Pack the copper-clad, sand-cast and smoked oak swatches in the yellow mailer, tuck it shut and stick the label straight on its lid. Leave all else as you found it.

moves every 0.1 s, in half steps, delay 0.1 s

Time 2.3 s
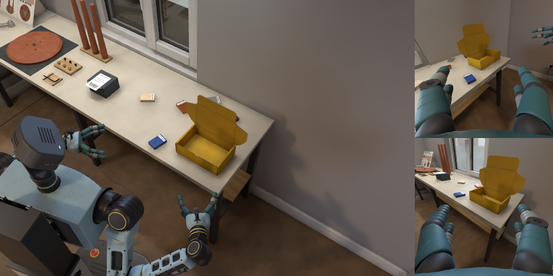C550 R500783409496520598599490507112t519434631i519566631m481566631r481434631e435805342 L399781474597514518517511402112t519566631i519434631m481434631r481566631e283793424

hold
R500494500 L500494500
R500480500e500482500 L500480500e500482500
R500462500e500464500 L500462500e500464500
R499450498e498448501 L500448500e500448500
R499448498e498446501 L499448498e499446498
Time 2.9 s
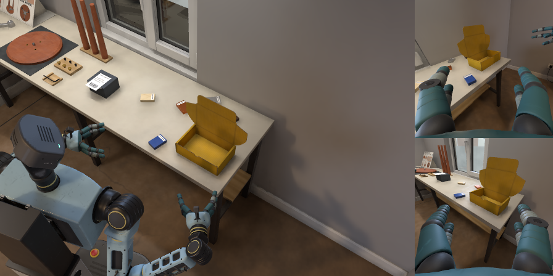C550 R500780409495520598599490507112t519434631i519566631m481566631r481434631e436802342 L399778474597514518517511402112t519566631i519434631m481434631r481566631e283791425

R499456498e498452501 L499456498e499452498
R500474500e498470501 L499474498e499470498
hold
L500498500
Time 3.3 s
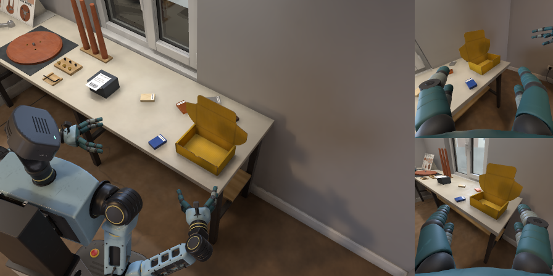C550 R500772409495520598599490507112t519434631i519566631m481566631r481434631e435794342 L399770474597514518517511402112t519566631i519434631m481434631r481566631e283782424

hold
hold
B502501502
B508505507
B518512515
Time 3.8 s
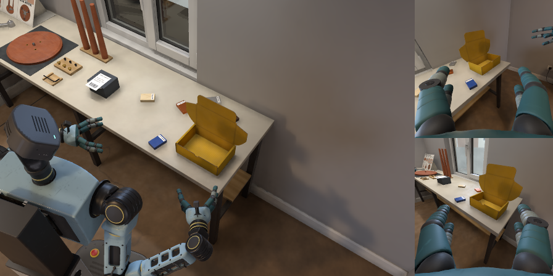C550 R500772410495520598599490507112t519434631i519566631m481566631r481434631e435794344 L398770475597514519517511402112t519566631i519434631m481434631r481566631e283782425

B528519523
B537524531
B545529538
B550534543
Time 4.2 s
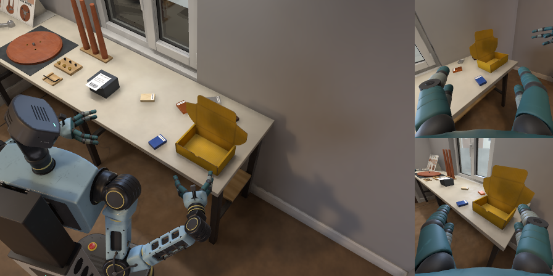C550 R495772429489520597599490513112t519434631i519566631m481566631r481434631e434794358 L389770487596514525523511403112t519566631i519434631m481434631r481566631e277782430

B554537546
B555538548
B555538548
B553536545
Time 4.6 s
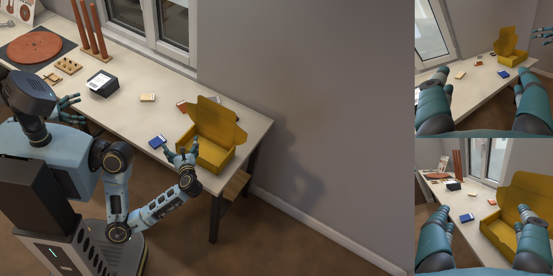C550 R479772469476520595596490526112t519434631i519566631m481566631r481434631e429794390 L367770513592515537536511407112t519566631i519434631m481434631r481566631e263782442

B549533542
B543529537
B536524531
B528518523
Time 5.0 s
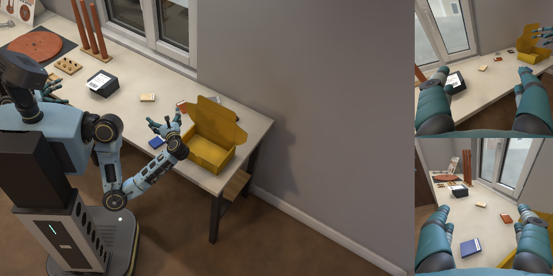C550 R459772505465521591592490538112t519434631i519566631m481566631r481434631e419794420 L343770535587515548547511412112t519566631i519434631m481434631r481566631e249782450

B518511515
hold
hold
hold
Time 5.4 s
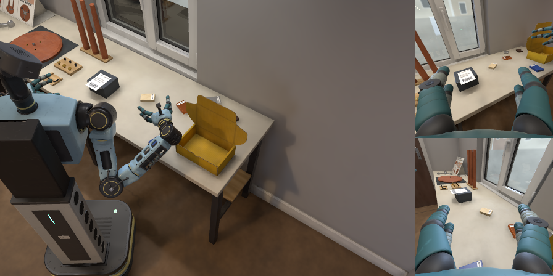C550 R450772518461521590590490542112t519434631i519566631m481566631r481434631e415794431 L332770542584514552551511415112t519566631i519434631m481434631r481566631e243782453

hold
hold
hold
hold
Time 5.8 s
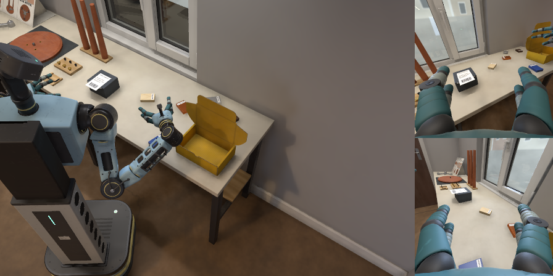C550 R451772517461520590590490542112t519434631i519566631m481566631r481434631e415794431 L333770541584514552551511415112t519566631i519434631m481434631r481566631e244782453

hold
R502512519498504501500t500505500i500495500m500495500r500505500
R503524543496508502500
R507538572491516504500t500505500
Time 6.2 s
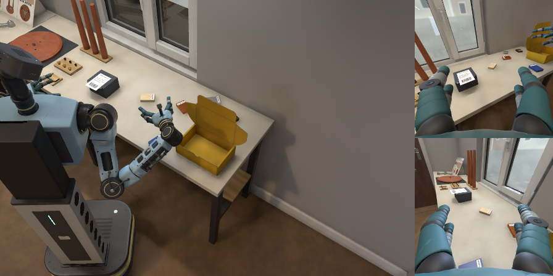C550 R451772517461520590590490542112t519435631i519565631m481565631r481435631e415794431 L333770541584514552551511415112t519566631i519434631m481434631r481566631e244782453

R510544586486522504500i500498500m500498500r500502500
R516544590483530506500t500506501i500491502m500491502r500509502
R519540586480536505500t500502500i500498500m500498500r500502500
R523534577479538508500t500506501i500491502m500491502r500509502
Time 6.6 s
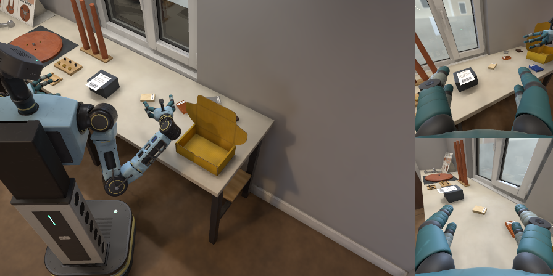C550 R453780531470525592595496532103t519441631i519560632m481560632r481440632e416797436 L333770541584515552551511415112t519566631i519434631m481434631r481566631e243782453

R523526569479540508500t500499499i500503499m500503499r500497499
R526522561479538508500t500498499i500502499m500502499r500498499
R526520556478540506500e509516547
R527518549478538506500
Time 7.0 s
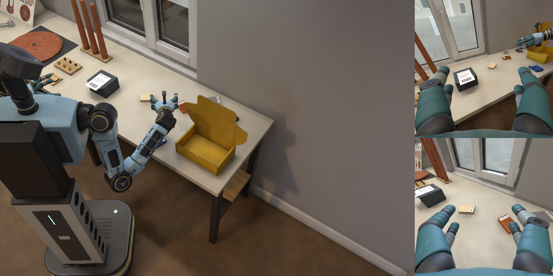C550 R458785544489536593599503510098t519443631i519557632m481557632r481443632e419799441 L333770541584515552551511415112t519566631i519434631m481434631r481566631e243782453

R528516546478540506500
R529516542479540508500
R528514540479540508500
R528514536479538508500
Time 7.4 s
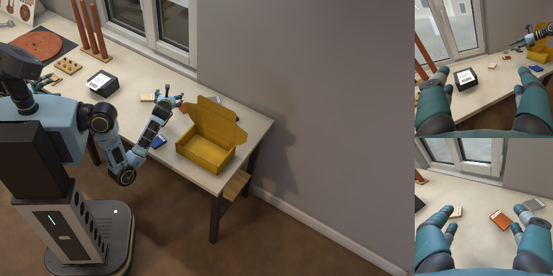C550 R463789553508547588599508487101t519441631i519558631m481558631r481442631e421801451 L333770541584515552551511415112t519566631i519434631m481434631r481566631e243782453

R527514534479538508500
R526514532479538508500
R525514530478538506500
R526516527478538506500
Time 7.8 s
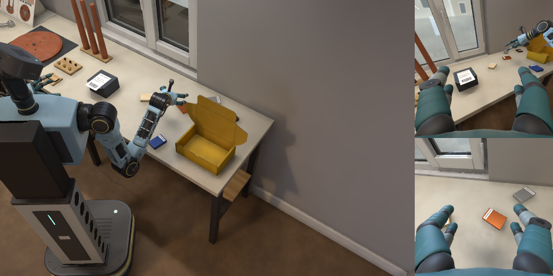C550 R468792559523558578593510465101t519441631i519558631m481558631r481442631e422803462 L333770541584515552551511415112t519566631i519434631m481434631r481566631e243782453

R525516526479538508500
R523518525479538508500
R522520523479538508500
R518522520479538508500
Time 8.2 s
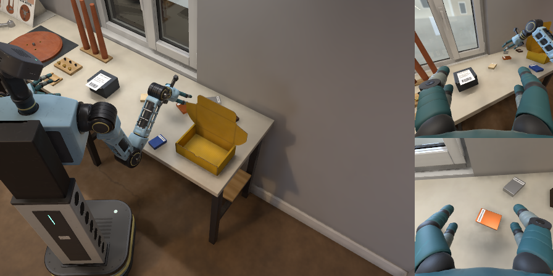C550 R473796563536569563582508444101t519441631i519558631m481558631r481442631e423802474 L333770541584515552551511415112t519566631i519434631m481434631r481566631e243782453

R517524518479538508500
R512526516479538508500
R510526513481536507500
R505518506486524504500
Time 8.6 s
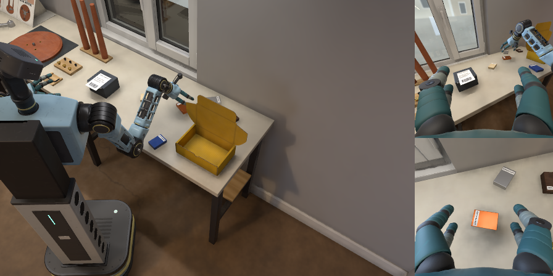C550 R477800567545578544567503426101t519441631i519558631m481558631r481442631e424800485 L333770541584514552551511415112t519566631i519434631m481434631r481566631e243782453

hold
hold
hold
hold
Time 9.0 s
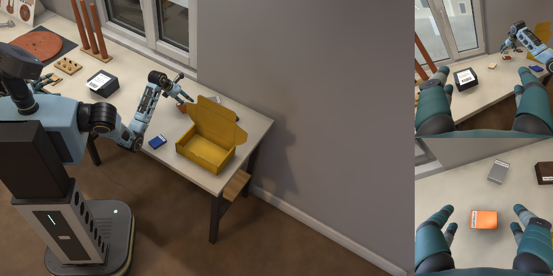C550 R477803567548581534559500419101t519441631i519558631m481558631r481442631e423798490 L333770541584514552551511415112t519566631i519434631m481434631r481566631e243782453

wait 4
R504522500500504500500
R509548505500506500500e499504487
R512568507500506500500e499506483
R513570509500504500500
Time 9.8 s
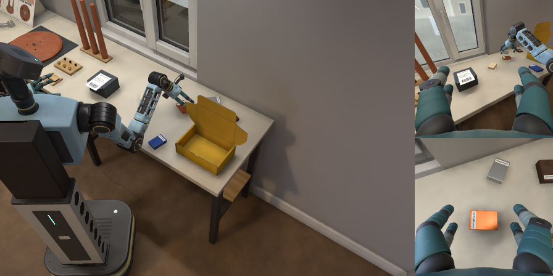C550 R478808568548581533557500418101t519441631i519558631m481558631r481442631e423799488 L333770541584514552551511415112t519566631i519434631m481434631r481566631e243782453

R512562507
R510548506
R505528502
hold
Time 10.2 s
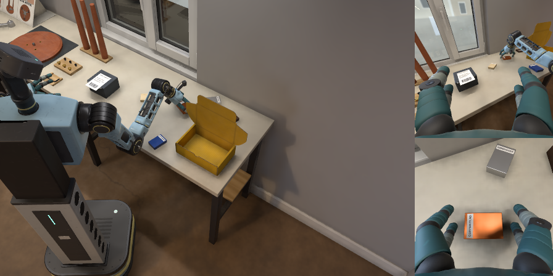C550 R480818569549581532556500417101t519441631i519558631m481558631r481442631e423799487 L333770541584515552551511415112t519566631i519434631m481434631r481566631e243782453

R501502497
hold
hold
Rt500513501i500489500m500489500r500511500
hold
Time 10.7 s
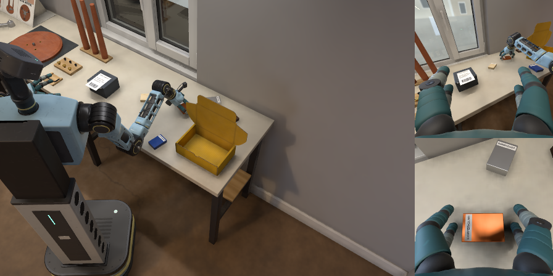C550 R481819570549581533556500417101t519441631i519558631m481558631r481442631e423799487 L333770541584514552551511415112t519566631i519434631m481434631r481566631e243782453

Rt500512500i500489500m500489500r500511500
Rt500510500i500489500m500489500r500511500
Rt500501500i500497500m500497500r500503500
Rt500511499i500482499m500482499r500518499
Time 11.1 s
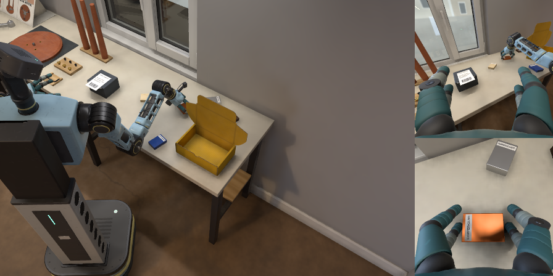C550 R481819570549581533556500417072t519457631i519545631m481545631r481455631e423799487 L333770541584514552551511415112t519566631i519434631m481434631r481566631e243782453

Rt500521496i500467494m500466494r500534494
Rt500529494i500456488m500455488r500545488
Rt500495501i500507501m500496500r500504500
Ri500521503m500496500r500504500
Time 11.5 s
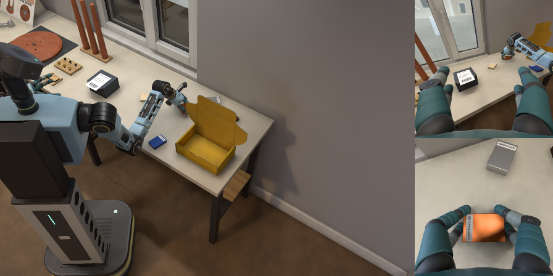C550 R481819570549581533556500417026t519476629i519518628m481542631r481458631e423799487 L333770541584514552551511415112t519566631i519434631m481434631r481566631e243782453

Rt500482503m500495500r500505500
Rm500493500r500507500
Rm500492500r500508500
Rm500491500r500509500
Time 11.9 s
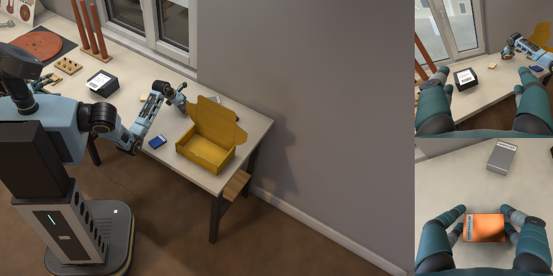C550 R481819570549581533556500417059t519462631i519537631m481544631r481456631e423799487 L333770541584514552551511415112t519566631i519434631m481434631r481566631e243782453

R496490495m500490499r500510499
R491474491r500511499
R475464476500498500500m500489499r500512499
R453466456500496500500m500488499r500512499
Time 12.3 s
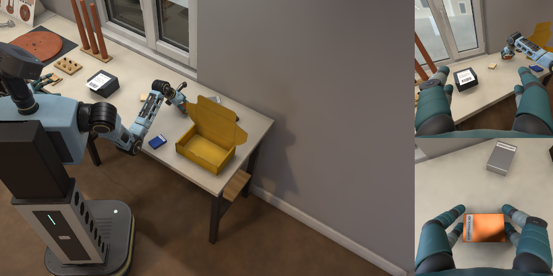C550 R480818569549581533556500417061t519461631i519538631m481543631r481457631e422799486 L333770541584515552551511415112t519566631i519434631m481434631r481566631e243782453

R434476434500494500500m500487499r500513499
R424486414500494500500m500486499r500514499e460522415
R434486396500492500500m500485499
R456480384498492501500r500515499
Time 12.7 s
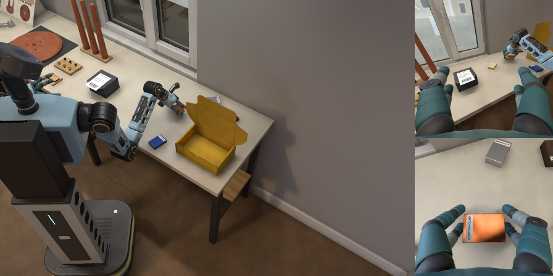C550 R470813560548581535558500419062t519461631i519538631m481543631r481457631e417802478 L333770541584514552551511415112t519566631i519434631m481434631r481566631e243782453

R490468381498490501500m500484499r500516499
R526456386498490501500m500483499r500517499e505498422
R553448396498488501500m500482499e526494442
R571446402498488501500m500481499r500518499e538494458
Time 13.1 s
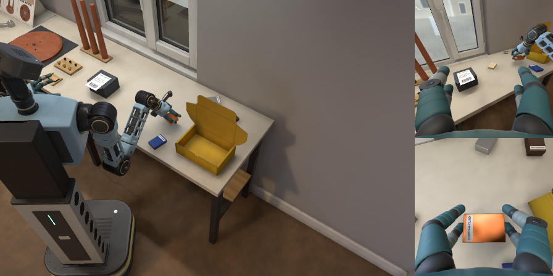C550 R466808540546581538563500422062t519461631i519538631m481543631r481457631e413803461 L333770541584514552551511415112t519566631i519434631m481434631r481566631e243782453

R582446406498488501500r500519499e543492469
R587448408499488498500m500480499e546492476
R589454407499490498500r500520498e545490479
R589460407499492498500m500479498r500521498e544490481
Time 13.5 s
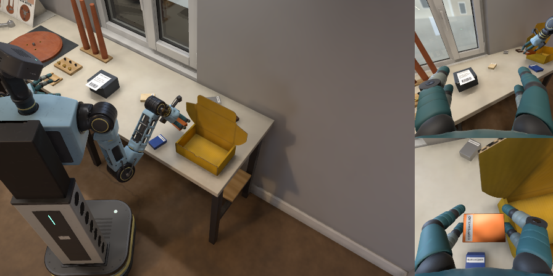C550 R481798522542581541570501428062t519461631i519539631m481543631r481457631e421802454 L333770541584514552551511415112t519566631i519434631m481434631r481566631e243782453

R590466405m500478498r500522498e544488481
R589474403e541486479
R587488404m500477497r500523498
R583502410m500476497r500524498
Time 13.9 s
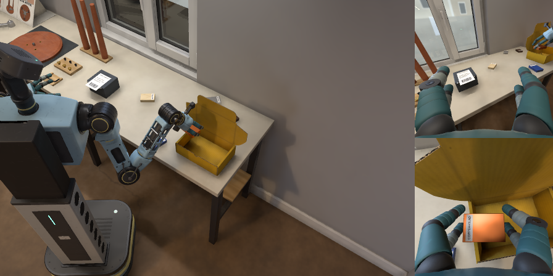C550 R496793505541581543572501431062t519461631i519539631m481543631r481457631e428800450 L333770541584514552551511415112t519566631i519434631m481434631r481566631e243782453

R575520429r500525497
R561534460m500475497
R542534485m500474497r500526497
Rm500473496
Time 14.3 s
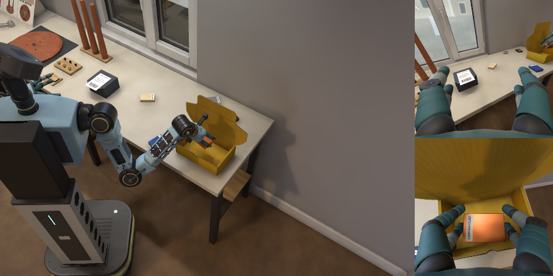C550 R507795495540581543572501431062t519461631i519539631m481543631r481457631e430798448 L333770541584514552551511415112t519566631i519434631m481434631r481566631e243782453

Rr500527496
R500502500m500472496r500528496
hold
Rm500471495r500529495
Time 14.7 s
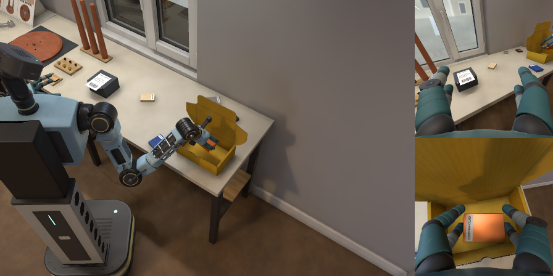C550 R510798494541581542572500430062t519461631i519539631m481543631r481457631e430798448 L333770541584514552551511415112t519566631i519434631m481434631r481566631e243782453

Rm500470495r500530495
R500510504
R501534513m500469495r500531495
R504556518m500469494r500531494
R504574518m500468494r500532494
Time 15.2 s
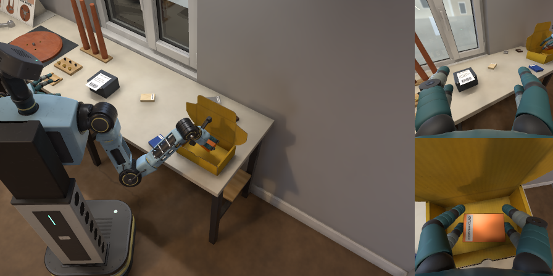C550 R510800495541581542572500430062t519461631i519539631m481543631r481457631e429799448 L333770541584514552551511415112t519566631i519434631m481434631r481566631e244782453

R502572514m500467494
R501566506m500467493r500533493
R499550503m500466493r500534493
R499538498
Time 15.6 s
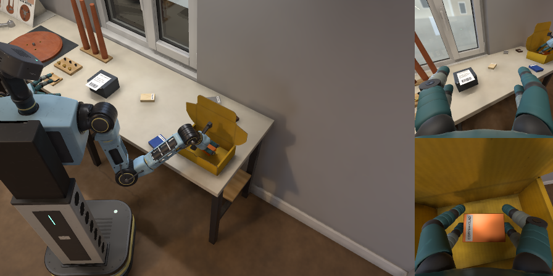C550 R511814498541581542572500430062t519461631i519539631m481542631r481458631e423800449 L333770541584515552551511415112t519566631i519434631m481434631r481566631e243782453

R499524498m500465493r500535493
Rm500465492
Rm500464492r500536492
hold
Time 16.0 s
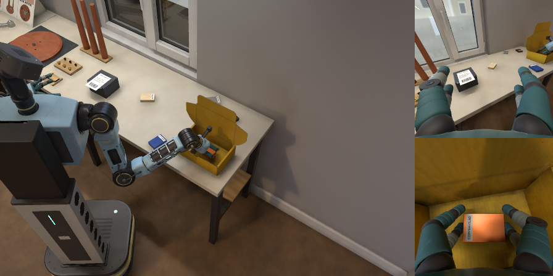C550 R511818498541581542572500430062t519461631i519539631m481542631r481458631e422801449 L333770541584515552551511415112t519566631i519434631m481434631r481566631e243782453

Rm500463491r500537491
hold
Rt500487500i500513500m500474498r500526498
Rt500479500i500522500m500484503r500516503
Ri500520500m500487504r500513504
Rm500490504r500510504
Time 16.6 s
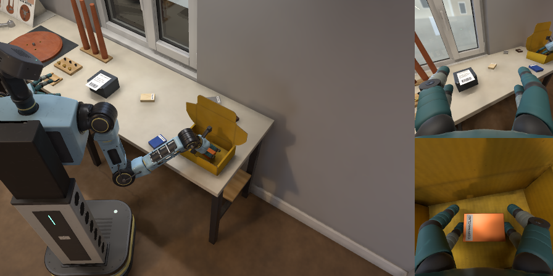C550 R511818498541581542572500430090t519446632i519552632m481543633r481457633e422801449 L333770541584514552551511415112t519566631i519434631m481434631r481566631e244782453

Rm500493502r500507502
Rm500496501r500503501
Rm500500501r500500501
Rm500503500r500497500
Rm500506499r500494499e494506520
Rm500508498r500492498e483514568
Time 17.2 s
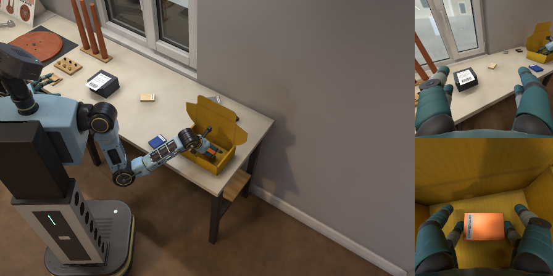C550 R511818498541581542572500430104t519440631i519560631m481545635r481455635e422801449 L333770541584514552551511415112t519566631i519434631m481434631r481566631e244782453

Rm500511497r500490497e476518613
Rm500511497r500490497e475510640
R498500501r500492497e481498648
Rm500505498r500494498e489482649
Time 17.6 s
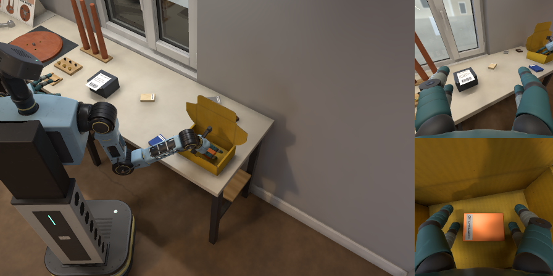C550 R511818498541581543572500430104t519440631i519560631m481556633r481445633e419803465 L333770541584515552551511415112t519566631i519434631m481434631r481566631e243782453

Re496468646
Re502454641
Re510442634
Re519430628
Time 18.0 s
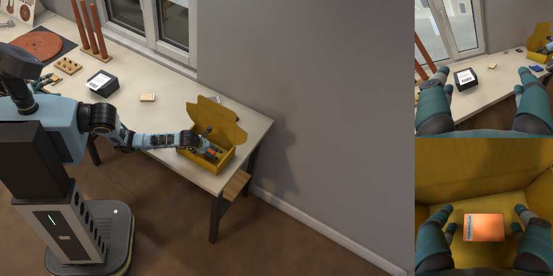C550 R511818498541580543572500430104t519440631i519560631m481560631r481440631e419796495 L333770541584515552551511415112t519566631i519434631m481434631r481566631e244782453

Re524418621
Re531406612
Re538394599
Re544384588
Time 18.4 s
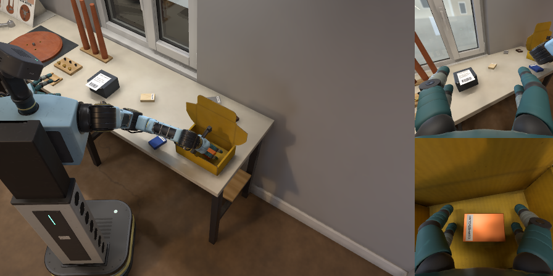C550 R511818498541580543572500430104t519440631i519560631m481560631r481440631e422786510 L333770542584514552551511415112t519566631i519434631m481434631r481566631e243782453

Re551374575
Re555368560
Re560366543
R498490496e555374527
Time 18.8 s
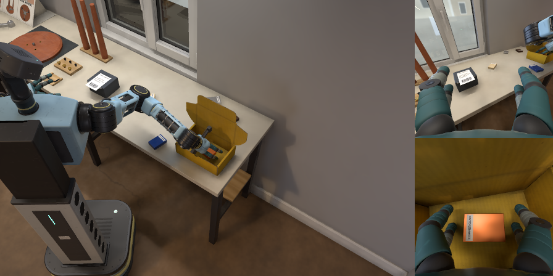C550 R511818498542580543572500430104t519440631i519560631m481560631r481440631e431765524 L333770541584514552551511415112t519566631i519434631m481434631r481566631e243782453

R498468496e533404518
R497438495498502501500
R499410483500506500500
R504394467502512499500
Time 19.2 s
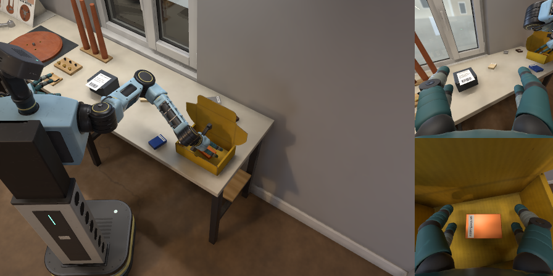C550 R511811498542581542571500430104t519440631i519560631m481560631r481440631e438748528 L333770541584514552551511415112t519566631i519434631m481434631r481566631e243782453

R519390447503516496500
R537394429503520496500
R555400419504522494500
R565406418504522494500
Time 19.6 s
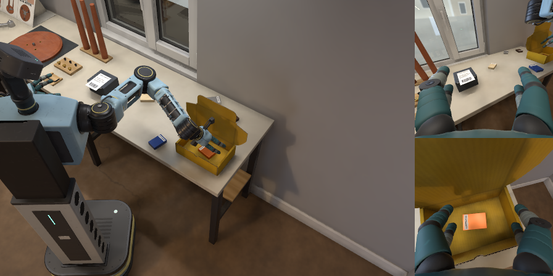C550 R515793489547580538564499423104t519440631i519560631m481560631r481440631e441742527 L333770541584514552551511415112t519566631i519434631m481434631r481566631e243782453

R573408421504522494500
R579408428502522495500e569466454
R582404435502522495500
R584400447504520494500
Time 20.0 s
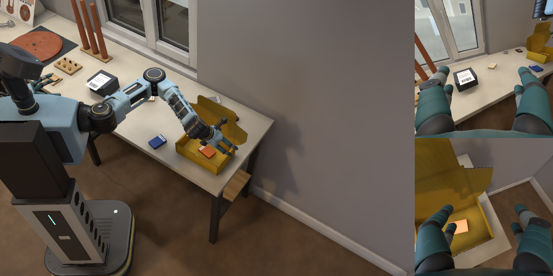C550 R528777475553578533554499416104t519440631i519560631m481560631r481440631e453738520 L333770541584514552551511415112t519566631i519434631m481434631r481566631e243782453

R584394463504520494500
R581392484503520492500
R573390514501520493500
R558394548501518493500
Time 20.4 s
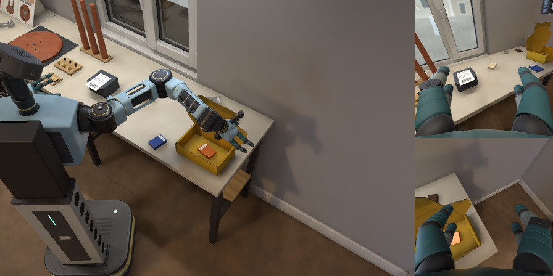C550 R542759469559576528543499410104t519440631i519560631m481560631r481440631e462732512 L334770541584514552551511415112t519566631i519434631m481434631r481566631e243782453

R537404582503516492500
R515424608503516492500
R495446626504516494500
R480468636502516495500
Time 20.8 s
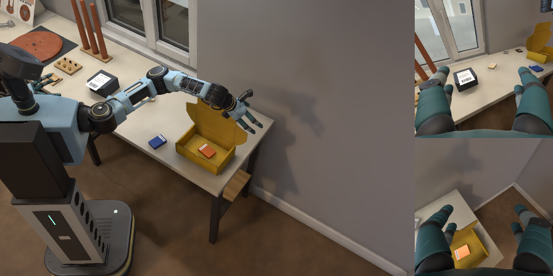C550 R549744483564574522534499406104t519440631i519560631m481560631r481440631e459730514 L334770541584515552551511415112t519566631i519434631m481434631r481566631e243782453

R467488637502514495500
R459502634502512495500e419544554 Le500498500
R455516630503512496500e423552543
R452526629503510496500e420556536
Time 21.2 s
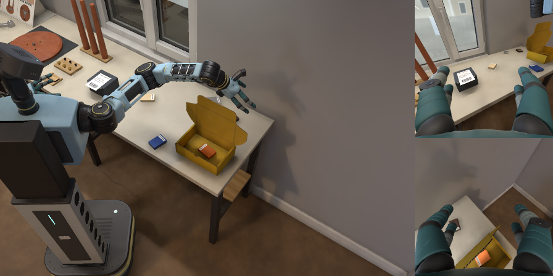C550 R544742507567572516525499403104t519440631i519560631m481560631r481440631e446734525 L333770542584515552551511415112t519566631i519434631m481434631r481566631e243782453

R451536625504510498500
R449544621502508499500
R446552616
R445558614
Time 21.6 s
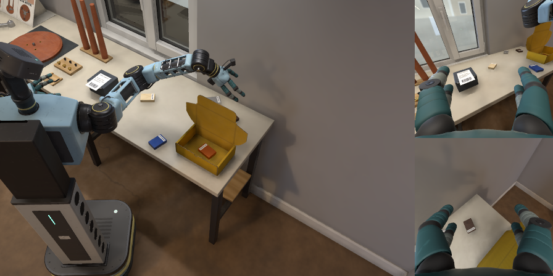C550 R536749529569571513519500402104t519440631i519560631m481560631r481440631e433743530 L333770542584515552551511415112t519566631i519434631m481434631r481566631e243782453

R446566611
R448572606
R448578602
R450584596502500499500
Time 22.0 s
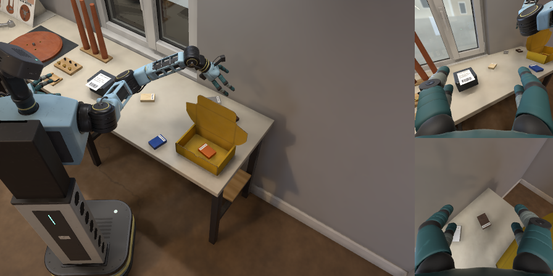C550 R528760549569571512518499402104t519440631i519560631m481560631r481440631e422751532 L333770541584515552551511415112t519566631i519434631m481434631r481566631e243782453

R451590594
R453596588
R455600583
R459606577
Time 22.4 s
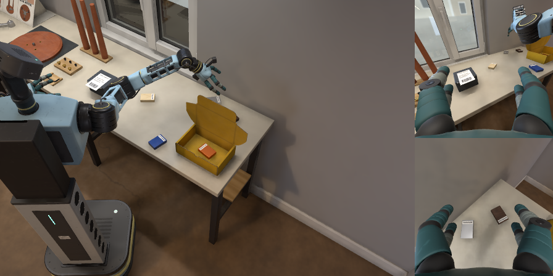C550 R520776565570571512518500402104t519440631i519560631m481560631r481440631e414758530 L333770541584515552551511415112t519566631i519434631m481434631r481566631e243782453

R467608566
R475606556
R487594539
R496572524
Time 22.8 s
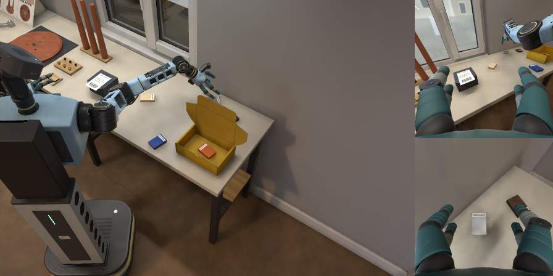C550 R514797578570570512518500402104t519440631i519560631m481560631r481440631e414766527 L333770541584515552551511415112t519566631i519434631m481434631r481566631e243782453

R501542511
hold
hold
hold
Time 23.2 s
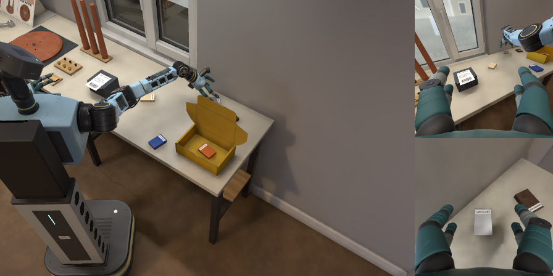C550 R514803580570570513518500402104t519440631i519560631m481560631r481440631e415768526 L333770541584515552551511415112t519566631i519434631m481434631r481566631e243782453

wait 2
R507522501t500509500i500491500m500490500r500510500
R514546502500502500500t500511500i500488500m500488500r500512500
R521566503500504500500t500511500i500489500m500488500r500512500
R524570504500504500500t500502500i500496501m500496501r500504501
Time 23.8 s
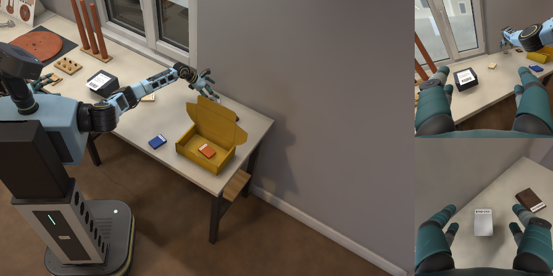C550 R515806580570571513518500402091t519447631i519554631m481553631r481447631e417768525 L333770541584514552551511415112t519566631i519434631m481434631r481566631e243782453

R521562503t500512500i500481500m500481500r500519500
R516548501t500503500i500495500m500494500r500506500
R508528498t500513500i500481499m500480499r500520499
Rt500497499i500506499m500506499r500494499
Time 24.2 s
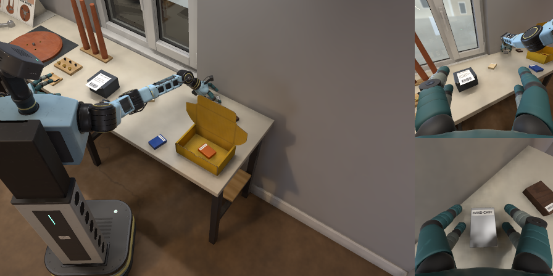C550 R519817581570571511516499401067t519457632i519540632m481540632r481460632e424770523 L333770541584515552551511415112t519566631i519434631m481434631r481566631e243782453

hold
R499498498r500488499
Rt500497500m500506500
Ri500502500r500497500
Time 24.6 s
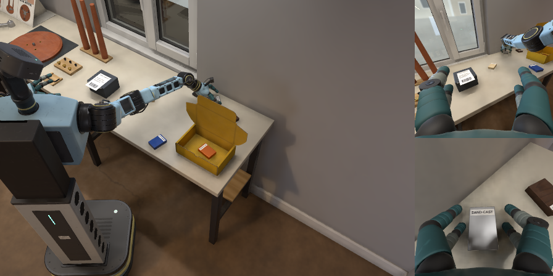C550 R519819581570571511516500401073t519455631i519544631m481543631r481456631e425771523 L333770541584514552551511415112t519566631i519434631m481434631r481566631e243782453

hold
hold
R499496498
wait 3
Rt500506500i500494500m500495500r500506500
Rt500512500i500488500m500489500r500512500
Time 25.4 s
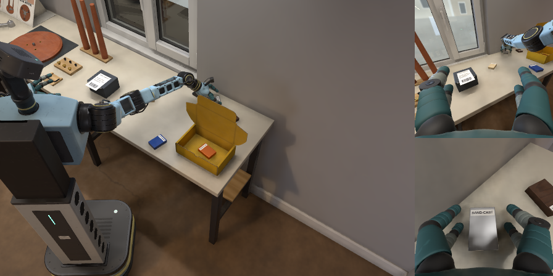C550 R520819581570571511516500401076t519454631i519546631m481546631r481453631e425770523 L333770541584515552551511415112t519566631i519434631m481434631r481566631e243782453

Rt500512500m500489500r500512500
Rt500512500i500489500m500489500r500512500
Rt500507500i500489500m500488500r500511500
Rt500505500i500495500m500495500r500505500
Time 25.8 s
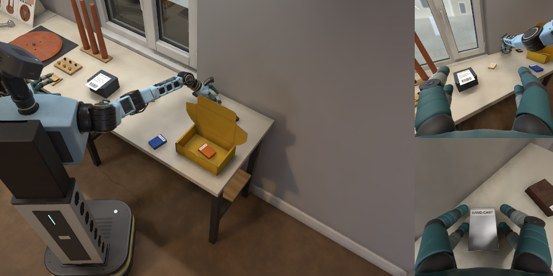C550 R520819581570571511516500401047t519469631i519532631m481533631r481467631e425770523 L333770541584515552551511415112t519566631i519434631m481434631r481566631e243782453

Rt500504500i500495500m500495500r500499500
Ri500496499m500494499r500505499
Rt500509497i500486496m500484496r500516496
Rt500514495i500477492m500475492r500527492
R499494498t500513496i500479493m500474492
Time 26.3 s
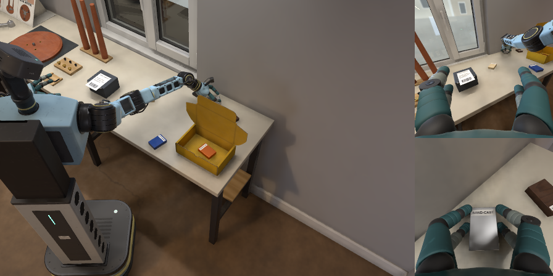C550 R520819581570571511516500401036t519474631i519526630m481530631r481468631e425771523 L333770541584515552551511415112t519566631i519434631m481434631r481566631e243782453

R498478496t500494502i500508502m500497500r500505500
R498456492i500516505m500496500r500506500
R496430482m500495500e467484515
R494408469r500508500e458478520
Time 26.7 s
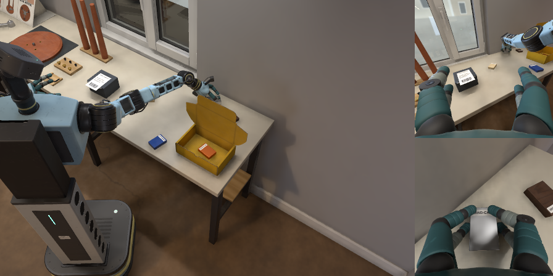C550 R520816581570571511516500401025t519477630i519518629m481531632r481468631e424770523 L333770542584515552551511415112t519566631i519434631m481434631r481566631e243782453

R495392456i500503501m500492499r500509500
R496384444500502500500m500491499r500510500
R502382435m500490498r500510498
R505382427m500489498r500511498
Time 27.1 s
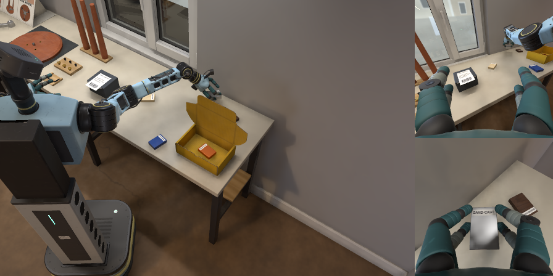C550 R519799574570571512517500401037t519473631i519526631m481531632r481469632e416766526 L333770542584514552551511415112t519566631i519434631m481434631r481566631e243782453

R512386422r500512497
R516390417m500488497
R523394412m500487497r500513497
R528396409m500486497r500513497
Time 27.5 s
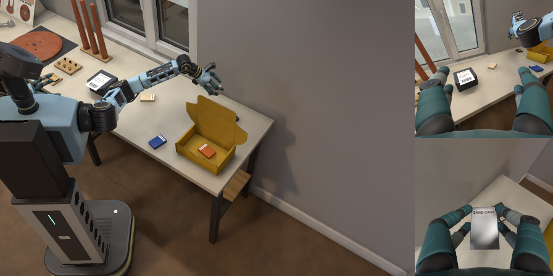C550 R520780562570571512516501401037t519473631i519527631m481531632r481470632e413761529 L333770541584514552551511415112t519566631i519434631m481434631r481566631e243782453

R533402405m500485497r500514496
R535406402m500484497r500515496
R539412400
R541416399500500500500m500483496r500516496
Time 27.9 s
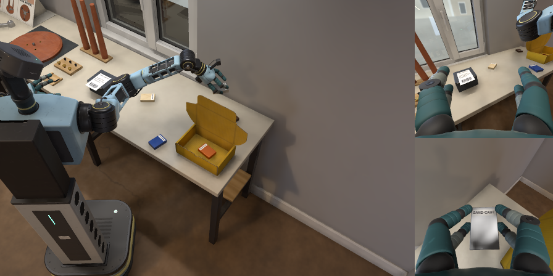C550 R525763546570571512516500401037t519473631i519527631m481531632r481470632e418755531 L333770541584514552551511415112t519566631i519434631m481434631r481566631e243782453

R544422395500496500500m500482496
R546426392500490500500m500481496r500517496
R551432388499486498500m500480495r500518495
R553438387499484498500
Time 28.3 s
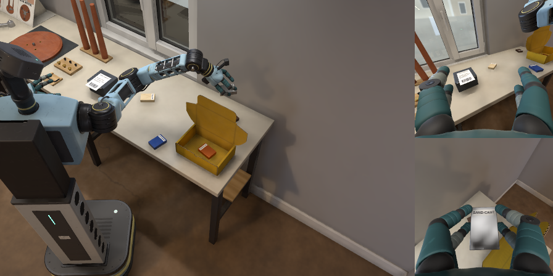C550 R533749528569571513519500402037t519473631i519527631m481531632r481470632e428746531 L333770541584514552551511415112t519566631i519434631m481434631r481566631e243782453

R553448382499484498500m500479495r500519495
R551456379500482500500m500478494r500520494
R548468376500480500500
R544482373500480500500m500477494r500521494
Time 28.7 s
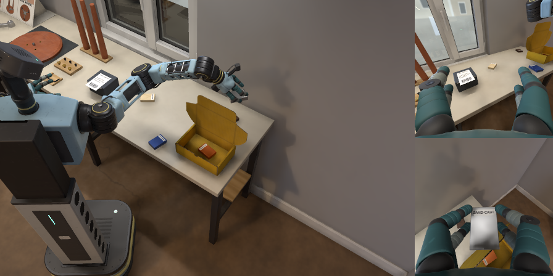C550 R542740509568571520529500404037t519473631i519527631m481531632r481470632e444737526 L333770541584514552551511415112t519566631i519434631m481434631r481566631e243782453

R531506373500480500500m500476493r500522494
R514530376501480497500
R484558397501480497500m500475493r500523494
R458580420499482498500m500475492r500523493
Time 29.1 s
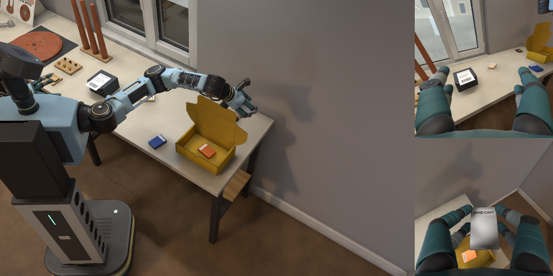C550 R548740487564571529540500409037t519473631i519527631m481530632r481470631e458731516 L334770541584515552551511415112t519566631i519434631m481434631r481566631e243782453

R433594452500482500500m500474492r500524493
R420600476498482501500m500473492r500525493
R412600497499482503500
R409598510499482503500m500472491r500526492
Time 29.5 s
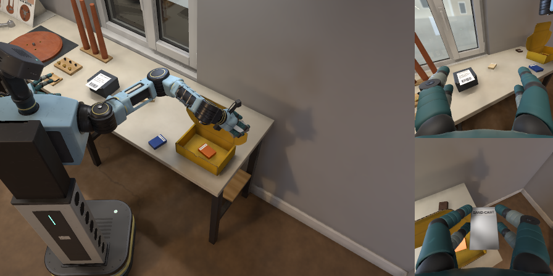C550 R539755477562570536551500414037t519473631i519527631m481530632r481470631e458734515 L333770541584515552551511415112t519566631i519434631m481434631r481566631e243782453

R408596521499482503500
R408596530499482503500m500471491r500527492
R412596539499482503500m500471490r500528491
R418594546499482503500m500470490
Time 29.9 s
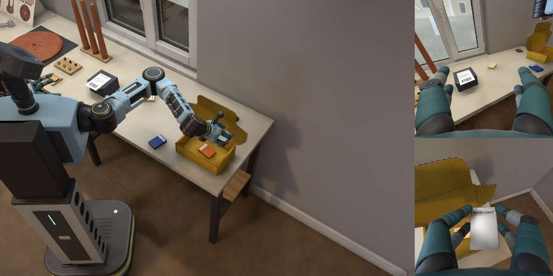C550 R522775481557570543560499420037t519473631i519527631m481530632r481470631e449738523 L333770541584515552551511415112t519566631i519434631m481434631r481566631e243782453

R429594551499482503500r500529491e447508529
R441590554499482503500m500469489e452508525
R465578552499486503500m500468489r500530490
R483562543501488502500r500531490
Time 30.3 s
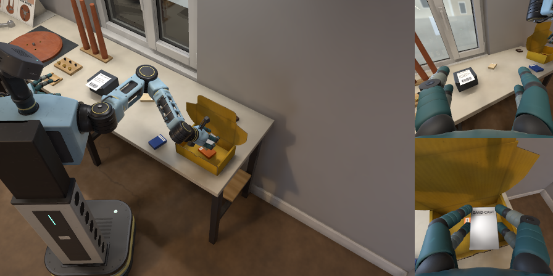C550 R511789489553570548568499426037t519473631i519527631m481530632r481470631e442740527 L333770541584515552551511415112t519566631i519434631m481434631r481566631e243782453

R496538529m500467488
Rr500532489
hold
Rm500466487r500533488
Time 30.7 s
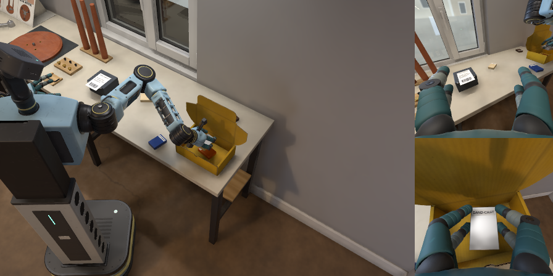C550 R509798496550570551571500430037t519473631i519527631m481530631r481470631e439741528 L333770541584515552551511415112t519566631i519434631m481434631r481566631e243782453

hold
R500502500m500465487r500534488
R506524508m500465486
R513548518m500464486r500535487
R513564518r500536487
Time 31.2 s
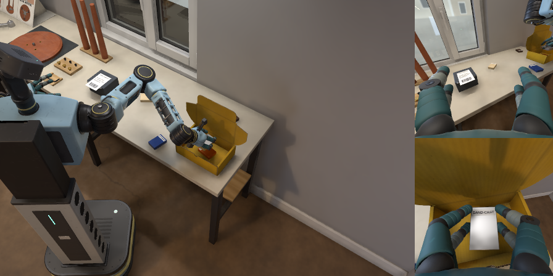C550 R510800497550570551571500430037t519473631i519527631m481530631r481470631e439742528 L333770541584515552551511415112t519566631i519434631m481434631r481566631e243782453

R508564512m500463485r500536486
R502552504r500537486
R497536499
R497520499m500462484r500538485
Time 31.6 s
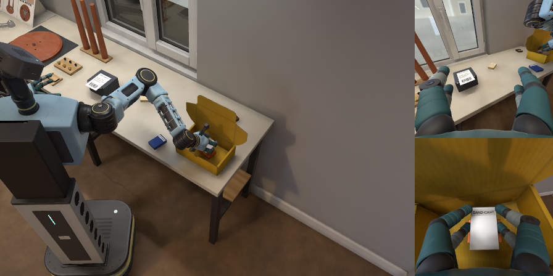C550 R512811499550570551572500430037t519473631i519527631m481530631r481470631e440746527 L333770541584515552551511415112t519566631i519434631m481434631r481566631e243782453

Rm500461484
R499500498m500461483r500539484
hold
Rm500460483r500540484
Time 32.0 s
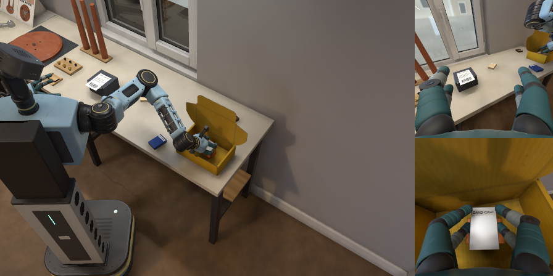C550 R511813499550570551571500430037t519473631i519527631m481530631r481470631e440746527 L333770541584515552551511415112t519566631i519434631m481434631r481566631e243782453

Rt500493500i500507500m500466486r500534487
Rt500481500i500519500m500477493r500522493
Rt500480500i500521500m500483495r500517496
Rm500486496r500514497
Rm500489497r500511498
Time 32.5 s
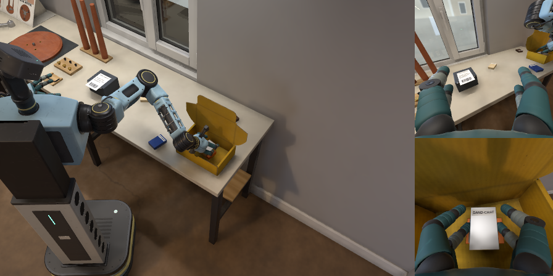C550 R511813499550570551571500430066t519458631i519540632m481530631r481470631e440746527 L333770541584515552551511415112t519566631i519434631m481434631r481566631e243782453

Rt500498500m500492498r500508498
Rm500495499r500504499
Rm500498499r500501499
Rm500501500r500498500
Rm500505500r500496500
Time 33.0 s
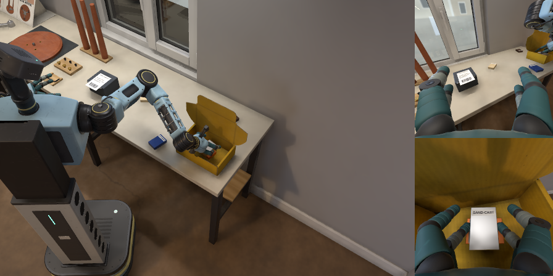C550 R511813499550570551571500430080t519452631i519548631m481531631r481468631e440746527 L333770541584515552551511415112t519566631i519434631m481434631r481566631e243782453

Rm500507500r500493500
Rm500511500r500489500
Rm500512500r500488500
Rm500510500r500490500
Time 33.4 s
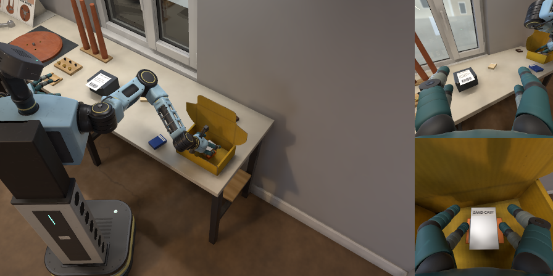C550 R511813499550570551571500430080t519452631i519548631m481537631r481462631e440746527 L333770541584515552551511415112t519566631i519434631m481434631r481566631e243782453

Rm500507500
hold
hold
hold
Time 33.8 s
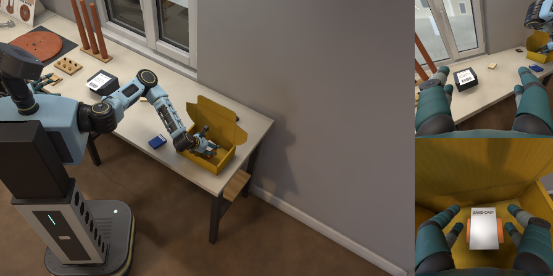C550 R511813499550570551571500430080t519452631i519548631m481548631r481453631e440746527 L333770541584515552551511415112t519566631i519434631m481434631r481566631e243782453

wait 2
R499496498
R499476498
R498454496500498500500
R489430485498488501500
R475422474498478501500
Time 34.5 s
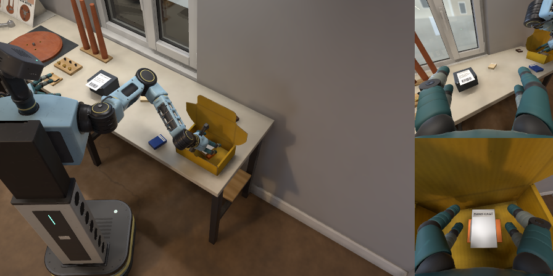C550 R511806498549571551573500431080t519452631i519548631m481548631r481452631e440744527 L333770542584515552551511415112t519566631i519434631m481434631r481566631e243782453

R460426461496468502500
R450438455497462504500e538498482
R446448455497458504500e552482473
R446454457497456504500e555470472
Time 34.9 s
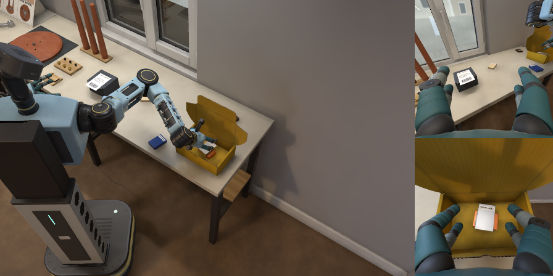C550 R504796493539573557583499445080t519452631i519548631m481548631r481452631e442745526 L333770541584514552551511415112t519566631i519434631m481434631r481566631e243782453

R450458459497458504500e554456470
R456462463497460504500e551446472
R470474474499472503500e535450477
hold
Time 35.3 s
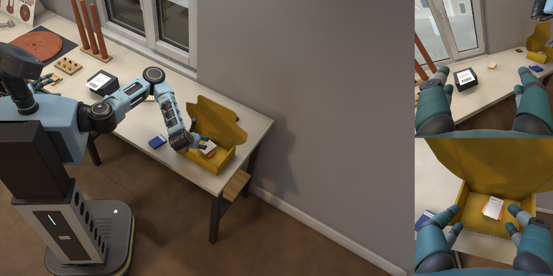C550 R495789487523574563594499466080t519452631i519548631m481548631r481452631e451738521 L333770541584514552551511415112t519566631i519434631m481434631r481566631e243782453

hold
hold
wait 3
R496500497
hold
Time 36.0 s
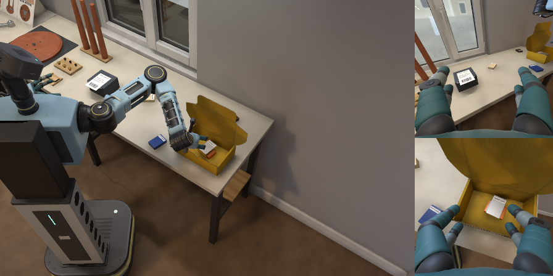C550 R494788486520574564595500470080t519452631i519548631m481548631r481452631e454734520 L333770541584515552551511415112t519566631i519434631m481434631r481566631e243782453

hold
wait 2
B498498501
B495494503
B491490505
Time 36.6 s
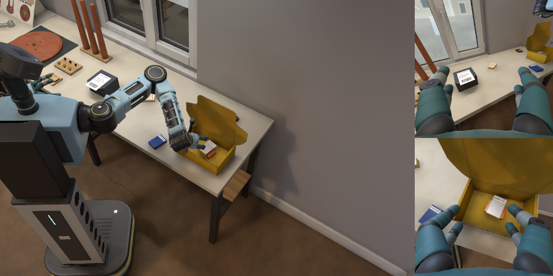C550 R494788486520574564595500470080t519452631i519548631m481548631r481452631e454734519 L333770541584515552551511415112t519566631i519434631m481434631r481566631e244782453

B486486507
B482481509
B479477511
B476473512
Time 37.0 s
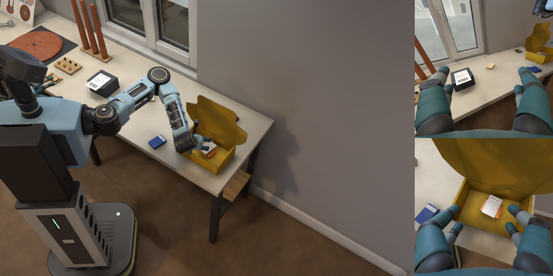C550 R499788484519574564596500472080t519452631i519548631m481548631r481452631e458734516 L337770536583514554553511416112t519566631i519434631m481434631r481566631e249782446

B472470514
B469466516
B466462518
B463459520
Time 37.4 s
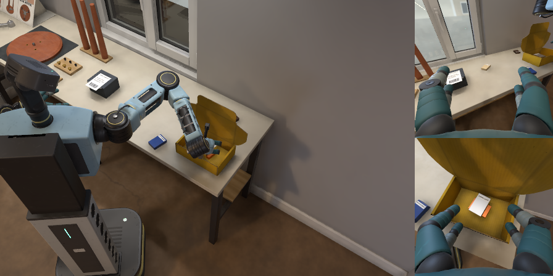C550 R512788478516574565597500476080t519452631i519548631m481548631r481452631e472734508 L348770523580514558556511418112t519566631i519434631m481434631r481566631e267782426

B461456521
B458453522
B456451523
B454449524
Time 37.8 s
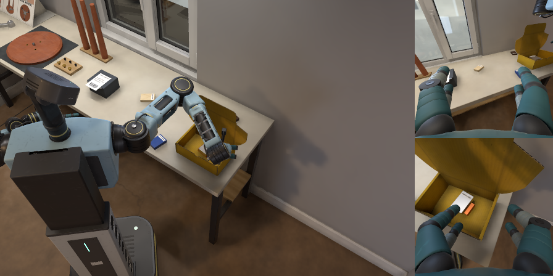C550 R527788473512574566598500482080t519452631i519548631m481548631r481452631e483734501 L361770509577514562561511421112t519566631i519434631m481434631r481566631e283782410

R501500497 B453447525
B451445526
B450444526
B450444526
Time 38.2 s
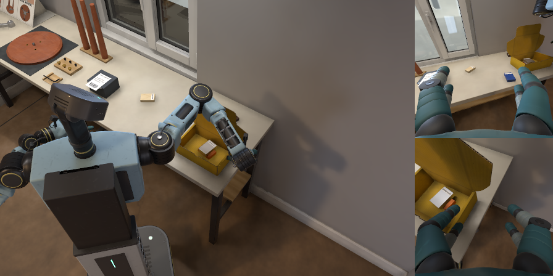C550 R548788467507574566599500489080t519452631i519548631m481548631r481452631e502734492 L380770490572514567566511426112t519566631i519434631m481434631r481566631e309782387

B449443527
B449443527
B449443527
B450443527
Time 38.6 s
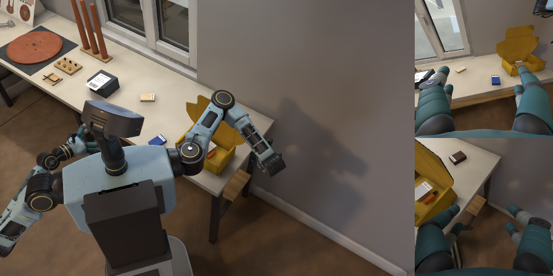C550 R571788462502574567600500497080t519452631i519548631m481548631r481452631e523734484 L401770473567514573572511432112t519566631i519434631m481434631r481566631e339782363

B450444526
B451445525
B453447525
B455449525
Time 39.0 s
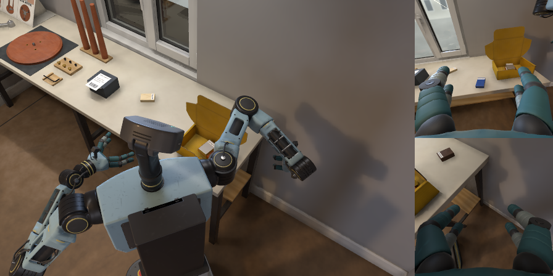C550 R594788459497574567600500504080t519452631i519548631m481548631r481452631e545734477 L424770457561515578577511437112t519566631i519434631m481434631r481566631e370782343

B456451523
B458453522
B460456521
B463459519
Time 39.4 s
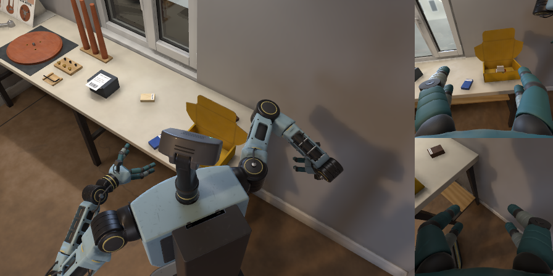C550 R614788459492574566599500511080t519452631i519548631m481548631r481452631e564734473 L445770444556514582581511443112t519566631i519434631m481434631r481566631e399782327

B466463517
B469466516
B472470515
B476473513
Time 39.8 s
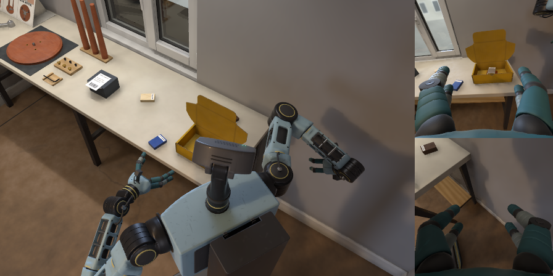C550 R630788459489574566599500517080t519452631i519548631m481548631r481452631e579734471 L462770435551515585584511447112t519566631i519434631m481434631r481566631e422782316

B480477511
B483481509
B486486507
B490490505
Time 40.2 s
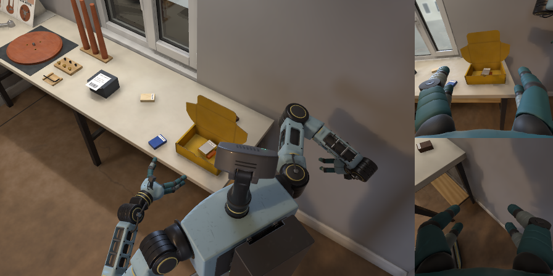C550 R641789460486574565598500520080t519452631i519548631m481548631r481452631e590734469 L474770430548515586586511450112t519566631i519434631m481434631r481566631e439782309

B495494503
hold
hold
hold
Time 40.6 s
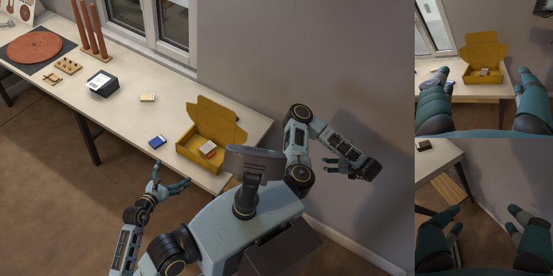C550 R643788460486574565598500521080t519452631i519548631m481548631r481452631e591734469 L476770429547515587586511451112t519566631i519434631m481434631r481566631e441782308

hold
hold
hold
R503500496499502498500
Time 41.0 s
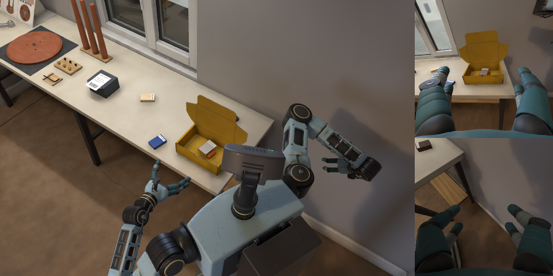C550 R643788460486574565598500521080t519452631i519548631m481548631r481452631e591734469 L476770429548515587586511451112t519566631i519434631m481434631r481566631e441782308

R509500496498504496500e496514500
R516500492496508491500e493528499
R526500490492512488500e487544500
R534500488492516484500e482552500
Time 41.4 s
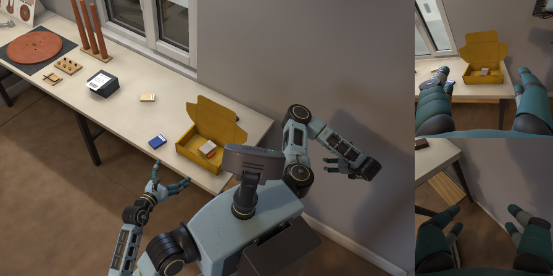C550 R644789459489575565598498519080t519452631i519548631m481548631r481452631e590736469 L476770429548515587586511451112t519566631i519434631m481434631r481566631e441782308

R542498487491518480500e482566495
R547496482491520476500e483582488
R552492480491520471500e483596482
R554488479491522467500e484606470
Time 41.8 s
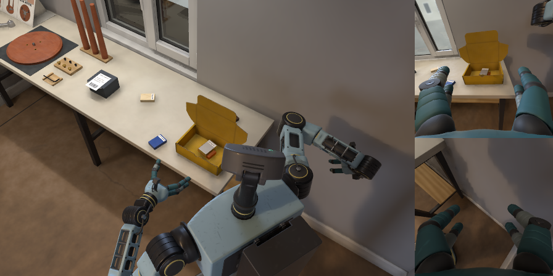C550 R652788457506580560599486508080t519452631i519548631m481548631r481452631e587751468 L476770429548515587586511451112t519566631i519434631m481434631r481566631e441782308

R555482476493522466500e488614459
R552478475494520463500e493622443
R549474477496516464500e503628426
R543472478498512463500e509628407
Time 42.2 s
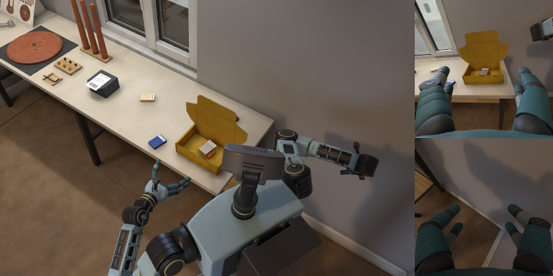C550 R662785453530580553594467497080t519452631i519548631m481548631r481452631e586772459 L476770429548515587586511451112t519566631i519434631m481434631r481566631e441782308

R535470477499506465500e519622389
R526468476501502469500e526612373
R518468478501498473500e537598359
R506466488501490475500e545582346
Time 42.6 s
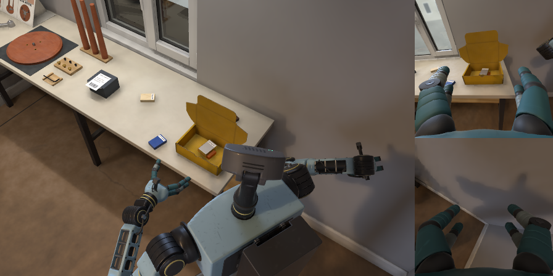C550 R669780449547573550586449494080t519452631i519548631m481548631r481452631e590792438 L476770429548515587586511451112t519566631i519434631m481434631r481566631e441782308

R489468514504474480500e553562340
R465472548507454488500e559540339
R437486572509438500500e563516342
R410504571504430514500e563496348
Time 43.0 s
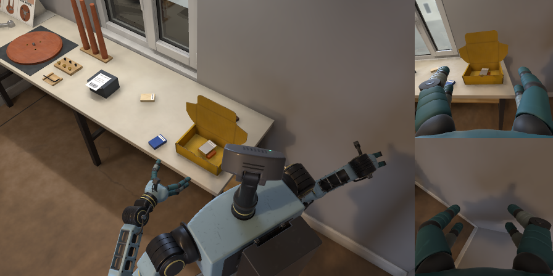C550 R667775452548568556580440504080t519452631i519548631m481548631r481452631e597800418 L476770429548514587586511451112t519566631i519434631m481434631r481566631e441782308

R392522553500432529500e561480356
R386532525494438538500e557466367
R390536501489448547500e551456379
R397534482484458552500e545448393
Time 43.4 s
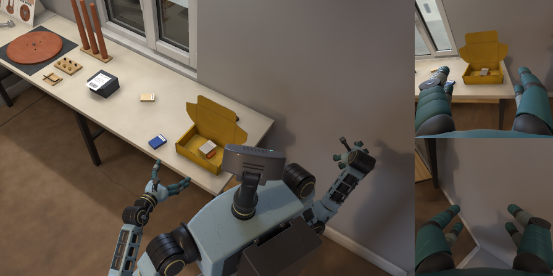C550 R647778463510572568579453538080t519452631i519548631m481548631r481452631e609796387 L476770429548514587586511451112t519566631i519434631m481434631r481566631e441782308

R409530470480466551500e538446407
R420522462481474549500e531446421
R434514463480482542500e527450434
R448508465484488536500e521458450
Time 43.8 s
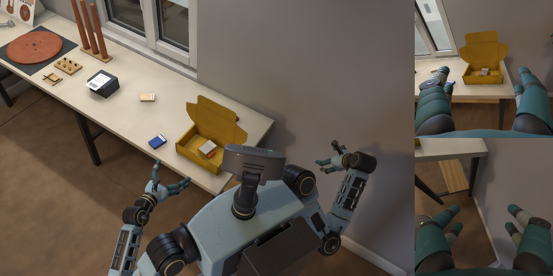C550 R633783459480577560580478555080t519452631i519548631m481548631r481452631e613789375 L476770429548514587586511451112t519566631i519434631m481434631r481566631e441782308

R462504471487490528500e516466464
R475502481490494520500e511478477
R487500491494496512500e506486490
Re503494496
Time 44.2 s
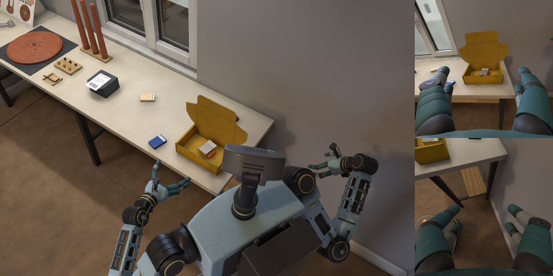C550 R625784453463577552579498561080t519452631i519548631m481548631r481452631e616782367 L476770429548514587586511451112t519566631i519434631m481434631r481566631e441782308

hold
hold
R500500500
hold
R499500503
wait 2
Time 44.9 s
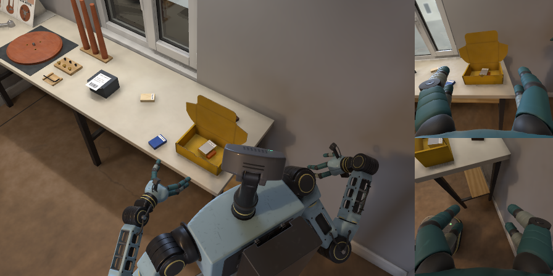C550 R624784453461577551579500561080t519452631i519548631m481548631r481452631e617782367 L476770429548514587586511451112t519566631i519434631m481434631r481566631e441782308

hold
R489504523t500493500i500507500m500507500r500493500
R476508547t500489500i500510500m500511500r500489500
R458510575
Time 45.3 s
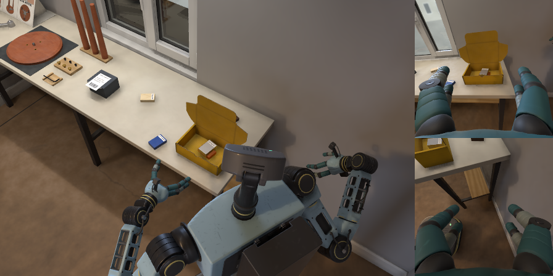C550 R623785455461577551579500561086t519449631i519551631m481551631r481450631e617782367 L476770429548514587586511451112t519566631i519434631m481434631r481566631e441782308

R445510594
R431510603
R421510604
R411510602i500501500
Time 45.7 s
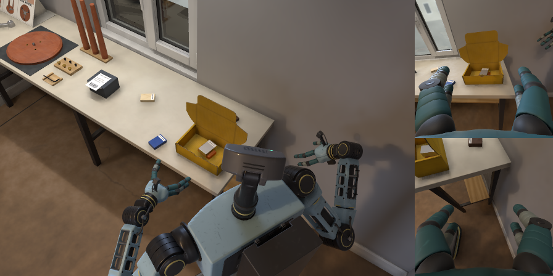C550 R614787471460577550579500562101t519441631i519558631m481559631r481442631e623783377 L476770429547514587586511451112t519566631i519434631m481434631r481566631e441782308

R407510597
R403510594
R402510593
R402512593
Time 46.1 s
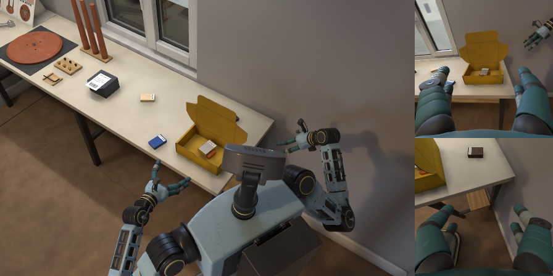C550 R598789489461577550579500562101t519441631i519559631m481559631r481442631e628783393 L476770429547515587586511451112t519566631i519434631m481434631r481566631e441782308

R402512593
R402514593
R402514593e496476608
R404516592e489470609
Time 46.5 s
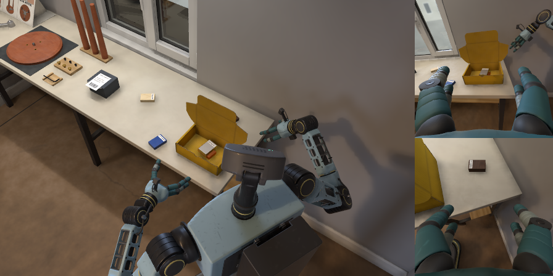C550 R581792506461577550579500562102t519441631i519559631m481559631r481442631e630781412 L476770429547515587586511451112t519566631i519434631m481434631r481566631e441782308

R404516592
R404516592
R407516593
R407518593
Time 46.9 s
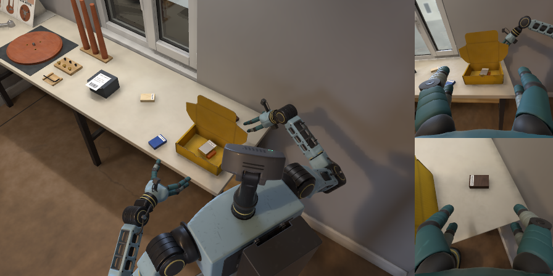C550 R565795522461577550579500562102t519441631i519559631m481559631r481442631e627776431 L476770429547515587586511451112t519566631i519434631m481434631r481566631e441782308

R408518592
R409520589
R413520583
R425522571
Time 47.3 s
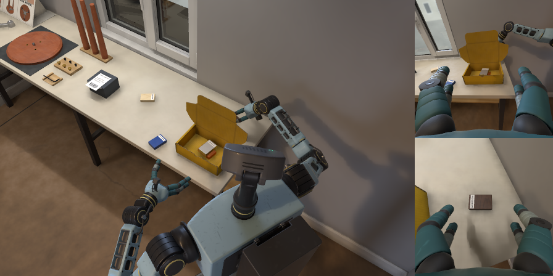C550 R549799539461577550579500562102t519441631i519559631m481559631r481442631e613775447 L476770429547515587586511451112t519566631i519434631m481434631r481566631e441782308

R441520554503502501500
R464514530
hold
hold
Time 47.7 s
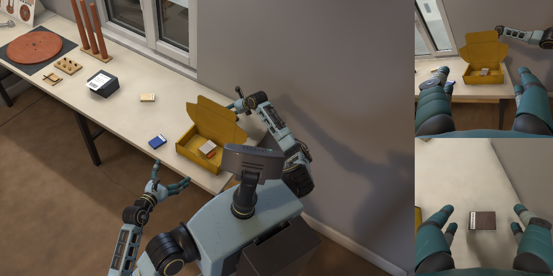C550 R540803548461577550579500561102t519441631i519559631m481559631r481442631e599775454 L475770429547515587586511451112t519566631i519434631m481434631r481566631e441782308

hold
hold
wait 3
R501496497
hold
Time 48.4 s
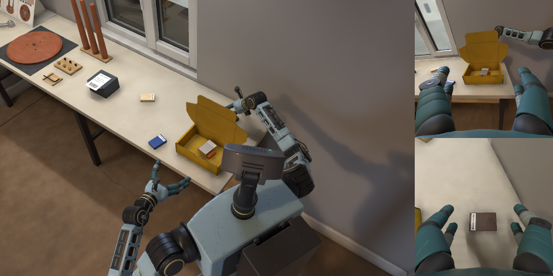C550 R540803548461577551579500561102t519441631i519559631m481559631r481442631e598775454 L476770429548515587586511451112t519566631i519434631m481434631r481566631e441782308

hold
hold
R496522500
R493548503
R489568505500502500500
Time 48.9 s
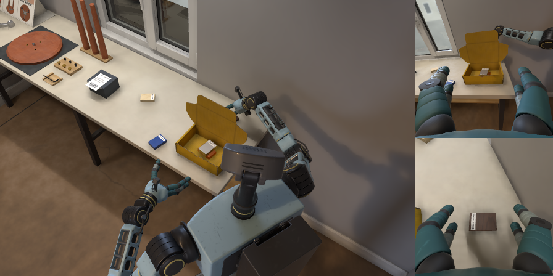C550 R540803548461577551579500561102t519441631i519559631m481559631r481442631e598775454 L476770429548514587586511451112t519566631i519434631m481434631r481566631e441782308

R488570508
R489560510
R490548507
R495528504
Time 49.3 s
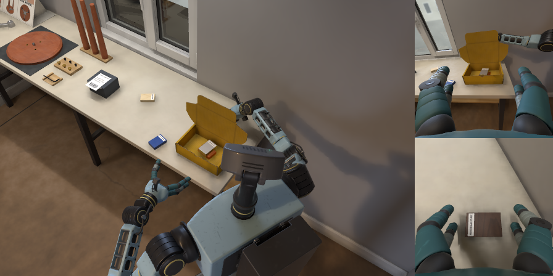C550 R538815550461577551580500560102t519441631i519559631m481559631r481442631e594777454 L476770429548515587586511451112t519566631i519434631m481434631r481566631e441782308

hold
hold
hold
Rt500506500i500494500m500495500r500505500
Rt500512500i500488500m500488500r500511500
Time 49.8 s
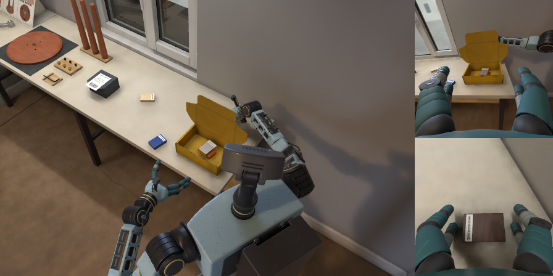C550 R537819551461577551580500560102t519441631i519559631m481559631r481442631e592778454 L476770429548515587586511451112t519566631i519434631m481434631r481566631e441782308

Rt500512500r500511500
Rt500512500i500489500m500489500r500511500
Rt500505500i500489500m500489500r500511500
Rt500505500i500495500m500496500r500504500
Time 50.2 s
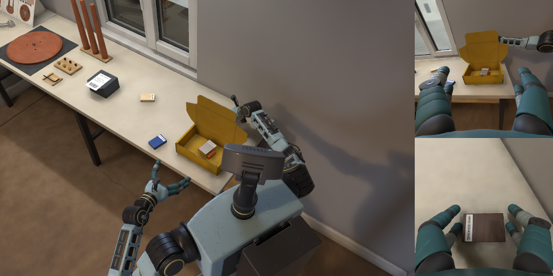C550 R537819551461577551580500560078t519454631i519548631m481548631r481452631e592778454 L476770429548514587586511451112t519566631i519434631m481434631r481566631e441782308

Rt500504500i500496500m500501500r500499500
Ri500496500m500496500r500504500
Rt500511500i500483499m500482499r500518499
Rt500518497i500471494m500468495r500532495
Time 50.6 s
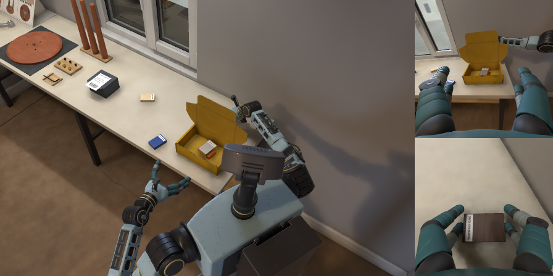C550 R537819551461577551580500560064t519460631i519540631m481544631r481456631e592778454 L476770429548514587586511451112t519566631i519434631m481434631r481566631e441782308

Rt500518497i500471494m500466494r500534494
Rt500493501i500510501m500496500r500505500
Rt500486502m500495500
Rr500506499
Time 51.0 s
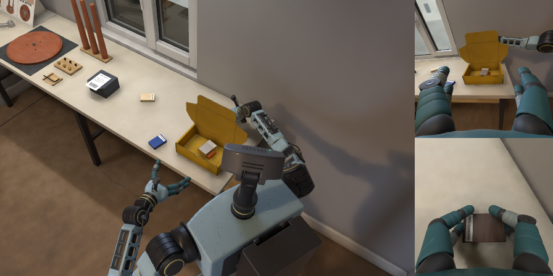C550 R537819551461577551580500560026t519475629i519517628m481543631r481457631e592778454 L476770429548515587586511451112t519566631i519434631m481434631r481566631e441782308

Rm500493499r500508499
Rm500492500
R501494497m500491500r500509500
R505480496m500490500r500510500
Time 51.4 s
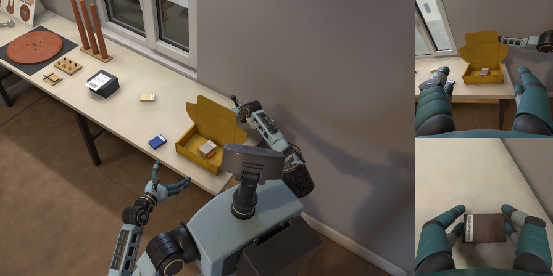C550 R537819551461577551580500560061t519461631i519538632m481544631r481457631e592778454 L476770429548515587586511451112t519566631i519434631m481434631r481566631e441782308

R508458494m500489500r500511500
R520434491m500488499r500512500
R530414484m500487499
R540396477500498500500m500486499r500513500
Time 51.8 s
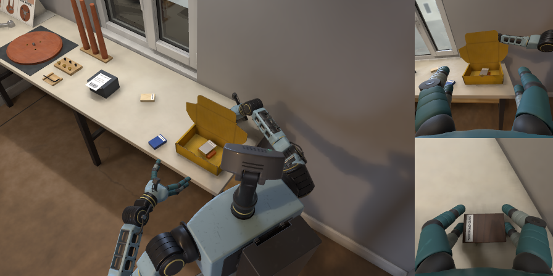C550 R538813550461577551580500560061t519461631i519538632m481544631r481457631e595777454 L476770429548514587586511451112t519566631i519434631m481434631r481566631e441782308

R544384471m500486499r500514499
R541378465m500485499r500515499
R533374462500498500500r500516499e545464506
R521372459m500484499r500517499
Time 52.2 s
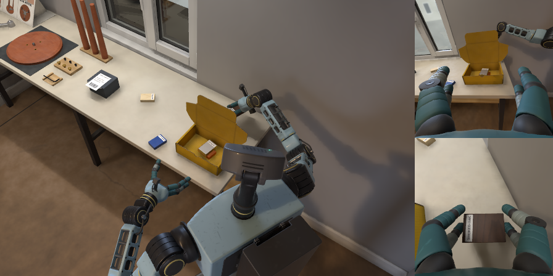C550 R545795546461576552580500561061t519461631i519538632m481543631r481457631e603774453 L476770429548514587586511451112t519566631i519434631m481434631r481566631e441782308

R509372458498496501500m500483499
R492372455498496501500m500482499r500518499
R479374455498496501500r500519499
R460380453500496500500m500481498r500520498
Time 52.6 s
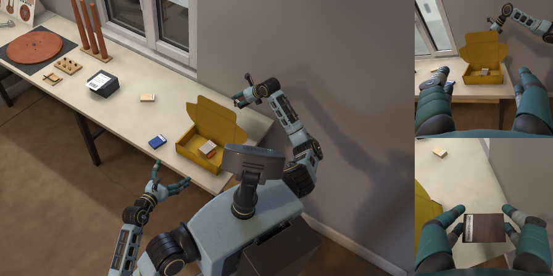C550 R548773539460576551579500562061t519461631i519538632m481543631r481457631e608767455 L476770429548514587586511451112t519566631i519434631m481434631r481566631e441782308

R446386450500496500500m500480498
R430396449500496500500r500521498
R419404450500496500500m500479498r500522498
R407416449500496500500m500478498
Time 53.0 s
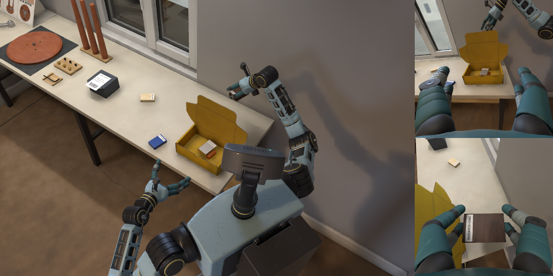C550 R539753531459576550578500563061t519461631i519538632m481543631r481457631e601761461 L476770429547514587586511451112t519566631i519434631m481434631r481566631e441782308

R399428446498496501500m500477498r500523498
R393444442500496500500r500524497
R388460440500496500500m500476497
R386480437501496502500m500475497r500525497e424482507
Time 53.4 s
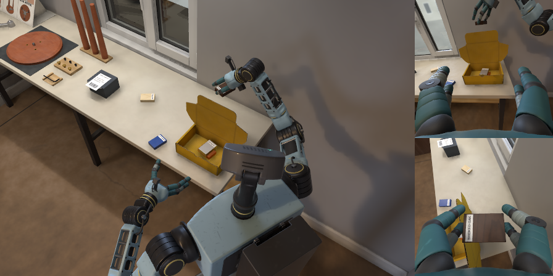C550 R522741522459577549576500565061t519461631i519538632m481543631r481457631e587755467 L475770429547515587586511451112t519566631i519434631m481434631r481566631e441782308

R387500434501496502500r500526497
R394526430501496502500m500474497
R404548428r500527496
R422570428m500473496r500528496
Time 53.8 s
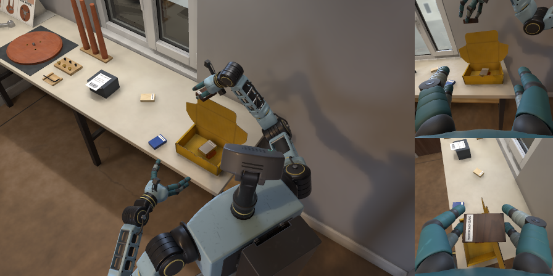C550 R500741510458577549575499566061t519461631i519538632m481543631r481457631e572754467 L475770429548514587586511451112t519566631i519434631m481434631r481566631e441782308

R442588428m500472496
R463602431m500471496r500529496
R482610433e523566474
R499616436m500470495r500530495e542566471
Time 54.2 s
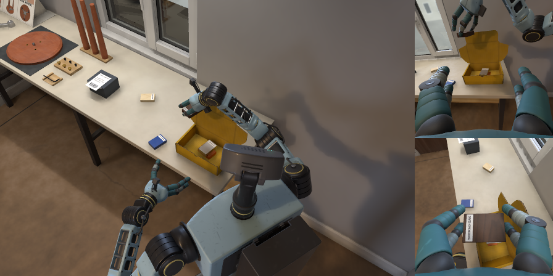C550 R490754500457576549575499566061t519461631i519538632m481543631r481458631e570762464 L475770429548514587586511451112t519566631i519434631m481434631r481566631e441782308

R513618439m500469495r500531495
R525614444
R532608450m500468495r500532495
R533592458r500532494
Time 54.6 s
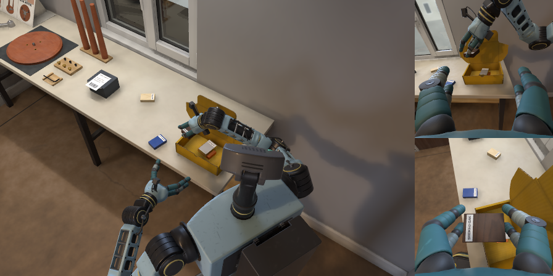C550 R490774489457576549575500567061t519461631i519538632m481543631r481458631e578774458 L475770429548514587586511451112t519566631i519434631m481434631r481566631e441782308

R529572464m500467494r500533494
R520542477m500466494
R512520488r500534494
R505504496m500465493r500535493
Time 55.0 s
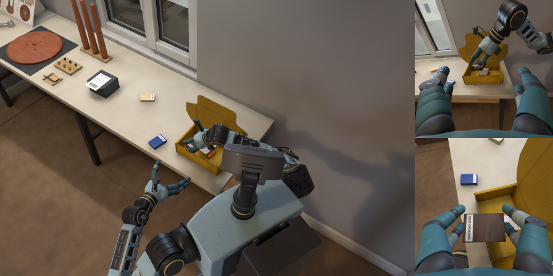C550 R495788483457576548575500567061t519461631i519538632m481543631r481458631e587780453 L475770429548514587586511451112t519566631i519434631m481434631r481566631e441782308

hold
Rm500464493r500536493
Rr500536492
Rm500463492r500537492
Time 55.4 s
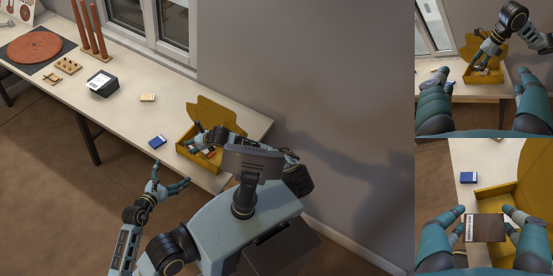C550 R496788482457576548575500567061t519461631i519538632m481542631r481458631e588780452 L475770429548514587586511451112t519566631i519434631m481434631r481566631e441782308

Rm500462492
Rr500538492
Rm500461491r500538491
Rr500539491
Rm500460491
Rr500540490
R502500499m500459490
Rr500541490 B501504495
Rm500458489 B504516481
Rr500542489 B508531465
R494498496 B510540456
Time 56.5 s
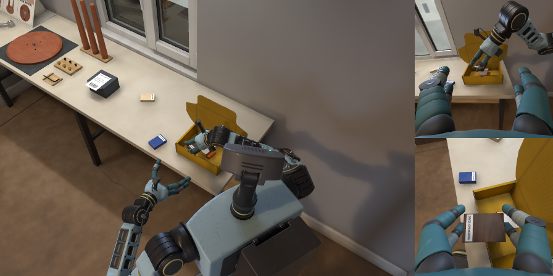C550 R497788483458576549576500565061t519461631i519538632m481542631r481458631e587780451 L476770430549515586585512449112t519566631i519434631m481434631r481566631e437782309

Rm500457489 B510537459
Rr500543489 B506525472
hold
hold
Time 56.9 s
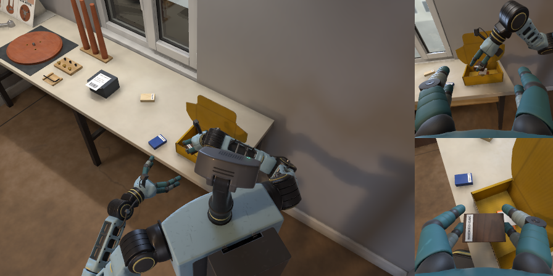C550 R494788482464577554583499556061t519461631i519538632m481542631r481458631e583780441 L467770432559514580579511440112t519566631i519434631m481434631r481566631e419782317

B500499500
B501501498
B501503497
B501504497
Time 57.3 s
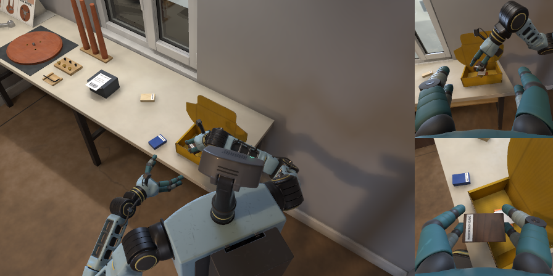C550 R497788483464576554583500556061t519461631i519538632m481542631r481458631e584780440 L470770432559515579579511439112t519566631i519434631m481434631r481566631e418782317

B501504496
B501504495
B501505494
B501505494
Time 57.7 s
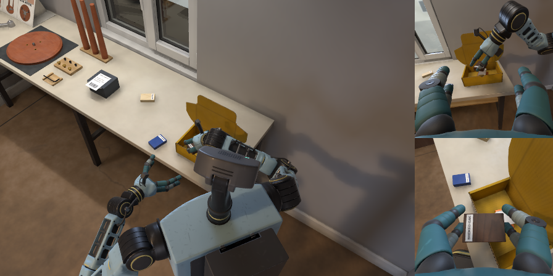C550 R496788482465576554584500555061t519461631i519538632m481542631r481458631e583780439 L468770433560514579578511439112t519566631i519434631m481434631r481566631e416782318

B501506493
B501507493
B502507492
B502507492
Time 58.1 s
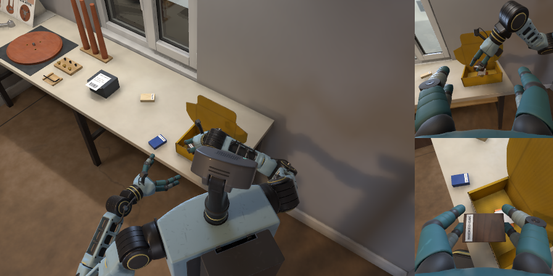C550 R496788482466576555585500553061t519461631i519538632m481542631r481458631e582780437 L468770433561514578577511437112t519566631i519434631m481434631r481566631e413782320

B502508491
B502509490
B502509490
B502509490
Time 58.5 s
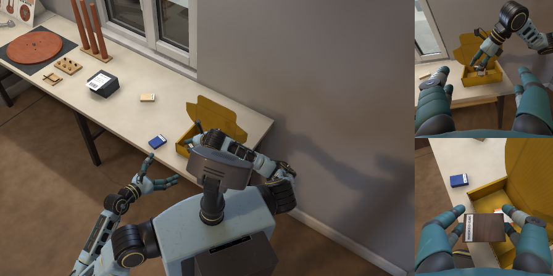C550 R497788482467576556586500551061t519461631i519538632m481542631r481458631e581780435 L466770434564514576575511435112t519566631i519434631m481434631r481566631e408782322

B502509489
B502510488
B503510488
B503511489
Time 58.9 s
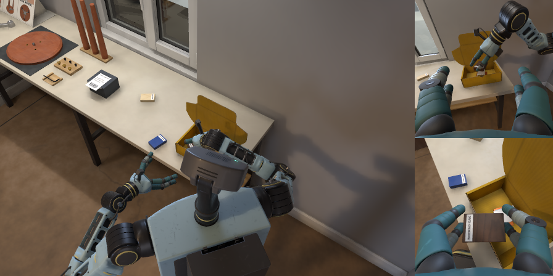C550 R497788482469576557588500548061t519461631i519538632m481542631r481458631e580780432 L465770435566514574573511433112t519566631i519434631m481434631r481566631e404782325

B503511489
B502511488
B502511487
B502511487
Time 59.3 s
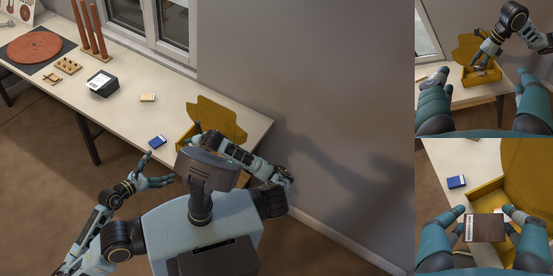C550 R497788482471576558589500545061t519461631i519538632m481542631r481458631e578780430 L463770436568514572571511430112t519566631i519434631m481434631r481566631e399782328

B503511487
B503511488
B503511488
B503511488
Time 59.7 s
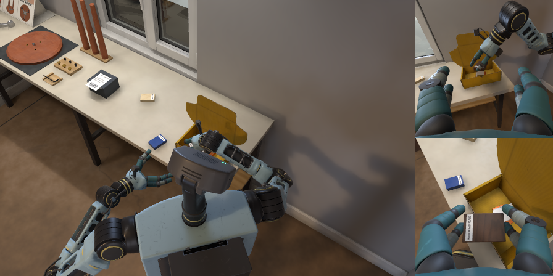C550 R497788482473576559591500542061t519461631i519538632m481542631r481458631e576780427 L462770437571514569568511428112t519566631i519434631m481434631r481566631e393782332

B503511487
B502511487
B502510488
B502510489
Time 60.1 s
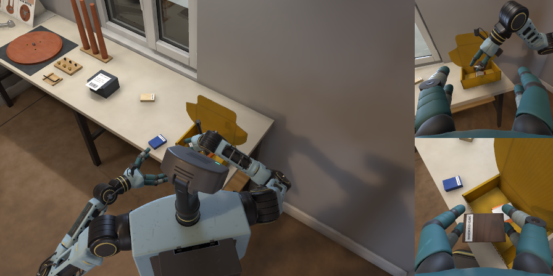C550 R497788482476576560593500538061t519461631i519538632m481542631r481458631e574780423 L460770439574514566565511425112t519566631i519434631m481434631r481566631e387782337

B503510489
B503510488
B502510489
B502510490
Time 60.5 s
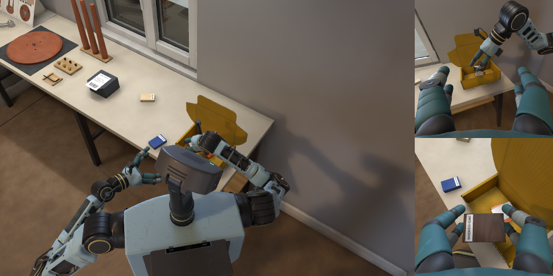C550 R497788482477576560594500535061t519461631i519538632m481542631r481458631e572780421 L459770440576514564563511423112t519566631i519434631m481434631r481566631e383782340

B502509490
B502508490
B502508491
B502508491
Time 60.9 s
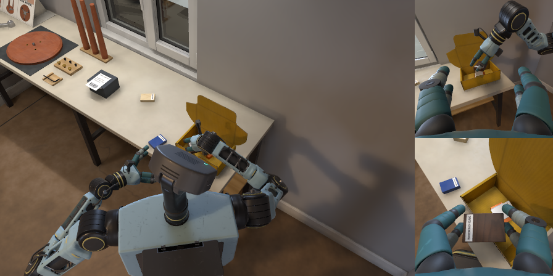C550 R497788482479576561595500532061t519461631i519538632m481542631r481458631e571780419 L458770441578514561560511421112t519566631i519434631m481434631r481566631e379782343

B501507492
B501507492
B502506493
B502506494
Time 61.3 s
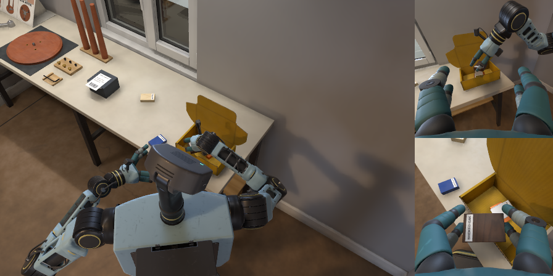C550 R497788482481576562595500530061t519461631i519538632m481542631r481458631e569780417 L457770442579514560559511420112t519566631i519434631m481434631r481566631e376782346

B501505495
B501505495
B501504495
B501503496
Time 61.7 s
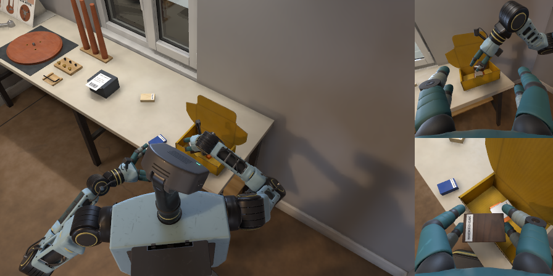C550 R497788482482576562596500529061t519461631i519538632m481542631r481458631e568780416 L456770443580514558557511419112t519566631i519434631m481434631r481566631e373782348

B500502497
B500502498
hold
hold
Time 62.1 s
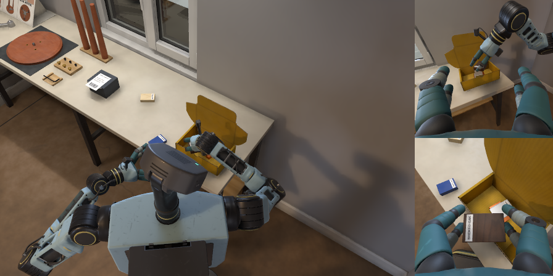C550 R498788482482576562596500528061t519461631i519538632m481542631r481458631e568780415 L456770443581514557556511418112t519566631i519434631m481434631r481566631e372782349

B501505494
B504517481
B508532463
B512545449
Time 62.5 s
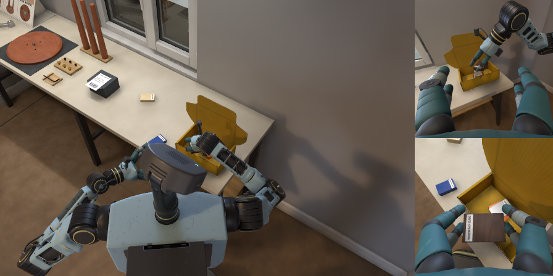C550 R499788482483576563597500525061t519461631i519538632m481542631r481458631e566780414 L457770444582515556554512417112t519566631i519434631m481434631r481566631e369782352

B515552441
B515552441
B513546448
B509534461
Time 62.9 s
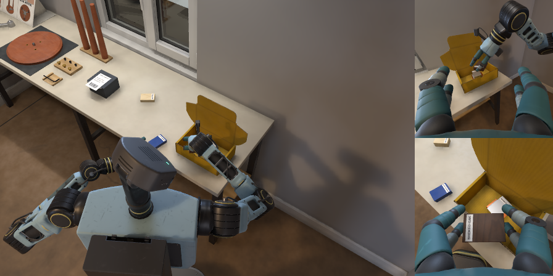C550 R498788482494576564600500510061t519461631i519538632m481542631r481458631e555780403 L450770451590514542541511409112t519566631i519434631m481434631r481566631e351782374

B505519478
hold
hold
hold
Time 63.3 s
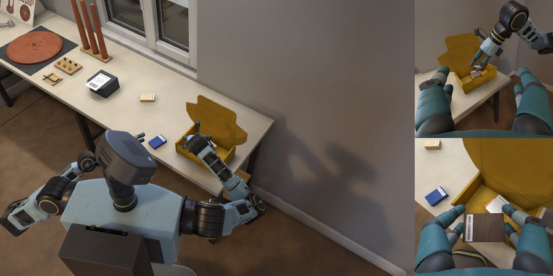C550 R498788482499576565600500502061t519461631i519538632m481542631r481458631e549780399 L448770455593514535533511406112t519566631i519434631m481434631r481566631e343782385

hold
hold
hold
hold
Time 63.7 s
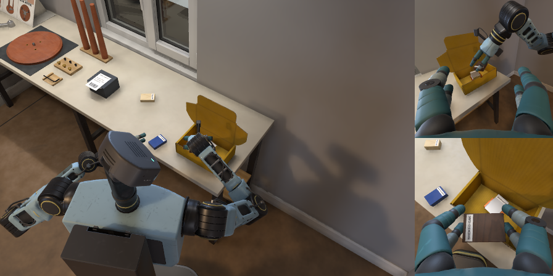C550 R499788482499576565600500502061t519461631i519538632m481542631r481458631e549780399 L448770455593514535534511406112t519566631i519434631m481434631r481566631e343782385

R503502501500502500500
R511514515500508500500
R520530533500516500500
R530546550500524500500
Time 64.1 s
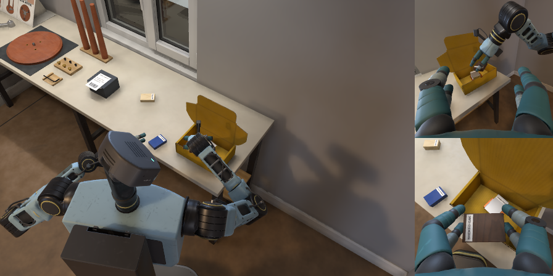C550 R499789483500576565600500501061t519461631i519538632m481542631r481458631e549780399 L449770454593514535534511407112t519566631i519434631m481434631r481566631e343782385

R535554561500528500500
R538556562500530500500
R534554559500530500500
R527550543502522499500
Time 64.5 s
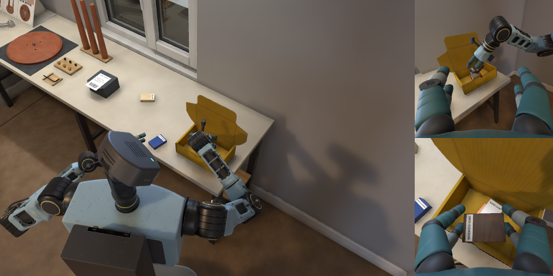C550 R505798492509577563599500486061t519461631i519538632m481542631r481458631e545782402 L448770455593514535534511407112t519566631i519434631m481434631r481566631e343782385

R516546525502514499500e488504503
R509540509
R504530503
R502518499
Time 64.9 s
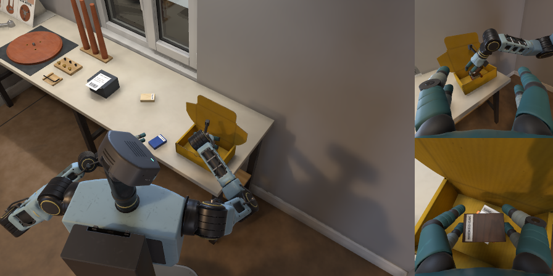C550 R509807499516577562597500475061t519461631i519538632m481542631r481458631e542783403 L448770454593514535534511407112t519566631i519434631m481434631r481566631e343782385

hold
hold
hold
Rt500493500i500508499m500462492r500538492 Lt500495500i500505500m500505500r500495500
Rt500481500i500520500m500473500r500527500
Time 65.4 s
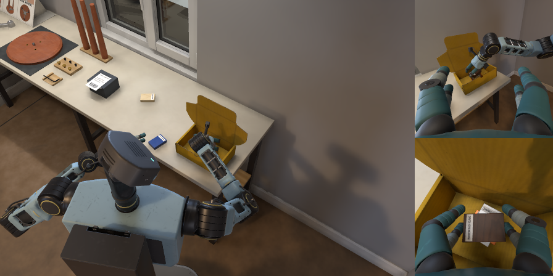C550 R509809499516577562597500475061t519461631i519538632m481542631r481458631e542783402 L448770454593514535534511407112t519566631i519434631m481434631r481566631e343782385

Rm500476502r500524502 Lt500495500i500505500m500505500r500495500
Rm500479502r500521502 Lt500496500i500505500m500505500r500495500
Rm500482501r500518501 Lt500494501i500510502m500510502r500490502
Rm500485501r500515501 Lt500498500i500502500m500502500r500498500
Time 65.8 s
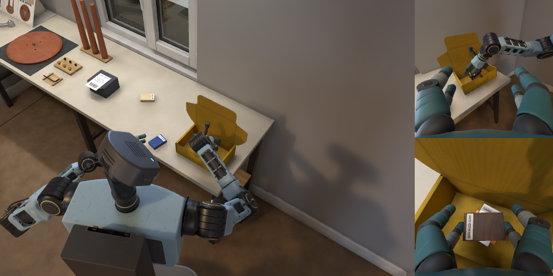C550 R509809499516577562597500475097t519443631i519556632m481543634r481457634e542783402 L448770454593514535534511407104t519560631i519440631m481440631r481560631e343782385

Rm500488500r500512500 Lt500493501i500510502m500510502r500490502
Rm500491500r500510500 Lt500501499i500497499m500497499r500503499
Rm500494500r500507500 Li500497499m500497499r500503499
Rm500497500r500504500
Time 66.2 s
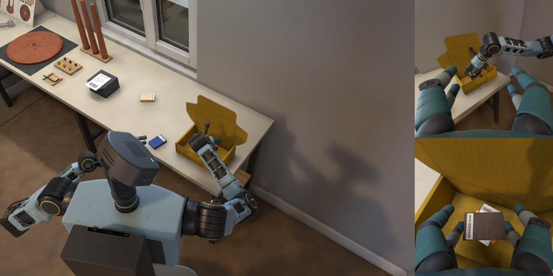C550 R509809499516577562597500475100t519442631i519558632m481543635r481457635e542783402 L448770454593514535534511407091t519554632i519447633m481447633r481553633e343782385

Rm500499499r500501499 Lt500502500
Rm500502499r500498499
R499496498m500504499r500496499
R499476498m500506499r500493499
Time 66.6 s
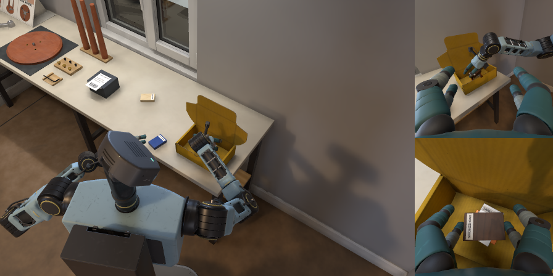C550 R509809499516577562597500475100t519442631i519558632m481545634r481455634e542783402 L448770455593514535534511407100t519558631i519442631m481442631r481558631e343782385

R498450492504500500500m500510498r500490498
R500428471515498499500m500510498r500490498
R506420446529496500500m500508498r500492498e548500455
R531430426539494499500e576498418
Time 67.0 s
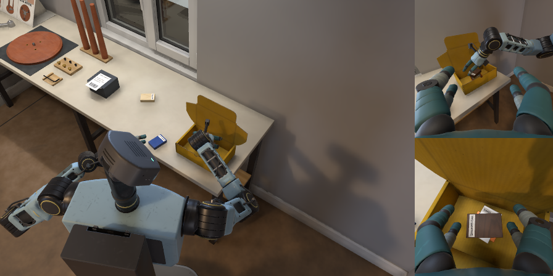C550 R509802497516575564597500476100t519442631i519558632m481553632r481447632e543783402 L448770455593514535534511406100t519558631i519442631m481442631r481558631e343782385

R560446416543494497500e597486386
R587470417545492497500e608468358
R602484425545492497500e599452340
R611488435546492498500e576446334
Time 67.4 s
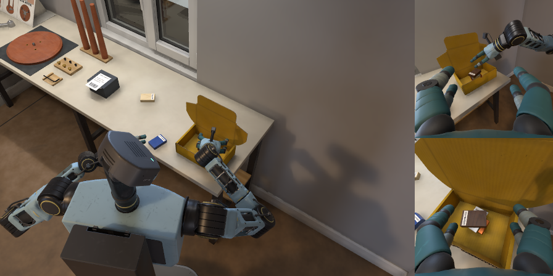C550 R517791485514557581598505479100t519442631i519558632m481557631r481442631e557781384 L448770454593514535534511406100t519558631i519442631m481442631r481558631e343782385

R609478446546492498500e541454339
R593454472543490497500e507482373
R574432498539492495500e480514419
R549428523535496495500e468538469
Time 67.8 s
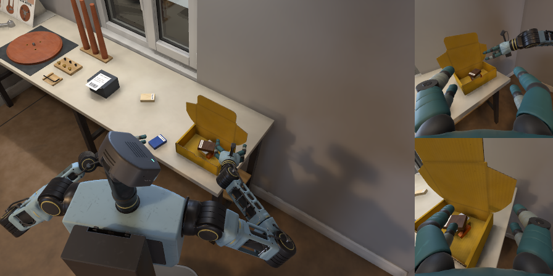C550 R535787475509534594599509487100t519442631i519558632m481558631r481442631e567773357 L449770454593514535533511406100t519558631i519442631m481442631r481558631e343782385

R529440537530498497500e470542503
R513464532519500498500
R505482515511500499500
R501494502
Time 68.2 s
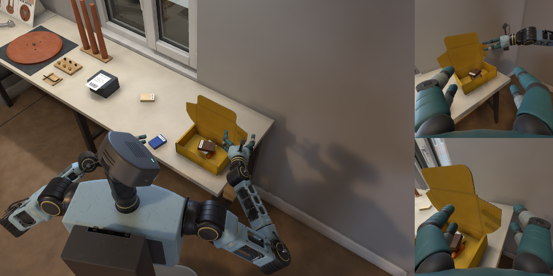C550 R541777481507517598599509491100t519442631i519558632m481558631r481442631e563778355 L449770455593515535534511406100t519558631i519442631m481442631r481558631e343782385

hold
hold
hold
hold
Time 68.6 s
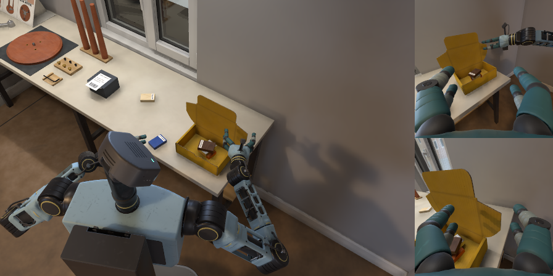C550 R542776481508515599599509491100t519442631i519558632m481558631r481442631e562779355 L449770454593515535534511407100t519558631i519442631m481442631r481558631e343782385

hold
R499500498
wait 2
L499498498499500498500
L500494500493500494500
L502488504482500484500e503502505
L504478509465498472500e505504511
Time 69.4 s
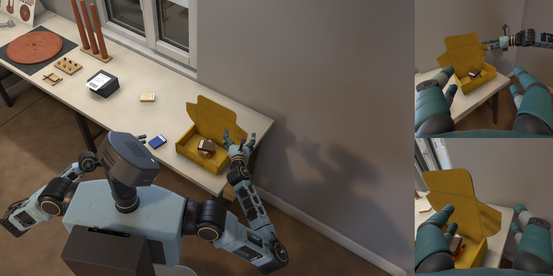C550 R542776481508515599599509491100t519442631i519558632m481558631r481442631e562779355 L449769455593514535534509406100t519558631i519442631m481442631r481558631e344782385

L505468515447498459500e507508514
L504458522430500445500e511510519
L501446530413502433500e516512524
L496438544398504420500e517514527
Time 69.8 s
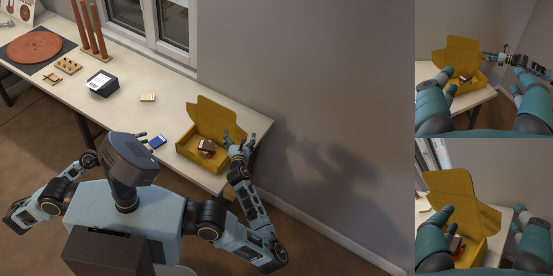C550 R542776481508515599599509491100t519442631i519558632m481558631r481442631e562779355 L450763458595501533531468410100t519558631i519442631m481442631r481558631e345783388

L489432556385508411500e520516533
L480430571372512401500e522516538
L470430587359518394500e526514541
L463436599351526385500e529514544
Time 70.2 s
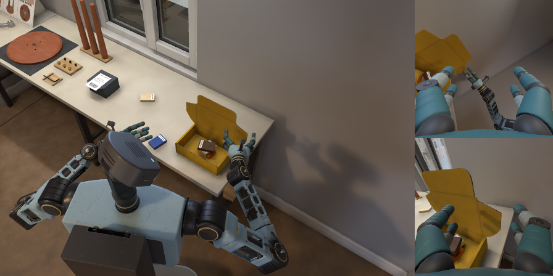C550 R542776481508515599599509491100t519442631i519558632m481558631r481442631e562779355 L448751468590476536493410457100t519558631i519442631m481442631r481558631e348785393

L457448611345534378500e531512547
L455464621340540372500e533510551
L458480626338546368500e534506553
L462498631339548364500e537504555
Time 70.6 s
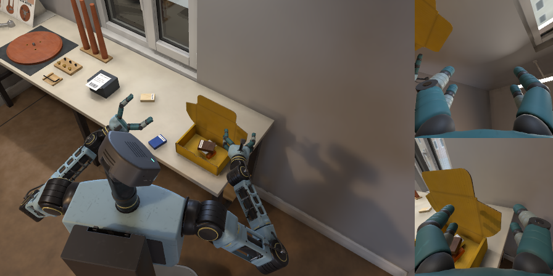C550 R542776481508515599599509491100t519442631i519558632m481558631r481442631e562779355 L441742489574458552434442547100t519558631i519442631m481442631r481558631e353787402

L469516632339550359500
L480540636337548356500
L497566639330546350500
L523594637321542346500
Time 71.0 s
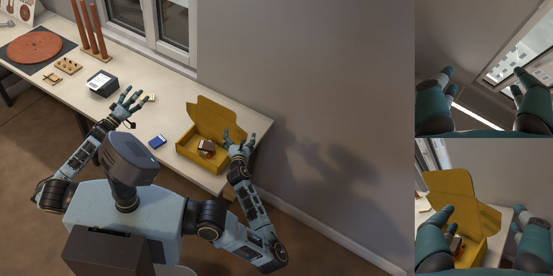C550 R542776481508515599599509491100t519442631i519558632m481558631r481442631e562779355 L436746513559465573456561566100t519558631i519442631m481442631r481558631e359787412

L562614617317540345500e615510565
L605622581320540357500e633506561
L639610536331540376500e635498551
L657584495349542396500
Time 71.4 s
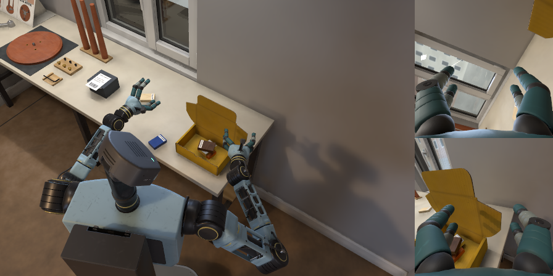C550 R542776481508515599599509491100t519442631i519558632m481558631r481442631e562779355 L451768533565503576546578458100t519558631i519442631m481442631r481558631e382788425

L656554464371542415500
L640530450394538435500
L613514449418532452500
L580504458443524467500
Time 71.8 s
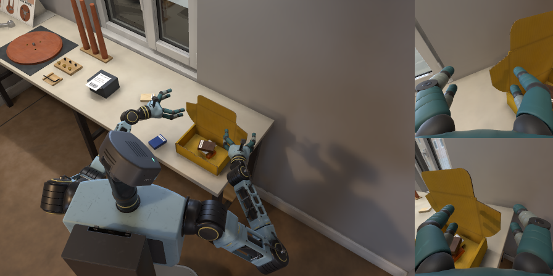C550 R542776481508515599599509491100t519442631i519558632m481558631r481442631e562779355 L474776527583515554552515416100t519558631i519442631m481442631r481558631e396786429

L546500472467516482500
L519498484485508492500
hold
hold
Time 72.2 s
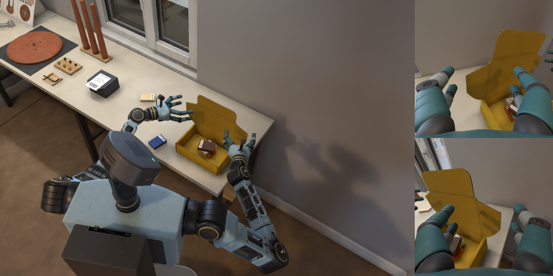C550 R542776481508515599599509491100t519442631i519558632m481558631r481442631e562779355 L482776522589515543544491411100t519558631i519442631m481442631r481558631e402784430

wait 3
L496498497
hold
L496498497
L496498497
hold
hold
R498500523 L521500508
R497502550 L545502516
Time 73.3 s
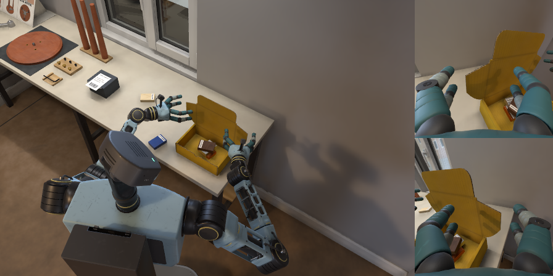C550 R542776481508515599599509491100t519442631i519558632m481558631r481442631e562779355 L482776522589515543544491411100t519558631i519442631m481442631r481558631e402784430

R498504572500498500500 L564504523
R498506572 L566506522501498502500
R493504550 L550504507
R484500523500502500500e491508533 L530502493501496502500
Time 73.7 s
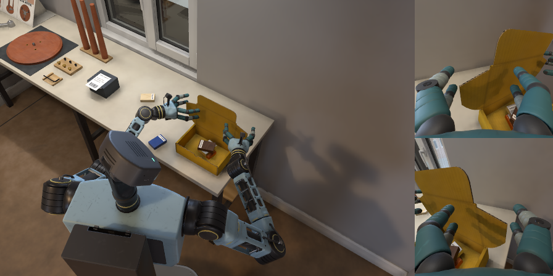C550 R542777492507515599599509491100t519442631i519558632m481558631r481442631e560782365 L491777525589515543544491411100t519558631i519442631m481442631r481558631e409779433

R476500500497504499500e491508518 L511500477499496503500
R471498489493504503500 L502500471495494504500
R469500486484506508500 L499500465485494511500m500502500
R467500487474508515500 L500502462475492518500m500504501
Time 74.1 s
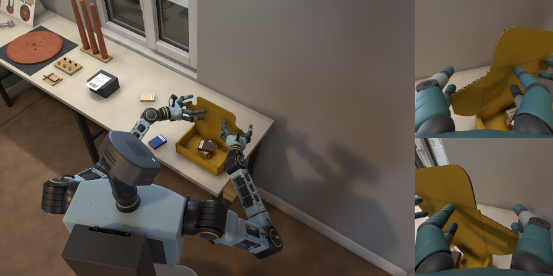C550 R539778494509517598599509490100t519442631i519558632m481561630r481442631e559783369 L495777524588517545547492412100t519558631i519442631m481439630r481558631e410780432

R462502489466510518500m500494502 L505502460468492522500m500507502
R458502491464508522500m500491503 L508502461467492524500m500511504
R454502495466504521500m500488504 L514502460466494522500m500513504
R455502499471496523500m500488504 L513502463468500517500m500513504
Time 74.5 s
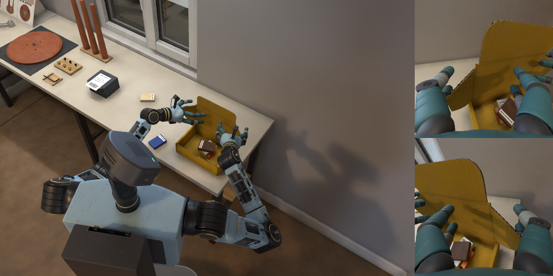C550 R534779492512534593597516482100t519442631i519558632m481565628r481442631e559783375 L495778517582534545552485416100t519558631i519442631m481435628r481558631e409781431

R463498497483484521500m500489504 L511500466474514506500m500511503
R472494491497472521500m500491503 L504496471480528494500m500509503
R480492485508466521500e536472463 L497492475484536485500
R483494484512464521500 L492492477487538482500m500507502
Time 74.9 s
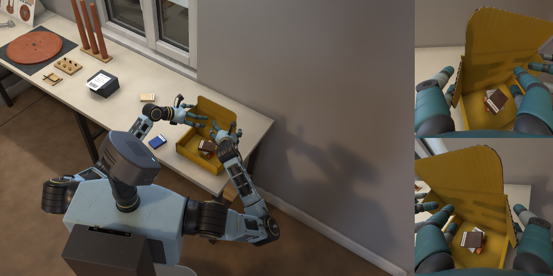C550 R528779491501546589596526486100t519442631i519558632m481558631r481442631e559782379 L497779512582546534549475417100t519558631i519442631m481443631r481558631e410779433

R484498481513468518500 L488498479489534481500
R483504479509472515500m500490502 L485504478490528483500
R479512474507482510500 L483512473
R477518469503490505500i500498500 L482518466496510495500i500502500
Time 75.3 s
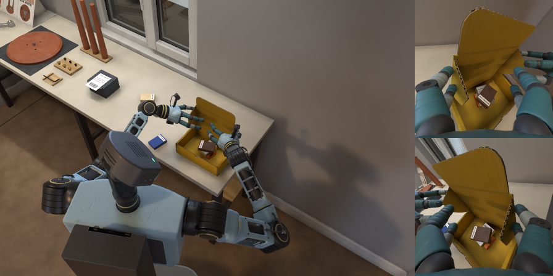C550 R525779488478539590593536508102t519442631i519560631m481560631r481442631e565776369 L494778508591538513528464411102t519558631i519440631m481441631r481558631e409777435

R472524464501494502500i500497500m500490502 L479524461m500508501
R471528463499496498500 L476526458501506502500i500503501m500508501
R470532461494492492500i500498500 L474532459506508508500
R474534459491488485500 L473534462511512515500i500503501
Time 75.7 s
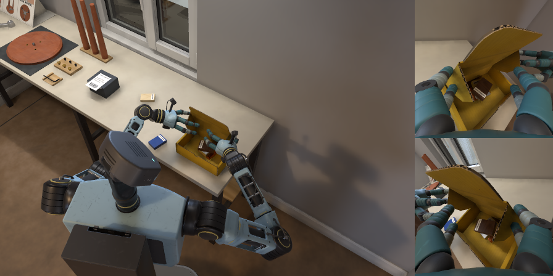C550 R521783482475538589593536511100t519442631i519558631m481558631r481442631e565777364 L491782502592539511525465410101t519558631i519441631m481443631r481558631e405783430

R477536460486484476500i500499500m500491501 L473538462517518521500
R479540461484482470500i500501500m500492501 L473540466521520526500m500506501
R483542464482480466500i500501500m500494501 L472542469523522529500m500505501
R486544465482480466500e523464511 L472544473523522529500m500504501
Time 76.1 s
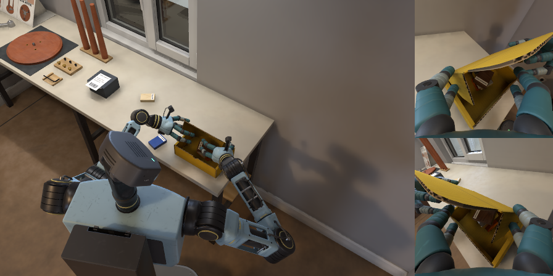C550 R517788476474547584596525516099t519442631i519557631m481555632r481442631e567773363 L486788496588547508521476405099t519558631i519443631m481445631r481558631e401785429

R488546466482480466500m500497500 L473546475523522529500m500503501
R492546468483480468500m500498500 L473548480522520527500m500499500
R501540469485484474500m500503499 L468542489518516525500i500501500m500495499
R513532467488486479500m500506499 L464534499513512518500
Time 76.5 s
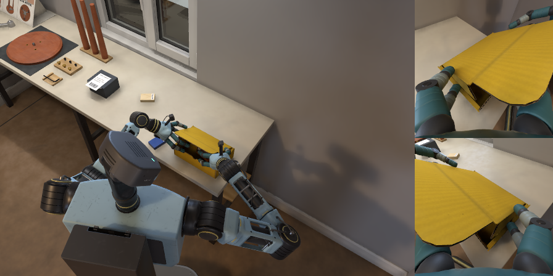C550 R515796470475561576596508525100t519442631i519558631m481551632r481442631e570768364 L482796492579561506512493401099t519558631i519442631m481448632r481558631e396786429

R530516466m500506499 L456518514506508513500m500496499
R541502465497496493500 L453502522503504505500i500501501
R532496474 L461494521
Li500499500m500499500
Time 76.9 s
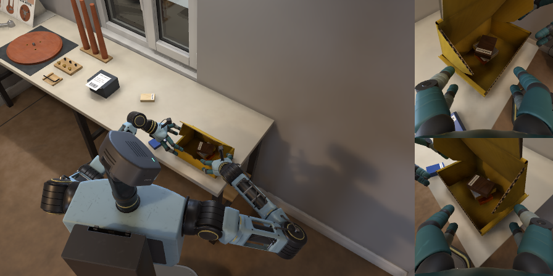C550 R521800464477567571595500531101t519442631i519559631m481557631r481442631e576756360 L474800495574567505507500400099t519558631i519443631m481443631r481558631e392784430

Rm500501500
R499498498
hold
hold
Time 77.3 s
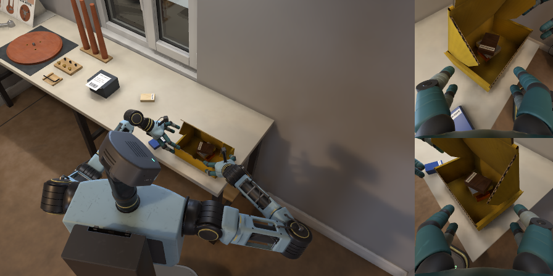C550 R522800463477567571595500531101t519442631i519559631m481558631r481442631e576755360 L472800496574567505507500400100t519558631i519442631m481442631r481558631e392784431

Re492524493
Re480552485
Re467578476
Re455592475
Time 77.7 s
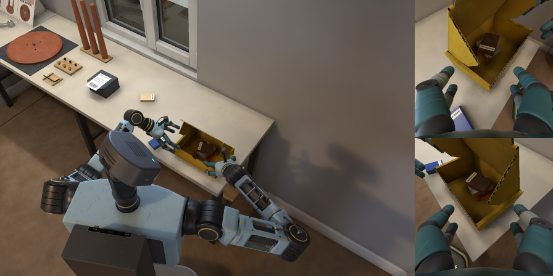C550 R522800463477567571595500531100t519442631i519559631m481558631r481442631e575758359 L472800496574567505507500400100t519558631i519442631m481442631r481558631e392784431

Re445596477
R499498498500500500500e438596481 Lt500498500i500502500m500502500r500498500
R513490494499498503500e456560481 L484502485511500504500t500488500i500512500m500512500r500488500
R532476489496494506500e489512481 L468506469522502509500
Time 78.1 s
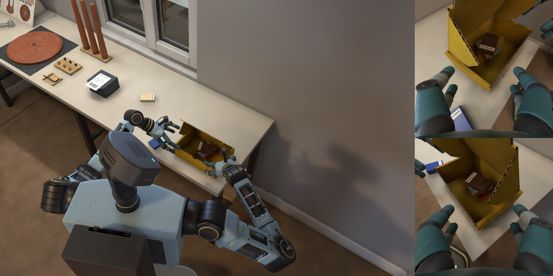C550 R522800463477567570595500531100t519442631i519559631m481558631r481442631e566773355 L472800496574567505507500400098t519557631i519443631m481443631r481557631e392784431

R555460490493490508500 L457510452533504513500t500489500i500511500m500511500r500489500
R572448497492488511500 L462512443538504515500t500489500i500511500m500511500r500489500
R579438513492486511500 L475514443540504514500t500489500i500511500m500511500r500489500
R582434528491486513500 L488516446541504516500t500489500i500511500m500511500r500489500
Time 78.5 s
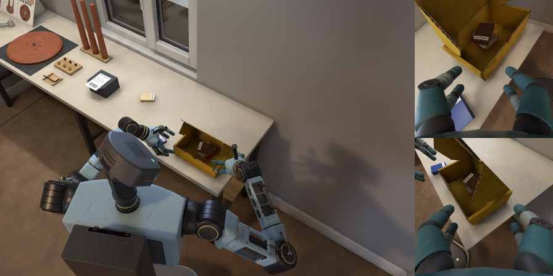C550 R533792462468569565592508538100t519442631i519558631m481558631r481442631e568771353 L465802487568570520504524403065t519540631i519459631m481458631r481542631e381790422

R574432545491486513500 L499516452539506517500t500489500i500511500m500511500r500489500
R566434560491486513500 L509514454539506517500t500488500i500512500m500512500r500488500
R549442576491486513500 L516514459538506515500t500488500i500512500m500512500r500488500
R531450589491486513500 L523512465540504514500t500487500i500513500m500513500r500487500
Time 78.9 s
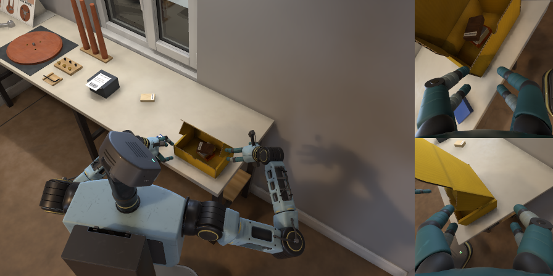C550 R544783469457569558588517544100t519442631i519558631m481558631r481442631e572765361 L466805480563570533499544410042t519528631i519470631m481470631r481531631e377793416

R506462597493486512500 L528512469540504514500t500487500i500513500m500513500r500487500
R482472602494488510500 L531512472541504516500t500492500i500513500m500513500r500487500
R458486599496492506500 L535512475541504516500t500494500i500506500m500506500r500494500
R441496596 L538512478541504516500i500506500m500506500r500494500
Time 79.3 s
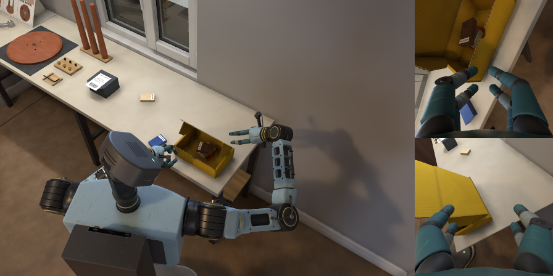C550 R546777486447568551582526551100t519442631i519558631m481558631r481442631e570763383 L471807476557566549492564423014t519515631i519484632m481484632r481516632e377795411

R429506589 L542512480540504514500t500495498i500505498m500505498r500495498
R422514579 L545512483540504514500t500499500i500502500m500502500r500498500
R417524568 L553514486540504514500i500501500m500501500r500498500
R414530556 L560516487541504516500
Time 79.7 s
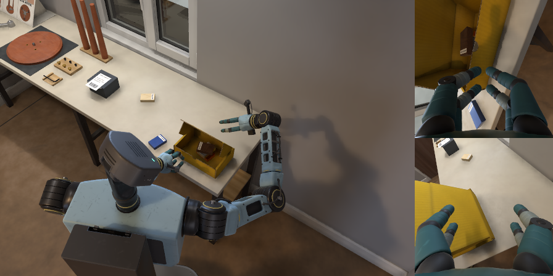C550 R535778501446568549581527552100t519442631i519558631m481558631r481442631e562764400 L478809473553557562484579441007t519511631i519488631m481488631r481512631e381798408

R419534538 L563514493538504515500
R430534520 L562512500533504513500
R443538496 L546510503521502508500
R456542477500500500500 L525504501511502504500
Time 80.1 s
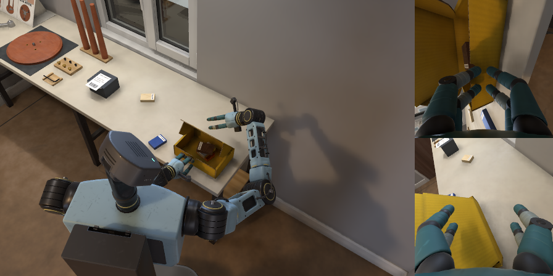C550 R521784508446568550582527551100t519442631i519558631m481558631r481442631e554767407 L490812472550546573475589461008t519512631i519488631m481488631r481511631e392800406

R465548463
R470552461 L496498497
R476550467 L483490477
R483540477 L465478450e464504479
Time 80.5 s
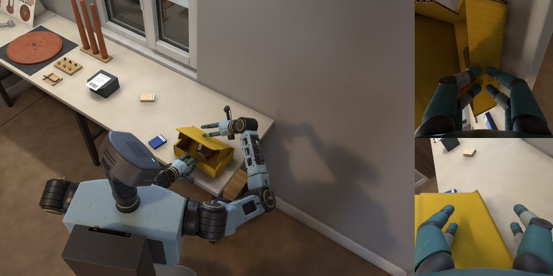C550 R516792503446568550582527551100t519442631i519558631m481558631r481442631e555772402 L491812472550546574474589463007t519512631i519488631m481488631r481511631e393800406

R489532485 L460464430495500503500e465504477
R493532490 L466452423488500508500e483502484
R494538492498500501500 L485444430478498515500
R495546494 L503440441470498521500
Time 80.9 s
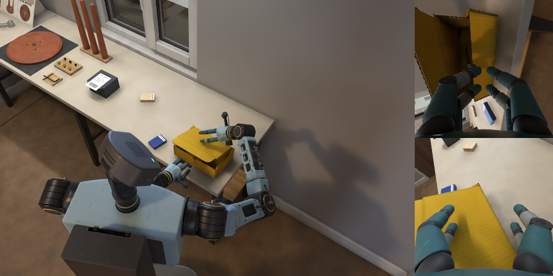C550 R515797500446568550581527551100t519442631i519558631m481558631r481441631e555774399 L485806461549550572472587459007t519512631i519488631m481488631r481511631e387800403

R495542494r500502501 L520454468470500521500
R496534495 L533480500476500516500
R496520495r500505502 L535514523485500509500
L528540531
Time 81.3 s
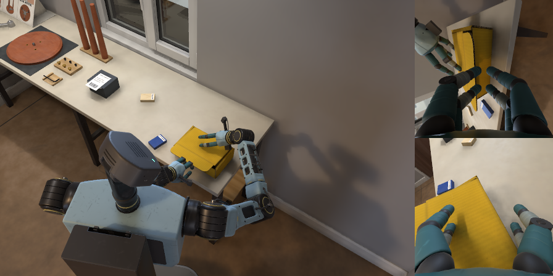C550 R514804500445568549581529551100t519442631i519558631m481558631r481438630e554777398 L489800456542565563463576446007t519512631i519488631m481488631r481511631e398800405

Rr500506502 L520554528
R497498499500500500500r500506501 L513560523
R499496498498502505500 L512556521
R500492500495502509500r500500499 L514548524m500501500
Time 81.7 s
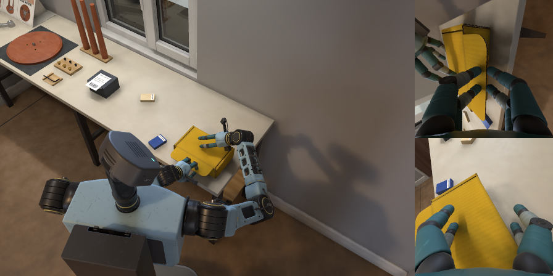C550 R514804499445568549581529551100t519442631i519558631m481559631r481445632e554777397 L493810462542567562463575445009t519513632i519487631m481487631r481513632e401799406

R500494500494502510500r500498499 L514540524i500501500
R498496501494502510500 L514530524t500497499i500502500
R499498498497502504500m500495501r500498500 L505516511t500497498r500497498
R496500497499500498500m500494501 L494506492t500499499i500501500r500499499
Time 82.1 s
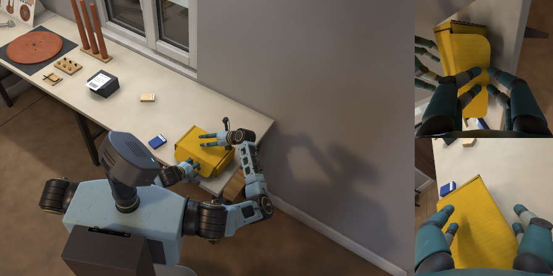C550 R514804500442566548580535549100t519442631i519558631m481562630r481443631e554777398 L495814465542566562463575445007t519512631i519489631m481489631r481512632e402799406

R496502495504500494500m500494502 L482502475
R494504496505500491500m500494502 L473496462
R495502494506500493500m500494502 L470492455e471508485
L469490453
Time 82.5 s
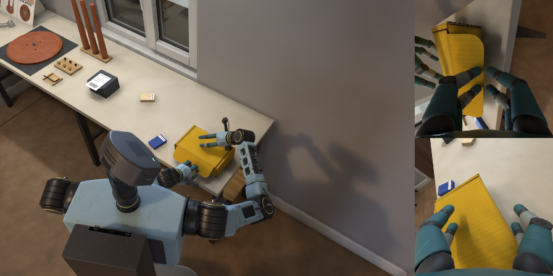C550 R514804499444567549581531550100t519442631i519558631m481559631r481442631e554777397 L492814461542567562462574445006t519511631i519489631m481488631r481511631e400800405

R496500495501500497500 L476492467
L486496480
Li500499500
Rm500498500
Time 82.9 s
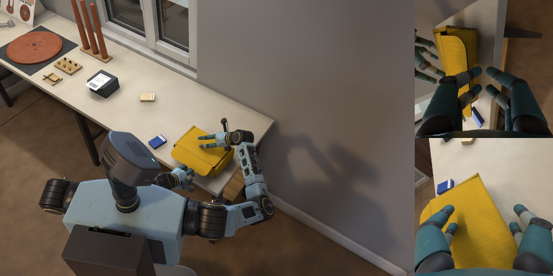C550 R514804499445568549581529550100t519442631i519558631m481556632r481442631e554777397 L489813455542567562462574445006t519511631i519489631m481489631r481511631e396801402

Rm500499500
Lt500499500i500502500m500503499r500498500
R496496500497502504500 L499492507500502500500t500496500i500504500m500505499r500496500
R495494503494504510500m500500501r500501500 L498486519500504500500m500505500
R498490505491508518500m500500501 L502486528t500496500i500504500m500504500r500496500
R501488506487508524500m500500501 L510492531t500496500i500504500m500503500r500496500
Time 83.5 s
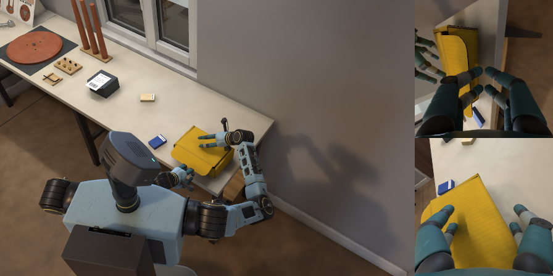C550 R514804499444567548581532549100t519442631i519558631m481557631r481442631e554777397 L489812457542567561462574445001t519508631i519491631m481492631r481508631e396800403

R505488506487508524500m500499500 L517496532t500497499i500505498m500505498r500495498
R505490506488506521500 L522498534t500488494i500518490m500519490r500481490
R504492505488506521500 L522492534t500480488i500530480m500531479r500469479
R504492505488508521500m500497500r500499500 L522480534t500475484i500535473m500536472r500464472
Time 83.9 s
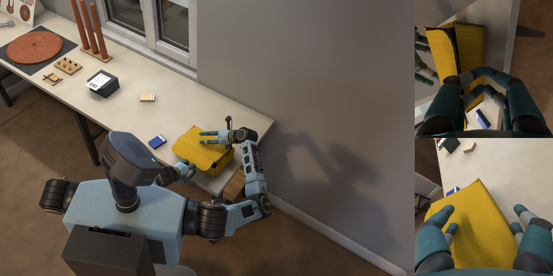C550 R515802501436562546577548542100t519442631i519558631m481561631r481443631e552777400 L492811463543567561461574445000t519506630i519495630m481495631r481506630e400799407

R506492504488510521500 L520470533502500499500
R506494504488510521500m500494501 L518466534504500498500i500533474
R504496503489510519500 L517466532506500495500
R501500502491510513500m500493501 L519472531510498493500
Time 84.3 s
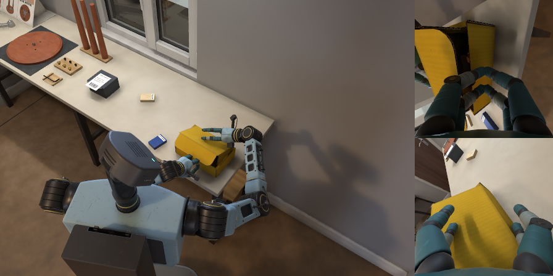C550 R516800502430555545571562535100t519442631i519558631m481561630r481442631e551777402 L495807468544565562462576447000t519506630i519497630m481496630r481506630e404797410

R496502497495506504500 L518478529515498489500
R492506493502500495500m500494501 L517484527520500486500
R486510489508492483500m500495502 L513490523518500487500
R482516484513488472500r500503501 L508492516515500489500
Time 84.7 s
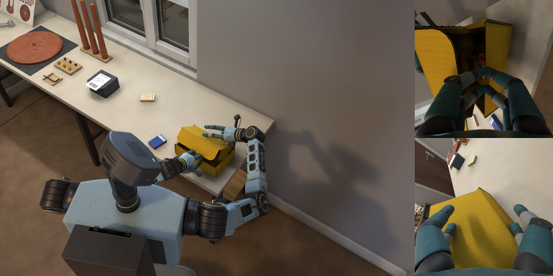C550 R517799503428552546568567530100t519442631i519558631m481557631r481439630e551777402 L498804471547558567466582453000t519506630i519497630m481497630r481506631e404797411

R481522483515484466500m500501500r500505502 L500492509509500491500
R483528482518484463500m500503499r500509503 L494490501505500496500
R483530484520486462500m500504499r500514505 L486488489m500530474r500461471
R489518490521490466500r500516505 L480496472m500531474
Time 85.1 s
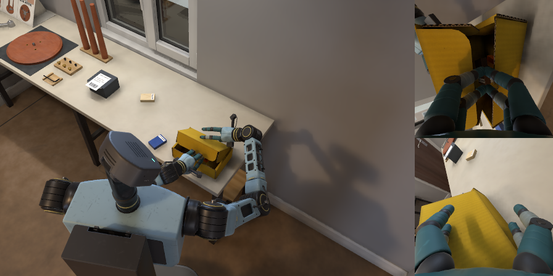C550 R515800501433559544574557537100t519442631i519558631m481555632r481432628e551777401 L499803472550549571472587460000t519506630i519497630m481499629r481508631e402798409

R489514492520490468500r500516504 L475508465
R489514492519492469500r500515503 L478524468
R489514490518494472500 L485540478
R489512490517496474500r500510502 L493546490e482504491
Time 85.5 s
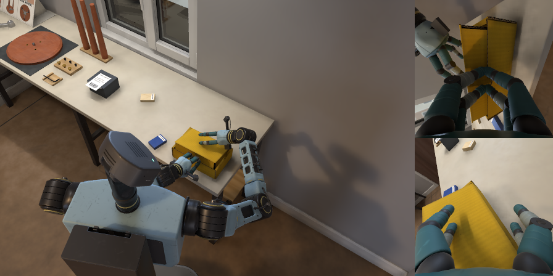C550 R514803500441565548580538546100t519442631i519558631m481558631r481442631e553777398 L495804468550550571471587459000t519506630i519496630m481498630r481508631e398799406

R490512489514496478500 L501542502
R494510492511496481500 L506530513
R495508494508498485500r500504501 L510516517
R497506495506498490500 L510508517
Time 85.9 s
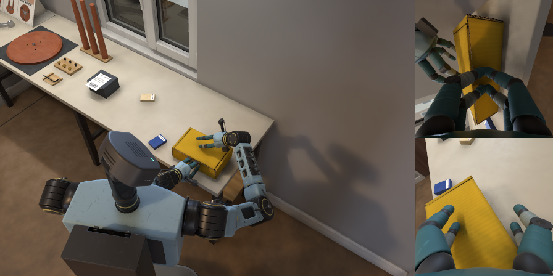C550 R512805499449569552583523551100t519442631i519558631m481558631r481447632e554778396 L495812468550550571471587459000t519506630i519496630m481498630r481507631e397800405

Rr500501500 L508502512
Rr500499500
Rr500498500
Rr500497499
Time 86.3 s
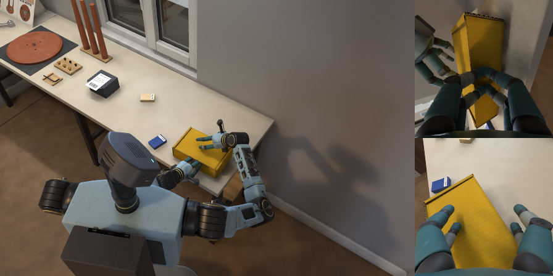C550 R512805498451569553584520551100t519442631i519558631m481558631r481448632e555778395 L496812469549550571471587459000t519506630i519496630m481499629r481508631e398799406

Rr500496499
R497506499r500495499
R499490503r500495499 L494496492
R503470505 L482486475
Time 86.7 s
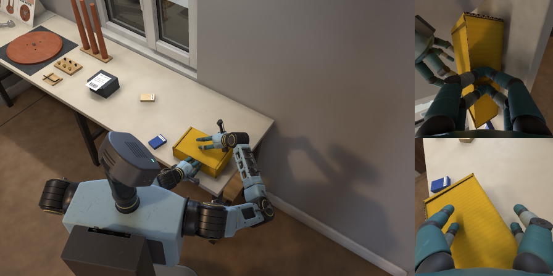C550 R512805499451569553583520551100t519442631i519558631m481559631r481444631e555778395 L496812469549550571471587459000t519506630i519496630m481499629r481508631e398799406

R508452507506494493500r500496499 L463472469500500500500
R512446503511486486500r500499500 L443458474
R516452510517478481500 L423452496498496501500
R519464522520474477500 L406454520496494502500
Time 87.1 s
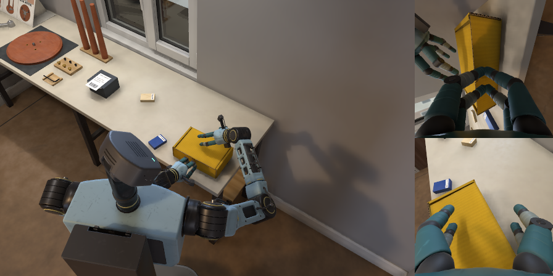C550 R514798500452570553582514556100t519442631i519558631m481558631r481441631e556776397 L490807466550550571471586459000t519506630i519496630m481499629r481508631e394800404

R519472535522472476500 L395462541495492504500e432486519
R520476542522472476500 L390472552495490504500e429482523
R519476544522472476500 L390480556494490505500
R519474549522472476500 L388484557493488503500
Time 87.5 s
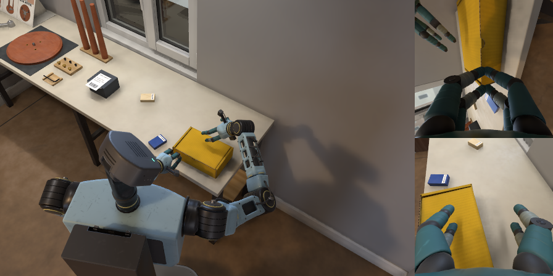C550 R518794506452570554571495570100t519442631i519558631m481558631r481441631e555772402 L473802473545553571471585455000t519506630i519496630m481499629r481508631e382798406

R520474552520474477500 L389484559493490503500
R522474556517478481500 L387486560495492504500
R518478542514486487500 L390490556497494504500
R508486523 L395490554
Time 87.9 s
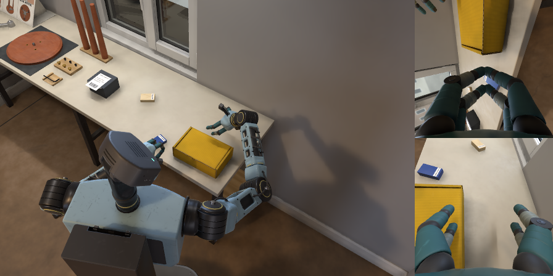C550 R522789515453570554558479579100t519442631i519558631m481558631r481442631e552767410 L453799483541557571472582450000t519506630i519496630m481499629r481508631e370794408

L409490545
L424490536
L448494522
hold
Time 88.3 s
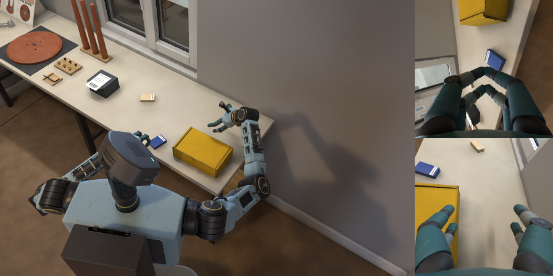C550 R523788517453569555556476579100t519442631i519558631m481558631r481442631e551765412 L438798492540558572472582450000t519506630i519496630m481499629r481508631e358788408

hold
hold
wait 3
L502500499
hold
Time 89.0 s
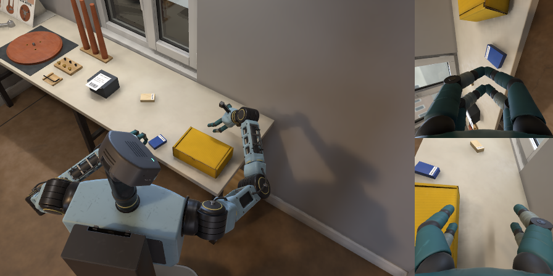C550 R523788517453569555557476579100t519442631i519558631m481558631r481442631e551766412 L436798492539558572472582450000t519506630i519496630m481499629r481508631e356787408

hold
hold
hold
B501504495
B503515483
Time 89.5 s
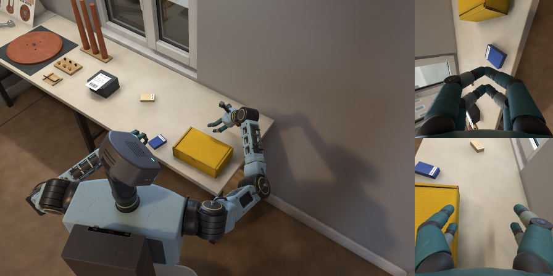C550 R523788517453569555557476579100t519442631i519558631m481558631r481442631e550766412 L437798493539558572472582450000t519506630i519496630m481499629r481508631e356787409

B505528467
B508540452
B510550441
B512558433
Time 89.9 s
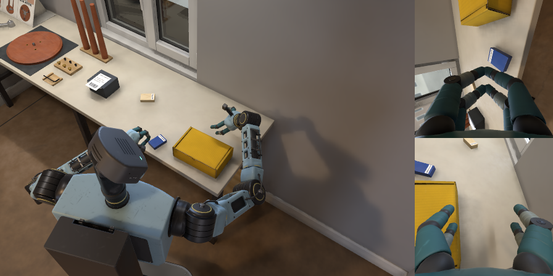C550 R527788513459569560565476572100t519442631i519558631m481558631r481442631e545766407 L439798498547558567467582453000t519506630i519496630m481499629r481508631e351787419

B514562428
B514562427
B513559430
B512553437
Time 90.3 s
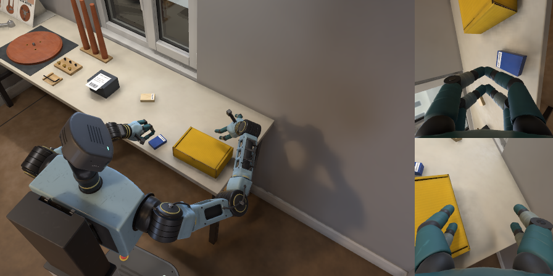C550 R533788504473569567578476557100t519442631i519558631m481558631r481442631e530766396 L444798507560558556458582461000t519506630i519496630m481499629r481508631e343787448

R500498496 B510545447
B507533460
B504520475
hold
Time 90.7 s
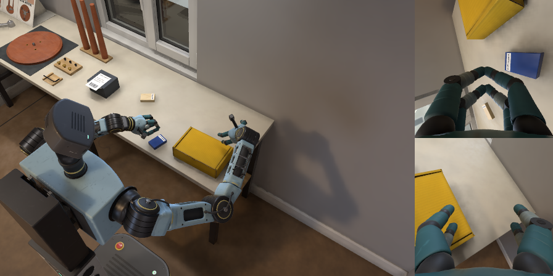C550 R537788498483569570586476546100t519442631i519558631m481558631r481442631e517766390 L449798514567558547453582467000t519506630i519496630m481499629r481508631e340787472

hold
hold
hold
hold
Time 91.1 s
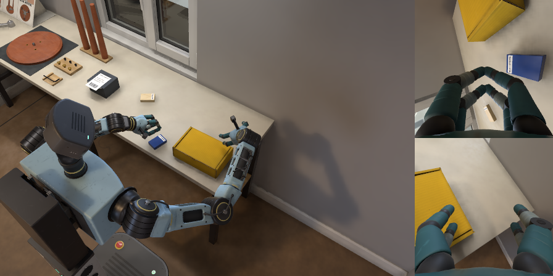C550 R538788496483569570586476545100t519442631i519558631m481558631r481442631e516766390 L450798513567558547452582468000t519506630i519496630m481499629r481508631e340787474

L481494516498496501500t500477485i500532475m500530475r500463472
L463486533497492504500t500487492i500519487m500518487r500476484
L438480556495486504500t500504498i500498498m500496498r500498496
L421476571494482505500t500514501i500485501m500483501r500512500
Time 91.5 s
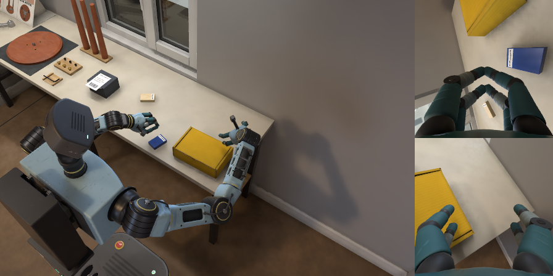C550 R538788496483569570586476545100t519442631i519558631m481558631r481442631e515766390 L445796518565559548453581465000t519507629i519495629m481496629r481507630e337785475

L409472583494478505500i500484502m500484502r500513501
L404468587493476508500t500510502
L400470587494476507500i500493501m500493501
L397472586494476507500
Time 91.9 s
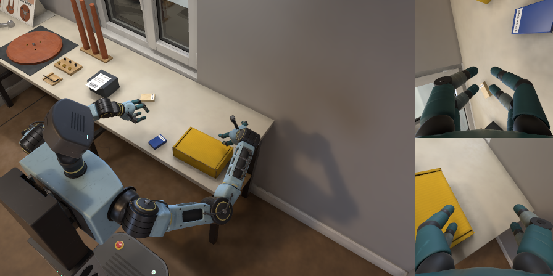C550 R538788497483569570586476545100t519442631i519558631m481558631r481442631e515766390 L431792531557563553455578456021t519519631i519482631m481482631r481519631e331779477

L393478582497478504500
L387482580499480503500
L383488571503482501500
L379492566504484500500
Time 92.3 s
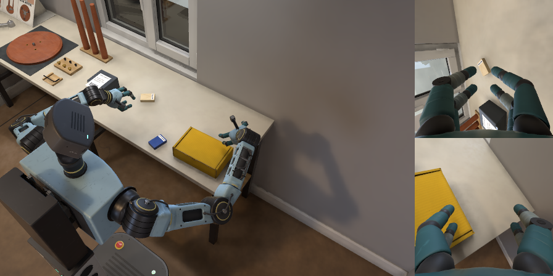C550 R538788497483569570586476545100t519442631i519558631m481558631r481442631e515766390 L412789546549565558459576449024t519520631i519480631m481480631r481520631e322770477

L375498559507486497500
L373504553509490496500
L372510547513492494500
L368516543514492493500
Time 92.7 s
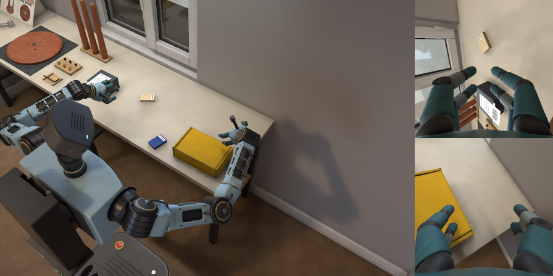C550 R538788497483569570586476545100t519442631i519558631m481558631r481442631e515766390 L391789557546562564464578449024t519520631i519480631m481480631r481520631e311764471

L364518540515492491500
L363520538515492491500
L369520535515492491500
L376520532516492492500
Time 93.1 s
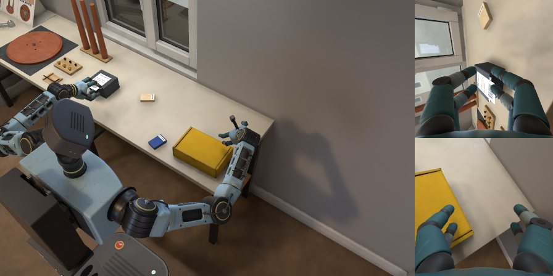C550 R538788497483569570586476545100t519442631i519558631m481558631r481442631e515766390 L368791565547554570471584455024t519520631i519480631m481480631r481520631e307768460

L394518528514494493500
L415514522511494495500
L449508513
L476502505
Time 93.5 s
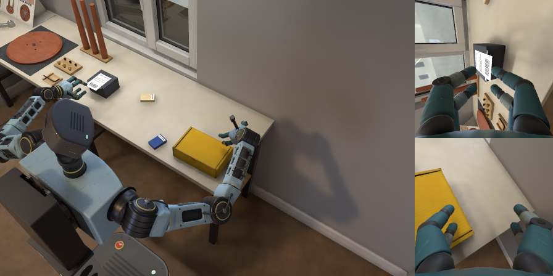C550 R537788497483569570586476545100t519442631i519558631m481558631r481442631e515766390 L351794571547546575476589461024t519520631i519480631m481480631r481520631e307770455

hold
hold
hold
hold
hold
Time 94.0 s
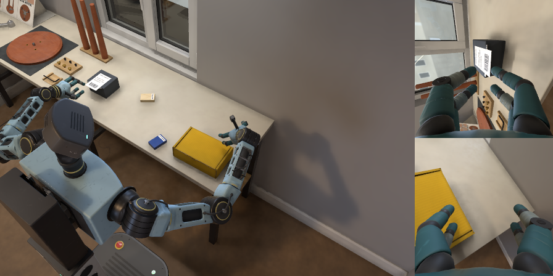C550 R538788497483569570586476545100t519442631i519558631m481558631r481442631e515766390 L349794571547546576476589461024t519520631i519480631m481480631r481520631e307771454

L503498496
hold
hold
hold
L506518508514502491500t500499500i500501500m500501500r500499500
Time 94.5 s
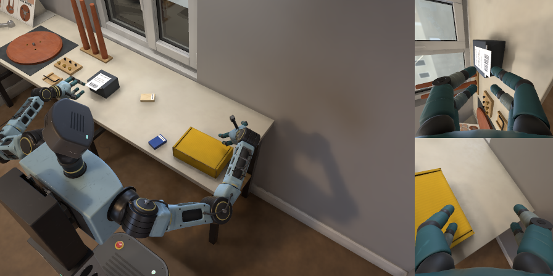C550 R538788497483569570586476545100t519442631i519558631m481558631r481442631e515766390 L349794571546546576476589461024t519520631i519480631m481480631r481520631e307771454

L512538521526502485500t500496499i500506498m500506498r500493498
L514556531534500479500t500499500i500501500m500501500r500499500
L517560536536500478500t500496498i500506498m500506498r500494498
L525550539531500481500t500501501i500499501m500499501r500501501
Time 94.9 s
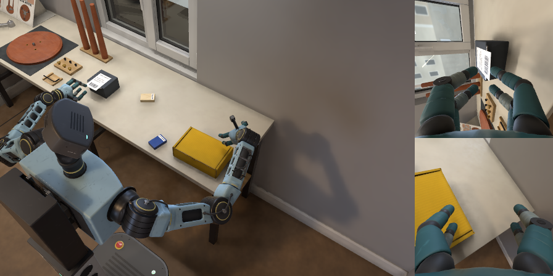C550 R538788497483569570586476545100t519442631i519558631m481558631r481442631e515766390 L351801575551531581484595474019t519518631i519483630m481483630r481517631e317783455

L530534541524500486500
L531518538516500492500
L526508532509498496500
L517502521r500501500
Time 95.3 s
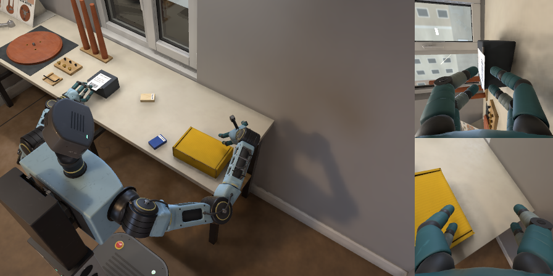C550 R538788497483569570586476545100t519442631i519558631m481558631r481442631e515766390 L355806582553516583492599487020t519518632i519482631m481483631r481517631e329790459

hold
L501498502500500500500
L499498498
hold
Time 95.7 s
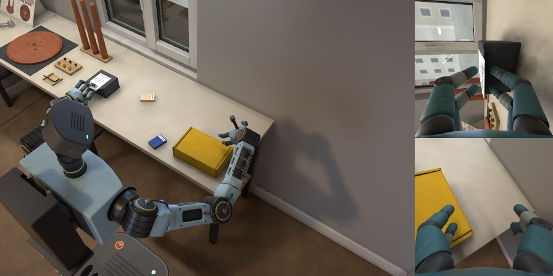C550 R538788497483569570586476545100t519442631i519558631m481558631r481442631e515766390 L357807585552514584493599488020t519519632i519482631m481482631r481518631e332790462

hold
Lt500494499i500505500m500505500r500495500
hold
Lt500494500i500505500m500505500r500495500
Lt500495500i500505500m500505500r500495500
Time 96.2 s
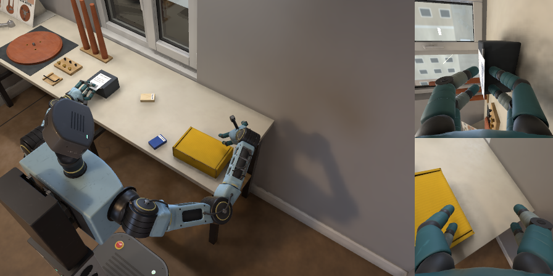C550 R538788497483569570586476545100t519442631i519558631m481558631r481442631e515766390 L357807585553514584493599488013t519515631i519485631m481485631r481515631e332790462

Lt500495500i500505500m500505500r500495500
Lt500495500i500505500m500505500r500495500
Lt500495500i500505500m500505500r500495500
Lt500495500i500505500m500505500r500495500
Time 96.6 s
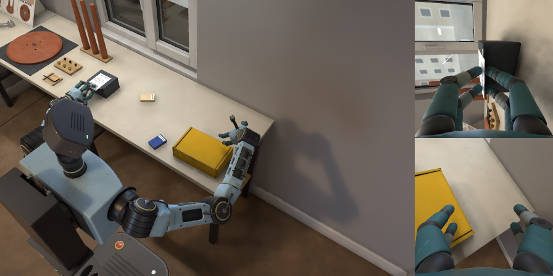C550 R538788497483569570586476545100t519442631i519558631m481558631r481442631e515766390 L357807585553514584493599488002t519509631i519490631m481490631r481510631e332790462

L501496497t500499499i500503499m500502499r500498499
L497482495t500494497i500510495m500510495r500491495
L497464493t500489493i500518490m500518490r500483490
L491440486498500501500t500486492i500521488m500521488r500479488
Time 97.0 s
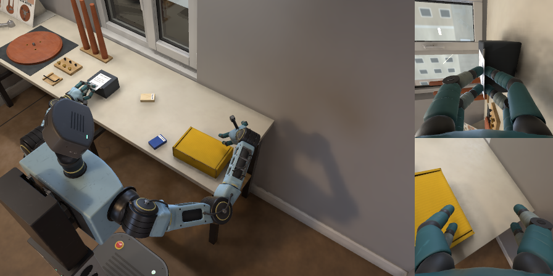C550 R538788497483569570586476545100t519442631i519558631m481558631r481442631e515766390 L357806585552514584493599488000t519507631i519493631m481493631r481507631e332790462

L493422481495500503500e433460485
L511410477488502508500m500519489
L541410474482504513500t500488494i500519489
L582424468476506516500
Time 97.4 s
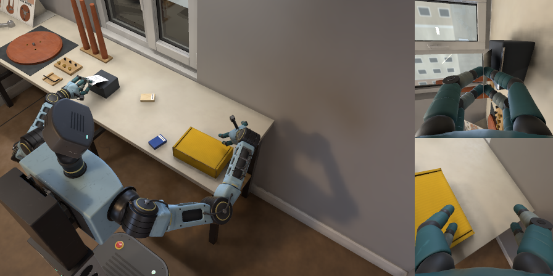C550 R537788497483569570586476545100t519442631i519558631m481558631r481442631e515766390 L357792582552520583489598483000t519505630i519494630m481494630r481505630e316779460

L615442461471508518500e448408540
L632454460469508519500
L632458460467506520500
L628456462470506521500
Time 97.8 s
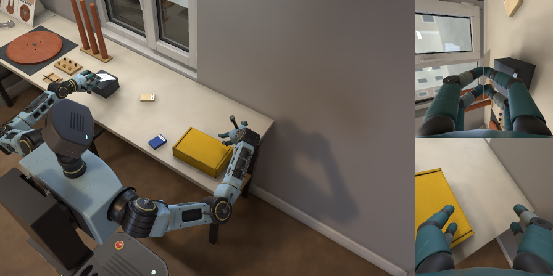C550 R538788497483569570586476545100t519442631i519558631m481558631r481442631e515766390 L373784576552536577479593470000t519505630i519494630m481494630r481505630e310768465

L625458461470506521500
L622464458472506520500
L621468452475504516500
L624472444479506512500
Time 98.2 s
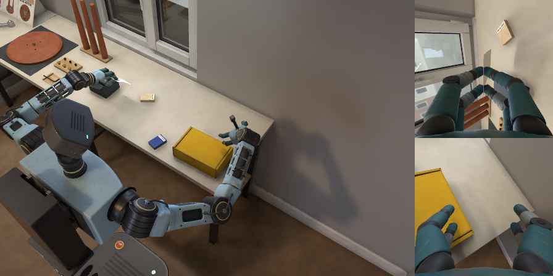C550 R538788497483569570586476545100t519442631i519558631m481558631r481442631e515766390 L395778569548556568466583456000t519505630i519494630m481494630r481505630e315760478

L626476438483506510500
L625482432
L622488427494502505500
L617496420498500501500
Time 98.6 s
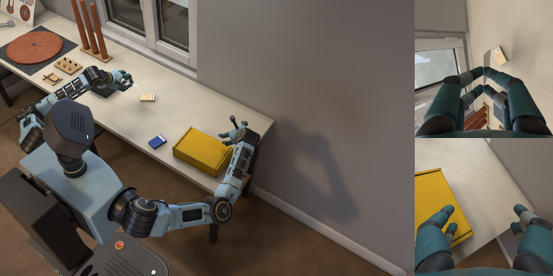C550 R538788497483569570586476545100t519442631i519558631m481558631r481442631e515766390 L416774559545566560459575448000t519505630i519494630m481494630r481505630e330764488

L613502416503500496500
L608510409508498494500
L604514407511498490500
L601518404515498489500
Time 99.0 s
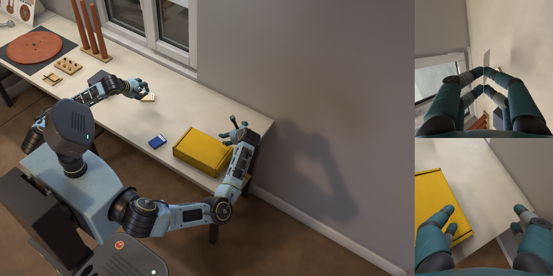C550 R538788497483569570586476545100t519442631i519558631m481558631r481442631e516766390 L436775545545565561460576448000t519505630i519494630m481494630r481505630e345771491

L600520402516498488500
L597522401518496487500
L597522401518496487500
L597524401516496488500
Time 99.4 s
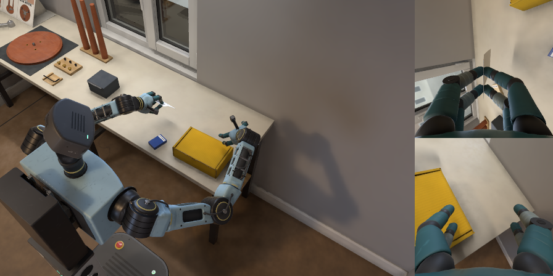C550 R538788497483569570586476545100t519442631i519558631m481558631r481442631e516766390 L456779526548555568467583456000t519505630i519494630m481494630r481505630e361781486

L598522403516496488500e589528464
L597522401518496487500e589522460
L597520401518496487500e590518456
L597522401518496487500e592514450
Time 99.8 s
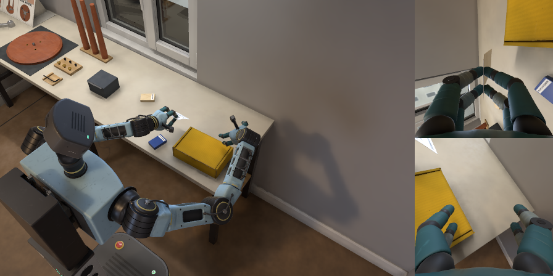C550 R538788496483569570586476545100t519442631i519558631m481558631r481442631e515766390 L471782512549546574474589462000t519505630i519494630m481494630r481505630e373784481

L596522404516496488500
L593522406516498488500
L588520410515498489500
L574518423513498490500
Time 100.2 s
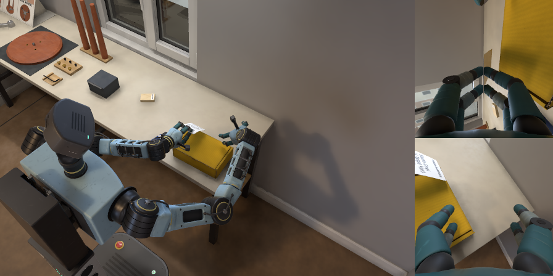C550 R538788496483569570586476545100t519442631i519558631m481558631r481442631e515766390 L488786495550534580482594471000t519505630i519494630m481494630r481505630e389786471

L558514440510498493500
L534510464506500495500
hold
hold
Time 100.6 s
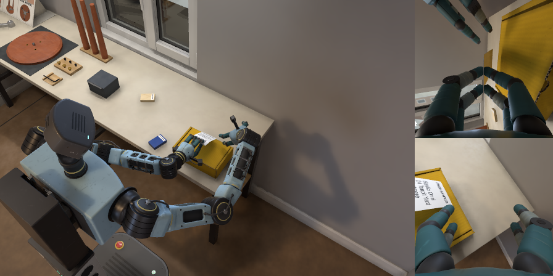C550 R538788496483569570586476545100t519442631i519558631m481558631r481442631e515766390 L499788483550526583487597478000t519505630i519494630m481494630r481505630e400786462

hold
hold
hold
hold
L496498500
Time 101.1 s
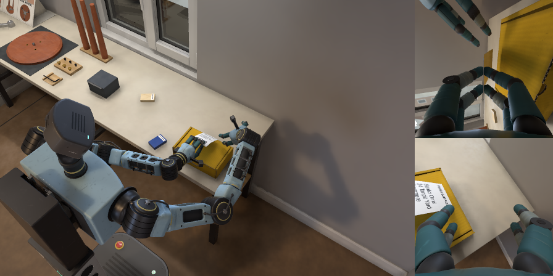C550 R538788496483569570586476545100t519442631i519558631m481558631r481442631e515766390 L500789483550526583487597478000t519505630i519494630m481494630r481505630e400786461

L495500503
hold
hold
L497498499
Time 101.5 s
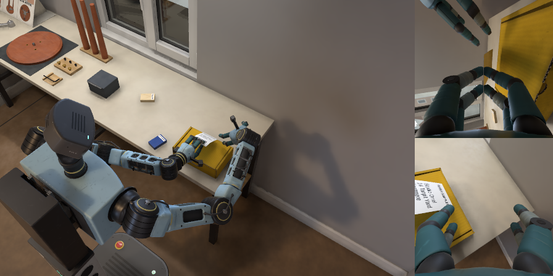C550 R538788496483569570586476545100t519442631i519558631m481558631r481442631e515766390 L499789483550526582487597478000t519505630i519494630m481494630r481505630e400786462

hold
Lt500489495r500480488
R486498504 L495506498496500502500e502496504
R467500514 L494522496492500506500
R449504524499500498500 L493534494485500509500
R441508530 L493536494476500514500
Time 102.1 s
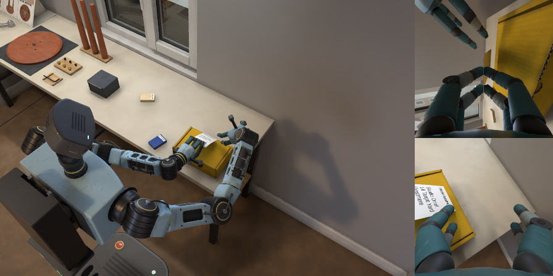C550 R535789498483569570586476545100t519442631i519558631m481558631r481442631e515766390 L499791483550529582485596475000t519505630i519494630m481494630r481505630e400785462

R442512532 L494530496468500517500
R446514530 L495522498464500522500
R451518527 L498518501462500522500
R456522523 L499514503460500523500
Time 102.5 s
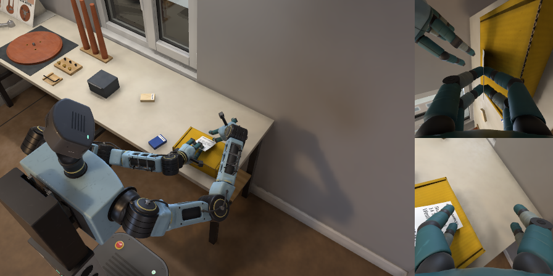C550 R526791504483570570586475545100t519442631i519558631m481558631r481442631e513768393 L498797482545549575475587458000t519505630i519494630m481494630r481505630e400786460

R465526519 L499512503460500523500
R471530514 L500510504464500522500
R482530509 L501506502473500517500
R489528505 L501502502483500510500
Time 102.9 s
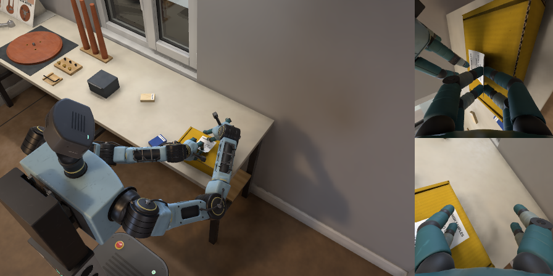C550 R520797507483570570586475545100t519442631i519558631m481558631r481442631e510770395 L499800482536571560463570439000t519505630i519494630m481494630r481505630e406782458

R495520503 L498500501
R496512500
hold
hold
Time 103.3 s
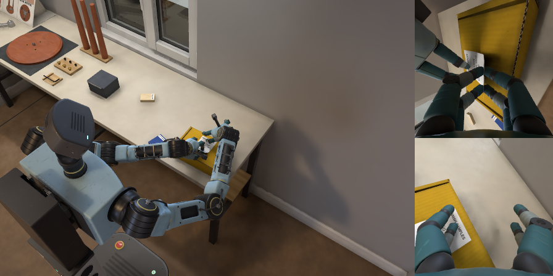C550 R519798507483569570586476545100t519442631i519558631m481558631r481443631e509771396 L499800482535574558462567437000t519505630i519494630m481494630r481505630e407782458

Rr500499500
hold
Lt500494497i500510495m500510495r500490494
Rr500498500 Lt499500500i500499500m500501500r500501500
Lt500502500i500498500m500498500r500502500
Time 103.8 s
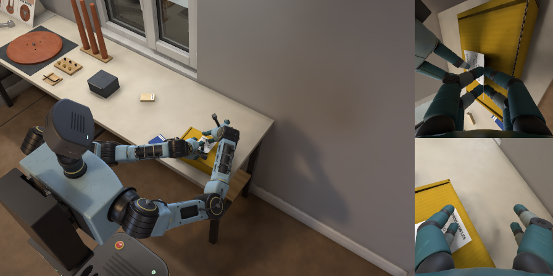C550 R519798507482570569586477545100t519442631i519558631m481558631r481443631e509771396 L499800482535574558462567437000t519505630i519494630m481494630r481505630e407782458

Lt500504500i500496500m500496500r500504500
Rr500497500 Lt500511500i500489500m500489500r500511500
Lt500523500i500480500m500479500r500524500
Lt500525500m500482501r500525500
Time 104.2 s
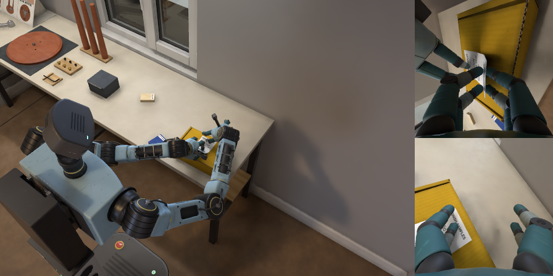C550 R519798507482570569586477545100t519442631i519558631m481558631r481443631e509771396 L499800482535574558462567437004t518510630i519490630m481490630r481510630e407782458

Lt500522499i500488500r500522499
Rr500498500 Lt500515498r500515498
Lt500509499r500510499
Rr500502501 Lt500498500i500507499m500507498r500496500
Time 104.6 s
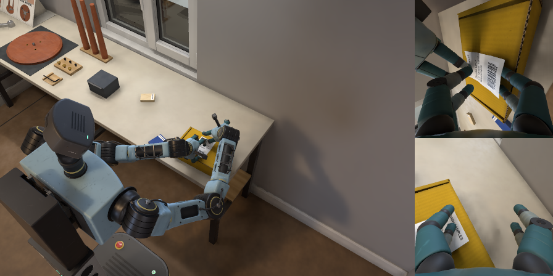C550 R519798507482570569586477546100t519442631i519558631m481558631r481438630e509771396 L499800483535574558462568437044t518534630i519473631m481473631r481533630e407782458

Rr500504501 L496500497498500501500t500488500i500516496m500516495r500483498
Lt500481498i500523493m500524492r500474495
Rr500505501 Lt500484498m500518494r500476495
Rr500506502 L496500495t500503502i500487503m500486503r500506502
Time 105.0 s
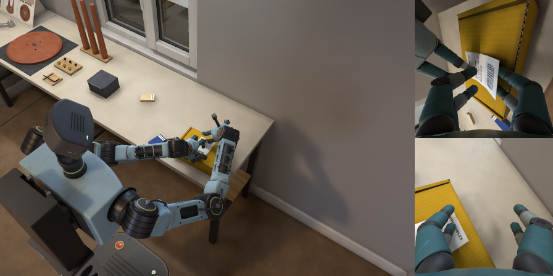C550 R519798507482570569586477545100t519442631i519558631m481558631r481438630e509771396 L499800482535574557462567437024t518525629i519485628m481485628r481522628e407782458

R500508500 L488500484
R497508495r500507502 L475496476e486512504
R491508486r500508502 L463492478m500491502r500508502
R486508476r500508502 L453486489
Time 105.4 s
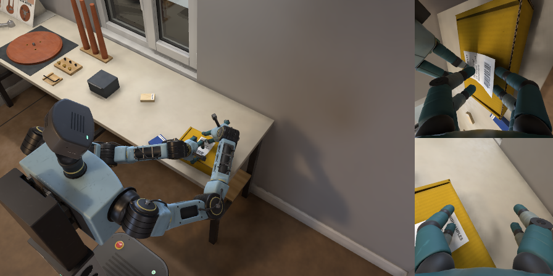C550 R519798507482570569586477545100t519442631i519558631m481558631r481439630e509771396 L497800480535574557462567437035t518527631i519476630m481475630r481525630e406783458

R481508465 L445482500
R478508457 L439478511
R473508453r500497500 L436478524
R470508450r500493499 L434480533
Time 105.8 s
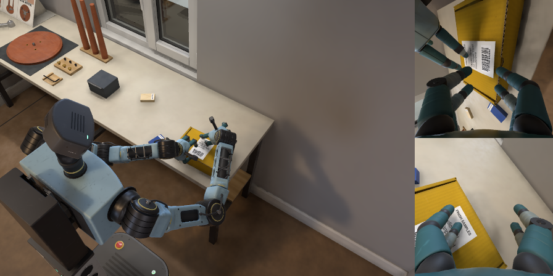C550 R516798502483569570586477544100t519442631i519558631m481558631r481451633e510774390 L488797479535574557462567437039t518528631i519473631m481472631r481528631e400787460

R468508451r500490499 L433482540
R467508449r500486498 L432482543
R470510450r500483497e510506451 L433484545
R472508454r500483496 L438484542
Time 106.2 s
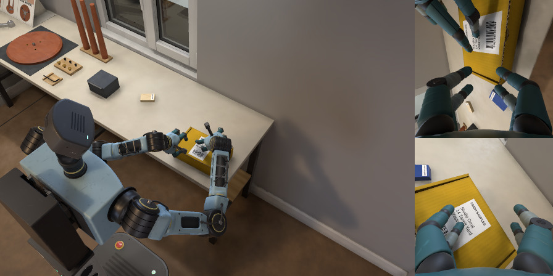C550 R511799494483569570586476544100t519442631i519558631m481558631r481453633e511777381 L477794486535574557462567437039t518528631i519472631m481472631r481528631e391790465

R474508459r500483496 L446486536
R479508470r500484496 L461490525
R487508482499498498500r500486496 L478494515
Rr500488496
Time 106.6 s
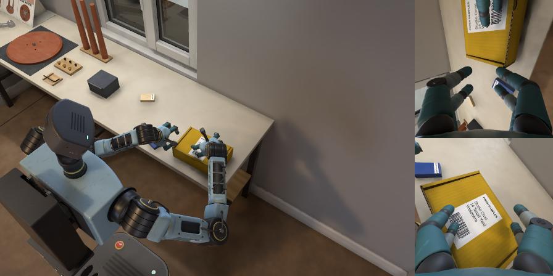C550 R507799487483569570586476544100t519442631i519558631m481558631r481443632e513777374 L468791492535574557462567436039t518528631i519472631m481472631r481528631e384791468

hold
hold
Rr500492497
R500494496 L494496501t500512500i500488500m500488500r500512500
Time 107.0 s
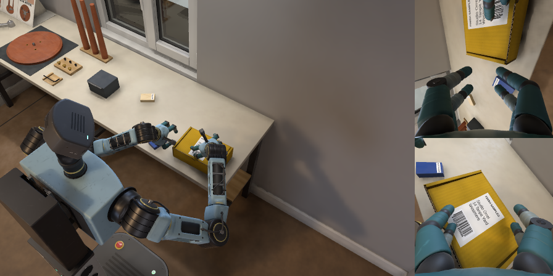C550 R507799487483569570586476545100t519442631i519558631m481558631r481439631e513777373 L467791493535574557461567436039t518528631i519472631m481472631r481528631e384791468

R502474495r500493498 L486494507t500524500i500476500m500476500r500524500
R515450489r500497499 L475490512t500523500i500476500m500476500r500523500e482496513
R527434478r500505502 L466486518
R546432465r500508502 L461482521
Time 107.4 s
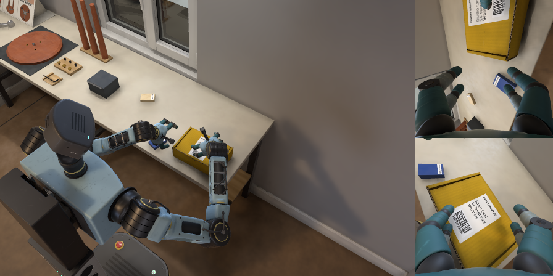C550 R509793485483570570586476545100t519442631i519558631m481558631r481434629e514774373 L464790495535574557462567437085t518551631i519450631m481450631r481550631e381791470

R562436453r500508502 L459480521
R570446447 L461480521m500499500
R566454449 L465482519r500501500
R556462456 L468486517
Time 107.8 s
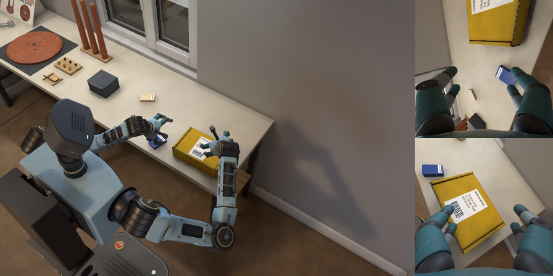C550 R519784477483569570586475545100t519442631i519558631m481558631r481441631e517770368 L458787498535574557461567437089t518553631i519447631m481447631r481552631e378791472

R544470466 L474488515
R530478475 L480492509
hold
hold
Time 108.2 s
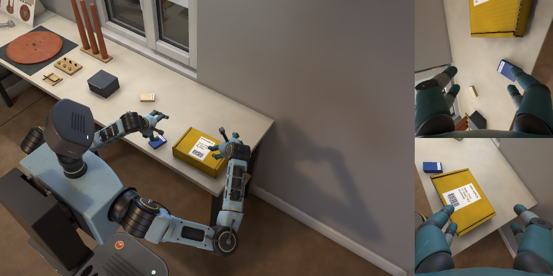C550 R526779472483569570586475545100t519442631i519558631m481558631r481442631e519767363 L454785501535574557461567437089t518553631i519447631m481447631r481553631e375791473

hold
L498498501
hold
hold
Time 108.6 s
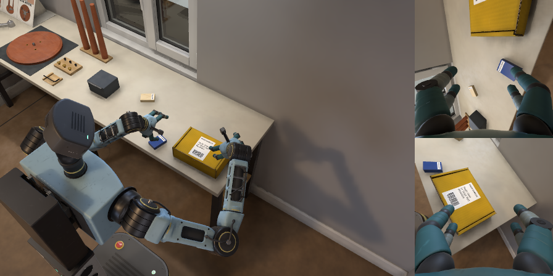C550 R527779471483570570586475545100t519442631i519558631m481558631r481442631e520766363 L454785501535574557461567436089t518553631i519447631m481447631r481553631e374791473

hold
hold
hold
hold
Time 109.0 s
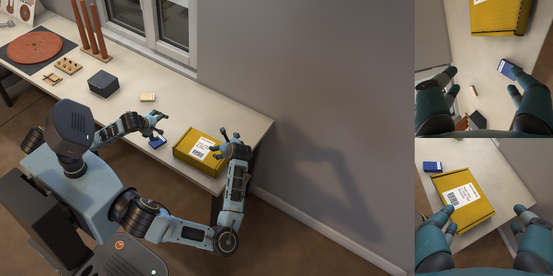C550 R527779471483570570586475545100t519442631i519558631m481558631r481442631e520766363 L454785501535574557461567436089t518553631i519447631m481447631r481553631e375791473

hold
hold
hold
hold
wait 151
done
